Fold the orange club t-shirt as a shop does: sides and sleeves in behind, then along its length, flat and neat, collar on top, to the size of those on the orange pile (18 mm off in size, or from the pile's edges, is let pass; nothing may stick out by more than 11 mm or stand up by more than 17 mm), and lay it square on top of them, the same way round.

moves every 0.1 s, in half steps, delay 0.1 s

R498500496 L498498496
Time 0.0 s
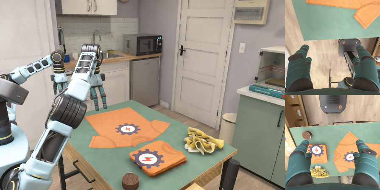C520 R448593481500600500441500580112t519434631i519566631m481566631r481434631e441575414 L387611551500600500560500420112t519566631i519434631m481434631r481566631e322592533

R498496496 L499496498
R498488496e499490503 L501488497e502490499
R501476497e501478502 L501476497e503478501
R501464497e501464502 L500462496e500462500
R500452496e501454502 L498450496e500452500
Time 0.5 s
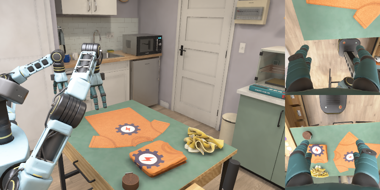C520 R448591481500600500441500580112t519434631i519566631m481566631r481434631e441574414 L387609551500600500560499420112t519566631i519434631m481434631r481566631e322590533

R498440496e496450506 L498440496e504444498
R498432496e486444508 L498432496e505440498
R499436498e490444507 L498434496e504440498
R498440496e495444504 L499438498e503442501
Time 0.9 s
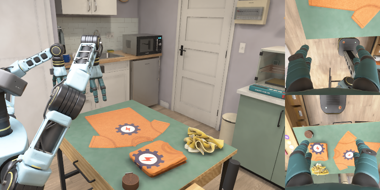C520 R448582481500600500441500580112t519434631i519566631m481566631r481434631e440566415 L387600551500600500560500420112t519566631i519434631m481434631r481566631e322582532

R500444496e501446502 L501442497e503444501
R500444496e499446503 L501444497e503444501
R500442496e495444504 L500442496e502444499
R498444496e501446502 L498444496e500444500
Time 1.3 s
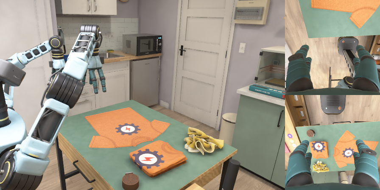C520 R448573481500600500441500580112t519434631i519566631m481566631r481434631e439556415 L387591551500600500560499420112t519566631i519434631m481434631r481566631e322572532

R498444496e501446502 L498442496e500444500
R498444496e499446503 L498442496e502444499
R501444497e499446503 L501444497e503446501
R500444496e501446502 L500444496e501444502
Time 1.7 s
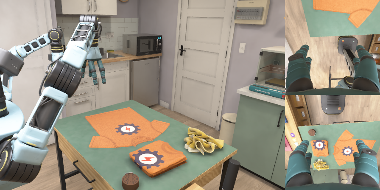C520 R448562481500600500441500580112t519434631i519566631m481566631r481434631e439545415 L387580551500600500560499420112t519566631i519434631m481434631r481566631e322561532

R500444496e503446501 L500444496e501444502
R500444496e504446500 L498444496e500444500
R498444496e501446502 L498442496e500444500
R498444496e499446503 L499442498e502444499
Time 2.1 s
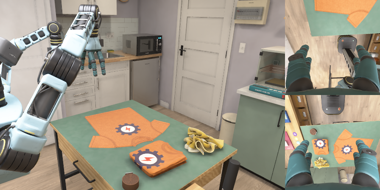C520 R448554481500600500441500580112t519434631i519566631m481566631r481434631e439538415 L387573551500600500560500420112t519566631i519434631m481434631r481566631e322554532

R498446496e501448502 L499444498e503446501
R500444496e499446503 L500444496e503446501
R500444496e501446502 L500446496e501446502
R500448496e509448500 L500448496e498446501
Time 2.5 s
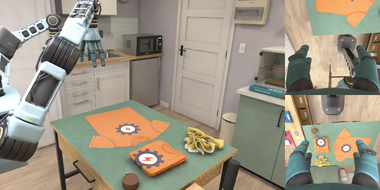C520 R448546481500600500441500580112t519434631i519566631m481566631r481434631e439529415 L387564551500600500560499420112t519566631i519434631m481434631r481566631e322545532

R498460496e513450494 L498458496e496452502
R498472496e511464495 L498470496e496466502
hold
hold
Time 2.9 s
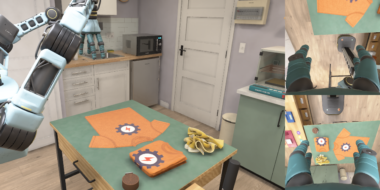C520 R448538481500600500441500580112t519434631i519566631m481566631r481434631e441520414 L387556551500600500560500420112t519566631i519434631m481434631r481566631e322537533

hold
hold
R500498496 B502502500
B508508500
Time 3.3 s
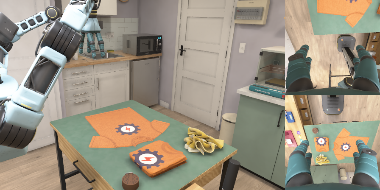C520 R448538481500600500441500580112t519434631i519566631m481566631r481434631e441520414 L387556551500600500560499420112t519566631i519434631m481434631r481566631e322537533

B517516499
B525525499
B532532499
B537538499
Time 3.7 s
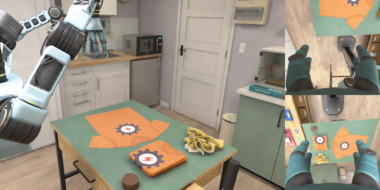C520 R450538489500600501441500581112t519434631i519566631m481566631r481434631e442520422 L389555560500600500559500420112t519566631i519434631m481434631r481566631e323537541

B543542498
B546546498
B549549498
B550550498
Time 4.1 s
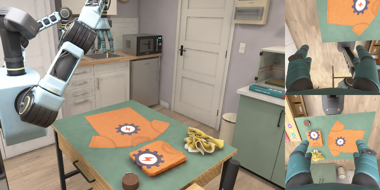C520 R454538515500600500441500581112t519434631i519566631m481566631r481434631e446520445 L393556585500600500559500419112t519566631i519434631m481434631r481566631e327537564

B551550498
B549548498
B546546498
B542542499
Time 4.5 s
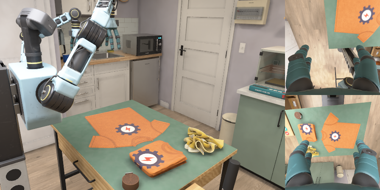C520 R459538547500600500442500581112t519434631i519566631m481566631r481434631e451520479 L399556618500600499558499419112t519566631i519434631m481434631r481566631e334537600

B537537499
B531531499
B524524499
B516516499
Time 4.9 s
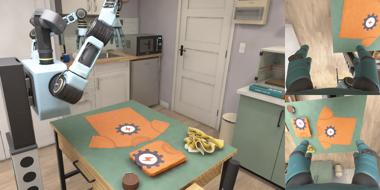C520 R462538565500600500442500581112t519434631i519566631m481566631r481434631e455520497 L402556636500600499558499419112t519566631i519434631m481434631r481566631e337536618

B508508500
hold
hold
hold
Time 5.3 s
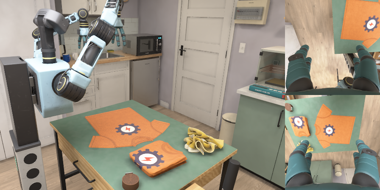C520 R463537567500600500442500581112t519434631i519566631m481566631r481434631e455520500 L403556638500600500558500419112t519566631i519434631m481434631r481566631e337536621

hold
hold
hold
hold
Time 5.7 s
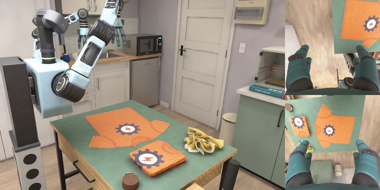C520 R463538568500600500442500581112t519434631i519566631m481566631r481434631e455520501 L403556639500600499558499419112t519566631i519434631m481434631r481566631e337537621

hold
hold
hold
hold
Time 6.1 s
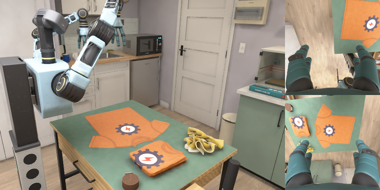C520 R463538567500600500442500581112t519434631i519566631m481566631r481434631e455520500 L403556638500600500558500419112t519566631i519434631m481434631r481566631e337537621

E496502
E476513
E446529
E416545
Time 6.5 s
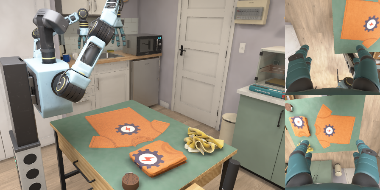C520 R463538567500600500442500581112t519434631i519566631m481566631r481434631e455520501 L403556638500600500558499419112t519566631i519434631m481434631r481566631e337537621

E400553
E407550
E434536
hold
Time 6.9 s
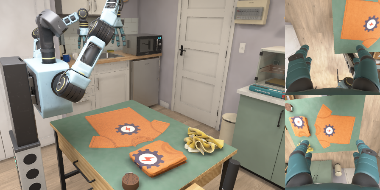C520 R463538567500600500442500581112t519434631i519566631m481566631r481434631e455520501 L403556638500600500558500419112t519566631i519434631m481434631r481566631e337537621

hold
hold
hold
hold
hold
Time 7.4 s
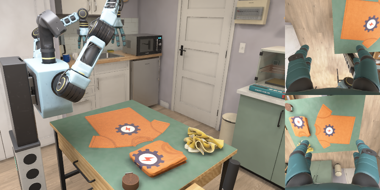C520 R463538567500600500442500581112t519434631i519566631m481566631r481434631e455520501 L403556638500600500558500419112t519566631i519434631m481434631r481566631e337537621

R502502494500502500500t500503500i500497500m500497500r500503500 L503500495500502500500t500497500i500504500m500504500r500496500
R506506492500504500500t500512500i500488500m500488500r500512500 L506504495500504500500t500488500i500512500m500512500r500488500
R512514487500508500500 L516508492500508500500t500488500i500512500m500512500r500488500e515508510
R520520482500512500500t500511500i500489500m500489500r500511500 L524514490500512500500t500489500i500511500m500511500r500489500e520514517
R529530477500516500500t500511499i500490499m500490499r500510499 L535522488500518500500t500489500i500511500m500511500r500489500e528516520
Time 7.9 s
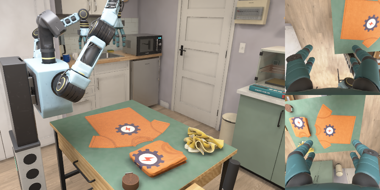C520 R464539566500600500444500583094t519445631i519555632m481555632r481445632e456520499 L404557638500600500556499417094t519555631i519445631m481445631r481555631e338537621

R539538474500522500500t500511500i500489500m500489500r500511500 L545530488500524500500t500489500i500511500m500511500r500489500
R546550467500528500500t500511500i500489500m500489500r500511500 L555538485500528500500t500489500i500511500m500511500r500489500
R553558464500532500500t500512500i500488500m500488500r500512500 L563544484501534498500t500489500i500511500m500511500r500489500
R559568459500538500500t500510500i500489500m500489500r500511500e540508445 L572552482501538498500t500490500i500511500m500511500r500489500
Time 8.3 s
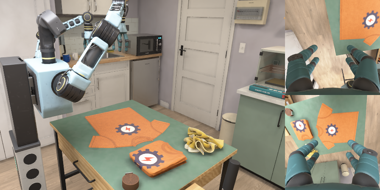C520 R470546563500600500455500589069t519458631i519544631m481544631r481456631e461520493 L412562636500600500545500411069t519542631i519457631m481457631r481543631e343538624

R566576456500540500500t500505500i500496500m500496500r500504500e538512444 L577560482501542498500t500497500i500505500m500505500r500495500
R567582457501544498500t500503500i500495500m500495500r500505500e537514445 L580566481500546500500t500488498i500518497m500518497r500482497
R567586457501544498500t500503499i500496499m500496499r500504499e536518450 L580568481498548499500t500497499i500504499m500504499r500496499
R564586459500546500500t500508498i500488498m500488498r500512498e537524455 L577570482498548499500t500487498i500518497m500518497r500482497
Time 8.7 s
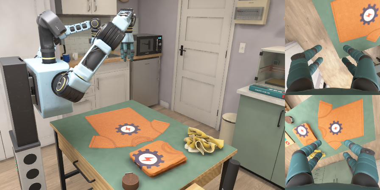C520 R482560556500600500480500598052t519467631i519535631m481535631r481465631e469523482 L426573634499600500519500402042t519529630i519471630m481471630r481529630e353538626

R562586461500546500500t500503500i500496500m500496500r500504500e544534460 L573570484500546497500t500504501i500496501m500496501r500504501
R560588464500546500500t500498501i500501501m500501501r500499501 L569572486500546497500
R558588468500544500500i500504501m500504501r500496501 L568574487501546498500t500507501i500491501m500491501r500509501
R554590470500544500500e539540474 L564574489501548498500
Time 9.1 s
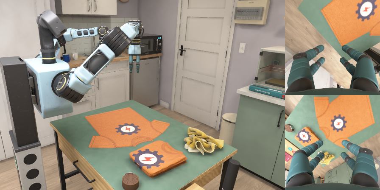C520 R491573551500600500502500600046t519469631i519531631m481531631r481469631e474526477 L437583632499600499496499400045t519532631i519470631m481470631r481530631e360539626

R553590471500544500500e538542478 L561576490501548498500
R550592475501544498500e537544482 L557576492500548497500
R548592478501544498500e538548485 L553578494500548497500
R543592481501546498500e533546492 L550578496500546497500
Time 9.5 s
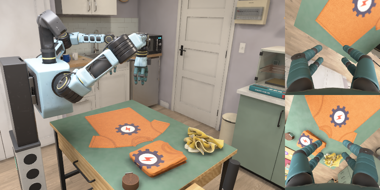C520 R500588546500600500527500596049t519467631i519533631m481533631r481467631e480533473 L447596630499600500470500405050t519533631i519467631m481467631r481533631e370543627

R540592485500546500500 L546580498501546498500
R537594490500546500500e529548501 L542580500501546498500
R535594493500544500500e528548505 L539582504501548498500
R532596496501544498500e527550507 L535582506501548498500
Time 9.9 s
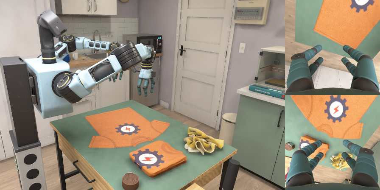C520 R507603544500600500551500586050t519467631i519533631m481533631r481467631e485540471 L455609630500600500446500416050t519533631i519467631m481467631r481533631e377548628

R528596498501544498500e526554511 L530584507500546500500
R526596501501544498500e523552516 L526584509500540500500
R521596505500542500500 L522584511500534497500
R519596508500534500500 L520584514500526497500
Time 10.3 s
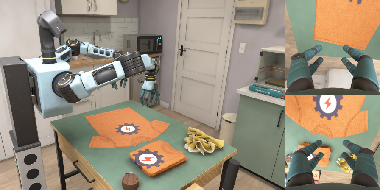C520 R512619544500600500571500571050t519467631i519533631m481533631r481467631e489548472 L460623632499600500427499432050t519533631i519467631m481467631r481533631e384554628

R516596512501524498500 L515584513500518497500e532540496
R515594510501516498500e516556526 L515584513501512498500
R515590510501510498500e515560528 L513582509501510498500
R513584509501508498500e512556528 L511576508501508498500
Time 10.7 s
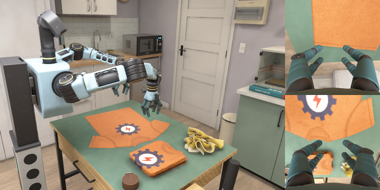C520 R515635546500600500580500560050t519467631i519533631m481533631r481467631e492556476 L463637634500600500420500440050t519533631i519467631m481467631r481533631e389561627

R511578508501508498500e507548527 L510572507501508498500
R509570509501508498500e503538530 L508566506500508500500
R507564507501508498500 L507560505
R507558505500506500500 L505554503500506500500
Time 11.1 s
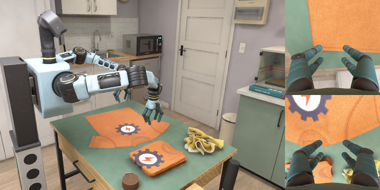C520 R518648548500600500583500556050t519467631i519533631m481533631r481467631e493564480 L465649636500600500417500444050t519533631i519467631m481467631r481533631e393567626

R507552505500506500500 L503548502501506498500
R506546502 L503542502
R503540502501504498500 L502536501501504498500
R502530501 L502528501
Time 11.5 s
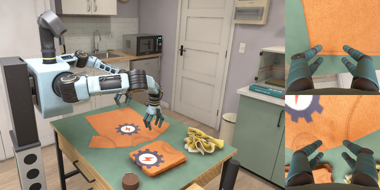C520 R519657549500600500584501554050t519467631i519533631m481533631r481467631e493569484 L466657637500600500415500447050t519533631i519467631m481467631r481533631e396573625

R502524501501504498500 L500522500
R502516501 L500514500500502500500
R500512500 L498510499
hold
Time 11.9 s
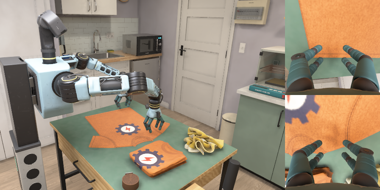C520 R520661549500600500585500552050t519467631i519533631m481533631r481467631e493572485 L467661637500600500415500448050t519533631i519467631m481467631r481533631e397576624

hold
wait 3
R497496498 L497498498
hold
L497496498
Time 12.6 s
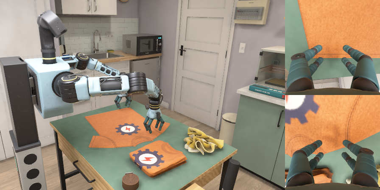C520 R520661549500600500585500552050t519467631i519533631m481533631r481467631e493572485 L467661637500600500415500448050t519533631i519467631m481467631r481533631e397576624

R497498498
hold
hold
R495506504 L494506501
R493512507 L492514504
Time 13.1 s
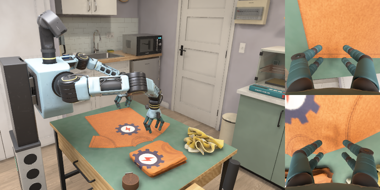C520 R519661549500600500585500552050t519467631i519533631m481533631r481467631e493572485 L467661637500600500415500448050t519533631i519467631m481467631r481533631e397576624

R490520510 L491522506
R492522511 L491524506
R493524507 L493524503
R496522502 L497520500
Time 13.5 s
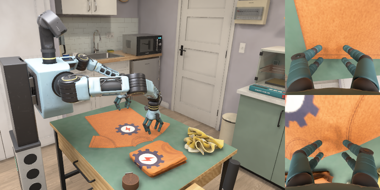C520 R518664551500600500586500552050t519467631i519533631m481533631r481467631e493574487 L466665638500600500415500448050t519533631i519467631m481467631r481533631e397578624

R497518500 L498518499
R498516499 L498516499
R498514499 L497512498
R498510499 L497510498
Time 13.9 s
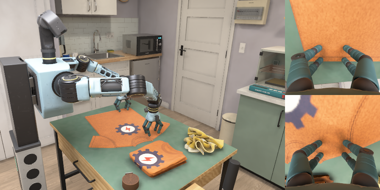C520 R518668551500600500585500552050t519467631i519533631m481533631r481467631e493576488 L466668638500600500415500448050t519533631i519467631m481467631r481533631e397580624

R498506499 L497506498
R498504499 L498504499
L498504499
hold
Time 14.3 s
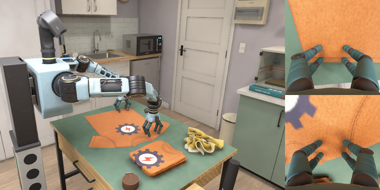C520 R518669551500600500585500552050t519467631i519533631m481533631r481467631e492577489 L466669638500600500415500448050t519533631i519467631m481467631r481533631e398581623

hold
Rt500505500i500495500m500495500r500505500 Lt500495500i500505500m500505500r500495500
hold
R498502499t500505500i500495500m500495500r500505500 L498502499t500495500
Rt500505500i500495500m500494500r500505500 Lt500495500i500505500m500505500r500495500
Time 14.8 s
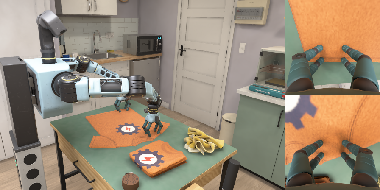C520 R518669551500600500585500552044t519470631i519530631m481530631r481470631e492577489 L466669638500600500415500448044t519530631i519470631m481470631r481530631e398581623

Rt500505500i500495500m500494500r500505500 Lt500495500i500505500m500505500r500495500
Rt500506500i500495500m500494500r500505500 Lt500495500i500505500r500495500
Rt500506500i500494500m500494500r500506500 Lt500495500i500505500m500505500r500495500
Rt500506500i500494500m500494500r500506500 Lt500495500i500505500m500505500r500495500
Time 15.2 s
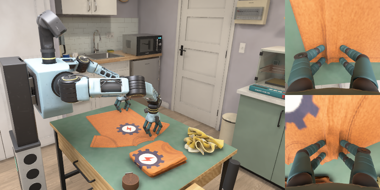C520 R518669552500600500585500552034t519476631i519526631m481524631r481475631e492577489 L466669638500600500415500448034t519525631i519474631m481474631r481525631e398581623

Rt500506500i500494500m500494500r500506500 Lt500495500i500505500r500495500
Rt500506500i500494500m500494500r500506500 Lt500495500i500505500m500504500r500495500
Rt500506500i500494500m500494500r500506500 Lt500495500i500505500m500504500r500495500
Rt500506500i500494500m500494500r500506500 Lt500495500i500505500m500504500r500496500
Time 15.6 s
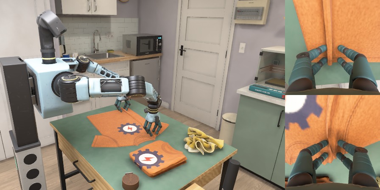C520 R518669552500600500585500552019t519483631i519518631m481517631r481482631e492577489 L466669638500600500415500448022t519519631i519480631m481479631r481519631e398581623

Rt500506500i500494500m500494500r500505500 Lt500495500i500505500m500504500r500496500
Rt500506500i500494500m500494500r500505500 Lt500495500i500505500m500504500r500496500
Rt500506500i500494500m500494500r500505500 Lt500495500i500505500m500504500r500496500
Rt500506500i500494500m500494500r500505500 Lt500495500i500505500m500501500r500496500
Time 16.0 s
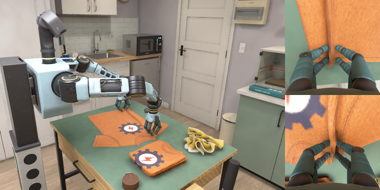C520 R518669552500600500585500552008t519489631i519513631m481511632r481487631e492577489 L466669638500600500415500448013t519514631i519484631m481483631r481516631e398581623

Rt500506500i500494500m500494500r500506500 Lt500495500i500505500m500498500r500496500
Rt500507499i500494499m500493499r500506499 Lt500495500i500505500r500496500
Rt500502499i500493499m500492499r500507499 Lt500494500i500505500r500496500
Rt500507497i500490496m500490496r500510496 Lt500494500i500505500r500502501
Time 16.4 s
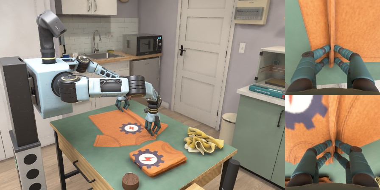C520 R518668552500600500585500552002t519492633i519511633m481509633r481488633e492577489 L466668638500600500415500448003t519508632i519489631m481482631r481511631e398581623

Rt500517492i500476488m500476487r500524488 Lt500496499i500506499
Rt500525485i500465477m500465475r500536477 Li500504499m500501500r500499500
Rt500528482i500462472m500462471r500539472 Lt500488494i500517492m500515495r500484493
Lt500479488i500530482m500528487r500471484
Lt500474483i500537474m500533480r500467477
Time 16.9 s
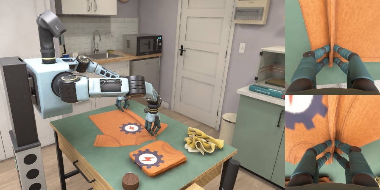C520 R518668552500600500585500552001t518492632i519510632m481507632r481489632e492577489 L466668638500600500415500448001t519507632i519489632m481487629r481505629e398581623

Ri500462473
Lr500471479
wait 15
R500502497e497496508 L497500498e505498496
R500492497e497488508 L497492498e506486495
R500478497e498474506 L497478498e506472495
R497460498e499460504 L498458499m500530481e503458495
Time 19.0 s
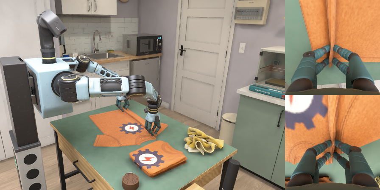C520 R518668552500600500585500552001t518492632i519510632m481507632r481489632e492575489 L466668638500600500415500448001t519507631i519490632m481488629r481505629e398579623

R497442498e500448503 L497440498e504448498
R497426498e500440500 L496426499e500438500
R497428498e499440502 L496430499e501440498
R498432499e500442503 L498432499e502440497
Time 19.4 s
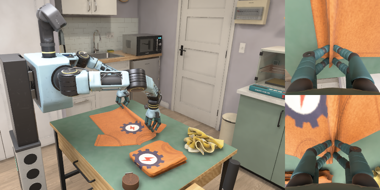C520 R518660551500600500585500552001t518492632i519510632m481507632r481489632e492568489 L466660638500600500415500448001t519507631i519490632m481488629r481505629e398572623

R498440499e498446506 L498440499e505446496
R498446499e498450506 L498446499e505452496
R498450499e498454506 L497450498e502454497
R497450498e498454506 L497450498e502456497
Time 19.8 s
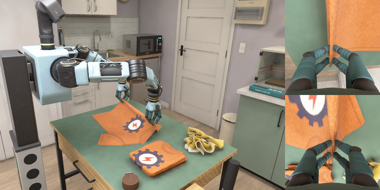C520 R518649551500600500585500552001t518492632i519510632m481507632r481489632e492556489 L466649638500600500415500448001t519507631i519490632m481488629r481505629e397560624

R497446498e499452504 L497446498e502452497
R497444498e499450504 L497444498e505450496
R498442499e499450504 L498442499e506446495
R498444499e498450506 L498444499e506448495
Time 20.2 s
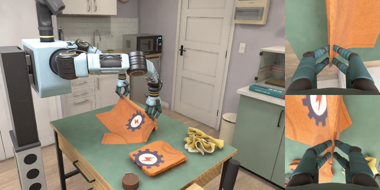C520 R518642551500600500585500552001t518492632i519510632m481507632r481489632e492550489 L466642638500600500415500448001t519507631i519490632m481488629r481505629e397554624

R500448497e498452506 L498448499e506452495
R498458496e499458509 L497458498e506460495
R497472498e499472509 L497472498e505472493
hold
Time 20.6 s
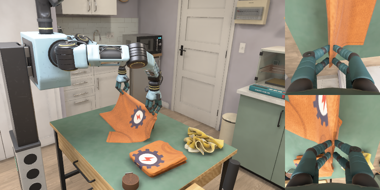C520 R518633551500600500585500552001t518492632i519510632m481507632r481489632e492541489 L466633638500600500415500448001t519507631i519490632m481488629r481505629e398545623

R498494499
hold
hold
hold
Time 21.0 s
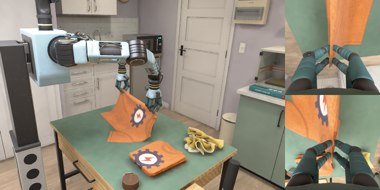C520 R518632552500600500585500552001t518492632i519510632m481507632r481489632e492539489 L466632638500600500415500448001t519507631i519490632m481488629r481505629e398543623

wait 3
R498496499 L498494499
R501492498 L500492500501500498500
R503486500501500498500 L503486500502500497500
R506478499502500497500 L506480499
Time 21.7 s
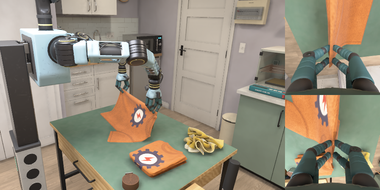C520 R519631552500600500585500552001t518492632i519510632m481507632r481489632e492539489 L466631638500600500415500448001t519507631i519490632m481487629r481505629e398542623

R508470499503500495500 L510470500503502495500
R511464498505502493500 L514462500505502493500
R514456500504502491500e504492483 L518454503504502491500
R519448501504502491500e503488482 L522446504505500489500
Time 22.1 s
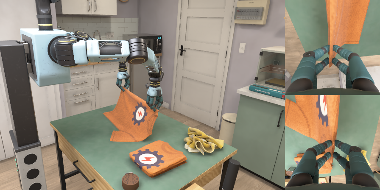C520 R520628552503600502585497552001t518492632i519510632m481507632r481489632e493537487 L468628638503600502414503449001t519507631i519490632m481487629r481505629e397540624

R522440501505502489500e503480482 L525438506505500489500
R526432501507502487500 L528432505507502487500
R526426501508502486500 L530428507508502486500
R528426503508502486500 L531426505508502486500
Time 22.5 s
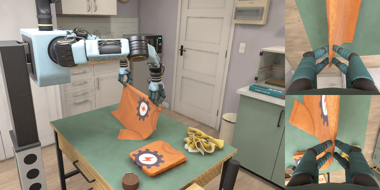C520 R524619552508600505586490551001t518493632i519510632m481507632r481489632e493533484 L472619639509600505415510449001t519506631i519490632m481487629r481505629e396536624

R526426501508502486500 L531426505509502487500
R526426504508502486500r500538473 L531426505509502487500
R528426503508502486500 L531426505508502486500e506466492
R528428503508502486500 L531428505508502486500e509470491
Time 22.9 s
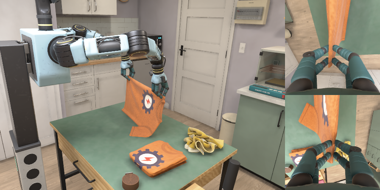C520 R529607553516598509585481549001t518493632i519510632m481507632r481489632e493528480 L478607641516598509415519451001t519506631i519489632m481487629r481505629e396531624

R528426503508500486500 L533426506508502486500
R525426503508500486500 L533426506508502486500
R525428503507502487500e493472493 L530428507508502486500
R525430503507502487500e492472494 L528430505508502486500
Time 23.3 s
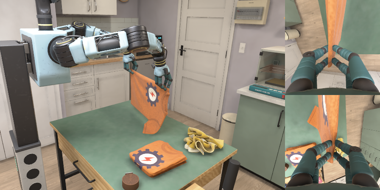C520 R534593554525596514583472548001t518493632i519510632m481508632r481490632e493522476 L484593642525596513416528453001t519506631i519489632m481487629r481504629e396524623

R523436502507502487500 L525436506509500487500
R520440502508502489500 L525440506508500489500
R519446501507502490500 L522446504507500490500
R517452500506502492500 L520454502504502491500
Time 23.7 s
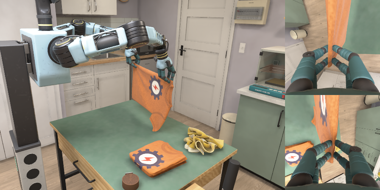C520 R539583555531593517582464546001t518493632i519510632m481508633r481490632e492518475 L489583643531593518418536455001t519506631i519489632m481487629r481504628e396521622

R514460500504502491500 L516460502504502491500
R512466501 L513464502
R507472500502500494500 L509470501505500493500
R506476499503500495500 L506476502503500495500
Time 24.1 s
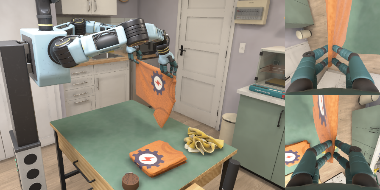C520 R542577555535592519580460544001t518493632i519510632m481508633r481490632e491517474 L493577644535592519420540456001t519506631i519489632m481487629r481504628e397520621

R503482500 L504484501
R503488500 L503488500
R500492500
hold
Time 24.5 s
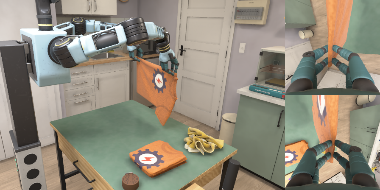C520 R543574555537591520580458544001t518493632i519510632m481508633r481490632e491516474 L494574644537591520420542457001t519506631i519489632m481487630r481504628e397520621

hold
hold
hold
hold
L494498498
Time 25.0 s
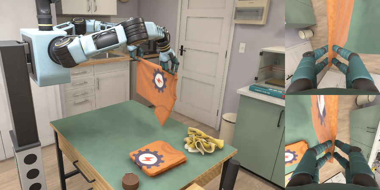C520 R543574555537591520580458544001t518493632i519510632m481508633r481490632e491516474 L494574644537591520420542457001t519506631i519489632m481487630r481504628e398520620

Le502498497
hold
hold
hold
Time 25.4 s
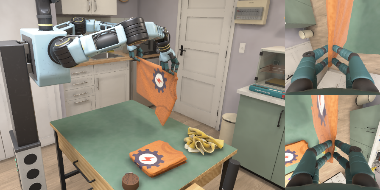C520 R543574555537591520580458544001t518493632i519510632m481508633r481490632e491516474 L494574644537591520420542457001t519506631i519489632m481487630r481504628e397519620

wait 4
R495500497 L494502498
R492504494 L491504496
R484510491 L483510493
R478516489 L478516489
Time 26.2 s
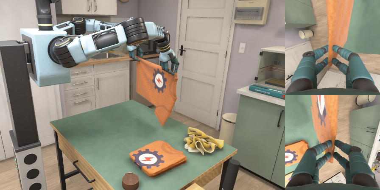C520 R542574555537591520580458544001t518493632i519510632m481508633r481490632e491516474 L494574644537591520420542457001t519506631i519489632m481487630r481504628e397519621

R472524485e499498487 L469526485
R465532480 L462534480
R456542476 L455542477
R448548473 L449548471e464496519
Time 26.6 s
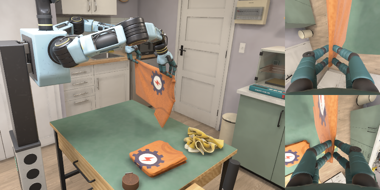C520 R538579553537591520580458543001t518493632i519510632m481508633r481490632e491516470 L489579642537591521421542457001t519506631i519489632m481487630r481504628e391518624

R445554470 L445554470
R443556469 L443556469
R444558468e505526472 L442558468
R443558469e505532472 L443558469e464522523
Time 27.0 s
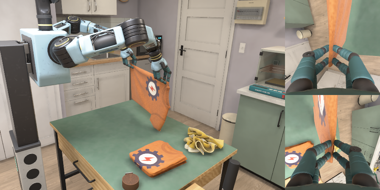C520 R531586549537591520580458543001t518493632i519510632m481508633r481490632e491517465 L482587638537590521421543457001t519506631i519489632m481487630r481504628e387518627

R445558470500500500500 L443558469
R445558470 L445558470
R445558470 L445558470
R445560470e504538481 L445560470e470534518
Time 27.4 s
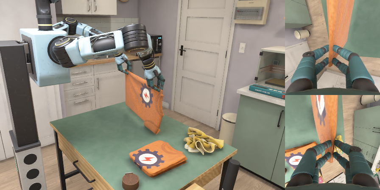C520 R522596544537591520579458543001t518493632i519510632m481508633r481490632e492522460 L473596633537590521421543457001t519506631i519489632m481487630r481504628e381521630

R446560469e504540481 L445560470e470538518
R446560469 L445560470
R446560469 L445560470
R445560470e501536488 L445560470e473542513
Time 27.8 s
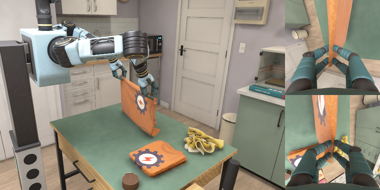C520 R514606539537591521579458544001t518493632i519510632m481508633r481490632e492528457 L465606628537591520421542457001t519506631i519489632m481487630r481504628e375526633

R445560470e501544488 L445560470
R445560470 L447560472
R446560469 L445560470
R446560469 L445560470e475542507
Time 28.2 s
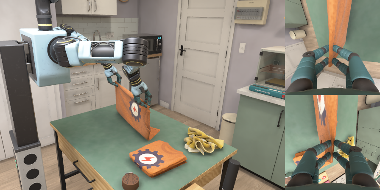C520 R504617534537591520579458544001t518493632i519510632m481508633r481490632e492535454 L455617623537591520420542457001t519506631i519489632m481487630r481504628e370533635

R446560469 L446558469
R445560470e496548495 L445558470
R445558470 L445558470e476540503
R445558470 L445560470
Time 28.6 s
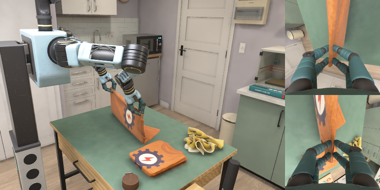C520 R495627529537591520579458544001t518493632i519510632m481508633r481490632e492542453 L446627618537591521420542457001t519506631i519489632m481487630r481504628e366539636

R446558469 L445560470
R445560470e492552494 L445560470e472548497
R445558470 L445558470
R445558470 L444558468
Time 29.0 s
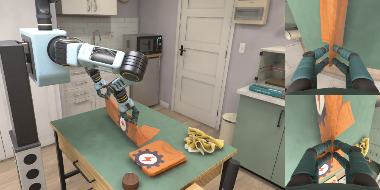C520 R488636525537591520580458544001t518493632i519510632m481508633r481490632e491547453 L439636614537591520420542457001t519506631i519489632m481487630r481504628e363545636

R444558468 L443558469
R444558468 L443558469
R444558468e486550500 L443558469
R443558469e482554497 L446558469
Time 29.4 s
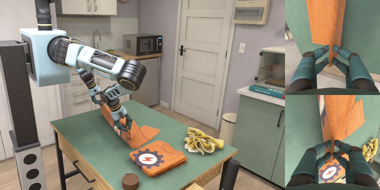C520 R478647520537591520579458544001t518493632i519510632m481508633r481490632e489557453 L429647609537591520420542457001t519506631i519489632m481487630r481504628e359553635

R445556470 L446556469e477544488
R448552470 L448552470
R449548471 L448548473
R453544473 L451544475
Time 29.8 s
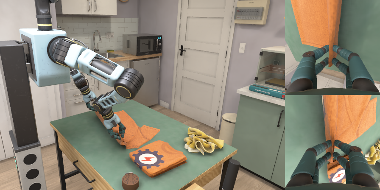C520 R469656515537591520579458544001t518493632i519510632m481508633r481490632e486565453 L420656604537591520420542457001t519506631i519489632m481487630r481504628e355560633

R457538477 L457538477
R464534479e479536492 L462534480
R467528481 L467528481
R470524483 L470524483
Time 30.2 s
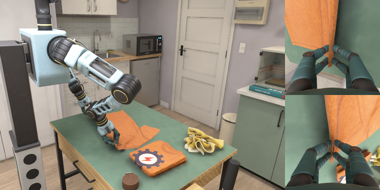C520 R463663512537591520579458544001t518493632i519510632m481508633r481490632e483570453 L414663601537591520420542457001t519506631i519489632m481487630r481504628e354564631

R475518487 L476518485
R481516489 L481514489
R486512492 L486510492
R490508493 L489508495
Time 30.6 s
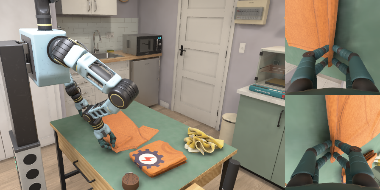C520 R459666510537591520579458544001t518493632i519510632m481508633r481490632e482573453 L410666598537591520420542457001t519506631i519489632m481487630r481504628e353565631

hold
hold
hold
hold
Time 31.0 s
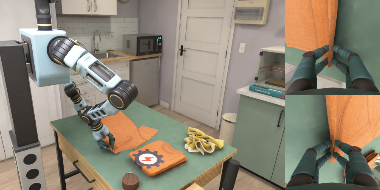C520 R458667509537591520580458544001t518493632i519510632m481508633r481490632e481574453 L409667598537591520420542457001t519506631i519489632m481487630r481504628e352566630

hold
hold
L501500498
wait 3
Rt501526484i500462473m500462472r500537474 Lt500476484m500530481r500472480
Rt501516490i500474483m500474482r500526484 L498498499t500486491i500526484m500521489r500483489
R497498498t500494498i500499495m500501495r500500496 Lt500508499i500501496m500500499r500507500
Rt500479500i500519499m500520499r500481500 L497498498t500523500i500482499m500484501r500525502
R495498497499500502500t500475500i500523500m500524499r500477500 L497498498499500502500t500525501i500477500m500480502r500528503
Rt500480500i500522501m500524500r500478500 Lt500519501m500481502r500523502
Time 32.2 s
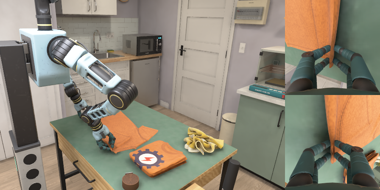C520 R458666509537591520580458544019t518481631i519517630m481517631r481483631e481574453 L409667598537591520420542457020t519520631i519483630m481481630r481516630e353566630

R497498498t500492500i500510500m500511500r500490500 L497498498t500507500i500490500m500491501r500510501
R497498498i500503500m500503500r500497500 L497498498t500504500i500497500
R497498498499500502500m500499500 L494498498
R495498497 L494498498499500502500r500502500
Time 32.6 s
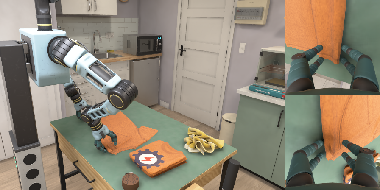C520 R457666509536591520580459544046t518469631i519532631m481533631r481469631e481573452 L409666598536591520420541456045t519530631i519469631m481468631r481530631e353566631

R495498497499500502500m500499500 L494498498m500501499r500502500
R495498497499500502500 L495498497498500503500m500501500r500501500
R495496497498500503500 L495496497
R495496497t500501500r500501500 L495496497498500503500t500499500
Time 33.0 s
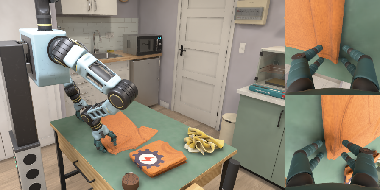C520 R457666508535592519580460544047t518468631i519531631m481532631r481468631e481573452 L408666598535592519420540456047t519532631i519469631m481469631r481531631e352565631

R494494498499500504500 L495494497
R494496498 L495494497498500503500
R494494498498500503500 L495494497499500504500
R493494495498500503500 L493494495499500504500e491500499
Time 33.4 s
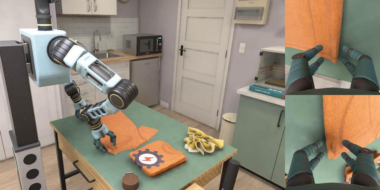C520 R456665508533593518581462545046t518469631i519531631m481531631r481469631e482572452 L407665597533593518419538456046t519531631i519469631m481469631r481531631e352564631

R495492497497500505500 L493492495498500506500
R495490497497500508500 L495490497495500507500
R495486497496500509500 L495486497494500508500
R497484498495500511500 L497484498496500509500
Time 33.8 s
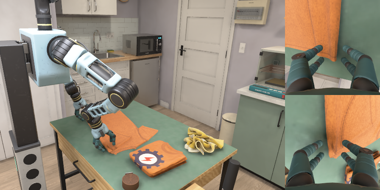C520 R455664508530594517582466545046t518469631i519531631m481531631r481469631e482571451 L407664597530594517418534455046t519531631i519469631m481469631r481531631e351564631

R497480498493500510500 L497480498495500511500
R497478498492500511500 L497476498493500513500
R497474498493500513500 L498474499493500513500
R500472497493500513500 L498472499493500513500
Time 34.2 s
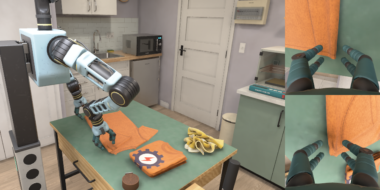C520 R455661507525596514584471546046t518469631i519531631m481531631r481469631e483569450 L406661596525596514416529454046t519531631i519469631m481469631r481531631e351562632

R503470500492500514500 L503470502492500514500
R505466503492500514500 L505466503492500514500
R511462505491500516500 L511462505491500516500
R513462507492500514500e514466498 L513462507492500514500
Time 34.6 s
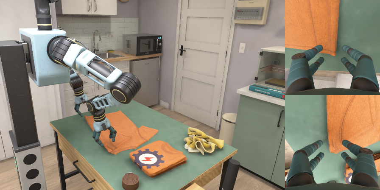C520 R455657507518598510586480547046t518469631i519531631m481531631r481469631e485565449 L406657596518598510414520453046t519531631i519469631m481469631r481531631e351558633

R514464508493500513500 L514464508492500514500
R514468508495500511500 L514468505495500511500
R510476507496500509500 L509476504496500509500
R507484505 L506484502
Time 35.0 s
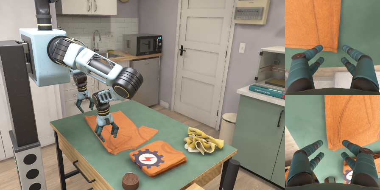C520 R457651508510599506587488548046t518469631i519531631m481531631r481469631e486560448 L409651598510599505413512452046t519531631i519469631m481469631r481531631e352555634

hold
R501496498
L500498500
hold
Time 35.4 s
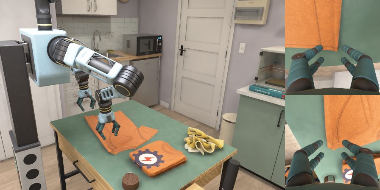C520 R458649509507600505587491548046t518469631i519531631m481531631r481469631e487558448 L409649598508600504413509452046t519531631i519469631m481469631r481531631e353554635

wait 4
R498500499
hold
hold
R505500503t500505500i500495500m500495500r500505500 L502498501t500495500i500505500m500505500r500495500
R512500511 L509498504
R527498524499500502500t500505500i500495500m500495500r500505500 L523496512499500502500t500495500m500505500r500495500e520494502
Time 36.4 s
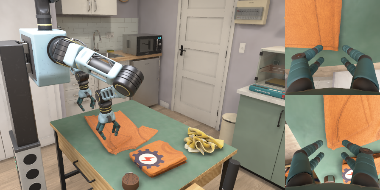C520 R459649509508600505587491548042t518471631i519530631m481530631r481471631e487558448 L410649598508600505413509452042t519529631i519470631m481471631r481530631e353554635

R540496536t500504500i500495500m500495500r500505500 L536496518t500495500i500505500m500505500r500495500e530494502
R560494553498500503500t500503499i500496499m500496499r500504499 L552496527498500503500t500498500i500503500m500504499e540494502
R577494568t500509498i500487497m500487497r500513497 L566494535t500491498i500514497m500515496r500486497e546494501
R589492581498502503500t500503499i500496499m500496499r500504499 L577494543498500503500t500497500i500505499m500506499r500495499e554492500
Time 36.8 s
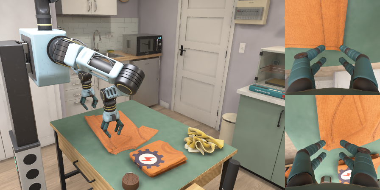C520 R464649514507600504587492548033t518476631i519525631m481525631r481476631e488557451 L415649601507600504413508452033t519524631i519475631m481476631r481525631e357553635

R601492589t500506499i500491498m500491498r500509498 L584492548t500492498i500512497m500512497r500488497
R606490593498500503500t500496501i500504502m500504502r500495502 L588492548498502503500t500503501i500495501m500494501r500505501
R607490594499500504500e512496580 L591490548498502503500m500493502
R606490596499500504500e508496585 L591490548i500493502
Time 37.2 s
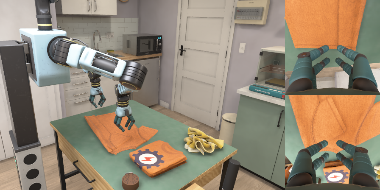C520 R480648528505600502588495548020t518481630i519517629m481517629r481483629e491556461 L428648608505600503412505452018t519518630i519484629m481486629r481516629e366552634

R606490596 L591490548498500503500
R603492593500500503500r500499500 L588492548
R598492587500500503500i500501500m500501500 L583492545499500502500
R586492576499500502500 L572492540499500502500m500499500
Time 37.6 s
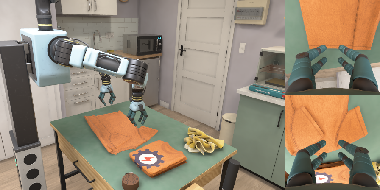C520 R498647544502600501588498548029t518477631i519522631m481522631r481477631e492557475 L443646617502600501412502453029t519522631i519477631m481478631r481523631e377553632

R574492565 L563492533
R559494552500500500500 L552494527500500503500
R547496541 L541496522
R533498526500500500500 L530496514
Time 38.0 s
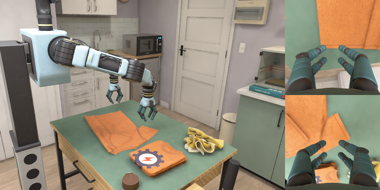C520 R512645557500600500588500548030t518477631i519523631m481523631r481477631e488559491 L455645623500600500412500453029t519523631i519477631m481477631r481523631e387556627

R522498518 L519496508
hold
R503498502
hold
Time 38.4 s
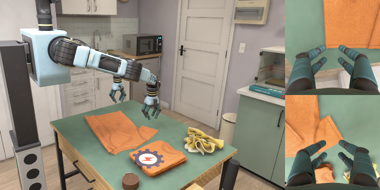C520 R516645560499600500588501548030t518477631i519523631m481523631r481477631e486560495 L459645625500600500412500453029t519523631i519477631m481477631r481523631e389556626

hold
hold
R498504496 L498504499
R498516496e497514508 L498516499e507514497
R498534496e496532509 L498534499e508532496
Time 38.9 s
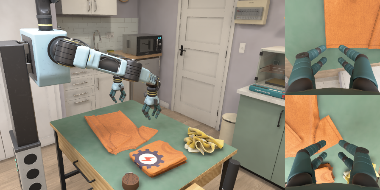C520 R516645560500600500588500548030t518477631i519523631m481523631r481477631e486560496 L459645625500600500412500453029t519523631i519477631m481477631r481523631e389556626

R498552499e493548513 L498552499e509548494
R498558499e495556511 L498558499e506556495
R498556499e496556509 L498556499e505556496
R498552499e497556505 L498552499e504554498
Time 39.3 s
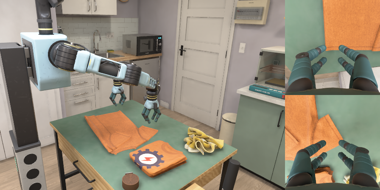C520 R516654560500600500588500548030t518477631i519523631m481523631r481477631e486568497 L459654625500600500412500453029t519523631i519477631m481477631r481523631e390564625

R497548498e498554503 L497550498e504554498
R497542498e500550503 L497542498e503550500
R497526498e503536500 L498526499e502538501
hold
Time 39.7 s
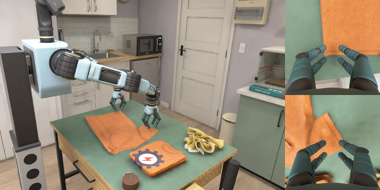C520 R516661560500600500588500548030t518477631i519523631m481523631r481477631e486575496 L458661625500600500412500453029t519523631i519477631m481477631r481523631e390571625

hold
hold
L497500498
hold
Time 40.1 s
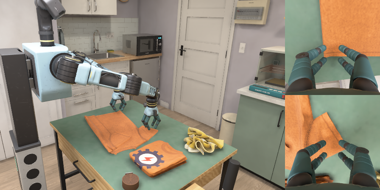C520 R516663560500600500588500548030t518477631i519523631m481523631r481477631e487577496 L459662625500600500412500453029t519523631i519477631m481477631r481523631e390573626

hold
R498508496 L498508496
R496516495 L496516495
R496522495 L496522495
R496522495 L497522498
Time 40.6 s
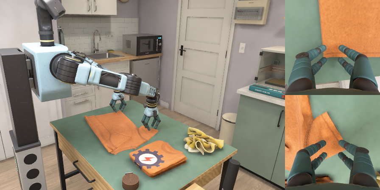C520 R516664560500600500588500548030t518477631i519523631m481523631r481477631e486578496 L458664625500600500412500453029t519523631i519477631m481477631r481523631e390574625

R498520496 L497520498
R497518498 L497518498
R497514498 L498514496
R498510499 L500512497
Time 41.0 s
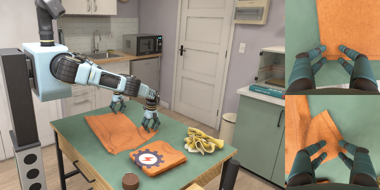C520 R516668560500600500588500548030t518477631i519523631m481523631r481477631e485580497 L458667625500600500412500453029t519523631i519477631m481477631r481523631e391576624

R498506499
R498506499 L498504499
L498504499
Lt500501500
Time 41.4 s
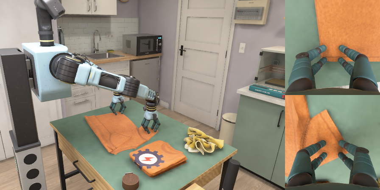C520 R516669560500600500588500548030t518477631i519523631m481523631r481477631e484581498 L458669625500600500412500453029t519522631i519477631m481477631r481523631e391576624

Ri500501500m500501500
Lr500501501
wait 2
Rt500505500i500496500m500496500r500505500 Lt500496500i500504500m500505500r500495500
hold
Ri500496500m500495500r500505500 Lt500496500i500504500r500495500
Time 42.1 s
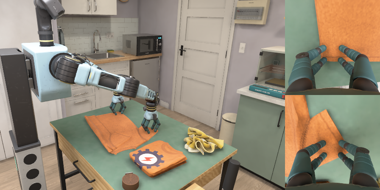C520 R516669560500600500588500548029t518477631i519522631m481522631r481478631e484581498 L458669625500600501412500453028t519522631i519478631m481478631r481522631e391577624

Rt500505500i500496500m500495500r500505500 Lt500496500i500504500m500505500r500495500
Rt500505500i500496500r500505500 Lt500496500i500504500m500505500r500495500
Ri500496500m500496500r500505500 Lt500496500i500504500r500495500
Rt500505500i500496500m500496500r500505500 Lt500496500i500504500m500505500r500495500
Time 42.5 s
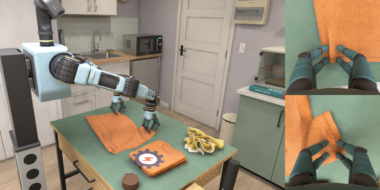C520 R516669560500600500588500548018t518483631i519518631m481517631r481483631e484581498 L458669625500600501412500453018t519517631i519483631m481484631r481517631e391577624

Rt500505500i500496500m500496500r500505500 Lt500496500i500504500m500505500r500495500
Ri500496500m500496500r500505500 Lt500496500i500504500r500496500
Rt500505500i500501500m500496500r500505500 Lt500496500i500504500m500505500r500496500
Rt500505500m500496500r500505500 Lt500496500i500504500m500505500r500495500
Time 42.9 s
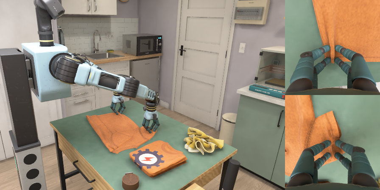C520 R516669560500600500588500548009t518489631i519513631m481513631r481488631e484581498 L458669625500600501412500453009t519512631i519487631m481488631r481512631e391577624

Rt500505500m500496500r500505500 Lt500496500i500504500m500505500
Rt500505500m500501500r500505500 Lt500496500i500499500m500505500r500495500
R500504497t500505500r500505500 Lt500495500i500499500m500505500r500495500
Rt500505500r500505500 Lt500495500m500506500r500494500
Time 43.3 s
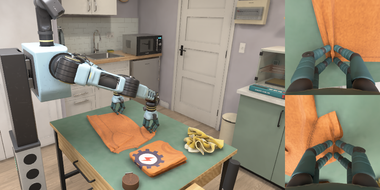C520 R516669560500600500588500548004t518495631i519515630m481511631r481493631e484581498 L458669625500600501412500453003t519508631i519488631m481492632r481509632e391577624

Rt500505500i500501501r500505500 Lt500495500m500502499r500499499
Rt500501500m500499500r500502500 Lt500495500
Rt500509495i500485495m500484494r500515492 Lt500495498i500508498m500511496r500489496
Rt500517489i500471486m500470484r500527482 Lt500487492i500522489m500524487r500475487
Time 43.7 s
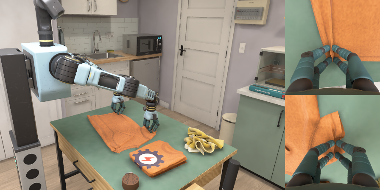C520 R516669560500600500588500548000t518499631i519514631m481513631r481496631e484581498 L458668625500600501412500453001t519504632i519487631m481493632r481509632e391577624

Rt500523484i500464477m500463475r500535472 Lt500479486i500534480m500535477r500464477
Lt500476484i500536476m500538472r500461472
Rr500535473
Ri500465478
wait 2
R498498499 L498502499
R498492499 L498498499
R497484498 L498496499
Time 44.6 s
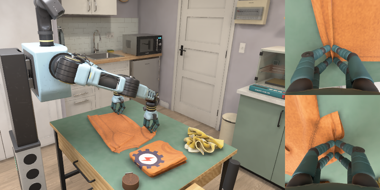C520 R516668560500600500588500548000t518499630i519514631m481512631r481496631e484580498 L458668625500600501412500453000t519504631i519488631m481493632r481509632e391576624

R495474497 L497492498
R492462494501500498500 L494488498
R487452491 L492484497500500497500
R480444486502500497500 L491482496501500496500
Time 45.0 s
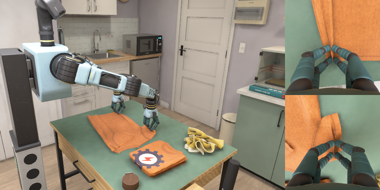C520 R515665559500600500588499548000t518499630i519514631m481512631r481496631e486579495 L458667625500600500412500453000t519504631i519488631m481493632r481509632e391576624

R473440483503500495500e526462457 L490480493502500494500
R465442480503500492500 L487480493505500493500
R457444477503500492500 L484480491506500492500
R449448471504500491500 L481482492507500490500
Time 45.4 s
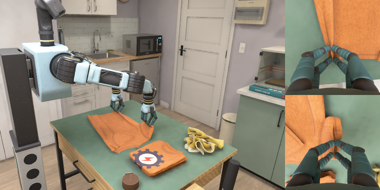C520 R511655557504600502588496548000t518499630i519514631m481512631r481496631e490573488 L457664624503600502412504453000t519504631i519488631m481493632r481509632e388574627

R443452469506502492500 L481482489505500489500
R438458466507500490500 L479484488505500489500
R437464465505500489500 L478486486507500487500e471484516
R435472463507500487500e506480457 L477490488507500487500
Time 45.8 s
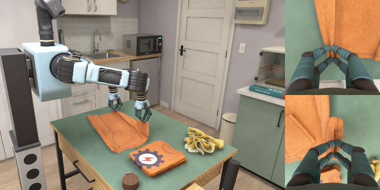C520 R501647552511599506587488547000t518499630i519514631m481512631r481496631e493567476 L454661622510599506413512453000t519504631i519488631m481493632r481508632e381571630

R438480466505500489500 L478492489505500489500
R450486474504500491500 L481494492504500491500
R464494482 L487496491
R481496489502500497500 L492498494501500496500
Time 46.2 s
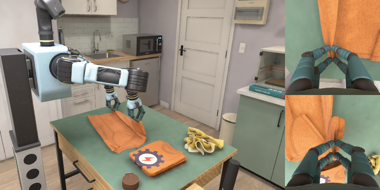C520 R493644547516598509586482547000t518499630i519514631m481512631r481496631e494565471 L451660621516598509413518453000t519504631i519488631m481493632r481508632e378569632

hold
L498500499
hold
hold
hold
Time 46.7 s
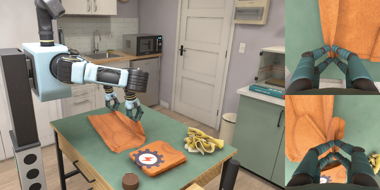C520 R492644547517598509586481547000t518499630i519514631m481512631r481496631e494565470 L451660621517598509414519453000t519504631i519488631m481493632r481508632e376569632

R497500498
R491498496 L497498498501500498500
R483498490501500498500 L493498495502500497500
R468500482502500494500 L487498493505500493500
R453502473504500491500 L481498492506500492500
R439508469507500487500 L478500489507500487500
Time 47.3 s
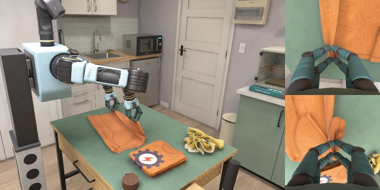C520 R490644545518598510586480547000t518499630i519514631m481512631r481496631e494565469 L450660620518598510414521453000t519504631i519488631m481493632r481508632e376569633

R434514465508500486500 L477502488507500487500
R434524465507500487500e496518495 L478504486507500487500
R437532467507500487500e497522498 L479506488507500487500
R442538468505500489500e496526502 L481508489507500487500
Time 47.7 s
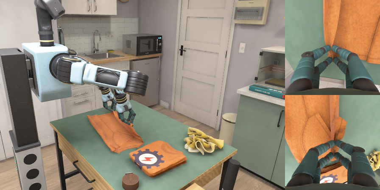C520 R480646540525596513584472546000t518499630i519514631m481512631r481496631e493567466 L447661619525596513415528454000t519504631i519488631m481493632r481508632e371569634

R447544472506500492500e494532505 L483510490505500489500
R454548475506500492500 L484514491504500491500
R464552479505500493500 L487514491503500492500
R472552485 L489514495
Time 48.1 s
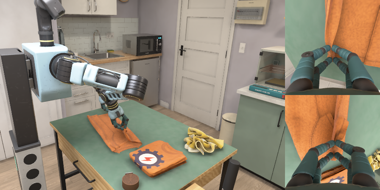C520 R471654535531594517582465545000t518499630i519514631m481513631r481496631e492574467 L444663617531594517418535456000t519504631i519488631m481493632r481508632e367571634

R481548489502500497500 L492514494502500497500
R487540493 L495512497
R492534494 L497510498
R495524497
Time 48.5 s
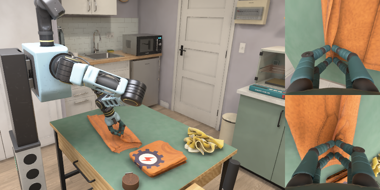C520 R468661534532593518582463544000t518499630i519514631m481513631r481496631e491577468 L443665617533593517418537456000t519504631i519488631m481493632r481508632e366572634

R497516498 L498504499
R498508499
hold
hold
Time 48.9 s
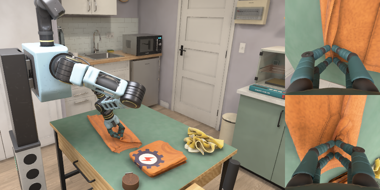C520 R467664534532593518582463544000t518499630i519514631m481513631r481496631e490579469 L443666617533593518418537456000t519504631i519488631m481493632r481508632e367573634

hold
Rt500522485i500466478m500464476r500534474 L498498499499500502500t500477485r500463473
R500496500498500503500t500508493i500478488m500476487r500520486 L498498499498500503500t500488491i500524486m500525483r500475484
R500496500497500505500t500480501i500506499m500506499r500488499 L498496499497500505500t500511499i500500497m500498496r500502496
R500496500497500505500t500462501i500527501m500528500r500464500 L498496499498500506500t500522500i500481500m500477499r500522499
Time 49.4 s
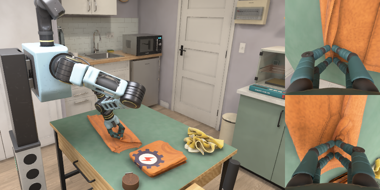C520 R468665534532593518582464544000t518499630i519514630m481513631r481496631e490579469 L443666617532593517418536456000t519504631i519488631m481493632r481508632e367573634

R500496497497500505500t500462502i500534502m500534500r500459500 L501496498498500506500t500529501i500475501m500473500r500527500
R500496497497500505500t500474500i500526501m500527500r500468500e503490502 L501496498498500506500t500522501i500478502m500475501r500525501
R500496497497500508500i500512499m500513499r500485499e503488502 L501496498497500505500t500510500i500490501m500488500r500512500
R498496499497500508500m500504500r500496500 L498496499495500507500i500497500m500496500r500503500
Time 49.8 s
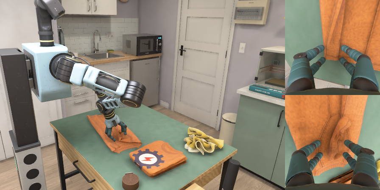C520 R468664534529594516583467545063t518460632i519540632m481540631r481461631e491578469 L443665617529594516417533455045t519531631i519470631m481470631r481530631e368572634

R498496499497500508500t500499500i500501500 L498498499495500507500
R498496499495500507500 L498498499497500508500t500499500m500501500
R500496500497500505500 L498498499498500506500
R500496500497500505500 L498496499498500506500
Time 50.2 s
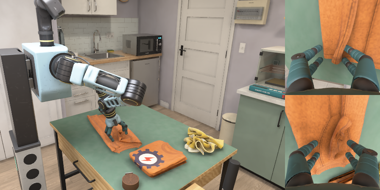C520 R468663534525596514584471546070t518457631i519543631m481544631r481457631e491577469 L443665617526596513416529455050t519534631i519467631m481466631r481533631e369572634

R500496500498500506500 L500496500497500505500e513492499
R498496499497500508500 L500496500495500507500
R498496499497500508500 L500498500495500507500
R498496499495500507500 L500498497497500508500
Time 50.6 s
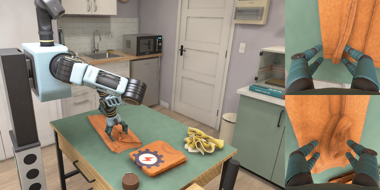C520 R468663534521597512585476546070t518457631i519543631m481544631r481457631e491576469 L443665617522597511415525454050t519533631i519467631m481467631r481533631e371570634

L500498497
R501498498498500503500 L498496499499500504500
R501498498
L498498499
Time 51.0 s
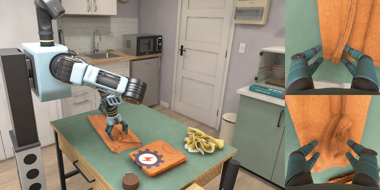C520 R468663534519598510586479547070t518457631i519543631m481544631r481457631e492575469 L443665617519598510414521454050t519533631i519467631m481467631r481533631e372570633

hold
hold
R498500499499500502500
R500500500497500505500
R502502504496500509500 L498498499499500502500
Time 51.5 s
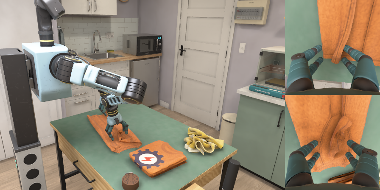C520 R468663534518598510586480547070t518457631i519543631m481544631r481457631e492575469 L443665617518598510414521454050t519533631i519467631m481467631r481533631e372570633

R505504506492500514500 L497498498
R506504509492500519500 L497498498498500503500
R506504509489500522500 L493500495
R504504508488500523500 L492500497498500503500
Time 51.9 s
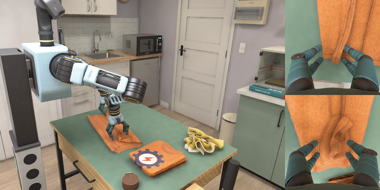C520 R468663535512599506587487547070t518457631i519543631m481544631r481457631e492575470 L443665616517598510414520453050t519533631i519467631m481467631r481533631e372570633

R503504507487500525500 L489500495498500503500
R501502506487500525500 L489500495498500503500
R499502504487500525500 L489498492498500503500
R498502503489500522500 L489498492498500503500
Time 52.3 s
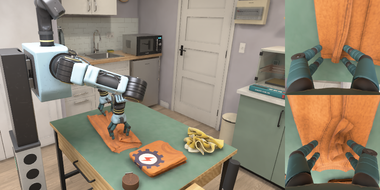C520 R469664536498600499588502548070t518457631i519543631m481544631r481457631e492575472 L441665616516598508413518453050t519533631i519467631m481467631r481533631e372570633

R496500502490500517500 L489498492499500504500
R490500497493500513500e500500514 L486500492498500506500
R482500494 L483500490
R475500490498500503500 L481500489497500505500
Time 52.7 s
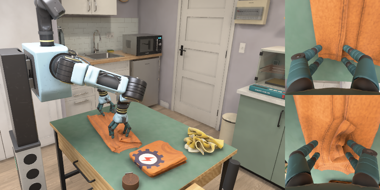C520 R468664536486599493587516547070t518457631i519543631m481544631r481457631e492575474 L439665615513599507413515453050t519533631i519467631m481467631r481533631e371570634

R470500486499500502500 L479500488497500505500
R470498483499500502500 L479500488497500505500
R470500483 L479500488498500506500
R470500483 L478500489
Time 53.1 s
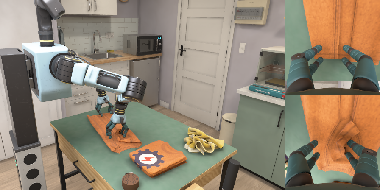C520 R464664535485599492587517547070t518457631i519543631m481544631r481457631e492575474 L437665613511599505413512453050t519533631i519467631m481467631r481533631e370570634

R470500483 L478500489498500503500
R468498482 L478500489498500503500
R468498482 L481498489498500503500
R468498482 L481498489
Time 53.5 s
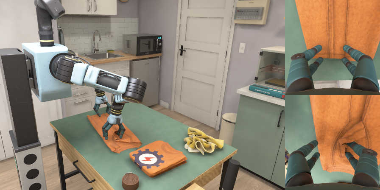C520 R459664532485599492587517547070t518457631i519543631m481544631r481457631e491576472 L433665611508600504412509453050t519533631i519467631m481467631r481533631e368570634

R468500482 L481498489498500503500
R468500482 L481498489
R468498479 L481498489498500503500
R468496479e500500497 L481496489
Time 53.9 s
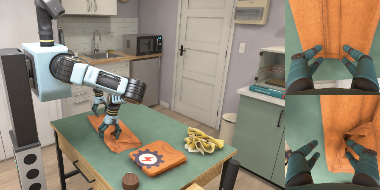C520 R454664529485599492587517547070t518457631i519543631m481544631r481457631e491577471 L430665610507600503412507453050t519533631i519467631m481467631r481533631e367570634

R471494479e501496496 L481494489
R476492483 L484492491500500503500
R480492486501500498500 L486490492499500504500
R485488490502500497500 L487486493
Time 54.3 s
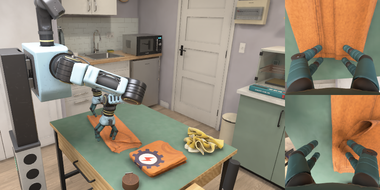C520 R450664526485599492587517547070t518457631i519543631m481544631r481457631e491577470 L428664608506600503412506453050t519533631i519467631m481467631r481533631e366569635

R489482492503500495500 L490480493498500503500
R487474493503500495500 L490474493498500503500
R489468495502500494500 L492468494498500503500
R491462496502500494500 L492464494498500506500e494480505
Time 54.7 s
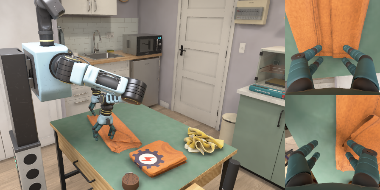C520 R448661525487599494587514547070t518457631i519543631m481544631r481457631e491576469 L426662607504600502412504453050t519533631i519467631m481467631r481533631e364568635

R493460495502500494500 L493460495e497476505
R493460495502500494500 L495462497
R495464497503500495500 L497466498498500503500
R497472498 L497474498
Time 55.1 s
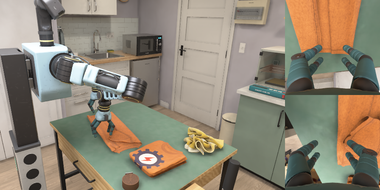C520 R447655525490599495587511547070t518457631i519543631m481544631r481457631e492574468 L425656607502600501412502453050t519533631i519467631m481467631r481533631e363565636

R498482499 L498480499
R498490499
hold
hold
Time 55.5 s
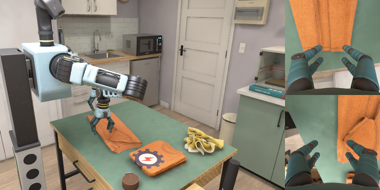C520 R446651525492600496588509547070t518457631i519543631m481544631r481457631e492572468 L425652607500600500412500453050t519533631i519467631m481467631r481533631e362563636

hold
B500500501
B501498510
B502494525
B503490544
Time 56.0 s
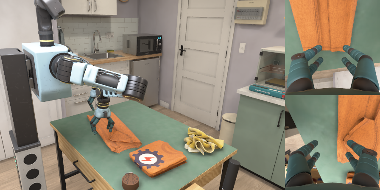C520 R446651525492600496587509548070t518457631i519543631m481544631r481457631e493572468 L424652607500600500412500452050t519533631i519467631m481467631r481533631e362563636

B504487558
B504485567
B505484569
B504485565
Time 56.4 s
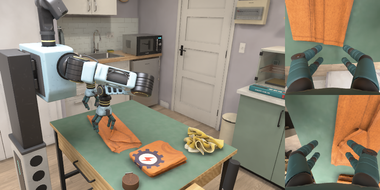C520 R447651533493600494577509563070t518457631i519543631m481544631r481457631e504572488 L411652610500600500422500437050t519533631i519467631m481467631r481533631e342563626

B504487555
B502491540
B502495522
hold
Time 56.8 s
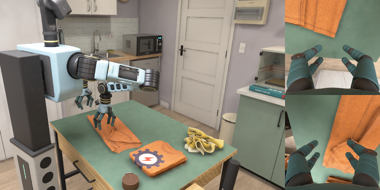C520 R448651540493600493568509572070t518457631i519543631m481544631r481457631e509572500 L401652611500600500431500427050t519533631i519467631m481467631r481533631e333563619

hold
hold
hold
R502498503500498500500t500506500i500493500m500494500r500507500 L500498497500502500500t500499500i500502500m500502500r500498500
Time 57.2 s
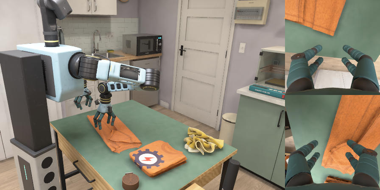C520 R447651540494600493567509573070t518457631i519543631m481544631r481457631e509572502 L400652611500600500432500427050t519533631i519467631m481467631r481533631e332563619

R505498514500496500500t500511500i500488500m500489500r500511500 L500498497500506500500t500495499i500507499m500507499r500493499
R511498529500492500500t500511500m500489500r500511500 L500498497500510500500t499500500i500501500m500501500r500499500
R515496546502486499500t500503499i500494499m500494499r500506499 L499498496500516500500t500495500i500507499m500507499r500493499
R522494565503480500500t500512497i500481496m500481496r500519496 L501496494500524500500t500501500i500498500m500498500r500501500
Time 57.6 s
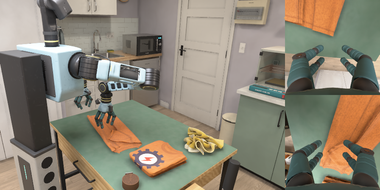C520 R448651543494600493565509575050t518467631i519533631m481534631r481467631e509572503 L400652611500600500430500429044t518531631i519470631m481470631r481530631e332563619

R528492581503476500500t500505499i500494499m500494499r500506499 L503496493500530500500t500501500
R532492597503470500500t500512498i500485497m500485497r500515497 L504494492500536500500
R535492608503466500500t500496502i500507502m500506502r500493502e479484559 L503494490500542500500
R533490612504464499500 L505494489500546500500
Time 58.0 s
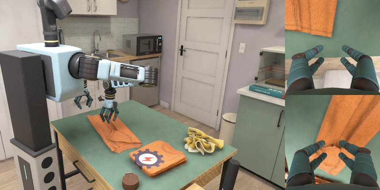C520 R453650557494600493554509584029t518476629i519521629m481522629r481479629e508571508 L401651610500600500419500442046t519531631i519469631m481469631r481530631e332563619

R530490611504462499500i500510502m500509502r500490502 L504494488500546500500
R527490606504462499500t500497500 L505494487500546500500
R522492600504462499500 L507494485500546500500
R518492595504462499500 L508494487500548500500
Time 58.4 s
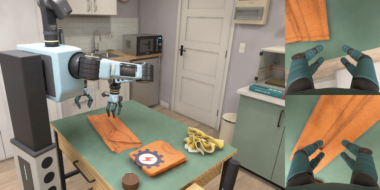C520 R459648577496600493533508594045t518469631i519530631m481530631r481469631e502569521 L402650608500600500405500468046t518531631i519469631m481469631r481530631e334562619

R514492588506460501500 L508494487500548500500e515492504
R510494583506460501500 L508494484500548500500e513488505
R507494579504460499500 L508494484500548500500
R503494574504462499500 L510494483500548500500
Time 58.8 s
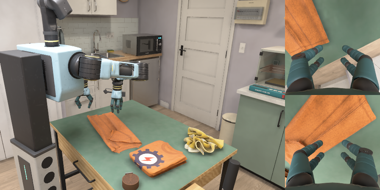C520 R461648590497600494514506599045t518469631i519531631m481531631r481469631e497569527 L403650607500600500400500492046t518531631i519469631m481469631r481530631e335561620

R500494569504462499500 L508494484500546500500
R495496562506462498500 L510494483500546500500
R492496557506462498500 L510494483502546499500
R488498553506462498500 L510494483502548499500
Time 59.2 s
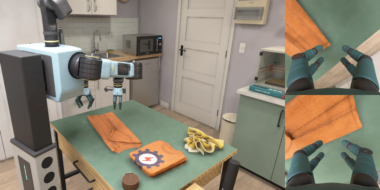C520 R461647602498600495492505600045t518469631i519531631m481531631r481469631e489570535 L405649604500600500402500518046t518531631i519469631m481469631r481530631e337561620

R486496549504462499500 L510494483500548500500
R482498544504460499500 L512492482500546500500
R479498539504462499500 L513492484500546500500
R476498535504462499500 L516492484500544500500e527490503
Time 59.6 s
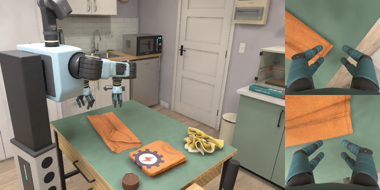C520 R458647611499600497468502595045t518469631i519531631m481531631r481469631e479571541 L407648602500600500411500546046t518531631i519469631m481469631r481530631e340560620

R471498528504464499500 L520494486500544500500
R468498520503466500500 L524494488500540500500
R466500514503470500500 L527494490500536500500
R467498509503474500500 L527494493500532500500
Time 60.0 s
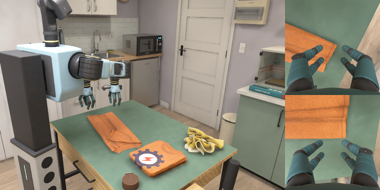C520 R454646615500600498452501588045t518469631i519531631m481531631r481469631e474571544 L410647600500600500423500564046t518531631i519469631m481469631r481530631e344559621

R471498504503478500500 L525496494500528500500
R476498500503482500500 L523496494500524500500
R480498500503486500500 L518496494500518500500
R484498499502490499500e489494505 L512498496500512500500
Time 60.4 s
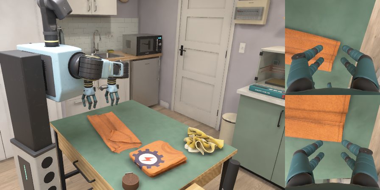C520 R449646617500600500440500580045t518469631i519531631m481531631r481469631e471572546 L414646599500600500435500576046t518531631i519469631m481469631r481530631e349559621

R489498498502492499500 L508498497500508500500
R495498496500496500500
hold
hold
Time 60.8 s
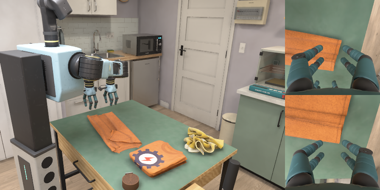C520 R447646617500600500438500578045t518469631i519531631m481531631r481469631e470571546 L415646599500600500438500578046t518531631i519469631m481469631r481530631e350559621

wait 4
R502498496
hold
hold
hold
R499500496 L500500497
R499508496e498510501 L500508497e503508500
R499526496e498526501 L500526497e503524500
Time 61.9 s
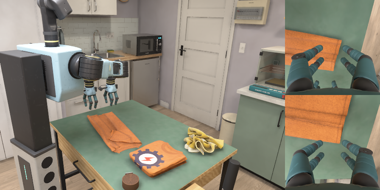C520 R447646617500600500438500578045t518469631i519531631m481531631r481469631e470571546 L415646599500600500438500578046t518531631i519469631m481469631r481530631e350559621

R500544497e498546501 L500544497e503544500
R500558497e496560501 L500558497e502560499
R500562497e496564501 L500564497e502564499
R500560497e497562500 L500560497e502562499
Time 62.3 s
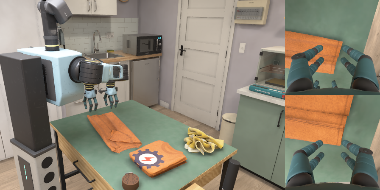C520 R447653617500600500438500578045t518469631i519531631m481531631r481469631e470577546 L415652599500600500438500578046t518531631i519469631m481469631r481530631e350564621

R500546497e500552500 L500546497e500550500
R500526497 L500526497
hold
hold
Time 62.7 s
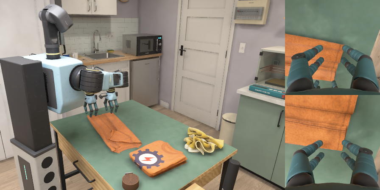C520 R447661617500600500438500578045t518469631i519531631m481531631r481469631e470586546 L415661599500600500438500578046t518531631i519469631m481469631r481530631e350573621

R499500496
hold
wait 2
R500506493 L505506497
R497512490 L509512496
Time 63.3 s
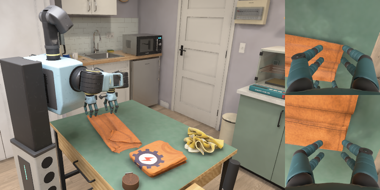C520 R447661617500600500438500578045t518469631i519531631m481531631r481469631e470586546 L415661599500600500438500578046t518531631i519469631m481469631r481530631e350573621

R496518488 L512518496
R496520488 L510520497
R499520491 L508520497
R498518494 L503520498
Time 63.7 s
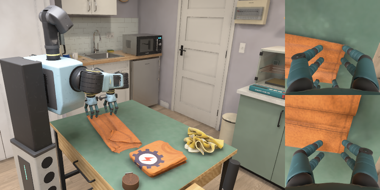C520 R447664615500600500438500578045t518469631i519531631m481531631r481469631e471587546 L416664599500600499438500578046t518531631i519469631m481469631r481530631e352575621

R499516496 L500518497
R499514496 L500516497
R499512496 L500512497
R500510497 L500508497
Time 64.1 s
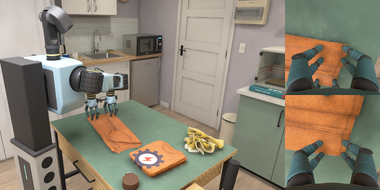C520 R447667615500600500438500578045t518469631i519531631m481531631r481469631e470589546 L417667599500600500438500578046t518531631i519469631m481469631r481530631e353576621

L499506498
R500504497 L499504498
Li500500501r500501501
hold
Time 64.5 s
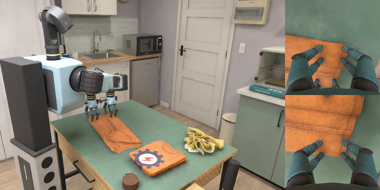C520 R446668615500600500438500578046t518469631i519531631m481531631r481469631e469589546 L417668599500600500438500578046t518531631i519469631m481469631r481530631e353577621

Rm500501500
hold
Rt501500500
hold
Rt500505500i500495500m500495500r500505500 Lt500496500i500505500m500505500r500495500
hold
Rt500505500i500495500m500495500r500505500 Lt500496500i500505500r500495500
Rt500505500i500495500m500495500r500506500 Lt500496500i500506500m500505500r500495500
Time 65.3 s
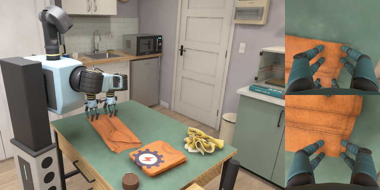C520 R446668615500600500438500578039t519473631i519528631m481528631r481472631e469589546 L417668599500600500438500578040t518528631i519472631m481472631r481528631e353577621

Rt500505500i500495500m500495500r500506500 Lt500496500i500506500r500495500
Rt500505500i500495500m500495500r500506500 Lt500496500i500506500m500505500r500495500
Rt500505500i500495500m500495500r500506500 Lt500496500i500506500m500504500r500495500
Rt500505500i500495500m500495500r500506500 Lt500496500i500506500m500504500r500495500
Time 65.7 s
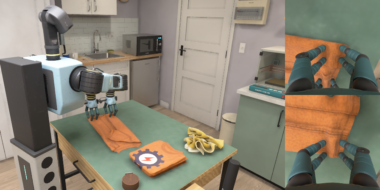C520 R446668615500600500438500578028t519479631i519523631m481523631r481478631e469589546 L417668599500600500438500578030t518523631i519477631m481477631r481523631e353577621

Rt500505500i500495500m500495500r500506500 Lt500496500i500506500m500504500r500495500
Rt500506500i500495500m500495500r500506500 Lt500496500i500506500m500504500r500495500
Rt500506500i500495500m500495500r500506500 Lt500496500i500506499m500504500r500495500
Rt500506500i500495500m500495500r500506500 Lt500496500i500506499m500504500r500495500
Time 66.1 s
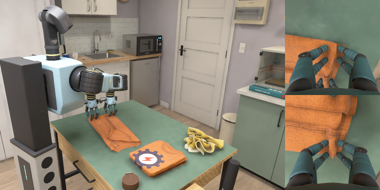C520 R446668615500600500438500578017t519485631i519518631m481518631r481484632e469589546 L417668599500600500438500578019t518518631i519483631m481481631r481518631e353577621

Rt500506500i500494500m500495500r500506500 Lt500496500i500506500m500504500r500495500
Rt500506500i500494500m500495500r500506500 Lt500496500m500504500r500495500
Rt500506500i500494500m500495500r500507500 Lt500496500i500505500m500499500r500495500
Rt500507499i500493499m500494500r500507499 Lt500496500i500506500r500495500
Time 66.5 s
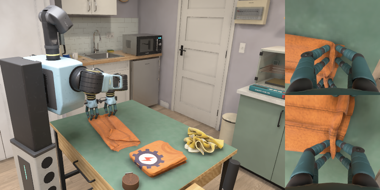C520 R446668615500600500438500578009t519490632i519515632m481514631r481489632e469589546 L417668599500600500438500578011t518514631i519487632m481485631r481514631e353577621

Rt500507499i500492499m500494500r500507499 Lt500496500i500506499r500495500
Rt500504499i500497499m500493499r500508499 Lt500495500i500506499r500495500
Rt500505498i500492497m500494497r500507497 Lt500495500i500506499r500495500
Rt500515493i500477490m500479490r500521489 Lt500495500i500506499r500495500
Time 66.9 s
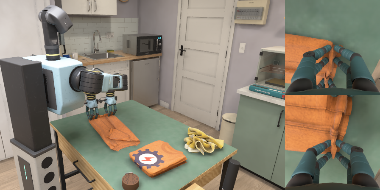C520 R446668615500600500438500578005t519493632i519514633m481513632r481491633e469589546 L417668599500600500438500578003t518510631i519490632m481483631r481509631e353577621

Rt500523486i500465479m500467480r500533478 Lt500494500i500502500r500495500
Rt500526483i500460473m500462474r500537472 Lt500497499i500502499r500494500
Lt500499499r500494500
L500504497t500495498i500507497m500503499r500496498
Lt500485493i500521490m500518493r500483490
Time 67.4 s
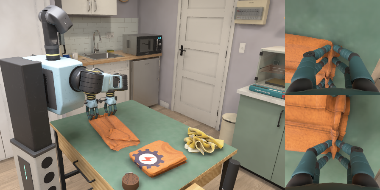C520 R446668615500600500438500578002t519494631i519513632m481512631r481493632e469589546 L417668599500600500438500578003t518509632i519489632m481481631r481505632e353577621

Lt500477488i500533480m500531485r500472480
Lt500474484i500538473m500536479r500467474
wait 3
R502502496 L500500497
R502498496 L500498497
R504492495 L501490494
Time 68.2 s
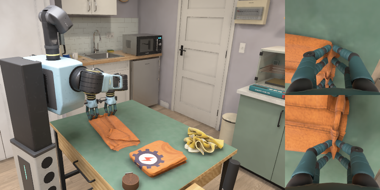C520 R446668615500600500438500578002t519494631i519513632m481512631r481493632e469589546 L417668599500600500438500578000t518507631i519490632m481484630r481503631e353577621

R504484492 L503484493
R506476488 L505474489
R507466485 L507466485
R509458481 L509458481
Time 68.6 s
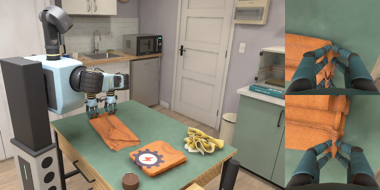C520 R447665614500600500438500578002t519495631i519513632m481512631r481493632e471588545 L417665598500600500438500578000t518507631i519490632m481484630r481503631e353576621

R510452480 L509454479
R513450476 L511452477
R515448472 L513448474
R515448470e540466481 L514448471e516474498
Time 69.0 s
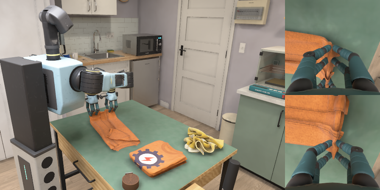C520 R449658611500600500438500578002t519495631i519513632m481512631r481493632e477584543 L419658595500600500438500578000t518507631i519490632m481484630r481503631e354573621

R516448467500500500500 L516448467
R517450466 L517450466503502500500
R517450466501500502500 L517452466
R517450466504500502500 L517452466504500502500
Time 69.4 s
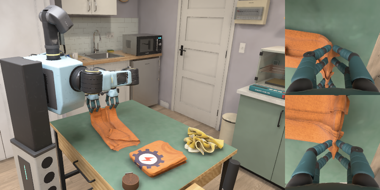C520 R451650606500600501438499578002t519495631i519513632m481512631r481493632e485579540 L422650590500600500438500578000t518507631i519490632m481484630r481503631e356569621

R519452464 L517452466504500502500
R519454464504500502500 L519452464504500502500
R517456466 L516456464504500502500
R514462468502500503500 L515462470504500502500
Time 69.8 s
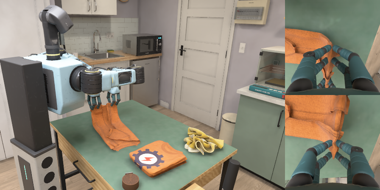C520 R455641600498600503438496578002t519495631i519513632m481512631r481493632e493574533 L425641585499600503438497578000t518507631i519490632m481484630r481503631e362565620

R511468475 L511470475504500502500
R508478480501500502500 L509478481
R505486487 L505486487
R503492493 L501492492
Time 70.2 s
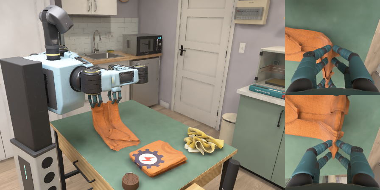C520 R456637597497600504438495578002t519495631i519513632m481512631r481493632e496573530 L427637581498600504438495578000t518507631i519490632m481484630r481503631e365563619

R502496496
hold
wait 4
R497500500
hold
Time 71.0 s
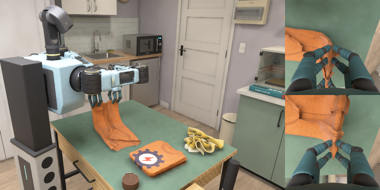C520 R457637597497600504438495578002t519495631i519513632m481512631r481493632e497572529 L427637581498600504438495578000t518507631i519490632m481484630r481503631e366563619

hold
hold
R499498498
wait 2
B498497500
B493487500
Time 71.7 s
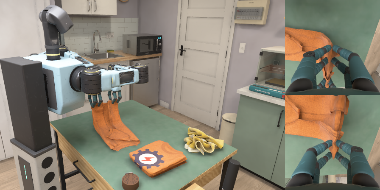C520 R456637597497600504438495578002t519495631i519513632m481512631r481493632e497572529 L427637581498600504438495578000t518507631i519490632m481484630r481503631e366563618

B486473500
B480459500
B476450500
B474447499
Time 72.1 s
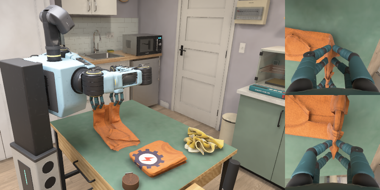C520 R462637585497600504438495578002t519495631i519513632m481512631r481493632e502572519 L433637569498600504438496578000t518507631i519490632m481484630r481503631e371563609

B474449499
B477456500
L495500506500500500500 B483467500
B491482500
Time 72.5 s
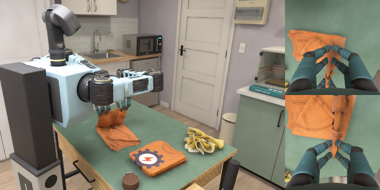C520 R474636564497600505438494578002t519495631i519513632m481512631r481493632e513572499 L444636548498600505438495578000t518507631i519490632m481484630r481503631e382563589

hold
hold
hold
hold
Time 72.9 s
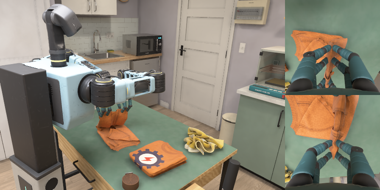C520 R474637563497600504438495578002t519495631i519513632m481512631r481493632e515572495 L445637547498600504438495578000t518507631i519490632m481484630r481503631e384563584

hold
L501498492
hold
hold
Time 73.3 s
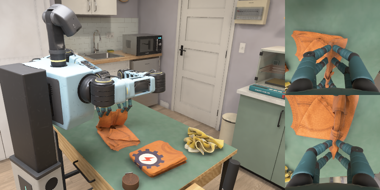C520 R475636562497600504438495578002t519495631i519513632m481512631r481493632e515572495 L445636546498600505438495578000t518507631i519490632m481484630r481503631e384563584

hold
hold
hold
hold
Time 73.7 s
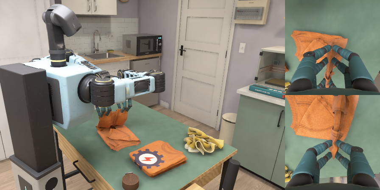C520 R475637562497600504438495578002t519495631i519513632m481512631r481493632e515572495 L445637547498600505438495578000t518507631i519490632m481484630r481503631e384563584

hold
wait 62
R501500494 L501502494
R503504490 L503504490
R508510484503500500500 L508510484503500500500
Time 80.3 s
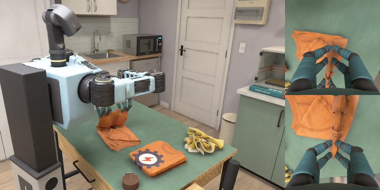C520 R475637562497600504438495578002t519495631i519513632m481512631r481493632e515572495 L445637546498600505438495578000t518507631i519490632m481484630r481503631e385563584

R513514476504500502500 L513514476504500502500
R520522466505500504500 L520522466505500504500
R524528458507500503500 L524528458505500504500
R528534453507500503500 L527534451507500503500
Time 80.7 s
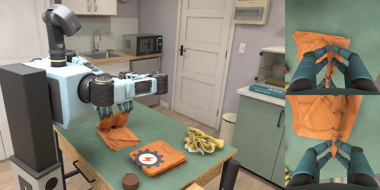C520 R477639559496600507438492578002t519495631i519513632m481512631r481493632e518573491 L448639543496600507438493578000t518507631i519490632m481484630r481503631e389564583

R528536450507500503500 L528536450507500503500
R527538449507500503500 L527538449508500504500
R527540449508500504500 L528540450508500504500
R527542451508500504500 L526542450510500503500
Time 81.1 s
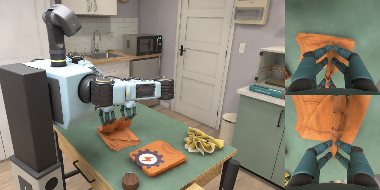C520 R482645551495599511438488578002t519495631i519513632m481512631r481493632e523576482 L452646535494599510438488578000t518507631i519490632m481484630r481503631e400567578

R527544451506500505500 L524544451508500501500
R525546453508500504500 L524544451508500501500
R524546454508500504500e517514444 L524544454507500503500m500534480
R521544458508500504500e514508448 L521542458508500504500
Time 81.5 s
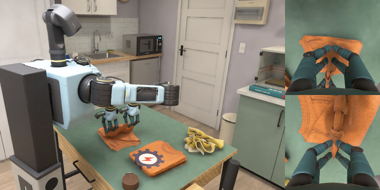C520 R486653543492598515439483577002t519495631i519513632m481512631r481493632e527579472 L457653527492598515438483577000t518507631i519490632m481485630r481503631e411572572

R520540459e511512453 L519540462
R517534466505500504500e509510457 L517534466507502503500
R513530471504500502500 L513530471
R511524477506500501500 L510524476506500501500
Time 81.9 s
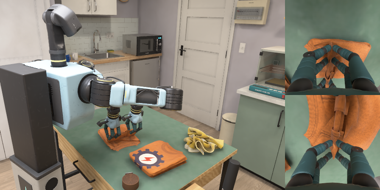C520 R490659537489598519439479576002t519495631i519513632m481512632r481493631e530581464 L460659521489598519439478576000t518507631i519490632m481485630r481503631e418577564

R508520480r500536473 L508520480
R505512487503500500500 L505514487503500500500
R503508490 L503508490
L499504496
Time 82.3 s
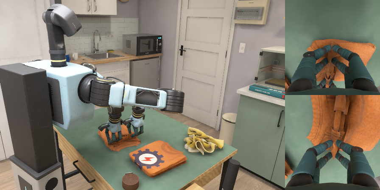C520 R491663534489597521439477576002t519495631i519513632m481512632r481493631e530582459 L462663518489597521439476576000t518507631i519490632m481485630r481503631e421579559

hold
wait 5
L496498501
hold
hold
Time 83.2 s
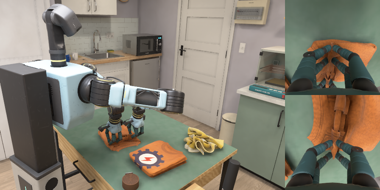C520 R492663534489597521439477576002t519495631i519513632m481512632r481493631e530583459 L462663518489597521439476576000t518507631i519490632m481485630r481503631e422580559

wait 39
R497498500t500523486i500462475m500464476r500534475 Lt500476485i500536475m500532481r500469476
R497498500497500500500t500506495i500479488m500481489r500516489 L497498500497500500500t500493494i500518489m500517492r500487490
R497498500496500498500t500479501i500510499m500512500r500484500 L497498500496500498500t500520501i500486500m500489501r500520501
R497498500495500496500t500464501i500529499m500530500r500465500 L497498500493500497500t500530501i500467500m500473501r500537501
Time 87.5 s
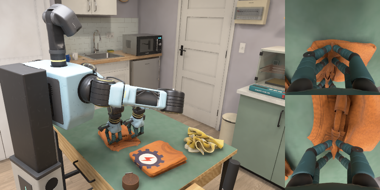C520 R492663534489597520439477576003t519493631i519512632m481512631r481492631e530583459 L462663518489597521439477576001t518508631i519491631m481485630r481505630e422580559

R497496500495500496500t500464500i500535500m500534500r500462500 L497498500495500496500t500532501i500462500m500469501r500541500
R497496500495500496500t500478498i500525499m500525499r500473499 L499498498495500496500t500522499i500474500m500478500r500528499e493494510
R497496500495500496500t500493499i500511499m500510499r500489499 L499498498495500496500t500510499i500489499m500491500r500512499e493494510
R497498500495500496500i500502500 L497498500493500497500i500498500m500498500e493494510
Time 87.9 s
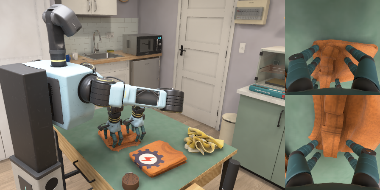C520 R492663534491598518439480577069t519457631i519542631m481543631r481458631e530582460 L462663518491598518439480577068t518542631i519458631m481458631r481542631e420580561

R497498500493500497500 L497498500493500497500
R497498500493500497500 L497498500493500497500
R498496501495500496500 L497498500495500496500r500499500
R497496500494500495500 L497498500495500496500
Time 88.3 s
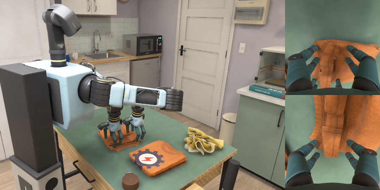C520 R492663534492599514438484577070t519457631i519543631m481543631r481457631e530582462 L462663518492599514439484577070t518543631i519457631m481457631r481544631e419579562

L497498500495500496500
R497498500493500497500 L497498500495500496500
R497498500493500497500 L497498500495500496500
R497498500493500497500 L499498498493500497500
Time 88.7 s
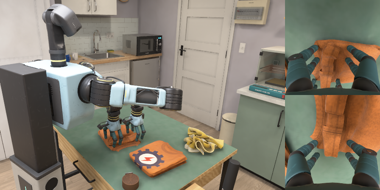C520 R492662534494599511438488578070t519457631i519543631m481543631r481457631e529582464 L462662518494599511438488578070t518543631i519457631m481457631r481543631e418579564

R497498500495500496500 L499498498493500497500
L497498500
hold
R497498500 L497498500499500498500
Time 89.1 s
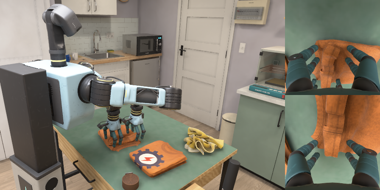C520 R492662534496600508438491578070t519457631i519543631m481543631r481457631e529582466 L462662518495600508438491578070t518543631i519457631m481457631r481543631e417579565

hold
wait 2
R497498500499500498500 L497498500499500498500
R497498500496500498500 L497498500496500498500
R497498500491500494500 L497498500492500496500
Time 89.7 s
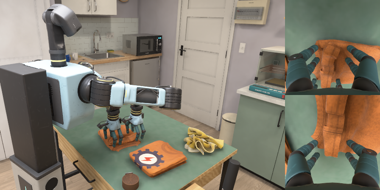C520 R492662534496600508438491578070t519457631i519543631m481543631r481457631e529582467 L462662518496600507438492578070t518543631i519457631m481457631r481543631e416579566

R497498500487500492500 L497498500488500494500
R499498498483500490500 L499498498484500492500
R500498497481500491500 L499498498482500488500
R499498496480500490500 L500500497480500490500
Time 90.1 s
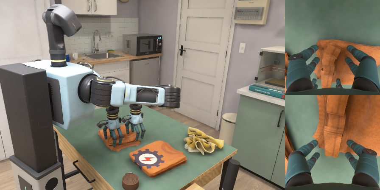C520 R492662533499600502438498578070t519457631i519543631m481543631r481457631e528581470 L462662517499600502438498579070t518543631i519457631m481457631r481543631e414580568

R500498493480500490500 L499498496480500490500
R500498493483500490500 L501498492483500490500
R503498490486500490500 L503498490484500492500
R503498488487500492500 L505500487486500490500
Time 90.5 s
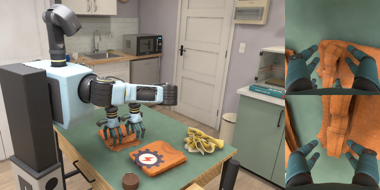C520 R492662532505600491438510578070t519457631i519543631m481543631r481457631e526581475 L463662517505600491438510578070t518543631i519457631m481457631r481543631e409581572

R506498484487500492500 L506500484487500492500
R507498483488500494500 L507500483488500494500
R509498479491500494500 L508498480489500495500
R511498475492500496500 L511500475
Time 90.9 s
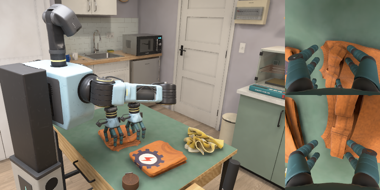C520 R494662530509598483439519577070t519457631i519543631m481543631r481457631e525581477 L464662514509598483439519577070t518543631i519457631m481457631r481543631e407584573

R515498470 L512498469496500498500
R517500466496500498500 L516500464498500497500
R518500463e511490475 L518498463498500497500
R518500463496500498500 L518500463496500498500
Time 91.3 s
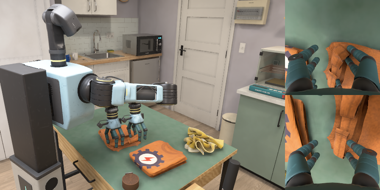C520 R496662525511598480439522576070t519457631i519543631m481543631r481457631e527580474 L467662509511598480439522576070t518543631i519457631m481457631r481543631e410585570

R518498463 L518498463
R516498464 L516500464
R516498467 L516498467
R514500468 L514500468e524502475
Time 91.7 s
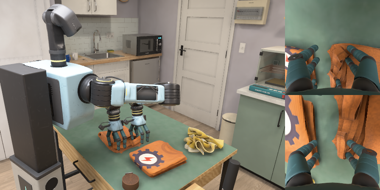C520 R500662519511597479439523576070t519457631i519543631m481543631r481457631e529579469 L470662503511597479439523576070t518543631i519457631m481457631r481543631e413587566

R514500468 L514498468e521500478
R513498471 L512500469e521500478
R513498471 L512498472
R511496475 L510496473
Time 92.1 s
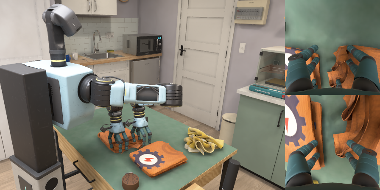C520 R502662515511597479439523576070t519457631i519543631m481543631r481457631e530578465 L473662499511597479439523576070t518543631i519457631m481457631r481543631e416587563

R511494475 L510492476
R508488480503500500500 L508488480502500499500
R507484483 L506484484503500500500
R503478488504500502500 L505480489504500502500
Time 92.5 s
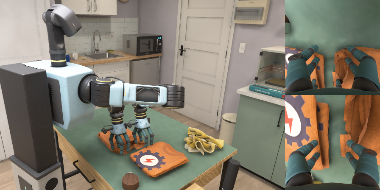C520 R504661510511597480439523576070t519457631i519543631m481543631r481457631e531577458 L475661494511597479439523576070t518543631i519457631m481457631r481543631e420587560

R501476492504500502500 L503476493504498502500
R499474498505500504500 L499474498507500503500
R497470502507500503500 L496470501507500503500
R495466506507500503500 L493468505508500504500
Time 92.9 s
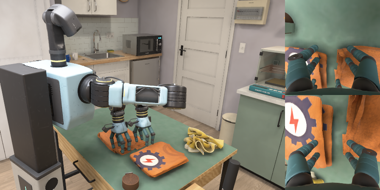C520 R505658509510598482439520576070t519457631i519543631m481543631r481457631e531576455 L475658493510598482439521576070t518543631i519457631m481457631r481543631e421585559

R493464507507500503500 L493464507508500504500
R491466509507500503500 L493466510507500503500
R491470509505500504500 L493470510507500503500
R493478507 L493478507
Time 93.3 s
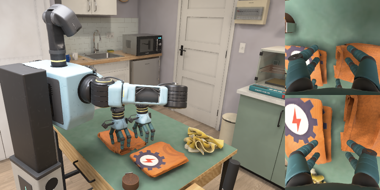C520 R504652510508599486438516577070t519457631i519543631m481543631r481457631e532574453 L475652494508599486439516577070t518543631i519457631m481457631r481543631e422582559

R495484506504500502500 L495484506
hold
hold
R496498501500500500500
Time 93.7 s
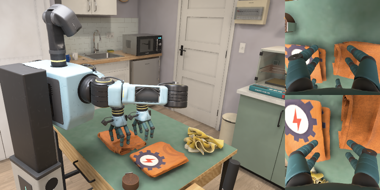C520 R504649511507599488438514577070t519457631i519543631m481543631r481457631e532573452 L474649496507599488438514577070t518543631i519457631m481457631r481543631e422580559

L497498500
R497498500
hold
R500498497 L496498501t500489500i500511500m500512500r500488500
R503496493501500502500 L495500503
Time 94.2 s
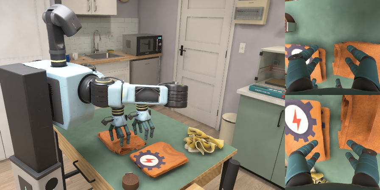C520 R504649512507599488438513577070t519457631i519543631m481543631r481457631e532573452 L474649496507599488438514577069t518543631i519457631m481457631r481543631e421580559

R510496483504500502500 L493498507t500489500i500511500m500512500r500488500
R518492470505500504500 L489498513t500497499i500504499m500504499r500496499
R529492455509502506500 L484498519500498500500t500489497i500517496m500516496r500483496
R539490440510502507500 L479498525499496498500t500497499i500505499m500505499r500495499
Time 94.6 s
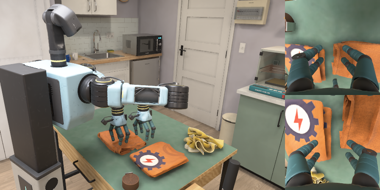C520 R506648509505599490438511578070t519457631i519543631m481543631r481457631e532573445 L473649497507599487438514577046t518531631i519468631m481469631r481531631e420580561

R544490431513502508500 L474498533t500488498i500518496m500518496r500482496
R546490430514500510500 L469496539497496500500t500502501i500498501m500498501r500503501e465490540
R546490430514500510500 L466496546497496500500t500502502i500496502m500495502r500505502
R544492434514500510500 L464496553496496498500
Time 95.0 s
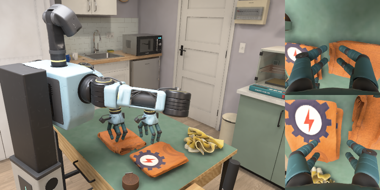C520 R512647500501600497438503579070t519457631i519543631m481543631r481457631e529573430 L470649502508599487437515576025t518523629i519481629m481481629r481518629e417579565

R544494437514500510500 L462496557496496498500
R542496438514502510500 L459496559496496498500i500498500m500498500
R540496439513502508500 L457496557496494498500
R539498441514502510500 L459496556
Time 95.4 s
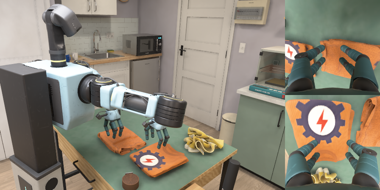C520 R520646488494600507439491578070t519457631i519543631m481543631r481457631e519573409 L464648512510598484435518574037t518527632i519474631m481473631r481527631e405578575

R537498444514500510500e447504440 L459496556497494500500
R536498447514500510500e450510447 L460496558497494500500
R536502450514500510500e456508455 L460496558496494498500
R536508450514502510500e460508465 L460496558
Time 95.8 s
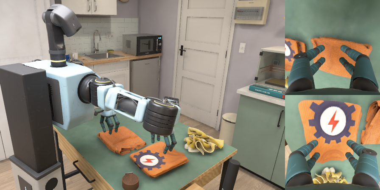C520 R527646479488598515440481577070t519457631i519543631m481543631r481457631e510574399 L457647521511598483433520571038t518527632i519473631m481473631r481527631e394577581

R534516448515502511500 L459496559496496498500
R534522448515502511500 L459496559496496498500
R529528455515500511500 L460498558496494498500
R524530465515500511500 L462498554
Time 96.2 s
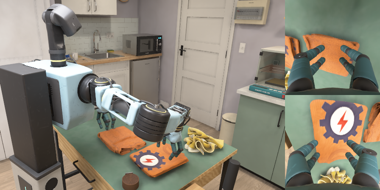C520 R532648472483596523442472576070t519457631i519543631m481543631r481457631e506574396 L452647529513597481432523569038t518527632i519473631m481473631r481527631e385576584

R515532477513500508500 L466498549499494498500
R508530487 L470498541
R503530493504500502500 L476498535497496500500e459492505
R498528497 L478498528e468490503
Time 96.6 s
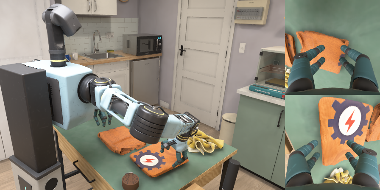C520 R535653468478593530443463573070t519457631i519543631m481543631r481457631e504575395 L447647538515597480430525567038t518527632i519473631m481473631r481527631e374576586

R499526498 L483498522
R497520500 L488498514500498500500
R498514501 L491498509
R493510505
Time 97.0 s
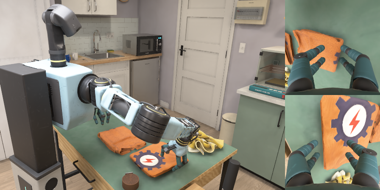C520 R536658468477592530443462573070t519457631i519543631m481543631r481457631e506575396 L444646542515597479429525566038t518527632i519473631m481473631r481527631e369575587

R491506509
R487502512
R487500512
R487500512
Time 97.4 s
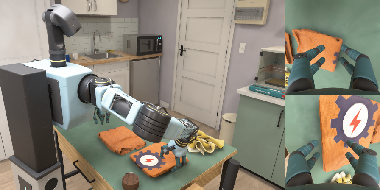C520 R535660469477593530444462573070t519457631i519543631m481543631r481457631e507575397 L443646542515597479429525566038t518527632i519473631m481473631r481527631e369574587

R488498514
R488498514
R489498513r500501500
R491498509
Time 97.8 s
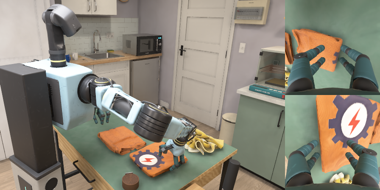C520 R533660471477593530443462573070t519457631i519543631m481543631r481456631e508575397 L443646542515597480429525566038t518527632i519473631m481473631r481527631e369575587

R492498506
R493498505
hold
hold
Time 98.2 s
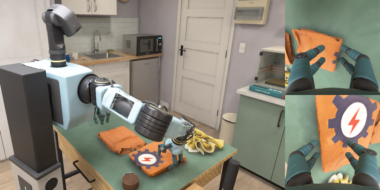C520 R532660472477593530444462573070t519457631i519543631m481543631r481456631e508575397 L443646542515597479429525566038t518527632i519473631m481473631r481527631e369575587

hold
R499498498t500506500i500495500m500494500 Lt500503499i500497500m500497500r500503500
R498496497t500512500i500489500m500488500
R501492494499500498500t500512500i500489500m500488500r500499500 L497500500r500503500
R501488494t500504499i500493499m500493499r500510499 L497502500t500501500
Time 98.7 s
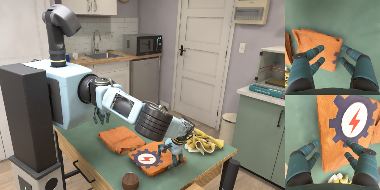C520 R532660472477593530443462573061t519462631i519539631m481539631r481457631e508575397 L443646542515597479429525566041t518529631i519472631m481471631r481528631e369575587

R501478494496500498500t500514497i500477495m500477495r500530496 L497504500
R500470497495500496500t500524493i500464487m500465487r500544488 L497504500503500500500
R500456500494498495500t500525492i500465486m500465486r500539486 L497506500
R498448504493498493500t500491503i500513504m500513504r500489503 L497506500
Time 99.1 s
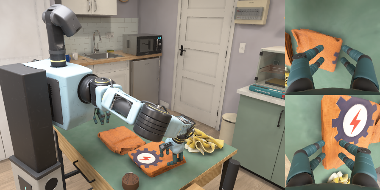C520 R533656471479594528443465574009t519484627i519510625m481510625r481488626e507574396 L443647542515597480429525566043t518530631i519471631m481470631r481530631e369575587

R494444509490496493500i500526508m500525508 L497508500501500502500
R490450514490496493500i500526508 L497508500502500503500
R485458528490496493500r500489502 L497510500
R476468542491496491500 L497510500504500502500
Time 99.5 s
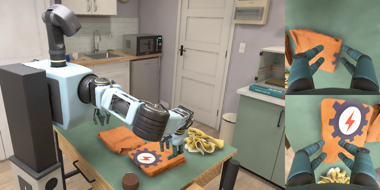C520 R532649472482595524441470575037t519472631i519525630m481525630r481474631e506574396 L443648542514597481429523566044t518530631i519470631m481470631r481530631e370575587

R465472562491496491500 L496510498504500502500
R454476580491494491500 L496510498
R445478596490494493500 L496510498504500502500
R436480607490494493500 L497510500
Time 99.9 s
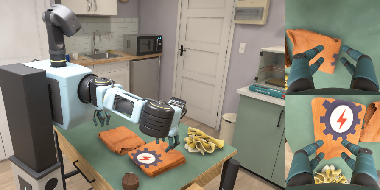C520 R528644481486597518437477575043t519470631i519530631m481530631r481470631e511573401 L443650542513598483428521566044t518530631i519470631m481470631r481530631e371576587

R431482613491496491500 L497510500504498502500
R425484615493496493500 L497510500504498502500
R424488613493496493500e565488636 L497510500e507504500
R423492609493496493500 L496510498504500502500e513500498
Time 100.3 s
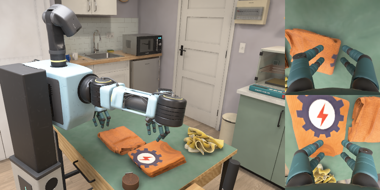C520 R518641499490599512434484574043t519470631i519530631m481530631r481470631e524572417 L443652542512598485428519566044t518530631i519470631m481470631r481530631e373576587

R426496602491496491500 L496510498e509502499
R425500598494496492500 L496510498504500502500
R423508599494496492500 L497510500
R418514602494494492500 L497510500504500502500
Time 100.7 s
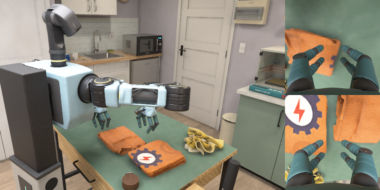C520 R506640516494600506432491573043t519470631i519530631m481530631r481470631e531570441 L443654542510599487427517567044t518530631i519470631m481470631r481530631e374576586

R418518605494494492500 L497510500
R416522606494496492500 L496510498502500503500
R420526604495496493500e455508647 L498508497502500503500
R420528599495496493500 L498508497
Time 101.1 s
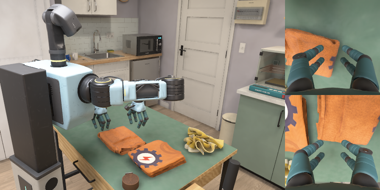C520 R494643533499600502430498571043t519470631i519530631m481530631r481470631e530570467 L443655542509599488427515567044t518530631i519470631m481470631r481530631e376577586

R427530591495496493500 L499506498503498500500
R433528582495496493500 L499506498503498500500
R443528572495496493500
R453526561494496495500 L499502498
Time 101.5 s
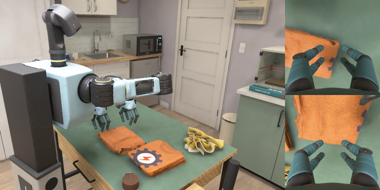C520 R482648548502600498428503570043t519470631i519530631m481530631r481470631e520573488 L443657542508599490426513567044t518530631i519470631m481470631r481530631e377578586

R460526551494496495500 L499502498
R465524540
R470522534498498497500
R474522526498498497500
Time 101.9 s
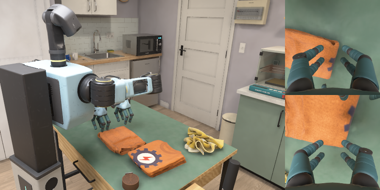C520 R474652558506600493427509568043t519470631i519530631m481530631r481470631e510576499 L443657542508599490426512566044t518530631i519470631m481470631r481530631e377578586

R478518518496498498500
R482516513
R487512507
R491510504499500498500
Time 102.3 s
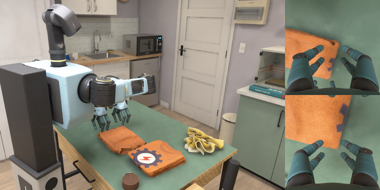C520 R470656562507599491427511567043t519470631i519530631m481530631r481470631e505579504 L443657542508599490426513566044t518530631i519470631m481470631r481530631e377578586

R496506501
R497504500
hold
hold
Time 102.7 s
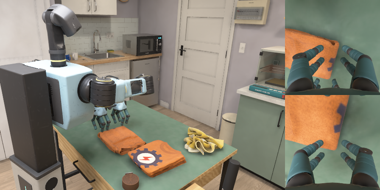C520 R469657563508599490427512567043t519470631i519530631m481530631r481470631e503580505 L443657542508599490426513566044t518530631i519470631m481470631r481530631e377578586

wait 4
R502498496 L500498497
hold
hold
L500500497
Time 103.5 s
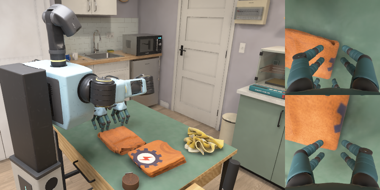C520 R469657562508599491427512567043t519470631i519530631m481530631r481470631e503580505 L443657542508599490426513566044t518530631i519470631m481470631r481530631e377578586

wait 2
R499504498 L500504497
R499510498 L499508498
R500518500 L499516498
R500522500 L500524500
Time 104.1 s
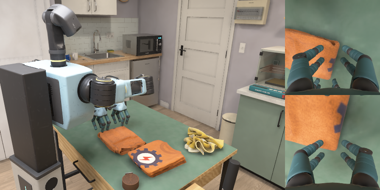C520 R469658562508599491427512567043t519470631i519530631m481530631r481470631e503580505 L443658542508599490426513566044t518530631i519470631m481470631r481530631e378578586

R498526501e489510505 L500528500
R497526500e489508505 L500528500
R499524498 L499524498
R500522497 L499522498
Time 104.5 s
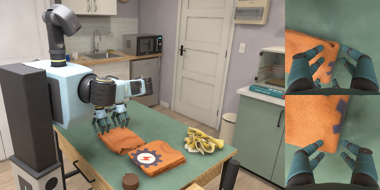C520 R469663563508599490427512567043t519470631i519530631m481530631r481470631e501582506 L443663542508599490426513566044t518530631i519470631m481470631r481530631e378581585

R500520497 L499518498
R500518497 L499516498
R500514497 L499514498
R499510498 L500512497
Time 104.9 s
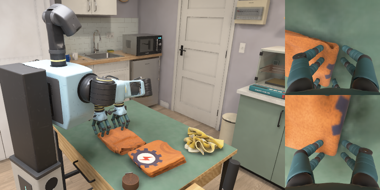C520 R469666563508599490427512567043t519470631i519530631m481530631r481470631e500584506 L443666542508599490426513566044t518530631i519470631m481470631r481530631e378582585

R499506498
R499504498 L500504497
hold
hold
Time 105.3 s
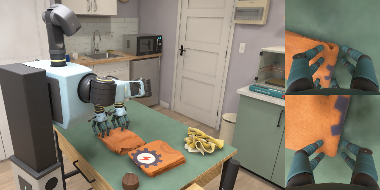C520 R469667563508599490427512567043t519470631i519530631m481530631r481470631e500584506 L443667542508599490426513566044t518530631i519470631m481470631r481530631e379583585

L499500498
Rt499500499
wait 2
R502498496501498502500t500504500i500495500m500496500r500505500 L502500496501500502500t500495500i500504500m500504501r500495500
R503498493t500511500i500488500m500488500r500512500 L503498493504500502500t500488500i500512500m500512500r500488500
R504498492502500503500t500511500i500488500r500512500 L504498492t500488500r500488500
R506498491504500502500t500504500i500493499m500494499r500507499 L504498492504500502500t500497499i500505499m500505499r500495499
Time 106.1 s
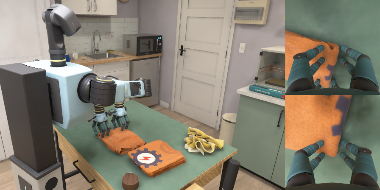C520 R469667563507599491426512567035t518474631i519526631m481526631r481474631e501585505 L443667542507599490426512567035t518525631i519474631m481473631r481526631e379583585

R506498491t500513496i500479492m500479493r500522492 L504498492502500503500t500488496i500519493m500520493r500481493
R504498492504500502500t500522491i500467483m500468484r500533483 L504498492502500503500t500480491i500531485m500531485r500469484
R504498492t500522490i500469483m500469483r500531483 L504498492504500502500t500478491i500532483m500533483r500468483
R506498491502500503500t500514494i500480490m500479489r500521489 L504500492504500502500t500487494i500520490m500523488r500478488
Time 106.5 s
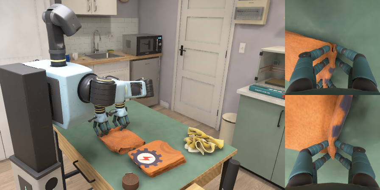C520 R470667562506600493426510567005t518487628i519508627m481510628r481490628e503584504 L444667541506600492426510567003t518511628i519492627m481489628r481510628e382583584

R506498491502500503500t500510497i500486494m500485494r500515493 L504500492504500502500t500492498i500513495m500517493r500483493
R504498492504500502500t500507498i500490496m500490496r500511495 L503500490t500495499i500509497m500512495r500488495
Rt500505499i500493498m500493498r500508497 Lt500497500i500505498m500508497r500491497
Rt501503500i500496499m500496499r500505499 L501500494501500502500t500498500i500503499m500506498r500494498
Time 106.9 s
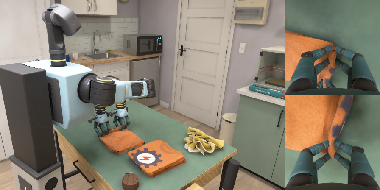C520 R471667561504600494426507567005t518488629i519509628m481510628r481490628e505584502 L444667540505600494426508567002t518511628i519492627m481489628r481510628e384583584

Rt501501500i500498500m500498500r500502500 L500500497t500500501i500500501m500503500r500496500
R500500497i500500501m500500501r500501500 Lt500501501i500498501m500501500r500498500
Rt500500501i500500501m500500501r500500501 Li500498502m500501501r500499501
Rt500499501i500501501m500501501r500499501 Li500498501m500500501
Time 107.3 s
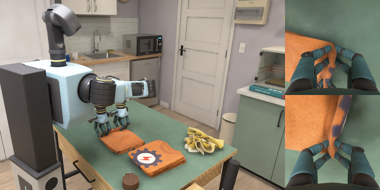C520 R471667560504600495426507567008t519487630i519511630m481512630r481489629e505584502 L445667540504600495426507567006t518512630i519490629m481488630r481511630e385583583

Lt500501500i500498501r500500501
Lt500501501
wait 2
R502498496501500502500m500501500 L502498496501500502500
R503498493502500503500t500506498i500492497m500492497r500508497 L503498493504500502500t500494498i500508497m500509497r500491496
Rt500514494i500480490m500480490r500520490 Lt500486494i500520491m500521490r500479489
R504498495t500521489i500469481m500470481r500530481 Lt500479489i500530482m500531481r500468480
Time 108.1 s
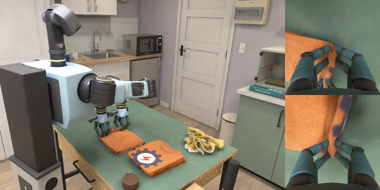C520 R471666560504600495426506567006t519488630i519511630m481511630r481490630e507584501 L445667540503600496426506567004t518511630i519491629m481489630r481511630e386583583

Rt500521488i500468479m500469480r500531479 L500498497t500479488i500529481m500532479r500466478
hold
hold
hold
hold
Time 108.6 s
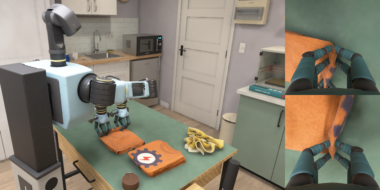C520 R472666560503600496426505567003t519490629i519509629m481509629r481491629e507584501 L445666539503600496426505567001t518510629i519493628m481490630r481510630e386583583

R499494498 L499496498
R499484498e498484501 L499486498e503482500
R499468498e498468501 L499470498e503466500
R500452497e498452501 L499452498e503450500
R498438497e500442500 L498436497e498442501
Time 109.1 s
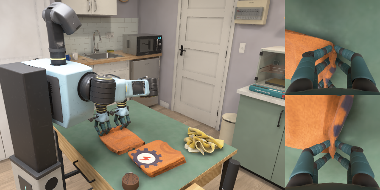C520 R472663560503600496426505567003t519490629i519509629m481509629r481491629e507582501 L445664539503600496426505567001t518510629i519493628m481490630r481510630e386581583

R498432497e500438500 L498430497e498438501
R499432498e500438500 L499432498e498438501
R500436497e500440500 L499438498e500440500
R502438499e500442500 L500440500e500440500
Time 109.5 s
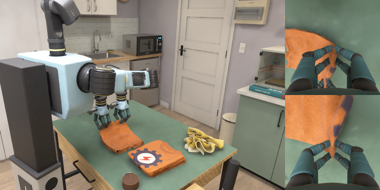C520 R472653560503600496426505567003t519490629i519509629m481509629r481491629e507572501 L445653539503600496426505567001t518510629i519493628m481490630r481510630e386571583

R499442498e498444501 L500442497e500442500
R499444498e498444501 L500442497e500444500
R499446498e498446501 L499446498e500446500
R499446498e498448501 L499446498e500448500
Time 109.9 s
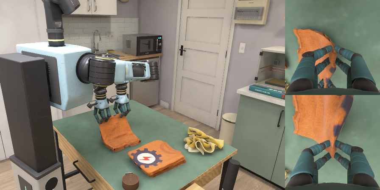C520 R472643560503600496426505567003t519490629i519509629m481509629r481491629e507562501 L445643539503600496426505567001t518510629i519493628m481490630r481510630e386562583

R499446498e498450501 L499448498e500448500
R499454498e497452502 L499454498e502452499
R500466497e496462501 L499468498e502462499
hold
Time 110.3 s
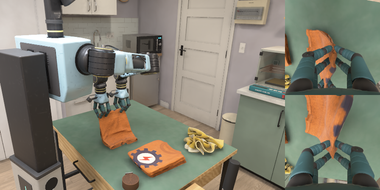C520 R472635560503600496426505567003t519490629i519509629m481509629r481491629e507552501 L445635539503600496426505567001t518510629i519493628m481490630r481510630e386551583

hold
hold
R499498498
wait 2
R500494497 L499494496
R501490494 L501490494
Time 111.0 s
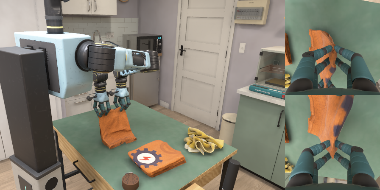C520 R472634560503600496426505567003t519490629i519509629m481509629r481491629e507551501 L445634539503600496426505567001t518510629i519493628m481490630r481510630e387550583

R504482492 L503482490
R506474488503500500500 L506474488
R511464485 L510464486501500502500
R513456481 L512456482
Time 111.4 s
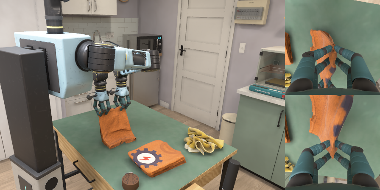C520 R472632559503600496426505567003t519490629i519509629m481509629r481491629e508550500 L446632538503600496426505567001t518510629i519493628m481490630r481510630e387550583

R515448480501500502500 L513450481502502503500
R515446480502502503500 L515446480504502502500
R516444481 L515444480504502502500
R515444480502502503500 L513444481504502502500
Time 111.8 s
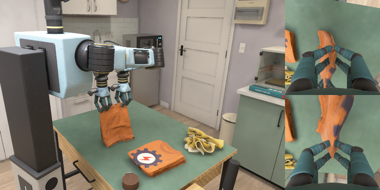C520 R475624556502600498426503567003t519490629i519509629m481509629r481491629e513546496 L448625536502600497426503568001t518510629i519493628m481490630r481510630e390546583

R516444481504502502500 L513444483504502502500
R514446482e523470474 L512446486504502502500
R517446486504504502500e521468475 L513446488502504503500
R521444488502508503500 L514446495503508505500e520466493
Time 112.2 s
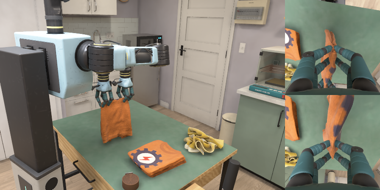C520 R477616553501600500427500568003t519490629i519509629m481509629r481491629e518541491 L450616533501600499427501568001t518510629i519493628m481490630r481510630e394542582

R527444490502514503500 L518444502503514505500
R534444493502518503500 L523444511505518504500
R541448495504524502500 L526448519504522502500
R543450499504526502500 L529450523504526502500
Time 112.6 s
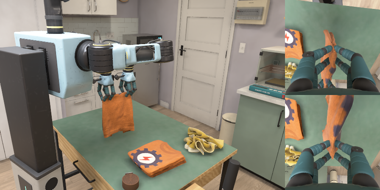C520 R481607552499600502431498573003t519490629i519509629m481509629r481491629e521536487 L453607534499600501431498573001t518510629i519493628m481490630r481510630e397537580

R546458499504528502500 L529458526506528501500
R546466499504528502500 L530464528507528503500
R544472500506528501500 L531474530507528503500
R543476501506528501500 L532478531506528501500
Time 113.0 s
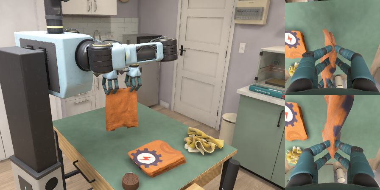C520 R489600552498600504443495582003t519490629i519509629m481510629r481491629e524534482 L458599538498600504443495582001t518510629i519493628m481490630r481510630e398534579

R546478502506528501500 L534480534506528501500
R547482504506530501500r500530480 L536482536506530501500
R548484505506530501500 L538484539506530501500
R548484505506532501500 L541484540506532501500
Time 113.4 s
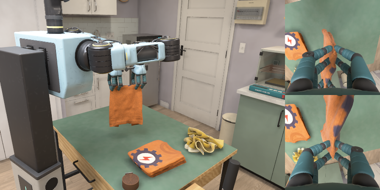C520 R497596552498600508457492590003t519490629i519509629m481510629r481492629e526533477 L464596544498600507457492590000t518510629i519493628m481491630r481510630e400532578

R549486507504532499500 L542486541506530501500
R546486506504532499500 L543488543507532500500
R546488506504532499500t500519490 L543490543506532498500
R543490506504532499500 L543490543506532498500e518494487
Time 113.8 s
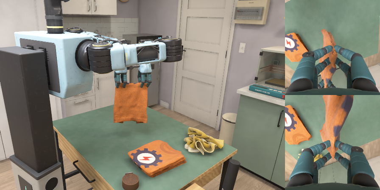C520 R505594554499599511473489596002t519491628i519509629m481510629r481492629e527533475 L472594550498599511473489596000t519510629i519493628m481491629r481510630e403532576

R542492507506532498500e503494493 L542492541506532498500e520496486
R541494505506532498500 L543492543506532498500e520496486
R539492507506532498500 L543492543506532498500e520502486
R538494505504532499500 L543494543506532498500e521504485
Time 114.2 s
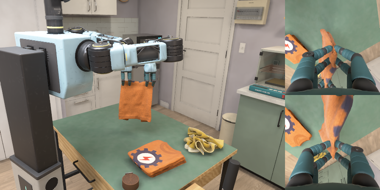C520 R512593555502599514491486599002t518491628i519509629m481510629r481492629e528532473 L479593558501599514491487599000t519510629i519493628m481491629r481510630e406531574

R536494506504532499500 L542496541505532497500e521502485
R533496506504532499500 L542496541505532497500
R532494507506532498500 L542496541505532497500
R529496506505530497500 L541494540505530497500
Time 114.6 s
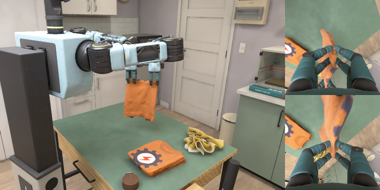C520 R519592556504599516509484598002t518491628i519509630m481510629r481492629e528532472 L487592565504599515508484598000t519510629i519493628m481491629r481510630e410531572

R526496506505528497500 L540496538505528497500
R523496505503526498500 L536496533503526498500
R521496505503524498500 L531498530503524498500
R518496504502522499500 L527498527503522498500
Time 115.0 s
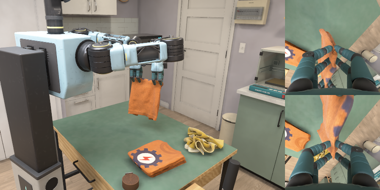C520 R525591558508598517526481595002t518491628i519509630m481510630r481492629e528532472 L495591572508598516526482595000t519510629i519493628m481491629r481510630e414533568

R515498504502520499500 L523498523503520498500
R510498503502516499500 L520498520503516498500
R507498503502514499500 L516498516503512498500
R506498501502510499500 L511498512503510498500
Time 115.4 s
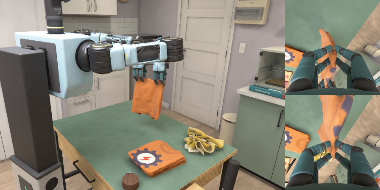C520 R527591558510598517535480592002t518491628i519509630m481510630r481492629e528532472 L499591576510598517535481592000t519510629i519493628m481491629r481510630e416534566

R503498500502508499500m500469479 L507498507502508499500
R501498502 L503498505
R500498500
hold
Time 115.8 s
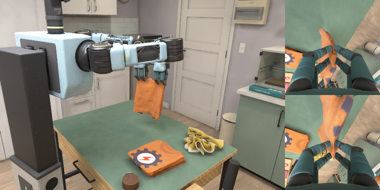C520 R529591559512598517539479590002t518491628i519509630m481510630r481492629e528532473 L501591577511598517539480590000t519510629i519493628m481491629r481510630e418534565

hold
hold
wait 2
R494498499500502500500 L493498500
R493498500
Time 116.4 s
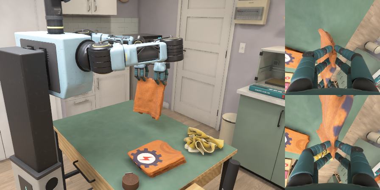C520 R529591559512598517539479590002t518491628i519509630m481510630r481492629e528532473 L501591578511598517539480590000t519510629i519493628m481491629r481510630e418534564

hold
hold
hold
hold
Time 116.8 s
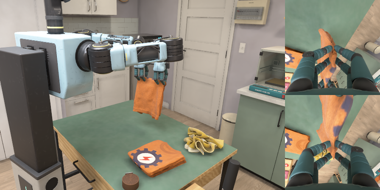C520 R528591559512598517540479589002t518491628i519509630m481510630r481492629e528532473 L501591578511598517539480590000t519510629i519493628m481491629r481510630e418534565

hold
L494498499
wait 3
L496498498 B499497495
B498490481
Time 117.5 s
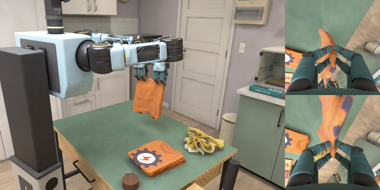C520 R529591559512598517540479589002t518491628i519509630m481510630r481492629e528532472 L501591578511598517540480590000t519510629i519493628m481491629r481510630e418534565

B495480463
L503498490500502500500 B493472446
B491466436
B491464432
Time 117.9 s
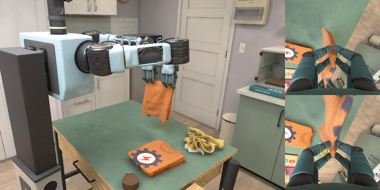C520 R543591538514598515550480584002t518491628i519509630m481510630r481493629e532532456 L517591560513598515549480585000t519510629i519493628m481491629r481510630e431534558

B491466436
B493471446
B495480461
B497489479
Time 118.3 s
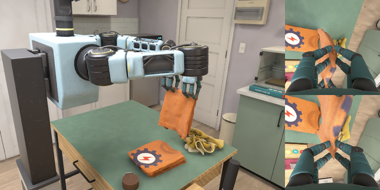C520 R562591501516598514564479574002t518491628i519509630m481510630r481493629e536532423 L541591527515598513564480574000t519510629i519493628m481491629r481511630e455534541

hold
hold
hold
hold
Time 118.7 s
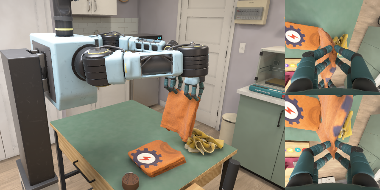C520 R563591498517598513565479573002t518491628i519509630m481510630r481493629e536532416 L542591525516598512565480573000t519510629i519493628m481491629r481511630e459534537

hold
hold
hold
hold
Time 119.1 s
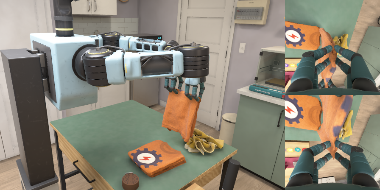C520 R563591497516598513565479573002t518491628i519509630m481510630r481493629e536532416 L543591523516598513565480573000t519510629i519493628m481491629r481511630e459534537

hold
hold
R497498498
hold
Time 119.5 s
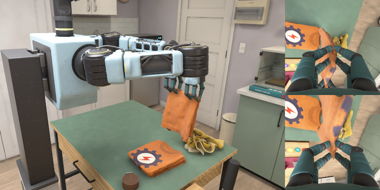C520 R563591498516598513565479573002t518491628i519509630m481510630r481493629e536532416 L542591524516598512565480573000t519510629i519493628m481491629r481511630e459534537

hold
hold
R496498502
hold
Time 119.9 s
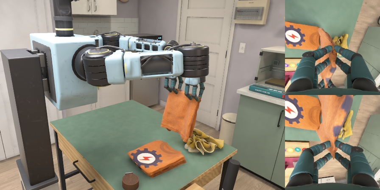C520 R563591497516598513565479573002t518491628i519509630m481510630r481493629e536532416 L542591524516598513565480573000t519510629i519493628m481491629r481511630e459534537

hold
hold
hold
hold
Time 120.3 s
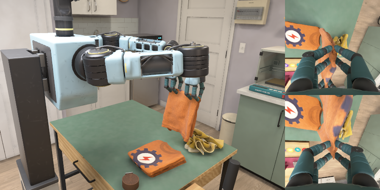C520 R563591497516598513565479573002t518491628i519509630m481510630r481493629e536532416 L542591524516598513565480573000t519510629i519493628m481491629r481511630e459534537

hold
hold
hold
hold
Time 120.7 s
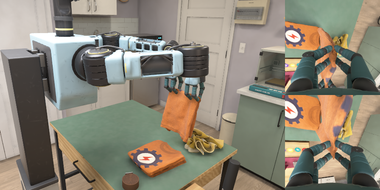C520 R563591497516598513565479573002t518491628i519509630m481510630r481493629e536532416 L542591524516598513565480573000t519510629i519493628m481491629r481511630e459534537

hold
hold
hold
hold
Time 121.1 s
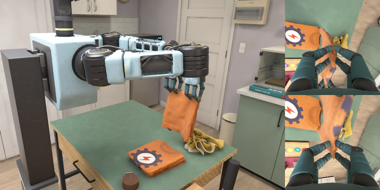C520 R563591497516598513565479573002t518491628i519509630m481510630r481493629e536532416 L542591524516598513565480573000t519510629i519493628m481491629r481511630e459534537

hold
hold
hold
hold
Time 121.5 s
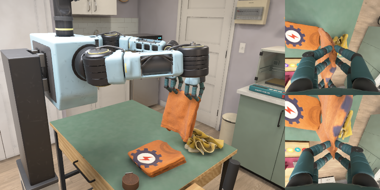C520 R563591497516598513565479573002t518491628i519509630m481510630r481493629e536532416 L542591524516598513565480573000t519510629i519493628m481491629r481511630e459534537

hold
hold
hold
R497502500 L496502499501500498500
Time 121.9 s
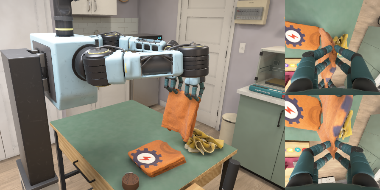C520 R563591497516598513565479573002t518491628i519509630m481510630r481493629e536532416 L542591524516598513565480573000t519510629i519493628m481491629r481511630e459534537

R497508500501500498500 L496508499502500497500
R496518499502500497500 L496518502504500495500
R496528499505500494500 L496528502505500494500
R496540499506500492500 L496540502506500492500
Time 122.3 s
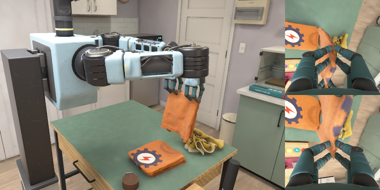C520 R563593497517598514565478573002t518491628i519509630m481510630r481493629e536533416 L542593524518597514565478573000t519510629i519493628m481492629r481511630e459535537

R497548500507502490500 L494548501507502490500
R496552499507502490500 L494552501507502490500i500528481
R496552499508502489500 L496552499507502490500
R492552497508500489500 L494550498507500490500r500466477
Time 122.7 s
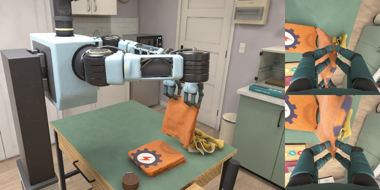C520 R563601498522596517564472572002t518491628i519509630m481510630r481493628e536536414 L543601524522596518564472572000t519510629i519493628m481492629r481511630e458538539

R489550494507502490500 L489550494507502490500
R480546487509502492500 L478548489507502490500
R470542480509502492500e498512479 L470544483507502490500e491508516
R462532474506500492500 L461534476506500492500
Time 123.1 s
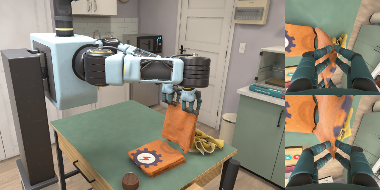C520 R562609497527594521563466570002t518491628i519509630m481510630r481493628e536540412 L541609523527594521563466570000t519510629i519493628m481492629r481511630e457541541

R457522470505500494500 L457522470505500494500
R452512467504500495500 L452512467504500495500
R449508464504500495500 L448508466504500495500
R448508463 L446506465
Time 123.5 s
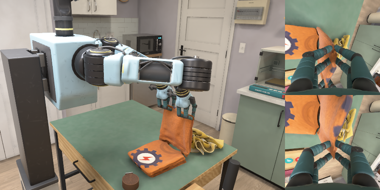C520 R554613491531592524561461569002t518491628i519510630m481510630r481493628e536541404 L534614517531592524561461569000t519510629i519493628m481492629r481511630e455541544

R448510463502500497500 L448508466502500497500
R449512464502500497500 L449512464502500497500
R452516467504500495500 L451516466502500497500
R457516470 L456516469502500497500
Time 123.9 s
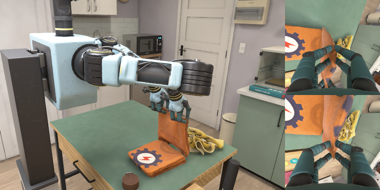C520 R547615486533591526560459568002t518491628i519510630m481510630r481493628e535542400 L527615512533591526560459568000t519510629i519493628m481492629r481511630e454540546

R464514475502502497500 L464514475
R472512481 L473512482501502498500
R480508487 L480508490e500498500
Le500498500
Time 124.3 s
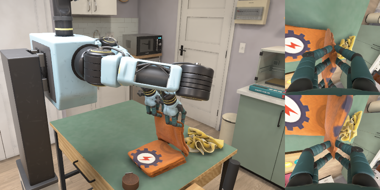C520 R542618482535590527560457568002t518491628i519510630m481510630r481493628e534543396 L522618508534590527560457568000t519510629i519493628m481492629r481511630e454541546

hold
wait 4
R492502497501500498500 L492502497501500498500
R488508493e500498500 L488508493
R478516486 L478516486
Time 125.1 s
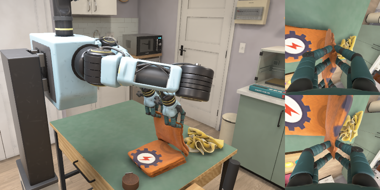C520 R541618481535590527560457568002t518491628i519510630m481510630r481493628e534544395 L521618508535590527560457567000t519510629i519493628m481492629r481511630e454541546

R470524480502500497500 L470524480502500497500
R462532474 L462534474
R459538472502500497500 L457538470502500497500
R458542469502500497500 L456542469502500497500
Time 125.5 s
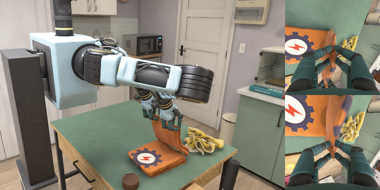C520 R538622479536589528559456567002t518491628i519510630m481510630r481493628e533545394 L517622505536589528559456567000t519510629i519493628m481492629r481511630e454543545

R457544468502500497500 L456542469
R456544469502500497500 L457544470502500497500
R457544470502500497500 L457544470502500497500
R457546470502500497500 L457546470502500497500
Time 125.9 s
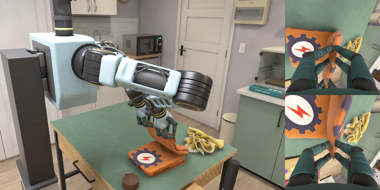C520 R531629473537588529558454567002t518491628i519510630m481510630r481493628e532549392 L511629500537588529559454567000t519510629i519493628m481492629r481511630e455547543

R459546472502500497500 L459548472502500497500
R459548472502500497500e494526501 L459548472502500497500e507528478
R459548472502500497500e495526504 L459548472
R459548472 L460548473
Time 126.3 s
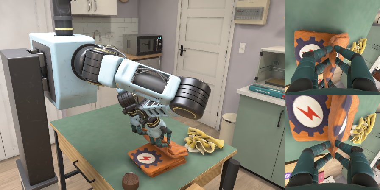C520 R525636469539587530557452566002t518491628i519510630m481510630r481493628e531553391 L504637495539587530558452566000t519510629i519493628m481492629r481511630e456552540

R460548473r500528481 L460548473501500498500
R462548474 L462548474
R463546472 L464546475
R466542475 L467542478
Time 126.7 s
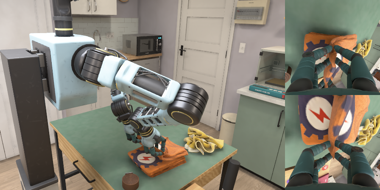C520 R519645464539587530557451566002t518491628i519510630m481510630r481493628e530558391 L498645491539587531557451566000t519510629i519493628m481492629r481511630e457558536

R468536479 L468536479e492536487
R475530484 L473530482e488538493
R480524487 L480524487e485536496
R486516492 L486516492e488526499
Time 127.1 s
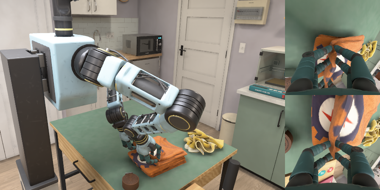C520 R514651461539587530557451566002t518491628i519510630m481510630r481493628e528562391 L494651487539587531557451566000t519510629i519493628m481492629r481511630e456564533

R489510494 L489510494
hold
hold
hold
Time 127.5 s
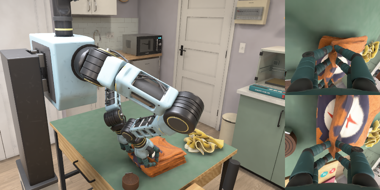C520 R512654459539587530557451566002t518491628i519510630m481510630r481493628e528564392 L492654486539587531557451566000t519510629i519493628m481492629r481511630e454567533

R497500500 L497500500
hold
hold
hold
hold
L498500499
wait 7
R497502498502500497500 L496500499501500498500
R492504497504500495500 L492502497502500494500e492516497
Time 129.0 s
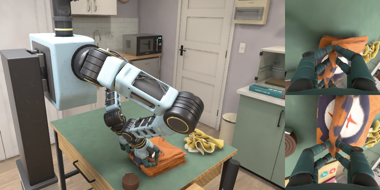C520 R512654459539587530557451566002t518491628i519510630m481510630r481493628e528564392 L492654486539587531557451566000t519510629i519493628m481492629r481511630e454567532

R489506494506500492500 L489506494506500492500e488524496
R486506492507500490500 L486508492507500490500e486532492
R486508492507500490500e487520490 L486508492507500490500e486530489
R489506492506502492500e485520486 L488506493506500492500e487526490
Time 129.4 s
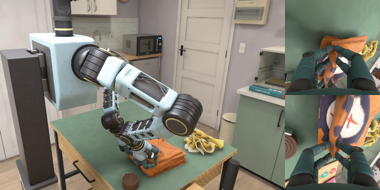C520 R511655459543584533555447565002t518491628i519510630m481510630r481493628e527565392 L491655485543584533555447564000t519510629i519493628m481492629r481511630e453570532

R491504496 L491504496e491518496
R494500498502500497500 L494502498502500497500
hold
hold
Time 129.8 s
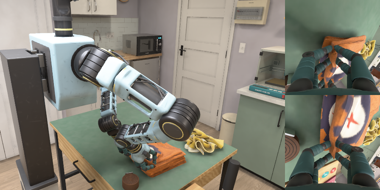C520 R510656458545582535554444563002t518491628i519510630m481510630r481493628e525568390 L490656484545582535553444563000t519510629i519493628m481492629r481511630e451574530

hold
Lr500466477
Rt501512494i500476485m500476486r500520488 Lt500486492i500520488m500522487r500474484
R497498498t501495501i500498497m500497497r500499499 Lt500504499i500499499m500500498r500496496
Rt501480503i500518501m500517501r500479503 L496498499t500519501i500479502m500480502r500517500
Rt500477503i500523502m500522502r500475503 Lt500522502i500474503m500476502r500522500
Rt500480501i500524501m500523501r500475502 Lt500519502i500475503m500475502r500523501
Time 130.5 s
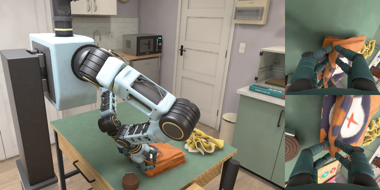C520 R510655458545582535553444563011t519485630i519512629m481513629r481488629e525568390 L490656484545582535553443563009t519515629i519490628m481488629r481513630e451574530

Rt500492500i500512501m500512501r500488501 Lt500508501i500487501m500488501r500512501
Ri500504500m500504500r500496500 Li500496500m500496500r500504500
Rt500501500 Lr500499500
R497498500t500501500 L497498500m500501500r500499500
R496496499 L496496499
R492494497 L494494498
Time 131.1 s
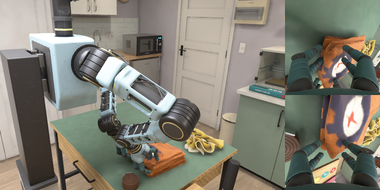C520 R510655458545582535553444563049t519467631i519533631m481533631r481467631e525568389 L490655484545582535553443563048t519533631i519468631m481467631r481532631e451574530

R491492496 L492492497
R489490494 L489492494
R489490494 L488490493
R488488493 L486490492
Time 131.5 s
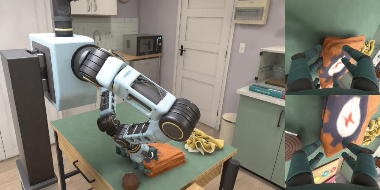C520 R509654457545582535553444563049t519468631i519533631m481533631r481467631e525568389 L489654484545582535553443563048t519533631i519468631m481468631r481532631e451574530

R486488492 L486488492
R486488492 L486488492
R486490492 L486490492
R486490492 L486490492499500502500
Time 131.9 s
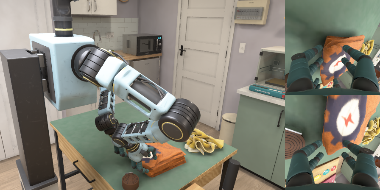C520 R507653456545582535553444563049t519468631i519533631m481533631r481467631e525567387 L487653482545582535553443563048t519533631i519468631m481468631r481532631e452574530

R486490492499500502500 L486490492
R486488492 L488488493499500502500
R488486493498500503500 L488486493498500503500
R489480494496500505500 L490480493
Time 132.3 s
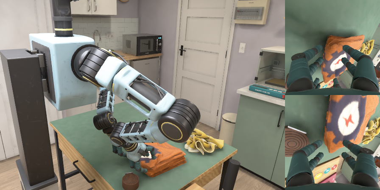C520 R506651454545582535554444563049t519468631i519533631m481533631r481467631e524567386 L485651481545582535554444563048t519533631i519468631m481468631r481532631e452574530

R491472496496500505500 L491472496496500505500
R492464497495500506500 L492464497495500506500
R492458497494500508500e506472489 L492456497494500508500
R492452497494500508500 L492452497494500508500
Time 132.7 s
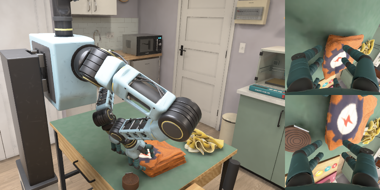C520 R504647453542584533555447564049t519468631i519533631m481533631r481467631e524565384 L484647480543584533555447564048t519533631i519468631m481468631r481532631e452572532

R494450498494500508500 L494452498494500508500
R496460499494500505500 L496458499494500508500
R497474500495500504500 L496470499
L497482500498500503500
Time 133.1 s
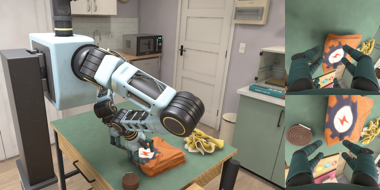C520 R504640453538587530557452566049t519468631i519533631m481533631r481467631e525560382 L483640479538587530558452566048t519533631i519468631m481468631r481532631e452569535

hold
hold
R497498500
hold
hold
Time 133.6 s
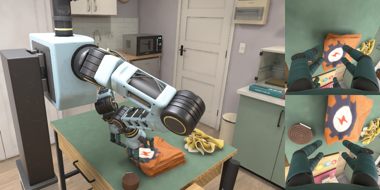C520 R504638453538588529558453567049t519468631i519533631m481533631r481467631e525559382 L483638479537588529558454567048t519533631i519468631m481468631r481532631e452568536

R500498503500504503500t500501500i500498500m500498500r500502500 L499498504498498499500t500499500i500501500m500501500r500499500
R505498504500508503500t500508499i500488498m500488498r500512498 L500498507497494500500t500492498i500511498m500511498r500489498
R512496507501514506500t500504500i500496500m500496500r500504500 L504498515494488501500t500496500i500504500m500504500r500496500
R518496509501522508500t500509498i500487497m500487497r500513497 L508500523492484501500t500492499i500512498m500512498r500488498
R526496512503532512500t500499501i500502501m500502501r500498501 L513500532489476502500t500501501i500498501m500498501r500501501
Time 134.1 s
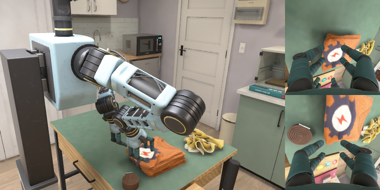C520 R505638453537589527562454564037t519473631i519526630m481526631r481474631e526559382 L484638480536589529556455570037t519528631i519474630m481473630r481527630e451568538

R534496515504538515500 L516498539485470504500
R540496517504544518500t500497501 L519498542483466502500r500505501
R541494518504544518500 L520498543482466501500t500501500
R542496521504546518500m500501500r500499500 L523498542483466502500m500499500
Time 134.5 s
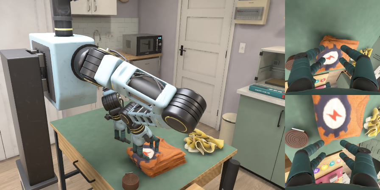C520 R510638455535591522576459551038t519472631i519527631m481527631r481473631e526558383 L486638486530591527546461580039t519528631i519473631m481473631r481527631e449568542

R540496523504546518500e512490517 L524498541483464502500
R539496524504546518500e513490520 L527500538482464504500
R539496524504546518500 L528500536482464504500
R538498526504546518500 L530500533480464503500
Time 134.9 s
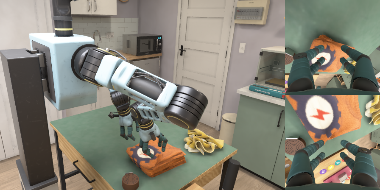C520 R518638459529595515591468525039t519472631i519528631m481528631r481472631e528556386 L491638493523595522527472592040t519528631i519472631m481472631r481528631e444569547

R537498528504546518500 L533498532482464501500
R538500529504546518500 L536500532482464501500
R538500529503546520500 L539500532483464502500
R539500532504546521500 L539502532482464504500
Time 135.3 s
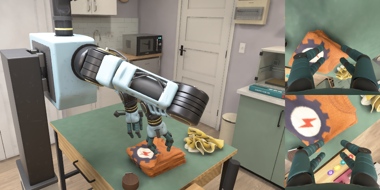C520 R524638463522597510598478500039t519472631i519528631m481528631r481472631e529557389 L497638498517597517508482598040t519528631i519472631m481472631r481528631e442570549

R539502532504548521500 L539502532480464503500
R540502533506548519500 L539504532482462501500
R539504532504548518500 L539506532482462501500
R540504530504548518500e508504529 L539508532483462502500
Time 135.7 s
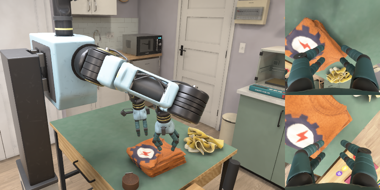C520 R530638468514599508596488476039t519472631i519528631m481528631r481472631e530558392 L503638502513599510490491599040t519528631i519472631m481472631r481528631e441571549

R537506528504546518500e507504530 L537510530482464504500
R535508526504546518500 L536510529480464503500
R532510527504546518500 L534510525482464501500
R531514526504544518500 L532516524483466502500
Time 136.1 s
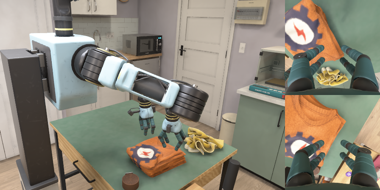C520 R537640473504600507586500449039t519472631i519528631m481528631r481472631e531559398 L510640508509600501467502595040t519528631i519472631m481472631r481528631e441572548

R529520524504542515500 L529522522484468501500
R523526522504538515500 L528526519486470502500
R520528520503536512500 L524528515487472500500
R514526518503530512500 L520526510489476502500
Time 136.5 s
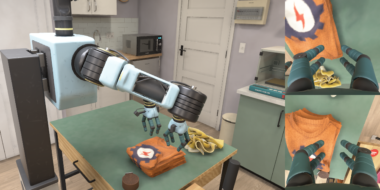C520 R542643476497600509573508432039t519472631i519528631m481528631r481472631e531561401 L515643511508600495452509588040t519528631i519472631m481472631r481528631e442574546

R510522513503524510500 L514522511492482501500
R506516509502516507500 L510516507493488500500
R502510507500510503500 L505510504496492499500
hold
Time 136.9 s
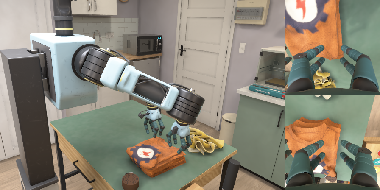C520 R544647479492599511561514422039t519472631i519528631m481528631r481472631e531564404 L518647512508599490442513581040t519528631i519472631m481472631r481528631e443575543

R499502502500502500500
hold
R498498499
hold
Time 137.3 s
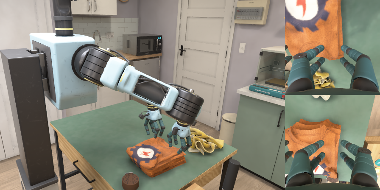C520 R544648480491599511559514421039t519472631i519528631m481528631r481472631e531564405 L518648513508599489441514579040t519528631i519472631m481472631r481528631e443575542

hold
R496504502 L497504500
R495510504498500499500 L497510500502500501500
R495518504497500498500 L497518500503500502500
R494522505495500496500 L497524500505500504500
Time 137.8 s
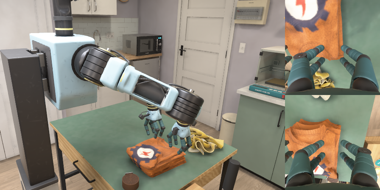C520 R544648480491599511559514421039t519472631i519528631m481528631r481472631e531565405 L518649513508599489441513580040t519528631i519472631m481472631r481528631e443576542

R495526506495500494500 L497528500505500504500
R495528506495500494500 L497528500506500502500
R495526506495500494500 L497526500506500502500
R495522506495500496500 L496522502506500502500
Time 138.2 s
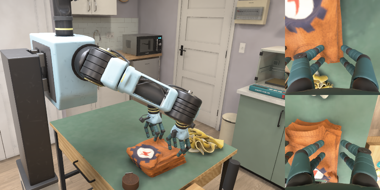C520 R544652480494599508559510420039t519472631i519528631m481528631r481472631e530566408 L518653513506599492441510580040t519528631i519472631m481472631r481528631e445577539

R495516504 L496518502
R496512502497500498500 L496512499503500502500
hold
hold
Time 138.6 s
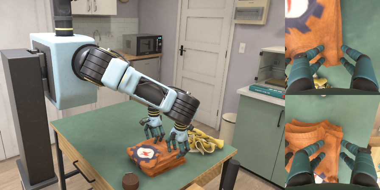C520 R544656481495600506559507420039t519472631i519528631m481528631r481472631e529568411 L518657513504600495441507580040t519528631i519472631m481472631r481528631e446577536

L497500500
hold
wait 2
Rt500505500i500494500m500495500r500505500 Lt500495500i500505500m500505500r500495500
R496498502
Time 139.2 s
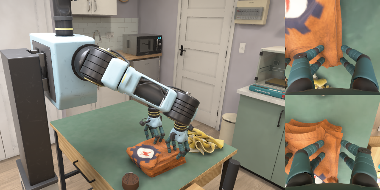C520 R544656481496600506560507420037t519473631i519527631m481527631r481473631e529568411 L518657513504600495440507580038t519527631i519473631m481472631r481527631e446577536

Rt500505500m500495500r500505500 Lt500495500i500505500m500505500
Rt500505500i500494500m500495500r500505500 Lt500495500i500505500m500505500r500495500
R497500500t500505500i500494500m500495500r500505500 Lt500495500i500505500m500505500r500495500
Rt500505500i500494500m500495500r500505500 Lt500495500i500505500m500505500
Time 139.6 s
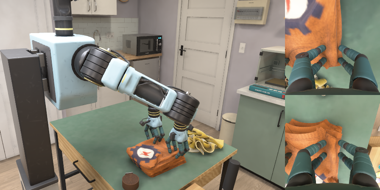C520 R544656481496600506560507420024t519480631i519520631m481521631r481478631e529568411 L518657513504600495440507580027t519520631i519477631m481478631r481521631e446577536

Rt500505500i500494500m500495500r500506500 Lt500495500i500505500m500505500r500495500
Rt500505500i500494500m500495500r500506500 Lt500495500i500506500m500505500r500495500
Rt500505500i500494500m500495500r500506500 Lt500495500i500506500m500505500
Rt500506500i500494500m500495500r500507499 Lt500495500i500506500m500505500r500495500
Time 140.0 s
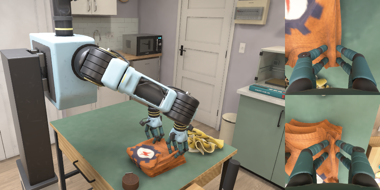C520 R544656481496600506560507420013t519485631i519514631m481516631r481481632e529568411 L518657513504600495440507580018t519515631i519481632m481482631r481517631e446577536

Rt500506500i500494500m500495500r500508499 Lt500495500i500506499m500505500r500495500
Rt500506500i500494500m500495500 Lt500495500i500507499m500505500
Rt500506500i500494500m500494500r500507499 Lt500494500i500507499m500506500r500495500
Rt500507499i500493499m500494500r500508499 Lt500494500m500506500r500495500
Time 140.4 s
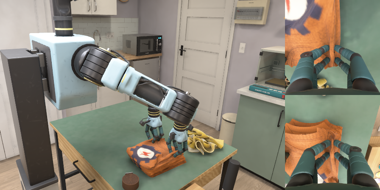C520 R543656481496600506560507420004t519489632i519509632m481511631r481485632e529568411 L518657513504600495440507580008t519510632i519486631m481486632r481512631e446577536

Rt500503499i500492499m500494500 Lt500494499i500506499m500507499r500495500
Ri500496498m500494499r500504498 Lt500493499i500507499m500508499r500495500
Rm500493499r500503498 Li500502499m500508499r500494500
Rt500507497i500491496m500494497r500509496 Lt500498499m500504499r500493499
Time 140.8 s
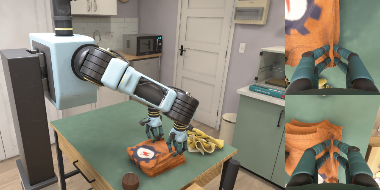C520 R543656481496600506560507420003t519489633i519509633m481506632r481485633e529568411 L518657513504600495440507580003t519506632i519486632m481489633r481509632e446577536

Rt500516492i500477488m500481489r500524489 Lr500492499
Rt500524486i500465477m500470479r500536479 Lt500495498i500506498m500509497r500493497
Rt500528483i500460471m500466474r500540473 Lt500485493i500521491m500524488r500480489
Lt500478487i500533481m500536477r500468478
L498502499t500475483i500539474m500541470r500463471
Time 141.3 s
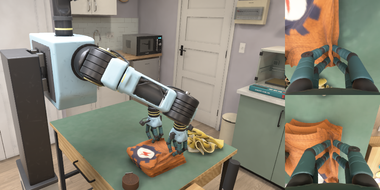C520 R543656481496600506559507420001t519490632i519507632m481504631r481487632e529568411 L518657513504600495440507580001t519504631i519486632m481489633r481507632e446577536

Lr500463472
R497502500e502496504 L500502497
R496502502e502496507 L500504497
R496502502500500500500
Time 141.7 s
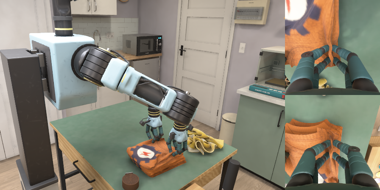C520 R543656482496600506559507420001t519490632i519507632m481504631r481487632e529568411 L518657513504600495440507580001t519503631i519487632m481489633r481507632e446577535

R498502503 L500504497
R498502503 L501504496
R496502505
R495502504 L501504496
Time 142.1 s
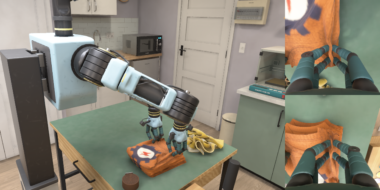C520 R543657482496600505559507420001t519490632i519507632m481504631r481487632e530568412 L519657512504600495440507580001t519503631i519487632m481490633r481507632e447577535

R495504504 L501504496i500538475
R495504504
R496504505 L501504496
hold
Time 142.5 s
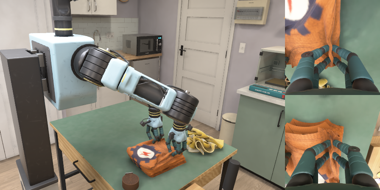C520 R543657482496600505559507420001t519490632i519507632m481504631r481487632e530568412 L519657512504600495440506580001t519503631i519487632m481490633r481507632e447577534

hold
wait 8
R498500503 L500504497498500499500
R498498503502500501500 L500500497
R498494503503500502500 L500496497497500498500
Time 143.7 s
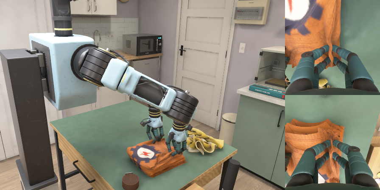C520 R543657483496600505559507420001t519490632i519507632m481504631r481487632e530568413 L519657512504600495440507580001t519503631i519487632m481490633r481507632e447577534

R499490502506500502500 L500490497495500496500e496494515
R500484500508500503500 L500486500494500495500
R500480500509500504500 L499480502492500494500
R499476502508500506500 L499478502492500494500
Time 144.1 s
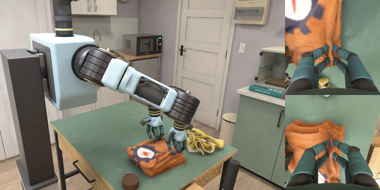C520 R543655483494599508559510420001t519490632i519507632m481504631r481487632e530568411 L520656512506600492440510580001t519503631i519487632m481489633r481507632e446577536

R500478500506500505500 L498478503492500494500
R499478502506500505500 L499478502494500495500
R500480500506500505500 L498480503494500495500
R500484500 L497484500
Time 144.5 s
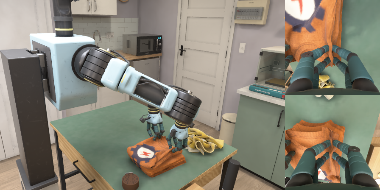C520 R543652483491599512559515420001t519490632i519507632m481504631r481487632e530567409 L520652512509599488441515579000t519503631i519487632m481489633r481506632e445576540

R500490500503500502500 L497490500497500498500
R497494500 L497494500
R497496500502500501500 L497496500498500499500
hold
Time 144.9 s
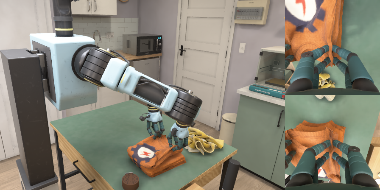C520 R543650483490599514559517421001t519490632i519507632m481504631r481487632e530566407 L520651512510599487441517579000t519503631i519487632m481489633r481506632e444576541

hold
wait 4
R497498500 L500498500
R496496502 L502496497498500499500
R498494503502500501500 L505494496
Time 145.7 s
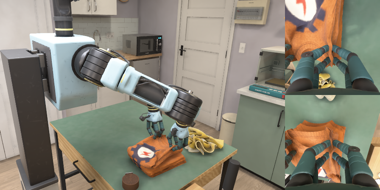C520 R543650483490598514558518421001t519490632i519507632m481504631r481487632e530566407 L520651512510599486441517579000t519503631i519487632m481489633r481506632e443576541

R496494505503500502500 L508492493497500498500
R496494505 L510492493
R495496504503500502500 L512494491498500496500
R494496505503500502500 L512494491498500496500
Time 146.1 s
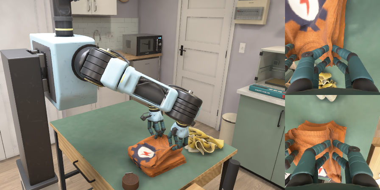C520 R543649484489598515558519421001t519490632i519507632m481504631r481487632e530566407 L522650511511598485441519579000t519503631i519487632m481489633r481506632e444576541

R494498505503500502500 L511496488
R492498507 L510498487497500498500
R492500507502500501500 L511502486497500498500
R492502507502500501500 L509504484
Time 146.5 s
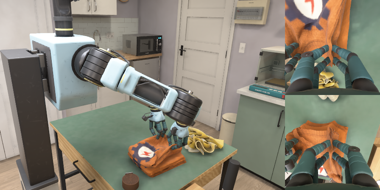C520 R542649484487598517558521421001t519490632i519507632m481504631r481487632e530566407 L524649509512598484441520578000t519503631i519487632m481489633r481506632e446576539

R492504507503500502500 L508504486
R494506505 L506506489498500499500
R495508504 L502506494
R496510502 L500508497
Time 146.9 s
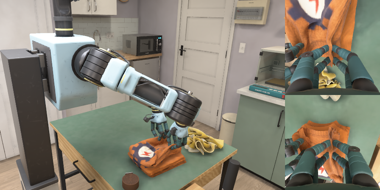C520 R542650486486597518558522422001t519490632i519507632m481504631r481487632e530567407 L526650507513598483442522578000t519503631i519487632m481489633r481506632e447576536

R496512499 L497510500
R497514498 L496514502
R498514499 L495516504
R500514497 L495516504
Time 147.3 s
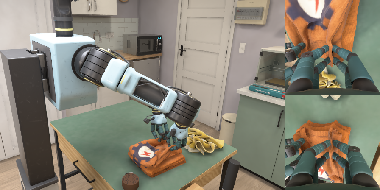C520 R542652486486597518558523422001t519490632i519507632m481504631r481487632e530568408 L526652507513598482442522578000t519503631i519487632m481489633r481506632e447576535

R500514497 L494514505
R500512497 L494512505
R500510497 L494510505
hold
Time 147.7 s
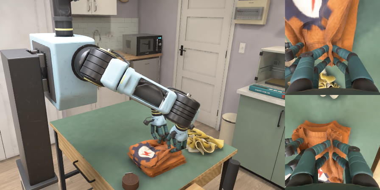C520 R542654485486597518558523422001t519490632i519507632m481504631r481487632e529569408 L526654507513598482442522578000t519503631i519486632m481489633r481506632e447577534

hold
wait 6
L497500500
R497496500 L496498502
R498490499 L496492502
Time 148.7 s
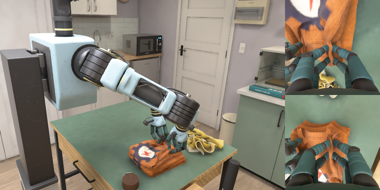C520 R542655485486597518558523422001t519490632i519507632m481504631r481487632e529569409 L525655508513598482442522578000t519503631i519486632m481489633r481506632e447577534

R498486499 L495488504500500497500
R501480498503500500500 L494482505
R500478497 L492480507
R501476496 L491478508498500499500
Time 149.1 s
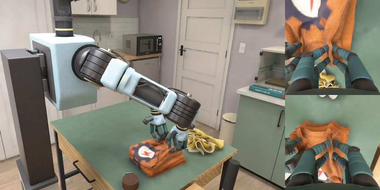C520 R542653485486597519558523422001t519490632i519507632m481504631r481487632e529568408 L525653508514597482442523578000t519503631i519486632m481489633r481506632e446577536

R501478496502500501500 L490478510
R504480495503500502500 L490480510497500498500
R504482495e503488492 L489482512495500496500
R503484492505500504500e505488494 L488486513495500496500
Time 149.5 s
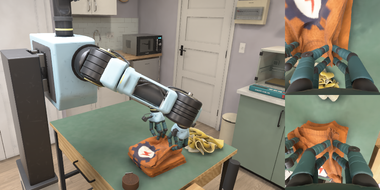C520 R543650484486597520558525422001t519490632i519507632m481504631r481487632e530567405 L524650510515597481442524578000t519503631i519486632m481489633r481506632e444577539

R503486492505500504500 L486486515494500495500
R504488491506500505500 L486488515494500495500
R504490491506500505500 L485488516494500495500
R504492491 L486492515
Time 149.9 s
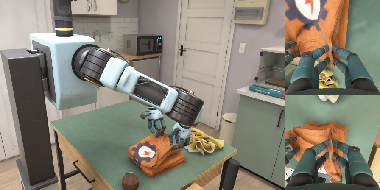C520 R544648483484596523557528423001t519490632i519507632m481504631r481487632e530565403 L522648512517596478443528577000t519503631i519486632m481489633r481506632e441577543

R503494492505500504500 L486494515497500498500
R502496494 L490496510497500498500
R501498496
L495498504
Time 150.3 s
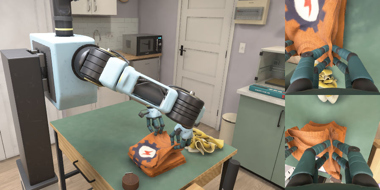C520 R545647482482595525556531423001t519490632i519507632m481504631r481487632e530565401 L521647514519595476443530576000t519503631i519486632m481489633r481506632e438577546

hold
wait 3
R496498502 L498498499
R495496504 L500498497
R491496508 L502496494
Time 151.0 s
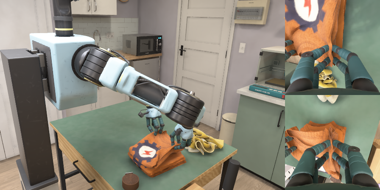C520 R545647481482595525556531423001t519490632i519507632m481504631r481487632e530565401 L521647514519595476443531576000t519503631i519486632m481489633r481506632e438577547

R489496512502500501500 L504496491498500499500
R484496515 L506496485
R482496517 L509498482
R482496517502500501500 L509498482498500499500
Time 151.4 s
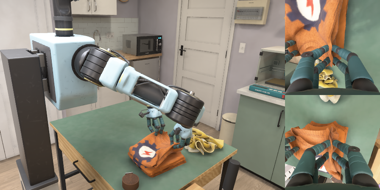C520 R544647483481595525556532424001t519490632i519507632m481504631r481487632e530565402 L522647513519595475443531576000t519503631i519486632m481489633r481506632e439577546

R482498517 L508498483
R485500516502500501500 L508500483497500498500
R484502515503500502500 L508502483
R485502514 L506506485497500498500
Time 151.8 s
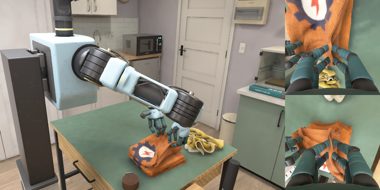C520 R542646486481595526556532424001t519490632i519507632m481504631r481487632e530566404 L524647510519595475443532576000t519503631i519486632m481489633r481506632e440578543

R487504510 L505508486
R491506508502500501500 L503510490
R495508504 L501512496498500499500
R497510500 L497514500
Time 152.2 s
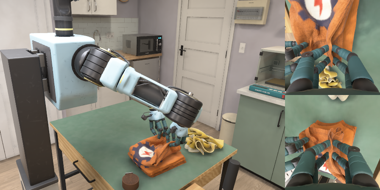C520 R540647488480594527556534424001t519490632i519507632m481504631r481487632e530567405 L525648507520594473443533575000t519503631i519486632m481489633r481506632e442578541

R501512496 L494514505
R503512492 L491514508
R503512490 L490514510
R504512488 L489512512
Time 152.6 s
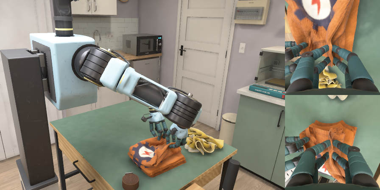C520 R540649487479594527556534424001t518490632i519507632m481504631r481487632e529568405 L525650508520594473444534575000t519503631i519486632m481489633r481506632e441579541

R507512488 L487510510
R508510486 L488508513
R508510486 L488508513e496498509
R508510486 L488508513
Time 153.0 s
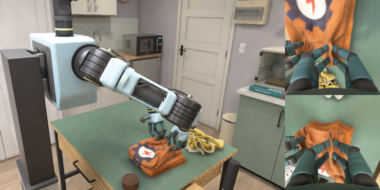C520 R542652485479594527556534424001t518490632i519507632m481504631r481487632e529568404 L523653510520594473444534575000t519503631i519486632m481489633r481506632e440580541

R508510486 L488506513
R507508488 L488506513
R507508488 L489504512
R504506491 L490504510
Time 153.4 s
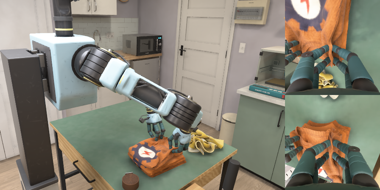C520 R543653483479594527556534424001t518490632i519507632m481504631r481487632e529569404 L522654512521594473444534575000t519503631i519486632m481489633r481506632e439580543

R503504492 L491502506
R502502494 L494502505
hold
L496500502
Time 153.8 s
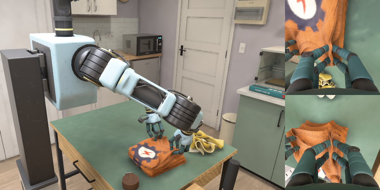C520 R544654482479594527555534424001t518490632i519507632m481504631r481487632e528569403 L521655513521594473444534575000t519503631i519486632m481489633r481506632e438580544

R498500499
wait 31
Rt500524486i500465475m500471478r500536477 Lt500480487i500535478m500537475r500468476
R496498502t500509493i500484489m500489491r500519489 L498498499t500496495i500518490m500519488r500486489
R496496502t500492499i500509498m500512500r500497498 L498496499t500515500i500497498m500495497r500510498
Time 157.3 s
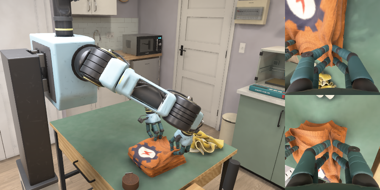C520 R545655481480594527555534424001t518489632i519507632m481505630r481487632e528569403 L521655513520594473444534575001t519504630i519487631m481490633r481507631e438580544

R495494504498500499500t500486499i500518499m500520500r500488499 L498494499502500501500t500521501i500488500m500485499r500518500
R496492502t500484500i500521500m500522501r500485500 L498492499t500521501i500484501m500482500r500520501
R496492502t500490501i500515501m500515501 L498490499t500512500i500488501m500487500r500514500
R497490500498500496500t500497500i500506500m500506500r500495500 L498490499502500501500t500503500i500495500m500495500r500505500
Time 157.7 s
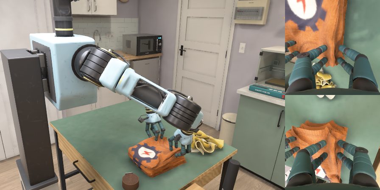C520 R544654482480594527556533424034t518474631i519525631m481525631r481476631e529569403 L521654513520594473443533575034t519526631i519475631m481475631r481525631e438580544

R497488500i500501500m500501500r500499500 L498488499503500502500i500499500
R497486500495500496500t500501500i500499500m500499500 L497488500505500504500m500501500
R497484500495500496500r500501500 L497486500505500504500
R498482499495500496500 L496484502505500504500
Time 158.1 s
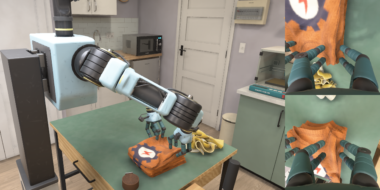C520 R544652482482595525556531423035t518475631i519526631m481526631r481474631e529568403 L521652513519595475443531576035t519525631i519474631m481474631r481526631e439579544

R498480499494500495500 L496480502505500504500
R500480500494500495500 L498478503508500503500
R500480500494500495500 L498478503508500503500
R502478501494500495500 L499478504506500505500
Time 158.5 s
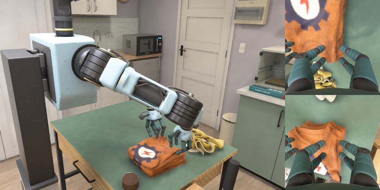C520 R545649482484596522557527422034t518475631i519525631m481525631r481475631e530566403 L521649514517596478442527577035t519525631i519474631m481475631r481525631e440578545

R504476501492500494500 L499478504506500505500
R504474501492500494500 L501474506508500506500
R504474501492498494500 L500474507508500506500
R503474502494500495500e509482512 L500472507508500506500
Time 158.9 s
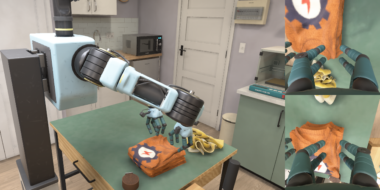C520 R546646482487597518558523421034t518475631i519525631m481525631r481475631e530565403 L521646514514597482442522578035t519525631i519474631m481475631r481525631e441576545

R506474502494500495500e508484513 L500474507506500505500
R503478502495500496500 L500478507505500504500
R503482502495500496500 L500484507503500502500
hold
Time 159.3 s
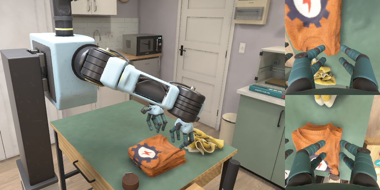C520 R547642482489598515558519421034t518475631i519525631m481525631r481475631e532562404 L522642516511598486441518579035t519525631i519474631m481475631r481525631e443573545

hold
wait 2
R499498502
R501498506
R506500512
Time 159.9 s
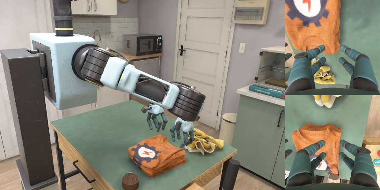C520 R547641482490598514558517421034t518475631i519525631m481525631r481475631e532562405 L522641516511598486441517579035t519525631i519474631m481475631r481525631e444572545

R511502518498500499500
R518504523497500498500
R520506527
R521510528497500498500
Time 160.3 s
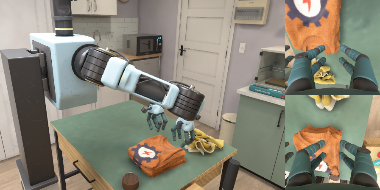C520 R550642485490599513558516421034t518475631i519525631m481525631r481475631e532563410 L522641516511598486441517579035t519525631i519474631m481475631r481525631e444572545

R520512530497500498500
R518514529496500495500
R514516528496500495500
R512522527495500494500
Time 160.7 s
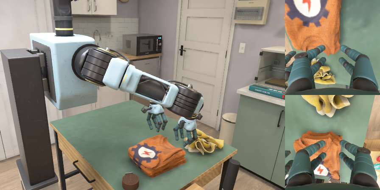C520 R554644490491599511559514420034t518475631i519525631m481525631r481475631e531564417 L522641516511598486441517579035t519525631i519474631m481475631r481525631e443572545

R512524524
R510526520495500496500
R507522518495500496500
R503518512
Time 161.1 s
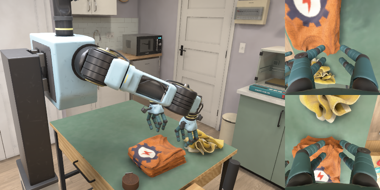C520 R556648493493599509559511420034t518475631i519525631m481525631r481475631e530566423 L522641516511598486441517579035t519525631i519474631m481475631r481525631e443572545

R501512508
R499506504500500497500
L497498498
hold
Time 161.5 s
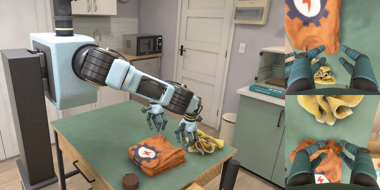C520 R557651495494600507559509420034t518475631i519525631m481525631r481475631e529567427 L522641516511598486441517579035t519525631i519474631m481475631r481525631e443572545

hold
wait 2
Rt500509502i500498503m500498503r500502503
Rt500527502i500493506m500493506r500506506
Rt500545495i500489508m500489508r500511508
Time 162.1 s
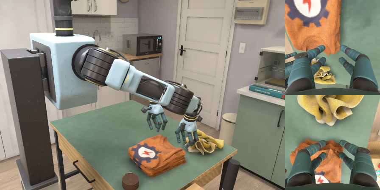C520 R557651495495600507559509420023t518484633i519524634m481524633r481476634e528567427 L522641516511598486441517579035t519525631i519474631m481475631r481525631e443573545

Rt500551485i500488506m500486506r500512506
Rt500537484i500490503m500491503r500510503
Rt500524485
Rt500514490i500491500m500497500
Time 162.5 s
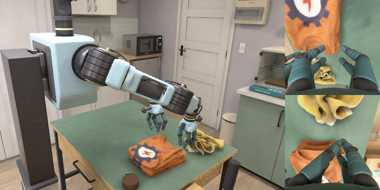C520 R557651495495600507559509420000t518520629i519530641m481513639r481487640e529567427 L522641516511598486441517579035t519525631i519474631m481475631r481525631e443573545

Rt498507494i500484498m500498498r500502498
Rt492498499i500483490m500498491r500503490
Rt487488501i500484476m500500477r500500477
Rt487483502i500487470m500500470r500500470
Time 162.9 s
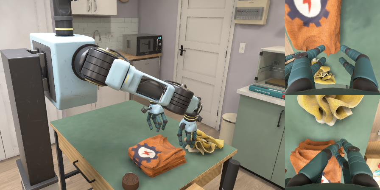C520 R557651495495600507559509420000t514516630i519526639m481509635r481492635e529567427 L522641516511598486441517579035t519525631i519474631m481475631r481525631e443573545

Rt492486501i500491472m500504474r500495477
Rt495490501i500498485
Rt497497500i500500491
Rt498498501i500500495m500502497r500497497
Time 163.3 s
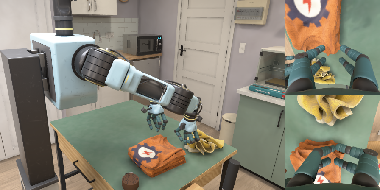C520 R557651495495600507559509420000t502500631i519515610m481512607r481488609e529567427 L522641516511598486441517579035t519525631i519474631m481475631r481525631e443573545

Rr500499496
R494500498499500502500t499500500i500499498r500500497
R491500496496500505500
R486504492492500511500t500501500i500499499
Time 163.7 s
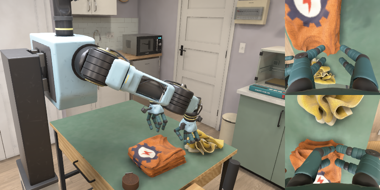C520 R557651495494600507559509420000t502499632i519514606m481513605r481487606e528567427 L522641516511598486441517579035t519525631i519474631m481475631r481525631e443573545

R480506490488500516500
R478510489486500519500
R478514489486500519500
R482516491487500518500
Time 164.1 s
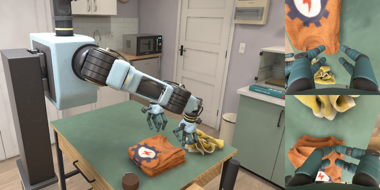C520 R554652493486599501558509419000t502500632i519513605m481513605r481487606e527568430 L522641516511598486441517579035t519525631i519474631m481475631r481525631e444573545

R483516492489500514500
R486518492
R488518493
R490516493
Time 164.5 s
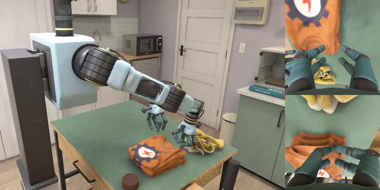C520 R552655492478597495558509419000t502500632i519513605m481513605r481487606e524569437 L522641516511598486441517579035t519525631i519474631m481475631r481525631e443573545

R492514494
R494510495
hold
R496502499
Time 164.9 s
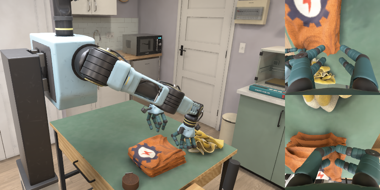C520 R551658492478597495558509419000t502501632i519513605m481513605r481487606e523571438 L522641516511598486441517579035t519525631i519474631m481475631r481525631e443573545

Rt499500501
hold
hold
Rt500498500
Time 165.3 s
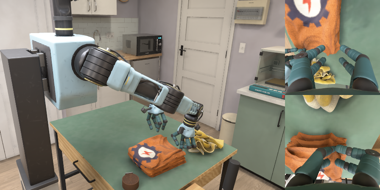C520 R551658492478597495558509419000t501502632i519513605m481513605r481487606e523571438 L522641516511598486441517579035t519525631i519474631m481475631r481525631e443572545

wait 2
Rt500498501
R496500499t500497501
R494500501
R490500503
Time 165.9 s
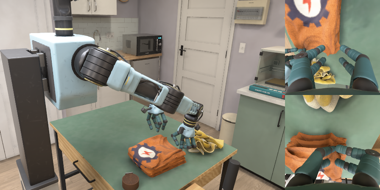C520 R551658492478597495558509419000t501501632i519513605m481513605r481487606e523571438 L522641516511598486441517579035t519525631i519474631m481475631r481525631e444573545

R487500508
R486500512
R486500512
R487498510
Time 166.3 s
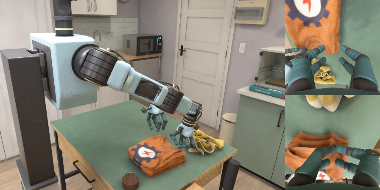C520 R550658493478597495558509419000t501501632i519513605m481513605r481487606e522571439 L522641516511598486441517579035t519525631i519474631m481475631r481525631e444573545

R490498507t500497502
hold
Rt500497501
Rt500497501
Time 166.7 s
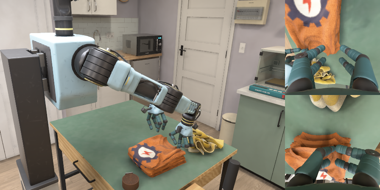C520 R549658494478597495558509419000t501500633i519513605m481513605r481487606e522571440 L522641516511598486441517579035t519525631i519474631m481475631r481525631e444573545

hold
Rt500498501
hold
Rt500499500
hold
Rt500499500
hold
Rt500500501
Rt500501500
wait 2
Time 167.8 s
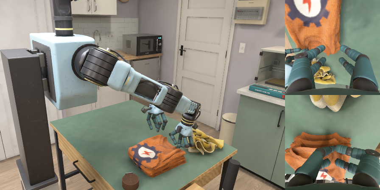C520 R549658495478597495558509419000t501500633i519513605m481513605r481487606e522571440 L522641516511598486441517579035t519525631i519474631m481475631r481525631e443573545

hold
hold
hold
Rt500500499
hold
hold
Rt500501500
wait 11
Rt500499500
hold
hold
hold
hold
R494498498
R490498497
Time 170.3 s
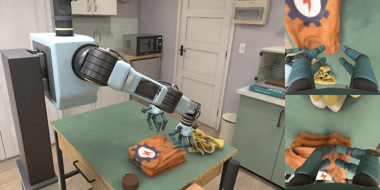C520 R549658494478597495558509419000t501500632i519513605m481513605r481487606e522571440 L522641516511598486441517579035t519525631i519474631m481475631r481525631e443573545

R487498498
R488496496t499500501
R490488497
R495482496
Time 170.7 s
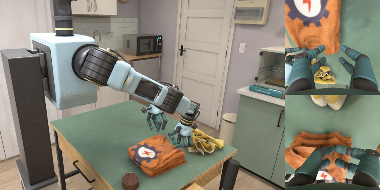C520 R548658494478597495558509419000t501500632i519513605m481513605r481487606e522571438 L522641516511598486441517579035t519525631i519474631m481475631r481525631e443573545

R501478498
R508480499
R517484498t501499500
R524490495
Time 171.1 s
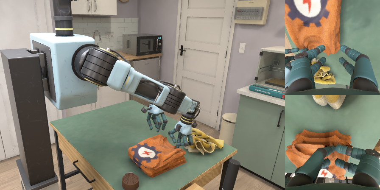C520 R548655494478597495558509419000t500500633i519513605m481513605r481487606e524570437 L522641516511598486441517579035t519525631i519474631m481475631r481525631e443573545

R523494492t501500499
R520498490t500501499
R514506488
R507512488
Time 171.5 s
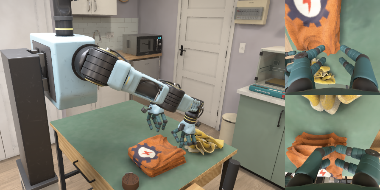C520 R552654493478597495558509419000t502500632i519513605m481513605r481487606e523569439 L522641516511598486441517579035t519525631i519474631m481475631r481525631e443573545

R500514490
R494512491
R488508493
R483504492
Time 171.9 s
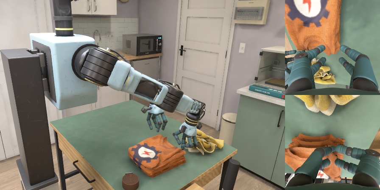C520 R553656492478597495558509419000t501501632i519513605m481513605r481487606e522570440 L522641516511598486441517579035t519525631i519474631m481475631r481525631e443573545

R484502495
R488504496
R491504498
R493504500
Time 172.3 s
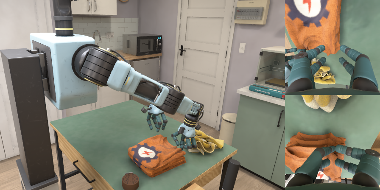C520 R551658491478597495558509419000t501501632i519513605m481513605r481487606e523571437 L522641516511598486441517579035t519525631i519474631m481475631r481525631e443573545

hold
hold
Rt500498501
R497502498
hold
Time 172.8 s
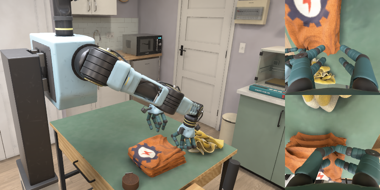C520 R551658491478597495558509419000t501502632i519513605m481513605r481487606e523571438 L522641516511598486441517579035t519525631i519474631m481475631r481525631e444573545

Rt500497501
hold
hold
R494500498
Rt500497502
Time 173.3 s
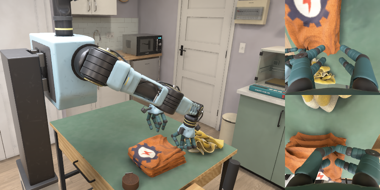C520 R551658491478597495558509419000t501501632i519513605m481513605r481487606e522571438 L522641516511598486441517579035t519525631i519474631m481475631r481525631e444573545

R493500500
R493500502t500496502
R490500503
R489500504
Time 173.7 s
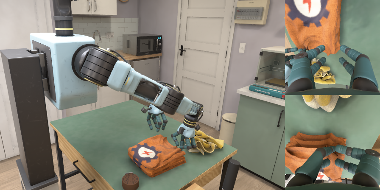C520 R551658492478597495558509419000t501502632i519513605m481513605r481487606e523571438 L522641516511598486441517579035t519525631i519474631m481475631r481525631e444573545

R490500507
R488500509t500495501
R487500510
R486500512
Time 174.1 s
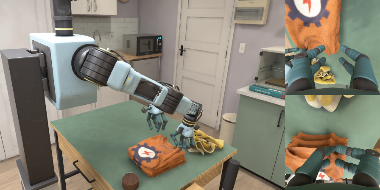C520 R550658493478597495557508419000t501501632i519513605m481513605r481487606e522571439 L522641516511598486441517579035t519525631i519474631m481475631r481525631e444573545

R485500514
R485500514
R484500515
R484500515
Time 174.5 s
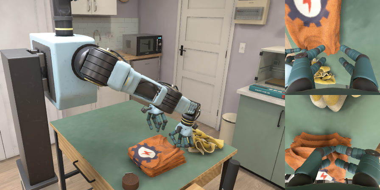C520 R549658495478597495558509419000t501500632i519513605m481513605r481487606e521571440 L522641516511598486441517579035t519525631i519474631m481475631r481525631e444573545

R486500515
R490500510t499497501
Rt499498501
hold
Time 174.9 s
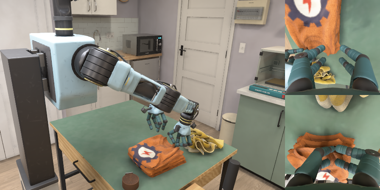C520 R547658497478597495558509419000t501500632i519513605m481513605r481487606e520572442 L522641516511598486441517579035t519525631i519474631m481475631r481525631e444573545

hold
Rt500498501
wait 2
R496498499 L496500502
R496494499 L492500504498500499500
R497488500e505490504 L486500509497500498500
R499482504e506488505 L479500514494500495500
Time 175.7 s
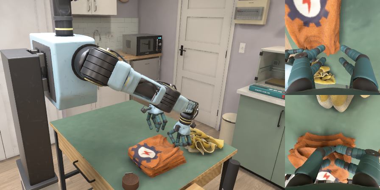C520 R547658497478597495558509419000t501500633i519513605m481513605r481487606e520572442 L521641516511598486441518579035t519525631i519474631m481475631r481525631e443573545

R500478510503500500500e507486508 L473502520492500494500
R502476517506500502500t500501499 L472504521492500494500
R502476524508502503500t500502499 L469504522492500494500
R499476532509502504500 L469504522492500494500
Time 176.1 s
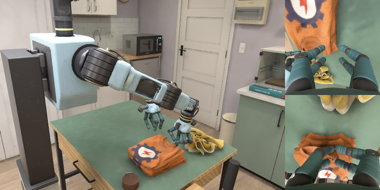C520 R548654500477597497557511419000t501499633i519513605m481513605r481487606e521569443 L517642520514597481442523578035t519525631i519474631m481475631r481525631e437574551

R493482532511502506500 L469504522492500494500
R486488532512502504500 L469504522490500493500
R482494531514502505500 L470504523490500493500
R477498530515502504500 L470504523490500493500
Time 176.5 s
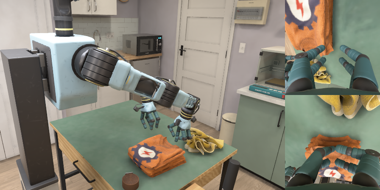C520 R547652505475597502556517419000t501500632i519513605m481513605r481487606e520569446 L513643523518596477442529577035t519525631i519474631m481475631r481525631e431575554

R473500532515504504500 L472504521492500494500
R472502534516504505500 L472504521492500494500
R473504532515504506500 L475502516494500495500
R474504531515502506500 L478502513494500495500
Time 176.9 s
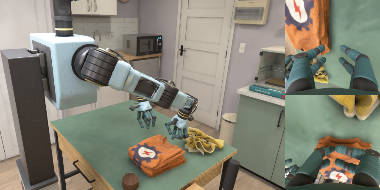C520 R543653511473596511554525420000t501500632i519513605m481513605r481487606e519570446 L509643526521594473444534575035t519525631i519474631m481475631r481525631e425576558

R474506525514502505500 L486502509
R478508519512502504500 L488502506
R478512513511502506500
R478516506509502504500
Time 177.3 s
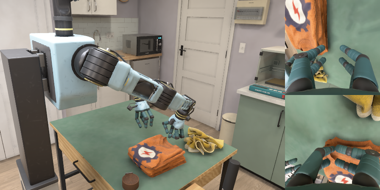C520 R540654516470594518552532421000t501500632i519513605m481513605r481487606e517571447 L506644528523593471444537574035t519525631i519474631m481475631r481525631e421577559

R476516502508502503500
R477512498505502504500
R479506492503500502500
R480504487
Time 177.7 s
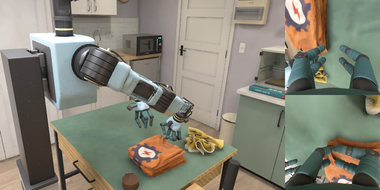C520 R536657517468592522551536422000t501500632i519513605m481513605r481487606e517573446 L506644528523593471444537574035t519525631i519474631m481475631r481525631e420577559

R481502486
R482502487
R486502489
hold
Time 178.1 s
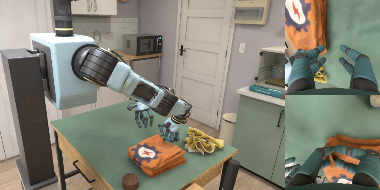C520 R534657515467592522551537422000t501500632i519513605m481513605r481487606e518575442 L506644528523593471444537574035t519525631i519474631m481475631r481525631e420577559

R494502495
R495502496
R495502496
hold
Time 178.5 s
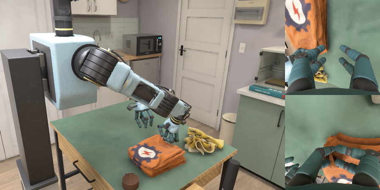C520 R533658515467592522551537422000t501500632i519513605m481513605r481487606e519575440 L506644528523593471444537574035t519525631i519474631m481475631r481525631e420577559

R498500496
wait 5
L500498497
hold
Rt500501499
hold
hold
hold
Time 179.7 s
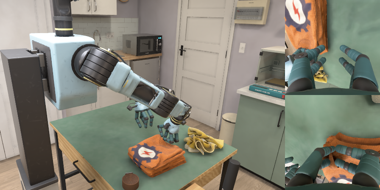C520 R533658515467592522551537422000t501500632i519513605m481513605r481487606e519576440 L506644528523593471444537574035t519525631i519474631m481475631r481525631e420577559

Rt500501500
R501500496
R503500492
R506500489
R506500489
R507498488
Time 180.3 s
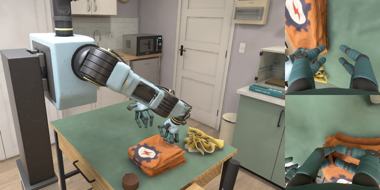C520 R534658514467592522551537422000t501500633i519513605m481513605r481487606e519576440 L506644528523593471444537574035t519525631i519474631m481475631r481525631e420577559

R507498488t500502499
R507498488
R507500488t500502499
R507500488
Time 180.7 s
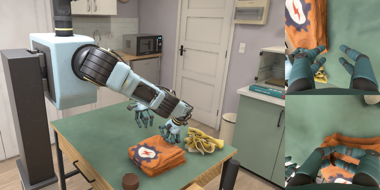C520 R535658512467592522551537422000t501500632i519513605m481513605r481487606e519576439 L506644528523593471444537574035t519525631i519474631m481475631r481525631e420577559

R508500486
R508498486t500502500
R508498486
R507498488
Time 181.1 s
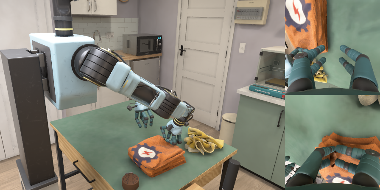C520 R536658510467592522551537422000t501500632i519513605m481513605r481487606e520575437 L506644528523593471444537574035t519525631i519474631m481475631r481525631e420577559

R503500490
hold
hold
hold
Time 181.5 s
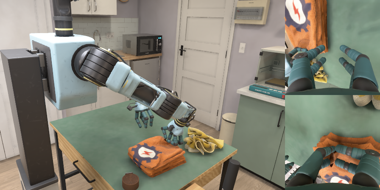C520 R537658509467592522551537422000t501501633i519513605m481513605r481487606e520576437 L506644528523593471444537574035t519525631i519474631m481475631r481525631e420577559

R500500497t500501499
R501500496
R503500492
R503498490
R504498488
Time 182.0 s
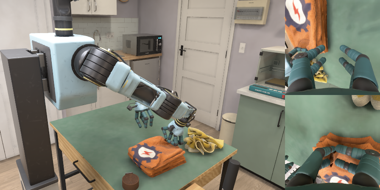C520 R538659509467592522551537422000t501500632i519513605m481513605r481487606e520576437 L506644528523593471444537574035t519525631i519474631m481475631r481525631e420577559

R504498488
R506500489
hold
R502498494
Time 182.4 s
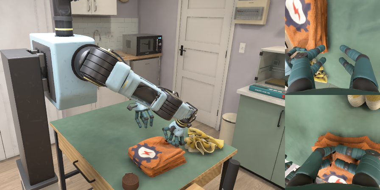C520 R539659507467592522551537422000t501501632i519513605m481513605r481487606e521576435 L506644528523593471444537574035t519525631i519474631m481475631r481525631e420577559

hold
hold
hold
hold
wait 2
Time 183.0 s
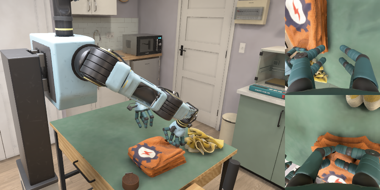C520 R539658507467592522551537422000t501501632i519513605m481513605r481487606e521575435 L506644528523593471444537574035t519525631i519474631m481475631r481525631e420577559

R497498498
hold
Rt500500501
R498498496
hold
Rt500499500
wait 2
R496498499t500500499
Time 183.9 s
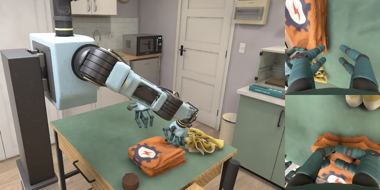C520 R539658507467592522551537422000t501500633i519513605m481513605r481487606e521575435 L506644528523593471444537574035t519525631i519474631m481475631r481525631e420577559

R497494500
R499488502
R505482504
R511474506500500497500
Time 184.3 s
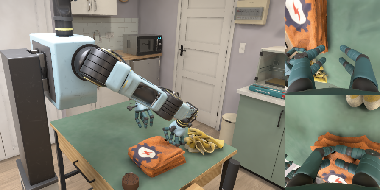C520 R539658507467592522551537422000t501501632i519513605m481513605r481487606e521575435 L506644528523593471444537574035t519525631i519474631m481475631r481525631e420577559

R518470506498500496500
R521464506495500496500
R521464498496500495500e512474507 L500498497
R517462490496500489500e521474486 L501498496
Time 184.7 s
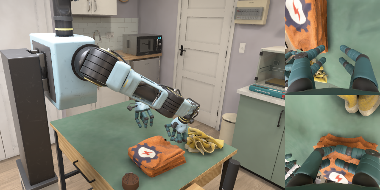C520 R543652508469593520552534422000t501501632i519513605m481513605r481487606e523572436 L507644528523593471444537574035t519525631i519474631m481475631r481525631e420577559

R515464476496498485500 L506498492502500501500
R514464465496498482500 L511498486505500504500
R512466457498498483500 L516496479508500506500
R510468453499500482500 L522496474510500507500
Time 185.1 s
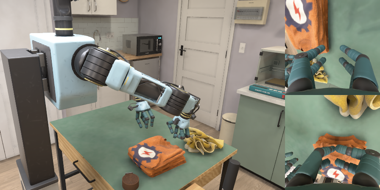C520 R545647505476595518555529421000t501501632i519513605m481513605r481487606e526569431 L508644527522593472444536575035t519525631i519474631m481475631r481525631e422577559

R509474452498500483500 L524496471511500508500e551490478
R509480452498500483500 L527496470511500508500
R506486452495498486500 L527496470513500510500
R503488452494498491500 L527494470514500508500
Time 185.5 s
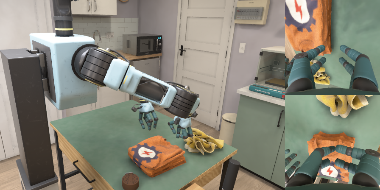C520 R548643496487598517558522421000t501501632i519513605m481513605r481487606e531566418 L513643522516596478442527577035t519525631i519474631m481475631r481525631e431575554

R497492450492500494500 L527494468514500508500
R494492448494500495500 L527494468512500507500
R490496450494500495500 L524496471511500508500
R489496454495500496500 L521496476510500507500
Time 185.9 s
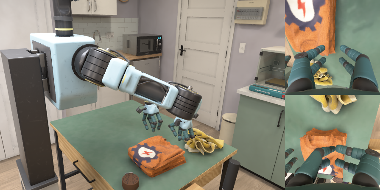C520 R548642489490598514558517421000t501501632i519513605m481513605r481487606e531564412 L517643518512598484441520578035t519525631i519474631m481475631r481525631e437574550

R489498464 L516496479508500506500
R491498476496500499500 L511498486
R494498485 L506498492503500502500
hold
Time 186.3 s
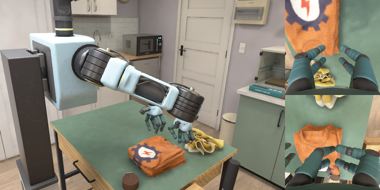C520 R547642483492599512559515420000t501501632i519513605m481513605r481487606e531563406 L520643514508599489441514579035t519525631i519474631m481475631r481525631e444573544

hold
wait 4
R496500502 L496498502
Re502494507
hold
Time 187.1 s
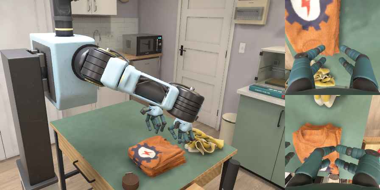C520 R547642483491599511559514420000t501501632i519513605m481513605r481487606e531563406 L520643514508599489441514579035t519525631i519474631m481475631r481525631e444573544

hold
hold
hold
Rt501496502i500501503m500502503r500498503
Rt504480506i500511515m500512515r500488515
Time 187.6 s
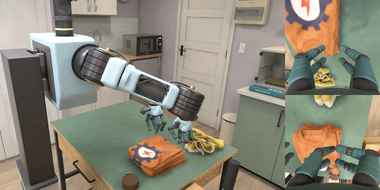C520 R546642483491599511559514420000t501500632i519513605m481513605r481487606e532562407 L520642514508599489441514579035t519525631i519474631m481475631r481525631e444573544

Rt510458506i500531525m500532525r500468525
Rt514446500i500543523m500544523r500457523
Rt512455495i500539513m500538513r500462513
Rt507472493
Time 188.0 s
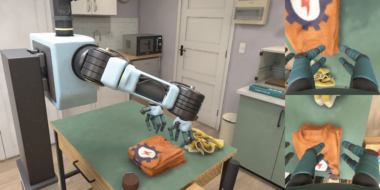C520 R546642483491599511559514420059t510463639i519538629m481538629r481462629e532562407 L520642514508599489441514579035t519525631i519474631m481475631r481525631e444573544

Rt504487495i500515499m500514499r500485499
hold
Ri500504499
Rt500511499i500489499m500489499r500511499 Lt500498500i500503500m500503500r500497500
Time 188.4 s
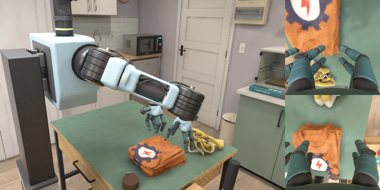C520 R546642483491599511559514420112t518434631i519566632m481565632r481434632e532562407 L520642514508599489441514579035t519525631i519474631m481475631r481525631e444573544

Rt500512500m500489500 Lt500493499i500510498m500510498r500490498
Rt500511499i500489499m500489499 Lt500497499i500504499m500504499r500496499
Rt500511499i500490499m500490499r500510499 Lt500493498i500511497m500511497r500489497
Rt500511500i500488500m500489500r500511500 Lt500502501i500497501m500496501r500503501
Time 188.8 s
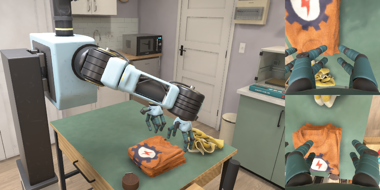C520 R546642483491599511559514420090t518447631i519554631m481554631r481446631e532562407 L520642514508599489441514579024t519521630i519480630m481481630r481519630e444573544

Rt500513500i500488500m500488500r500512500
Rt500513500i500487500m500488500r500512500
Rt500512500i500488500m500489500r500512500
Rt500512500i500488500m500488500r500512500
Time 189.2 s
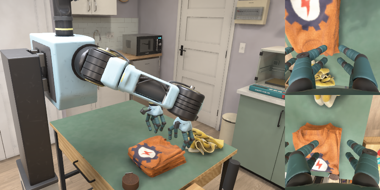C520 R546642483491599511559514420061t518463631i519540631m481541631r481459631e532562407 L520642514508599489441514579028t519522631i519478631m481478631r481522631e444573544

Rt500512500i500488500m500488500r500512500 Lr500501500
Rt500505500i500488500m500488500r500512500
Rt500505500i500495500m500495500r500505500
Ri500495500m500494500r500505500
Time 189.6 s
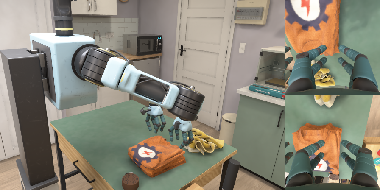C520 R546642483491599511559514420038t518474631i519528631m481529631r481471631e532562407 L520642514508599489441514579029t519523631i519478631m481477631r481523631e444573544

Rt500503499i500496499m500496499r500504499
Rt500508498i500488497m500487497r500512497
Rt500502500i500497499m500496499r500504499
Rt500499501i500501501m500501501r500499501
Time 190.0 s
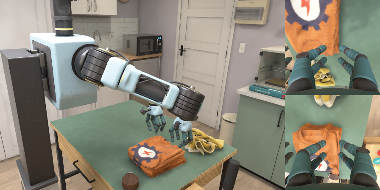C520 R546642483491599511559514420023t518480630i519519630m481520630r481480630e532562407 L520642514508599489441514579029t519523631i519478631m481477631r481523631e444573544

R496498499
Ri500503501r500497501 L497500498
R494498498498500499500t500499500
R494500498i500501500m500501500 L500500497503500500500
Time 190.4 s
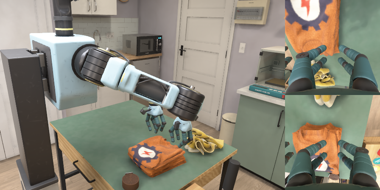C520 R546642483491599511559514420028t518478631i519522631m481522631r481477631e532562407 L520643514508599489441514579029t519523631i519478631m481477631r481523631e444573544

R494500498 L498500499
R494502498 L500502497
R495502496500500497500
R495502496 L498504499
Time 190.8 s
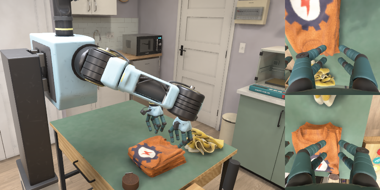C520 R546642483492599511559513420029t518477631i519523631m481523631r481477631e532562407 L520643514508599490441513579029t519523631i519478631m481477631r481523631e444573543

R494502498 L498504499
R494502498498500499500 L498504499502500501500
R494504498 L500504497
R494504498 L500504497
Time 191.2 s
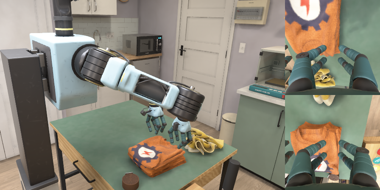C520 R545643482493599510559513420029t518477631i519523631m481523631r481477631e532563406 L520644514508599490441513579029t519523631i519478631m481477631r481523631e445573543

R496504499498500499500 L500506497
R496504499 L498506499
R496504499 L497506500502500501500
R496506499498500499500 L497506500
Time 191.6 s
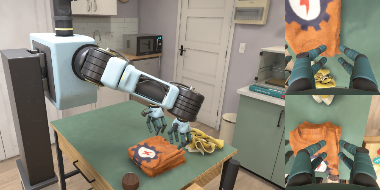C520 R545644482493599509559512420029t518477631i519523631m481523631r481477631e531563407 L521645513507599491441512580029t519523631i519478631m481477631r481523631e446573541

R496506499 L497506498
R496506499498498499500 L497506498
R496506499 L497506498
R497506500498500499500 L498508499502500501500
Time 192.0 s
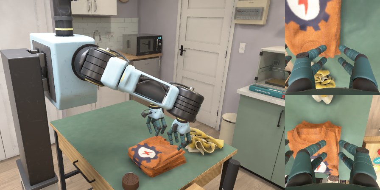C520 R545645482494599509559511420029t518477631i519523631m481523631r481477631e531563407 L521646513507599492440511580029t519523631i519478631m481477631r481523631e446573541

R497508500498500499500 L498508499
R497510500 L498510499
R497512500498500499500 L498510499502500501500
R497512500 L498512499
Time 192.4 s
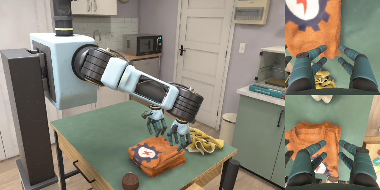C520 R545647482494599508560510420029t518477631i519523631m481523631r481477631e531564408 L521647513506600492440510580029t519523631i519478631m481477631r481523631e447574539

R497514500498500496500 L498512499
R496516499 L497514500503500500500
R496516499 L497516500
R497516500498500499500 L497516500
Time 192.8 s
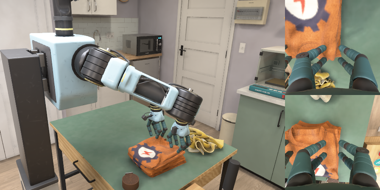C520 R545650482495600507560508420029t518477631i519523631m481523631r481477631e531565409 L521650513505600493440509580029t519523631i519478631m481477631r481523631e447574537

R497518500 L497516500502500501500
R497518500498500499500 L497514498
R497516500498500499500 L497512498
R497510500 L496510499
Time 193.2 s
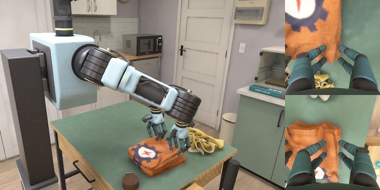C520 R545652482495600506560508420029t518477631i519523631m481523631r481477631e530566410 L521653513505600494440508580029t519523631i519478631m481477631r481523631e448575536

R497506500 L497506500
hold
hold
hold
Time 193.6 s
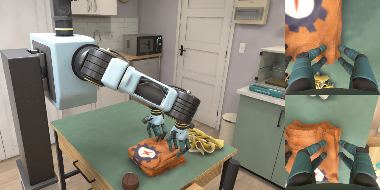C520 R545654482496600506560507420029t518477631i519523631m481523631r481477631e530567411 L521654513505600494440508580029t519523631i519478631m481477631r481523631e448575535

Rt500505500i500495500m500494500r500505500 L496500499t500494500i500505500m500505500r500496500
hold
R497500500t500505500i500495500m500494500r500505500 Lt500494500r500496500
Rt500505500i500495500m500494500r500505500 Lt500494500i500505500m500505500r500496500
Rt500505500i500495500m500494500r500505500 Lt500494500i500505500m500505500r500496500
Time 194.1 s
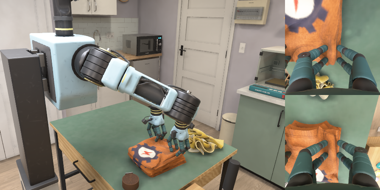C520 R545654482496600506560507420019t518482631i519518631m481517631r481482631e530567411 L521654513505600494440508580018t519516631i519482631m481481631r481519631e448575535

R497498500t500505500i500495500m500494500r500505500 Lt500494500m500505500r500496500
Rt500505500i500495500m500494500r500505500 Lt500494500i500505500m500505500r500496500
Rt500505500i500495500m500494500r500505500 Lt500494499i500505500m500505500r500496500
Rt500505500i500495500m500494500r500505500 Lt500494499i500505500m500505500r500496500
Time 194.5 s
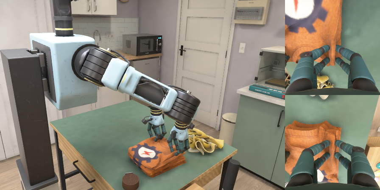C520 R545654482496600506560507420008t518488631i519512631m481511631r481487631e530567411 L521654513505600494440508580006t519509632i519487631m481487631r481515631e448576535

Rt500505500i500495500m500494500r500505500 Lt500494500i500506500m500505500r500496500
Rt500505500i500495500m500494500r500506500 Li500507499m500505500r500495500
Rt500506500i500494500m500493499r500506499 Li500503499m500505500r500495500
Rt500507499i500493499m500492498r500508499 Lt500498498m500506499r500495500
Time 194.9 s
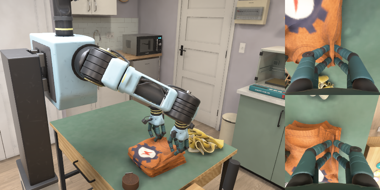C520 R545654482496600506560507420001t518492632i519509632m481508633r481489632e530567411 L521654513505600494440508580004t519507633i519487633m481491631r481511631e448575535

Rt500503499i500496499m500495498r500504499 Lm500507499r500494500
Rt500513494i500481491m500480490r500519491 Lm500508499r500493499
Rt500522487i500468480m500467479r500532480 Lm500503499r500492499
Rt500528482i500460471m500459469r500540471 Lt500489495i500517492m500517491r500484492
Lt500480490i500530484m500530481r500471482
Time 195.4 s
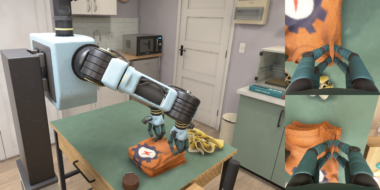C520 R545654482496600506560507420000t518493632i519509633m481507633r481490633e530567411 L521654513505600494440508580004t519507632i519487632m481491633r481509633e448575535

Lt500474483i500539473m500539470r500462471
L498500499t499475484r500463472
R496500502 Li500538474
L500500497
R495500504 L500500497
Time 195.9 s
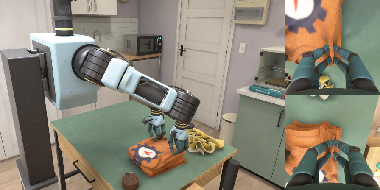C520 R545654482496600506560507420000t518494632i519509633m481507633r481490633e530567411 L521654512505600494440507580001t519505631i519488632m481492633r481508632e448575534

R495500504 L500500497
hold
R495502504 L498500499
L498502499
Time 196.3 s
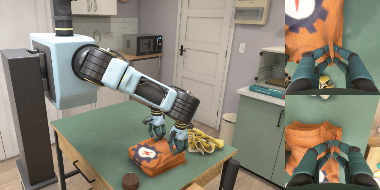C520 R544654482496600506560507420000t518494632i519509633m481507633r481490633e530568411 L522655512505600494440508580001t519505631i519488632m481492633r481508632e449575533

L500502497
R496500502
hold
R496500502
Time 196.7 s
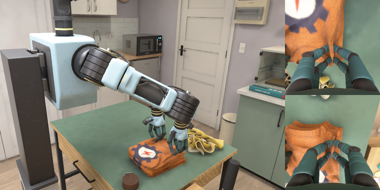C520 R544655483496600506560507420000t518494632i519509633m481507633r481490633e530568412 L522655512505600494440507580001t519505631i519488632m481492633r481508632e449575533

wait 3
R497496500502500501500 L497496500
R497494500503500502500 L497494500497500498500
R497492500506500505500 L496492502492500494500
R498488499510500507500i500461471 L495488504489500492500
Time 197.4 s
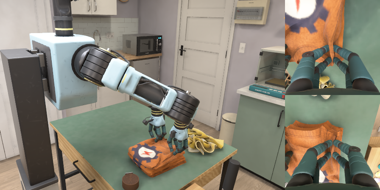C520 R544655483495600506560508420000t518494632i519509633m481507633r481490633e530568411 L522655512505600494440508580001t519505631i519488632m481492633r481508632e449575533

R500486500513500510500 L495486506487500490500
R500484500514500511500 L495484506487500490500
R499486502513500510500 L496486505489500492500
R498490499 L498490503490500493500
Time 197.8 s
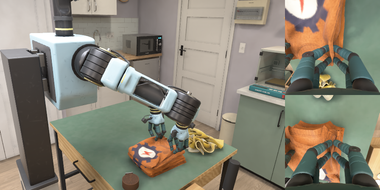C520 R544653483491599513559516421000t518494632i519509633m481506633r481490633e530567409 L522653512510599488441516579001t519505631i519488632m481492633r481508632e446576538

R498494499505500504500
L496496502
hold
hold
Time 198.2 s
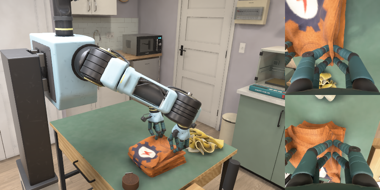C520 R544652483487598516559521422000t518494632i519509633m481506633r481490633e530567407 L522652512513598484442521578001t519505631i519488632m481492633r481508632e444577540

hold
hold
R499498502503500500500 L497500500498500499500
R499498502504500501500 L496500502497500498500
R500500500506500505500 L496500505494500495500
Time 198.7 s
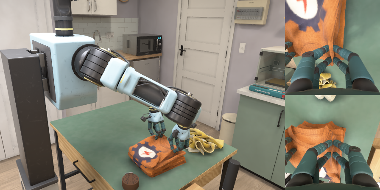C520 R544652483487598517559521422000t518494632i519509633m481506633r481490633e530567407 L522652512513598483442521578001t519505631i519488632m481492633r481508632e444577540

R501502498510500507500 L495500506490500493500
R501502498511500508500 L496502509487500490500
R501502498514500511500 L494502511486500489500
R503502500514500511500 L494502511484500488500
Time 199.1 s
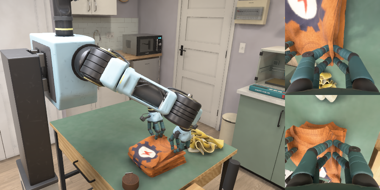C520 R545652483483596523558529423000t518494632i519509632m481506633r481490633e529568405 L522652514517596477443528577001t519505631i519488632m481492633r481508632e440578542

R503502500514500511500 L493502510484500488500
R503502500514500511500 L494504511485500486500
R503502500514500511500 L494504511485500486500e478508516
R503502500514500511500 L496504509486500489500
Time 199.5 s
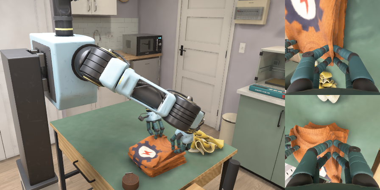C520 R546652483478593530556537426000t518494632i519509632m481506633r481490633e528569404 L522653515523593470445538574001t519505631i519488632m481492633r481508632e437580544

R503502500516502509500 L496502509486500489500
R501502498512502507500 L497500508489500492500
R500502500509502504500 L495500506
R498500499 L495500504495500496500
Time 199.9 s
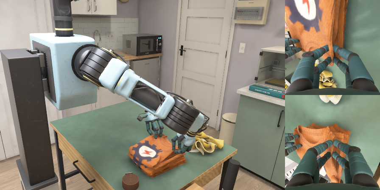C520 R546653483473589537553546429000t518494632i519509632m481506633r481490633e527571402 L522653516528589463447546571001t519505631i519488632m481492633r481508632e433581547

R497498500502500501500
hold
hold
R498500499
L498500499
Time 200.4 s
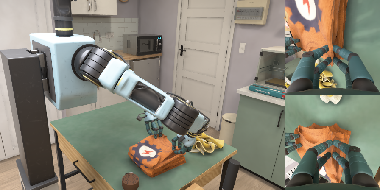C520 R546653483472588538553547429000t518494632i519509632m481506633r481490633e527571402 L521653516528588462447547571001t519505631i519488632m481492633r481508632e433582547

R500504497502500501500 L498502499
R501504496 L498504499498500499500
R502506494503500502500 L497504498497500498500
R502506494 L497504498
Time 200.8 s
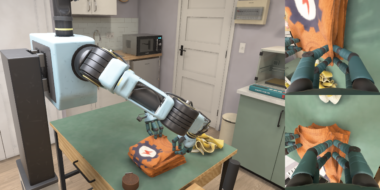C520 R547654483472588539552548429000t518494632i519509632m481506633r481490633e527572402 L522654516529588462448548570001t519505631i519488632m481492633r481508632e433582546

R502506494503500502500 L496506499498500496500
R502506494 L497506500
R502506494
L498502499498500499500
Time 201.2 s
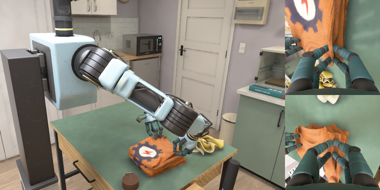C520 R548655482471587540552549430000t518494632i519509632m481506633r481490633e526572402 L522655516530587461448549570001t519505631i519488632m481492633r481508632e433583546

hold
hold
hold
R497498498498500499500 L496500502502500501500
R498498499495500496500t500522486i500467477m500467476r500535477e505492506 L496500502505500504500t500481488i500533479m500533477r500469478
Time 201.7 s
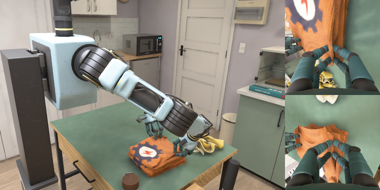C520 R548655482471587540552549430000t518494632i519509632m481506633r481490633e526573402 L522655516530587460448550570001t519505631i519488632m481492633r481508632e433583546

R500498497490500493500t500506494i500486491m500487490r500516490e508486509 L495498504510500507500t500496496i500516491m500514490r500487491
R501496496486500489500t500490498i500506497m500508497r500495497 L493496502514500511500t500511500i500497498m500494497r500507498
R502496494482500487500t500487499i500512499m500514498r500490498 L494494505518500513500t499515501i500492500m500488499r500512500
R503494492479500484500t500486500i500514500m500516499r500488499 L492494507521500516500t499515501i500490500m500486500r500513500
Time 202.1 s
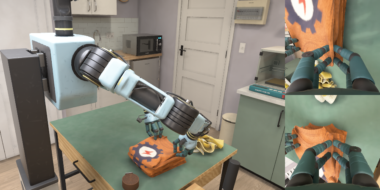C520 R548655481474590535554544428004t518489630i519509630m481508630r481488631e528570403 L521655516526590465446544572007t519511630i519487630m481490630r481511630e435581546

R502494494478500483500t500492501i500509501m500511501r500492500 L494494505522500517500t500508501i500493501m500491501r500509501
R502492494476498482500t500498501m500504501 L492494507525500516500t500502500i500497500m500497500r500503500
R501492496474500481500t500500501i500499500r500501500 L494494505527500518500t500499500
R501492496474500481500t500504499i500493499m500493499r500507499 L492494507526500519500
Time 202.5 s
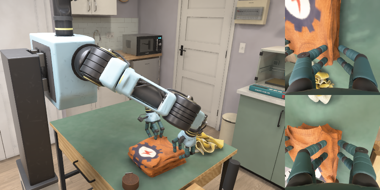C520 R549655480483596523557529423025t518479631i519520631m481521631r481479631e529568405 L520655518518596477443529577026t519521631i519479631m481479631r481521631e439578544

R501494496478500483500t500501500i500500501m500499500r500501501 L492494507521500516500t500499500
R501496496482500487500 L492496507518500513500
R501498496487500490500i500503501r500497501 L492496507513500510500
R501498496490500493500i500502500 L490498507510500507500i500501500
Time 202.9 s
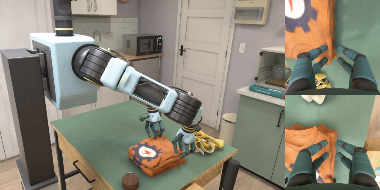C520 R550654479491599513559516421022t518480631i519518631m481519631r481482631e530567407 L519654519510599487441516579025t518520631i519479631m481480631r481521631e442577542

R502498494492500494500 L491498508508500506500
R502498494492500494500 L490498507508500506500
R502498494492500494500 L491498508508500506500
R502498494 L491498508
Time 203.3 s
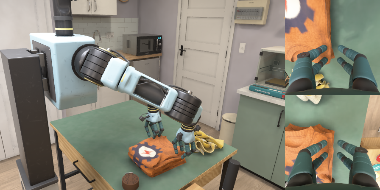C520 R550654478494600508559509420024t518480631i519520631m481520631r481480631e530566408 L518654520506600493441509580024t518520631i519479631m481480631r481521631e444576541

R502492491498500499500 L488494509500500500500
R502488491505500504500 L487490508495500496500
R500480490508500506500 L484482508492500494500
R498474489510500507500 L485476506490500493500
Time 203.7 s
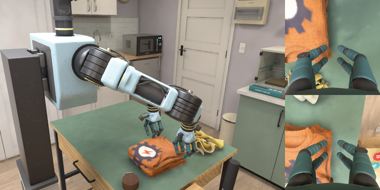C520 R551654476496600506559508420024t518480631i519520631m481520631r481480631e530566408 L517654521505600494440508580025t518520631i519479631m481480631r481521631e443576542

R498470489510500507500 L485472506489500492500
R498470489510500507500 L486472505490500493500
R497476490 L489476504492500494500
R498484493505500504500 L490482503
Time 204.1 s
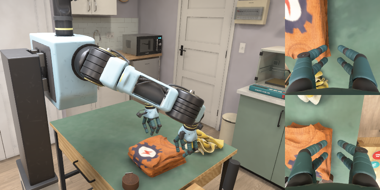C520 R551649475491599512559514421024t518480631i519520631m481520631r481480631e530564403 L515650522509599489441515579024t518520631i519480631m481480631r481521631e438576548

R497490498
hold
hold
hold
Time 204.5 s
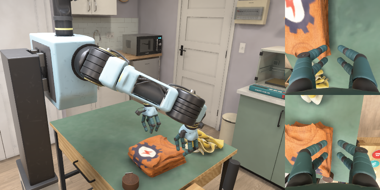C520 R551648474490599514559517421024t518480631i519520631m481520631r481480631e530563401 L514648523511599486441517579024t518520631i519480631m481480631r481521631e436575550

R498498499502500501500t500490500i500510500m500511500r500489500 L497500500497502498500t500510500i500490500m500490500r500510500
R498500499505500504500 L497500500494502495500
R496504499512500507500i500509500 L499504502489504492500i500491500
R494506498517500510500 L499506502484504488500
R493510500519500514500 L499510502481506486500
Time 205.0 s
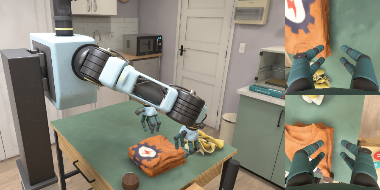C520 R551648474487597519558523422043t518470631i519530631m481530631r481470631e530564399 L515648523514597481443523579043t518530631i519470631m481470631r481530631e435576550

R492510501522500517500 L500512500478508483500
R492514501522500517500 L501512498476508482500
R492514504524500518500 L501514498475508484500
R491516506524500518500 L504516495475510484500
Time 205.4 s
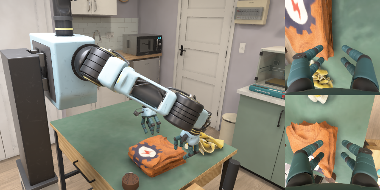C520 R550650474479593529556536425044t518470631i519530631m481530631r481469631e529566398 L515650522520593470449536578044t518530631i519470631m481470631r481531631e431578551

R488516509522500517500 L504518491476510485500
R486518509524500515500 L507518490476510485500
R484518511520500513500 L507518488478508486500
R487514510517500510500 L506514489483506490500
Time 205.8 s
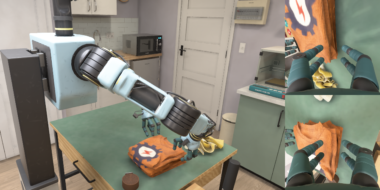C520 R549653476470586540552550431044t518470631i519531631m481530631r481469631e527569397 L517653521526586456457551574044t518530631i519470631m481470631r481531631e429582550

R490510507511500508500e497510510 L503510492489504492500
R494504505
hold
hold
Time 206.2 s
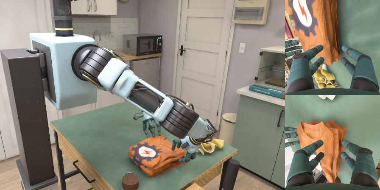C520 R547654477466582546549557434044t518470631i519531631m481530631r481469631e526571398 L518655519528582450461557572044t518530631i519470631m481470631r481531631e430584547

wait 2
R496498502 L498500499
R495498504 L501500496
R494500505 L503500492
R492500507 L503498490e512494497
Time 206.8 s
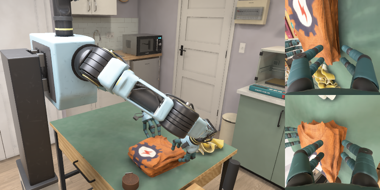C520 R547654478466582546549557434044t518470631i519531631m481530631r481469631e526571398 L518655519528582450461557572044t518530631i519470631m481470631r481531631e430584547

R491500506 L503498490
R490498507 L504498491
R491498508 L506498489
R491496508 L506498489
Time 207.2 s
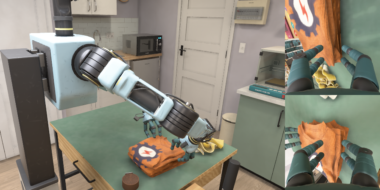C520 R546655479466582546549557434044t518470631i519531631m481530631r481469631e526572399 L519655517528582450461557572044t518530631i519470631m481470631r481531631e431583547

R491496508 L506498489
R491496508 L506496489
R491496508 L506496489
R491496508 L504494491
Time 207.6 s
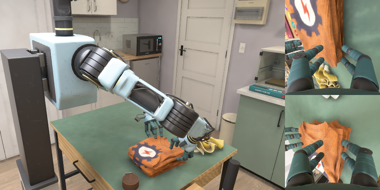C520 R545654480466582546549557434044t518470631i519531631m481530631r481469631e526572399 L520655516528582450461557572044t518530631i519470631m481470631r481531631e433583545

R491496508 L503496492
L502496494
R495496504 L499496494
hold
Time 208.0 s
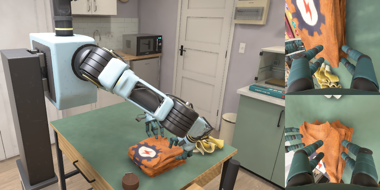C520 R544654481466582546549557434044t518470631i519531631m481530631r481469631e526572400 L521654514528582450461557572044t518530631i519470631m481470631r481531631e434583545

hold
hold
L496498502
R500498497 L495498504
R502496494 L491496508
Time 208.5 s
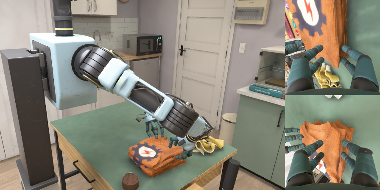C520 R544654482466582546549557434044t518470631i519531631m481530631r481469631e526572400 L522654514528582450461557572044t518530631i519470631m481470631r481531631e434583545

R506494489 L489494512
R505492486 L488494513
R505492486 L486494515
R507492488 L486494515
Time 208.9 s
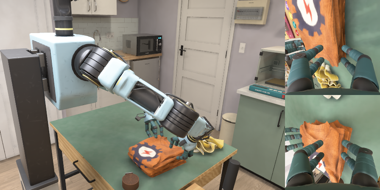C520 R545653480466582546549557434044t518470631i519531631m481530631r481469631e526571399 L520653516528582450461557572044t518530631i519470631m481470631r481531631e432583546

R506494489 L488492513
R506494489 L489494512
R503496492 L490496510
hold
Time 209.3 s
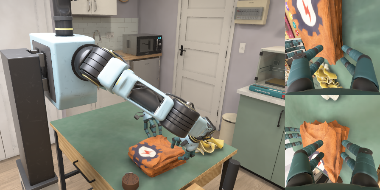C520 R547652478466582546549557434044t518470631i519531631m481530631r481469631e526571398 L519653518528582450461557572044t518530631i519470631m481470631r481531631e430583548

hold
hold
R497496498498500499500t500506500i500494500m500494500r500506500 L493496500502500501500t500495500i500505500m500506500r500494500
R496492495495500496500i500489500m500490500r500511500 L490492500503500502500m500510500r500489500
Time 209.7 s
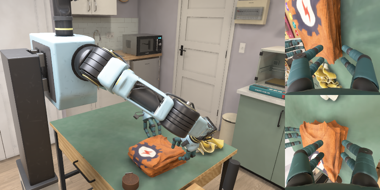C520 R547652478466582546549557434043t518471631i519530631m481530631r481470631e526570397 L518652518528582450461557572043t518529631i519470631m481471631r481530631e430583548

R494486488490500493500t500506500i500495500m500495500r500506500 L483486500508498506500t500495500i500505500m500505500r500493500
R492480484487500490500t500506500i500494500m500495500r500506500 L474482501514496508500t500495500i500506500m500505500r500495500
R487478480482500487500t500504499i500495499m500496499r500505499 L465478496519492512500t500495500i500506500m500503500r500497500
R482478477479500484500t500509497i500486496m500486496r500514496 L460478490523492512500t500498499i500504499r500496499
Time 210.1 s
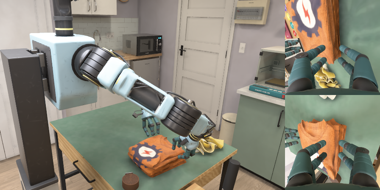C520 R547650476469586542551552431028t518478631i519522631m481523631r481478631e527569396 L516650519526585455458552574031t518523631i519476631m481477631r481522631e428582550

R476480475479500484500t500503499i500496499m500496499r500505499 L458480483522492514500t500492497i500513496m500513496r500486496
R472484474481500486500t500499501i500502501m500501501r500498501 L458484476520492513500t500496499i500506499m500505499r500495499
R468488473482500487500 L454488471518492513500t500493499i500511497m500510497r500490497
R464490471482500487500t500498501i500504501r500496501 L452490467516492512500t500503502i500495502m500495502r500506502e497492510
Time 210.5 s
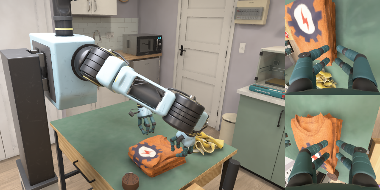C520 R543647471478593530555538426022t518481631i519518631m481519631r481482631e528563390 L508647515521592468450538578014t518517630i519486629m481486629r481513629e425579555

R460490470482500487500 L450492463516492512500
R457492468484500488500 L449492462517492510500
R457494470486500489500 L449494462517494510500r500504501
R460496473487500490500 L449496464514494511500
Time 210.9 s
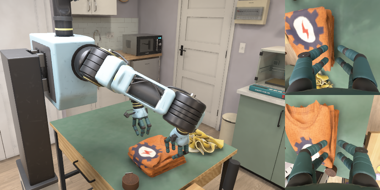C520 R537646466485596522557527423024t518480631i519520631m481520631r481480631e527561386 L501646510517596478444527578023t518520631i519481631m481481631r481519631e424579556

R467496478489500492500 L460498470511496508500
R476498485 L472498481
R486498492 L486500489
L491500496
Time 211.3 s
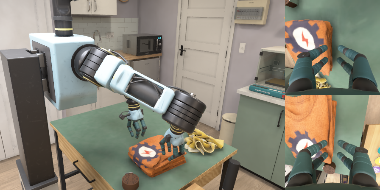C520 R533646463488598518558521422024t518480631i519520631m481520631r481480631e526560385 L496646506514598483442521579024t518520631i519480631m481481631r481520631e424579555

hold
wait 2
R497500500 L497500498502500501500
R498502503498500499500 L496500492
R498506509 L496504485505500504500
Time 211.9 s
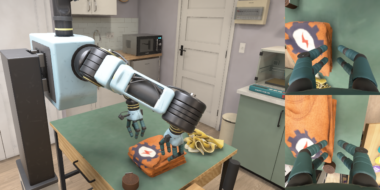C520 R532646462488598517558521422024t518480631i519520631m481520631r481480631e526560385 L495646506513598483442521579024t518520631i519480631m481481631r481520631e424579555

R498510513497500498500 L495506476506500505500
R498512519e510506527 L494508471508500506500
R498514519497500498500 L494508468510500507500
R500516517497500498500 L494510471510500507500
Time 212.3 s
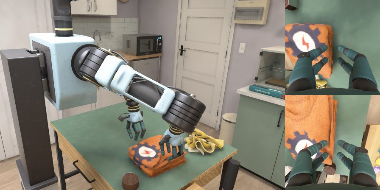C520 R532648464489598516559519421024t518480631i519520631m481520631r481480631e527561387 L495647503511599487441517579024t518520631i519480631m481481631r481520631e427580553

R498518513 L495512476510500507500
R497518510 L495514484508500506500
R498518506498500499500 L493516490506500505500
R498520503 L494518495505500504500
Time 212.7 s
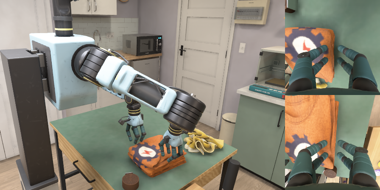C520 R533651467489598514559518421024t518480631i519520631m481520631r481480631e528563391 L494649498507599492441511580024t518520631i519480631m481481631r481520631e431581549

R496520502 L494518498503500502500
R496520502 L496520499503500502500
R496518502 L494518501
R499514502 L494516501503500502500
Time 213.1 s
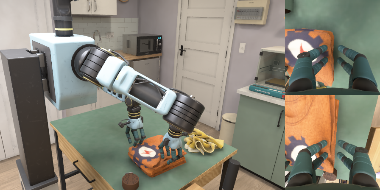C520 R533654467490598514559517421024t518480631i519520631m481520631r481480631e528564392 L493653498504600494441507580024t518520631i519480631m481481631r481520631e432582547

R497510500 L494510501
R498506499 L494506501
L494502501
R501500498 L493502502
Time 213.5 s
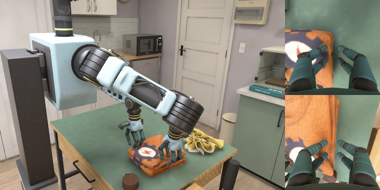C520 R533657467490598514559517421024t518480631i519520631m481520631r481480631e528566393 L493655498503600496441505580024t518520631i519480631m481481631r481520631e432583546

R502500497 L492500504
R504500495 L492500504
R504500495 L491500506
R504498495
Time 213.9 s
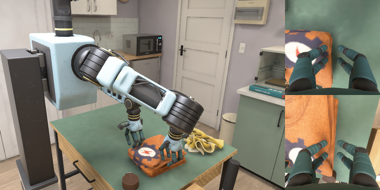C520 R533657467490598514559517421024t518480631i519520631m481520631r481480631e528565393 L492655498503600496441506580024t518520631i519480631m481480631r481520631e431583547

R504498495 L492500507
L494500505
hold
R498500499
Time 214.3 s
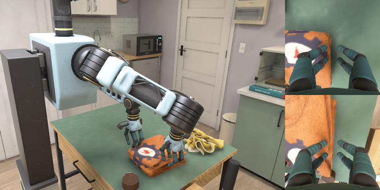C520 R534657466490598514559517421024t518480631i519520631m481520631r481480631e528565392 L491655499503600496441506580024t518520631i519480631m481480631r481520631e431583547

hold
hold
R498498499 Li500501499
hold
hold
Rt501500500
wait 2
R497498500 L497498500i500500501
R497496500 L497496500
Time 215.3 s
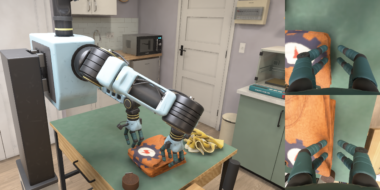C520 R534657466490598514559517421024t519480631i519520631m481520631r481480631e527565392 L491655499503600496441505580023t518520631i519480630m481480631r481520631e431583547

R498492499t499501499 L496492502500500497500
R498486499 L496486502498500496500
R500482497t499500500 L495482504
R500478497 L494480505495500496500
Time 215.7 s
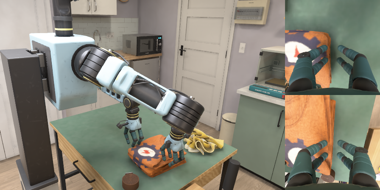C520 R534655465490598514559517421023t519480630i519520631m481520631r481480631e528565392 L491654499505600495441507580024t518520631i519480631m481480631r481520631e430583548

R499476494502500501500 L492480507492500494500
R496474492503500502500 L493478510489500492500
R491472486505500504500 L493478512486500489500
R486470479505500504500 L492476517481500488500
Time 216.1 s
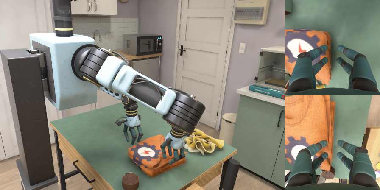C520 R534651464489598515559519421024t518480631i519520631m481520631r481480631e527562389 L491650501509599490441513580024t518520631i519480631m481480631r481520631e426582552

R480470473506500505500 L490478520481500488500
R477470470506500505500 L492478521482500487500
R479476474 L491482518487500490500
R484482481503500502500 L495486514490500493500
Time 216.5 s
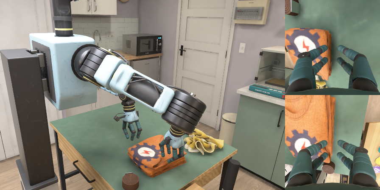C520 R532647460487597518558523422024t518480631i519520631m481520631r481480631e526560384 L490647503514597481442524578024t518520631i519480631m481480631r481520631e421581556

R490490490 L496492509
hold
hold
hold
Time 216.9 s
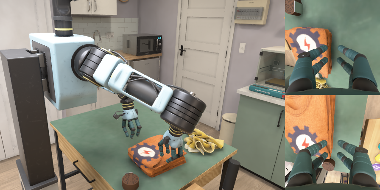C520 R531645459486597519558524422024t518480631i519520631m481520631r481480631e525558381 L489646505516596478443528577024t518520631i519480631m481480631r481520631e417580558

hold
R497500500 L503500502
L509500504503500500500
R496504505 L523500510504500501500
R497506508498500499500 L533500512506500505500
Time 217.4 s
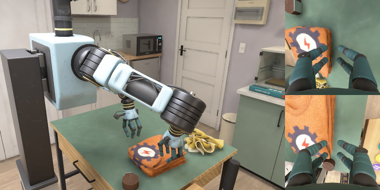C520 R530646459486597519558524422024t518480631i519520631m481520631r481480631e525558381 L490646505516596478443527577024t518520631i519480631m481480631r481520631e418580558

R497508510 L544502518508500506500e548490486
R499510512 L550504520510500507500
R499510512498500499500 L552506521511500506500
R497512510 L548506519510500507500
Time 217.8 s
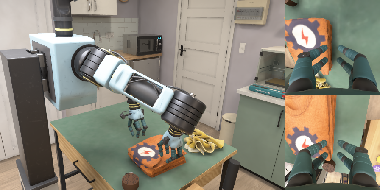C520 R531647460486597519558523422024t518480631i519520631m481520631r481480631e526559382 L498646508513598483442522578024t518520631i519480631m481480631r481520631e424579556

R496512509497500498500 L542506517511500506500
R496512509 L535508514511500506500
R497512508 L526508509511500506500
R495514506 L517510508510500507500
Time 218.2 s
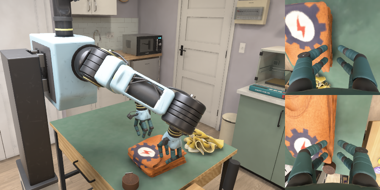C520 R530649462487598517558522421024t518480631i519520631m481520631r481480631e526561384 L505648511509599488441515580024t518520631i519480631m481480631r481520631e432578552

R495516506498500499500 L509512504
R494518505 L503516502505500504500
R495520504 L499518502504500501500
R495520504 L498522503504500501500
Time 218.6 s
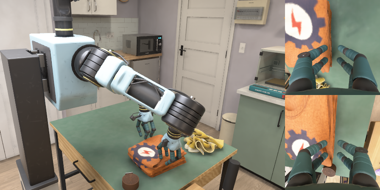C520 R530652463487598516558521421024t518480631i519520631m481520631r481480631e526563386 L507650512506600492441510580024t518520631i519480631m481480631r481520631e436577548

R496520502 L498522503
R496518502 L499520502503500502500
R496514502501498498500 L497516500
R496508502501496498500 L497512500
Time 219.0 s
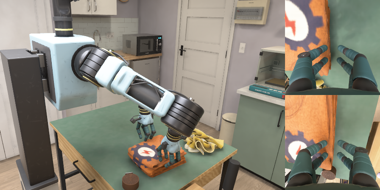C520 R530656463488598517558521421024t518480631i519520631m481520631r481480631e526565388 L507654512505600494441508580024t518520631i519480631m481480631r481520631e437579546

R497504500 L496508502
R498502499500494500500e504496508 L495506504
R501500498500492500500 L495504504
R504500498500492500500 L494504505
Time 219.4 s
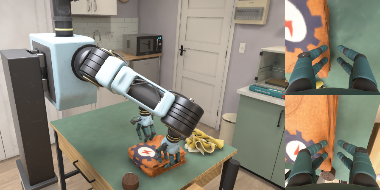C520 R530657463487598517561521423024t518480631i519520631m481520631r481480631e526564389 L507655512504600494441507580024t518520631i519480631m481480631r481520631e437579546

R502500497500492500500 L494504505
R502500497500492500500t501500500 Lm500499500
R501498496 L495500504
R501496496498496499500 L495498504i500499500
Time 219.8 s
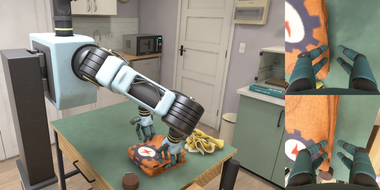C520 R531657463486598516564521426024t519480631i519520631m481520631r481480631e527564389 L506656513504600494441507580024t518520631i519480631m481480631r481520631e437579546

R500492497 L495494504
R500486500 L495488504498500499500
R500482500500498500500 L496482502i500500499
R500478497t499500500 L494478501497500498500m500501500
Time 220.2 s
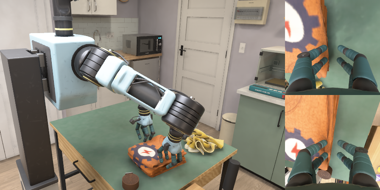C520 R531655462487598515565520427024t519480631i519520631m481520631r481480631e527563388 L506655513505600494441508580024t518520631i519479631m481479631r481520631e436579547

R500476497502500501500 L494476501495500496500
R501476496502504501500 L490476503492500494500
R505476494503506502500 L486478502489500492500
R508476493505508504500 L480478503487500490500i500500501
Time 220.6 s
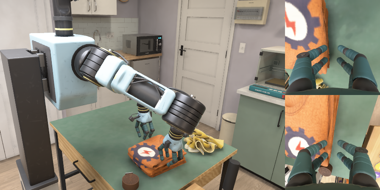C520 R532652462486598516564521427024t518480631i519520631m481520631r481480631e527562387 L505651513507599491441511580024t518520631i519480630m481480631r481520631e434578549

R513474492505508504500 L475478504486500489500
R514472491505508504500 L470476503486500489500
R514474491505508504500 L469478502486500489500
R514476491505508504500 L470480503487500490500
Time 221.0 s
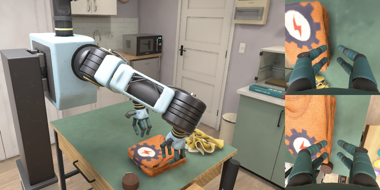C520 R534648460485597519561525424024t518480631i519520631m481520631r481480631e526560384 L502648514513598483442521579024t518520631i519479631m481480631r481520631e428578554

R512482494 L476484502490500493500
R509486494 L482490501
L490494500497500498500
hold
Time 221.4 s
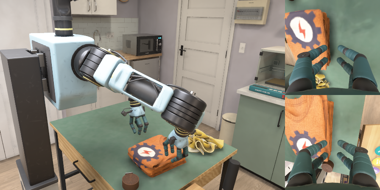C520 R536645459484596522558527423024t518480631i519520631m481520631r481480631e526558382 L498645514517596479443527577024t518520631i519480631m481480631r481520631e422578558

hold
hold
R496496499t500488500i500512500m500512500r500488500 L494496501t500512500i500489500m500488500r500512500
R495494496t500476500i500524500m500524500r500476500 L489494502t500523500i500477500m500476500r500524500
R492488491t500475500i500526500m500526500r500474500 L481488506t500526500i500474500m500474500r500527500
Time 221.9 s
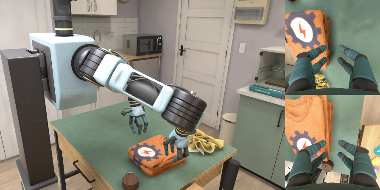C520 R536645459484596522558527423035t518474631i519525631m481525631r481475631e526558381 L498645514517596478443528577035t518526632i519475632m481475631r481525631e421578558

R490484487 L472484507i500481499
R485478484 L463478510
R483472480 L453474512
R481468478498500499500 L449470514
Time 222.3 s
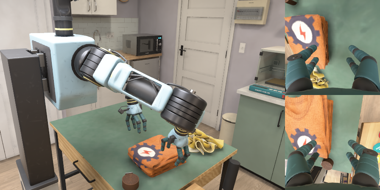C520 R534642456484596522558527423078t518453631i519547631m481547631r481453631e524555378 L493642515517596478443528577079t518548631i519453631m481453631r481548631e416576561

R481466476 L446468515
R481466476 L446466515m500499500e457474528
R481468476 L445468516
R481468476498500499500 L446468515
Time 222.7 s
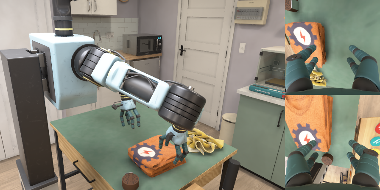C520 R532637453485597521558526423079t518453631i519548631m481547631r481453631e523553374 L486637518517596478443528577080t518548631i519452631m481453631r481548631e410574565

R481468476 L446468515
R481466476 L446468515
R481466476497500500500 L446468515
R481466476 L446468515
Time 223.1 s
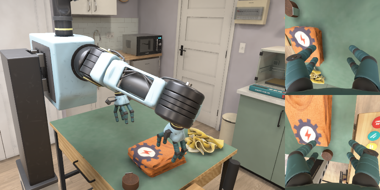C520 R529632449486597521558525423079t518453631i519548631m481547631r481453631e520549370 L477632520517596478443528577080t518548631i519452631m481452631r481548631e402570568

R481468476 L448468513
R483472480498500499500 L453472512
R485476484 L460476510
R490482487 L471482508
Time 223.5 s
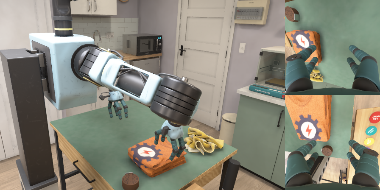C520 R526626445486597520558524422079t518453631i519548631m481547631r481453631e517545365 L469627522517596478443528577080t518548631i519452631m481452631r481548631e392564571

R492488491 L481488506
hold
L494498501
hold
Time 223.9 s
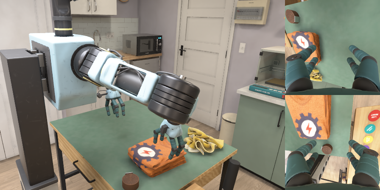C520 R526625444486597519558524422079t518453631i519548631m481547631r481453631e516544364 L466625523517596478443528577080t518548631i519452631m481452631r481548631e390563571

hold
hold
hold
hold
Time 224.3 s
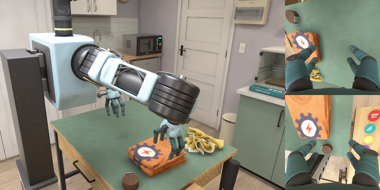C520 R526625444486597519558524422079t518453631i519548631m481547631r481453631e516544364 L466625523517596478443528577080t518548631i519452631m481452631r481548631e390563571

hold
hold
hold
hold
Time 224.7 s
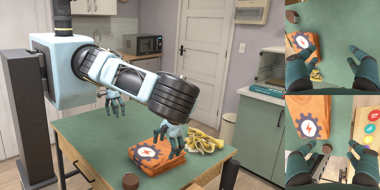C520 R526625444486597519558524422079t518453631i519548631m481547631r481453631e516544364 L466625523517596478443528577080t518548631i519452631m481452631r481548631e390563571

done
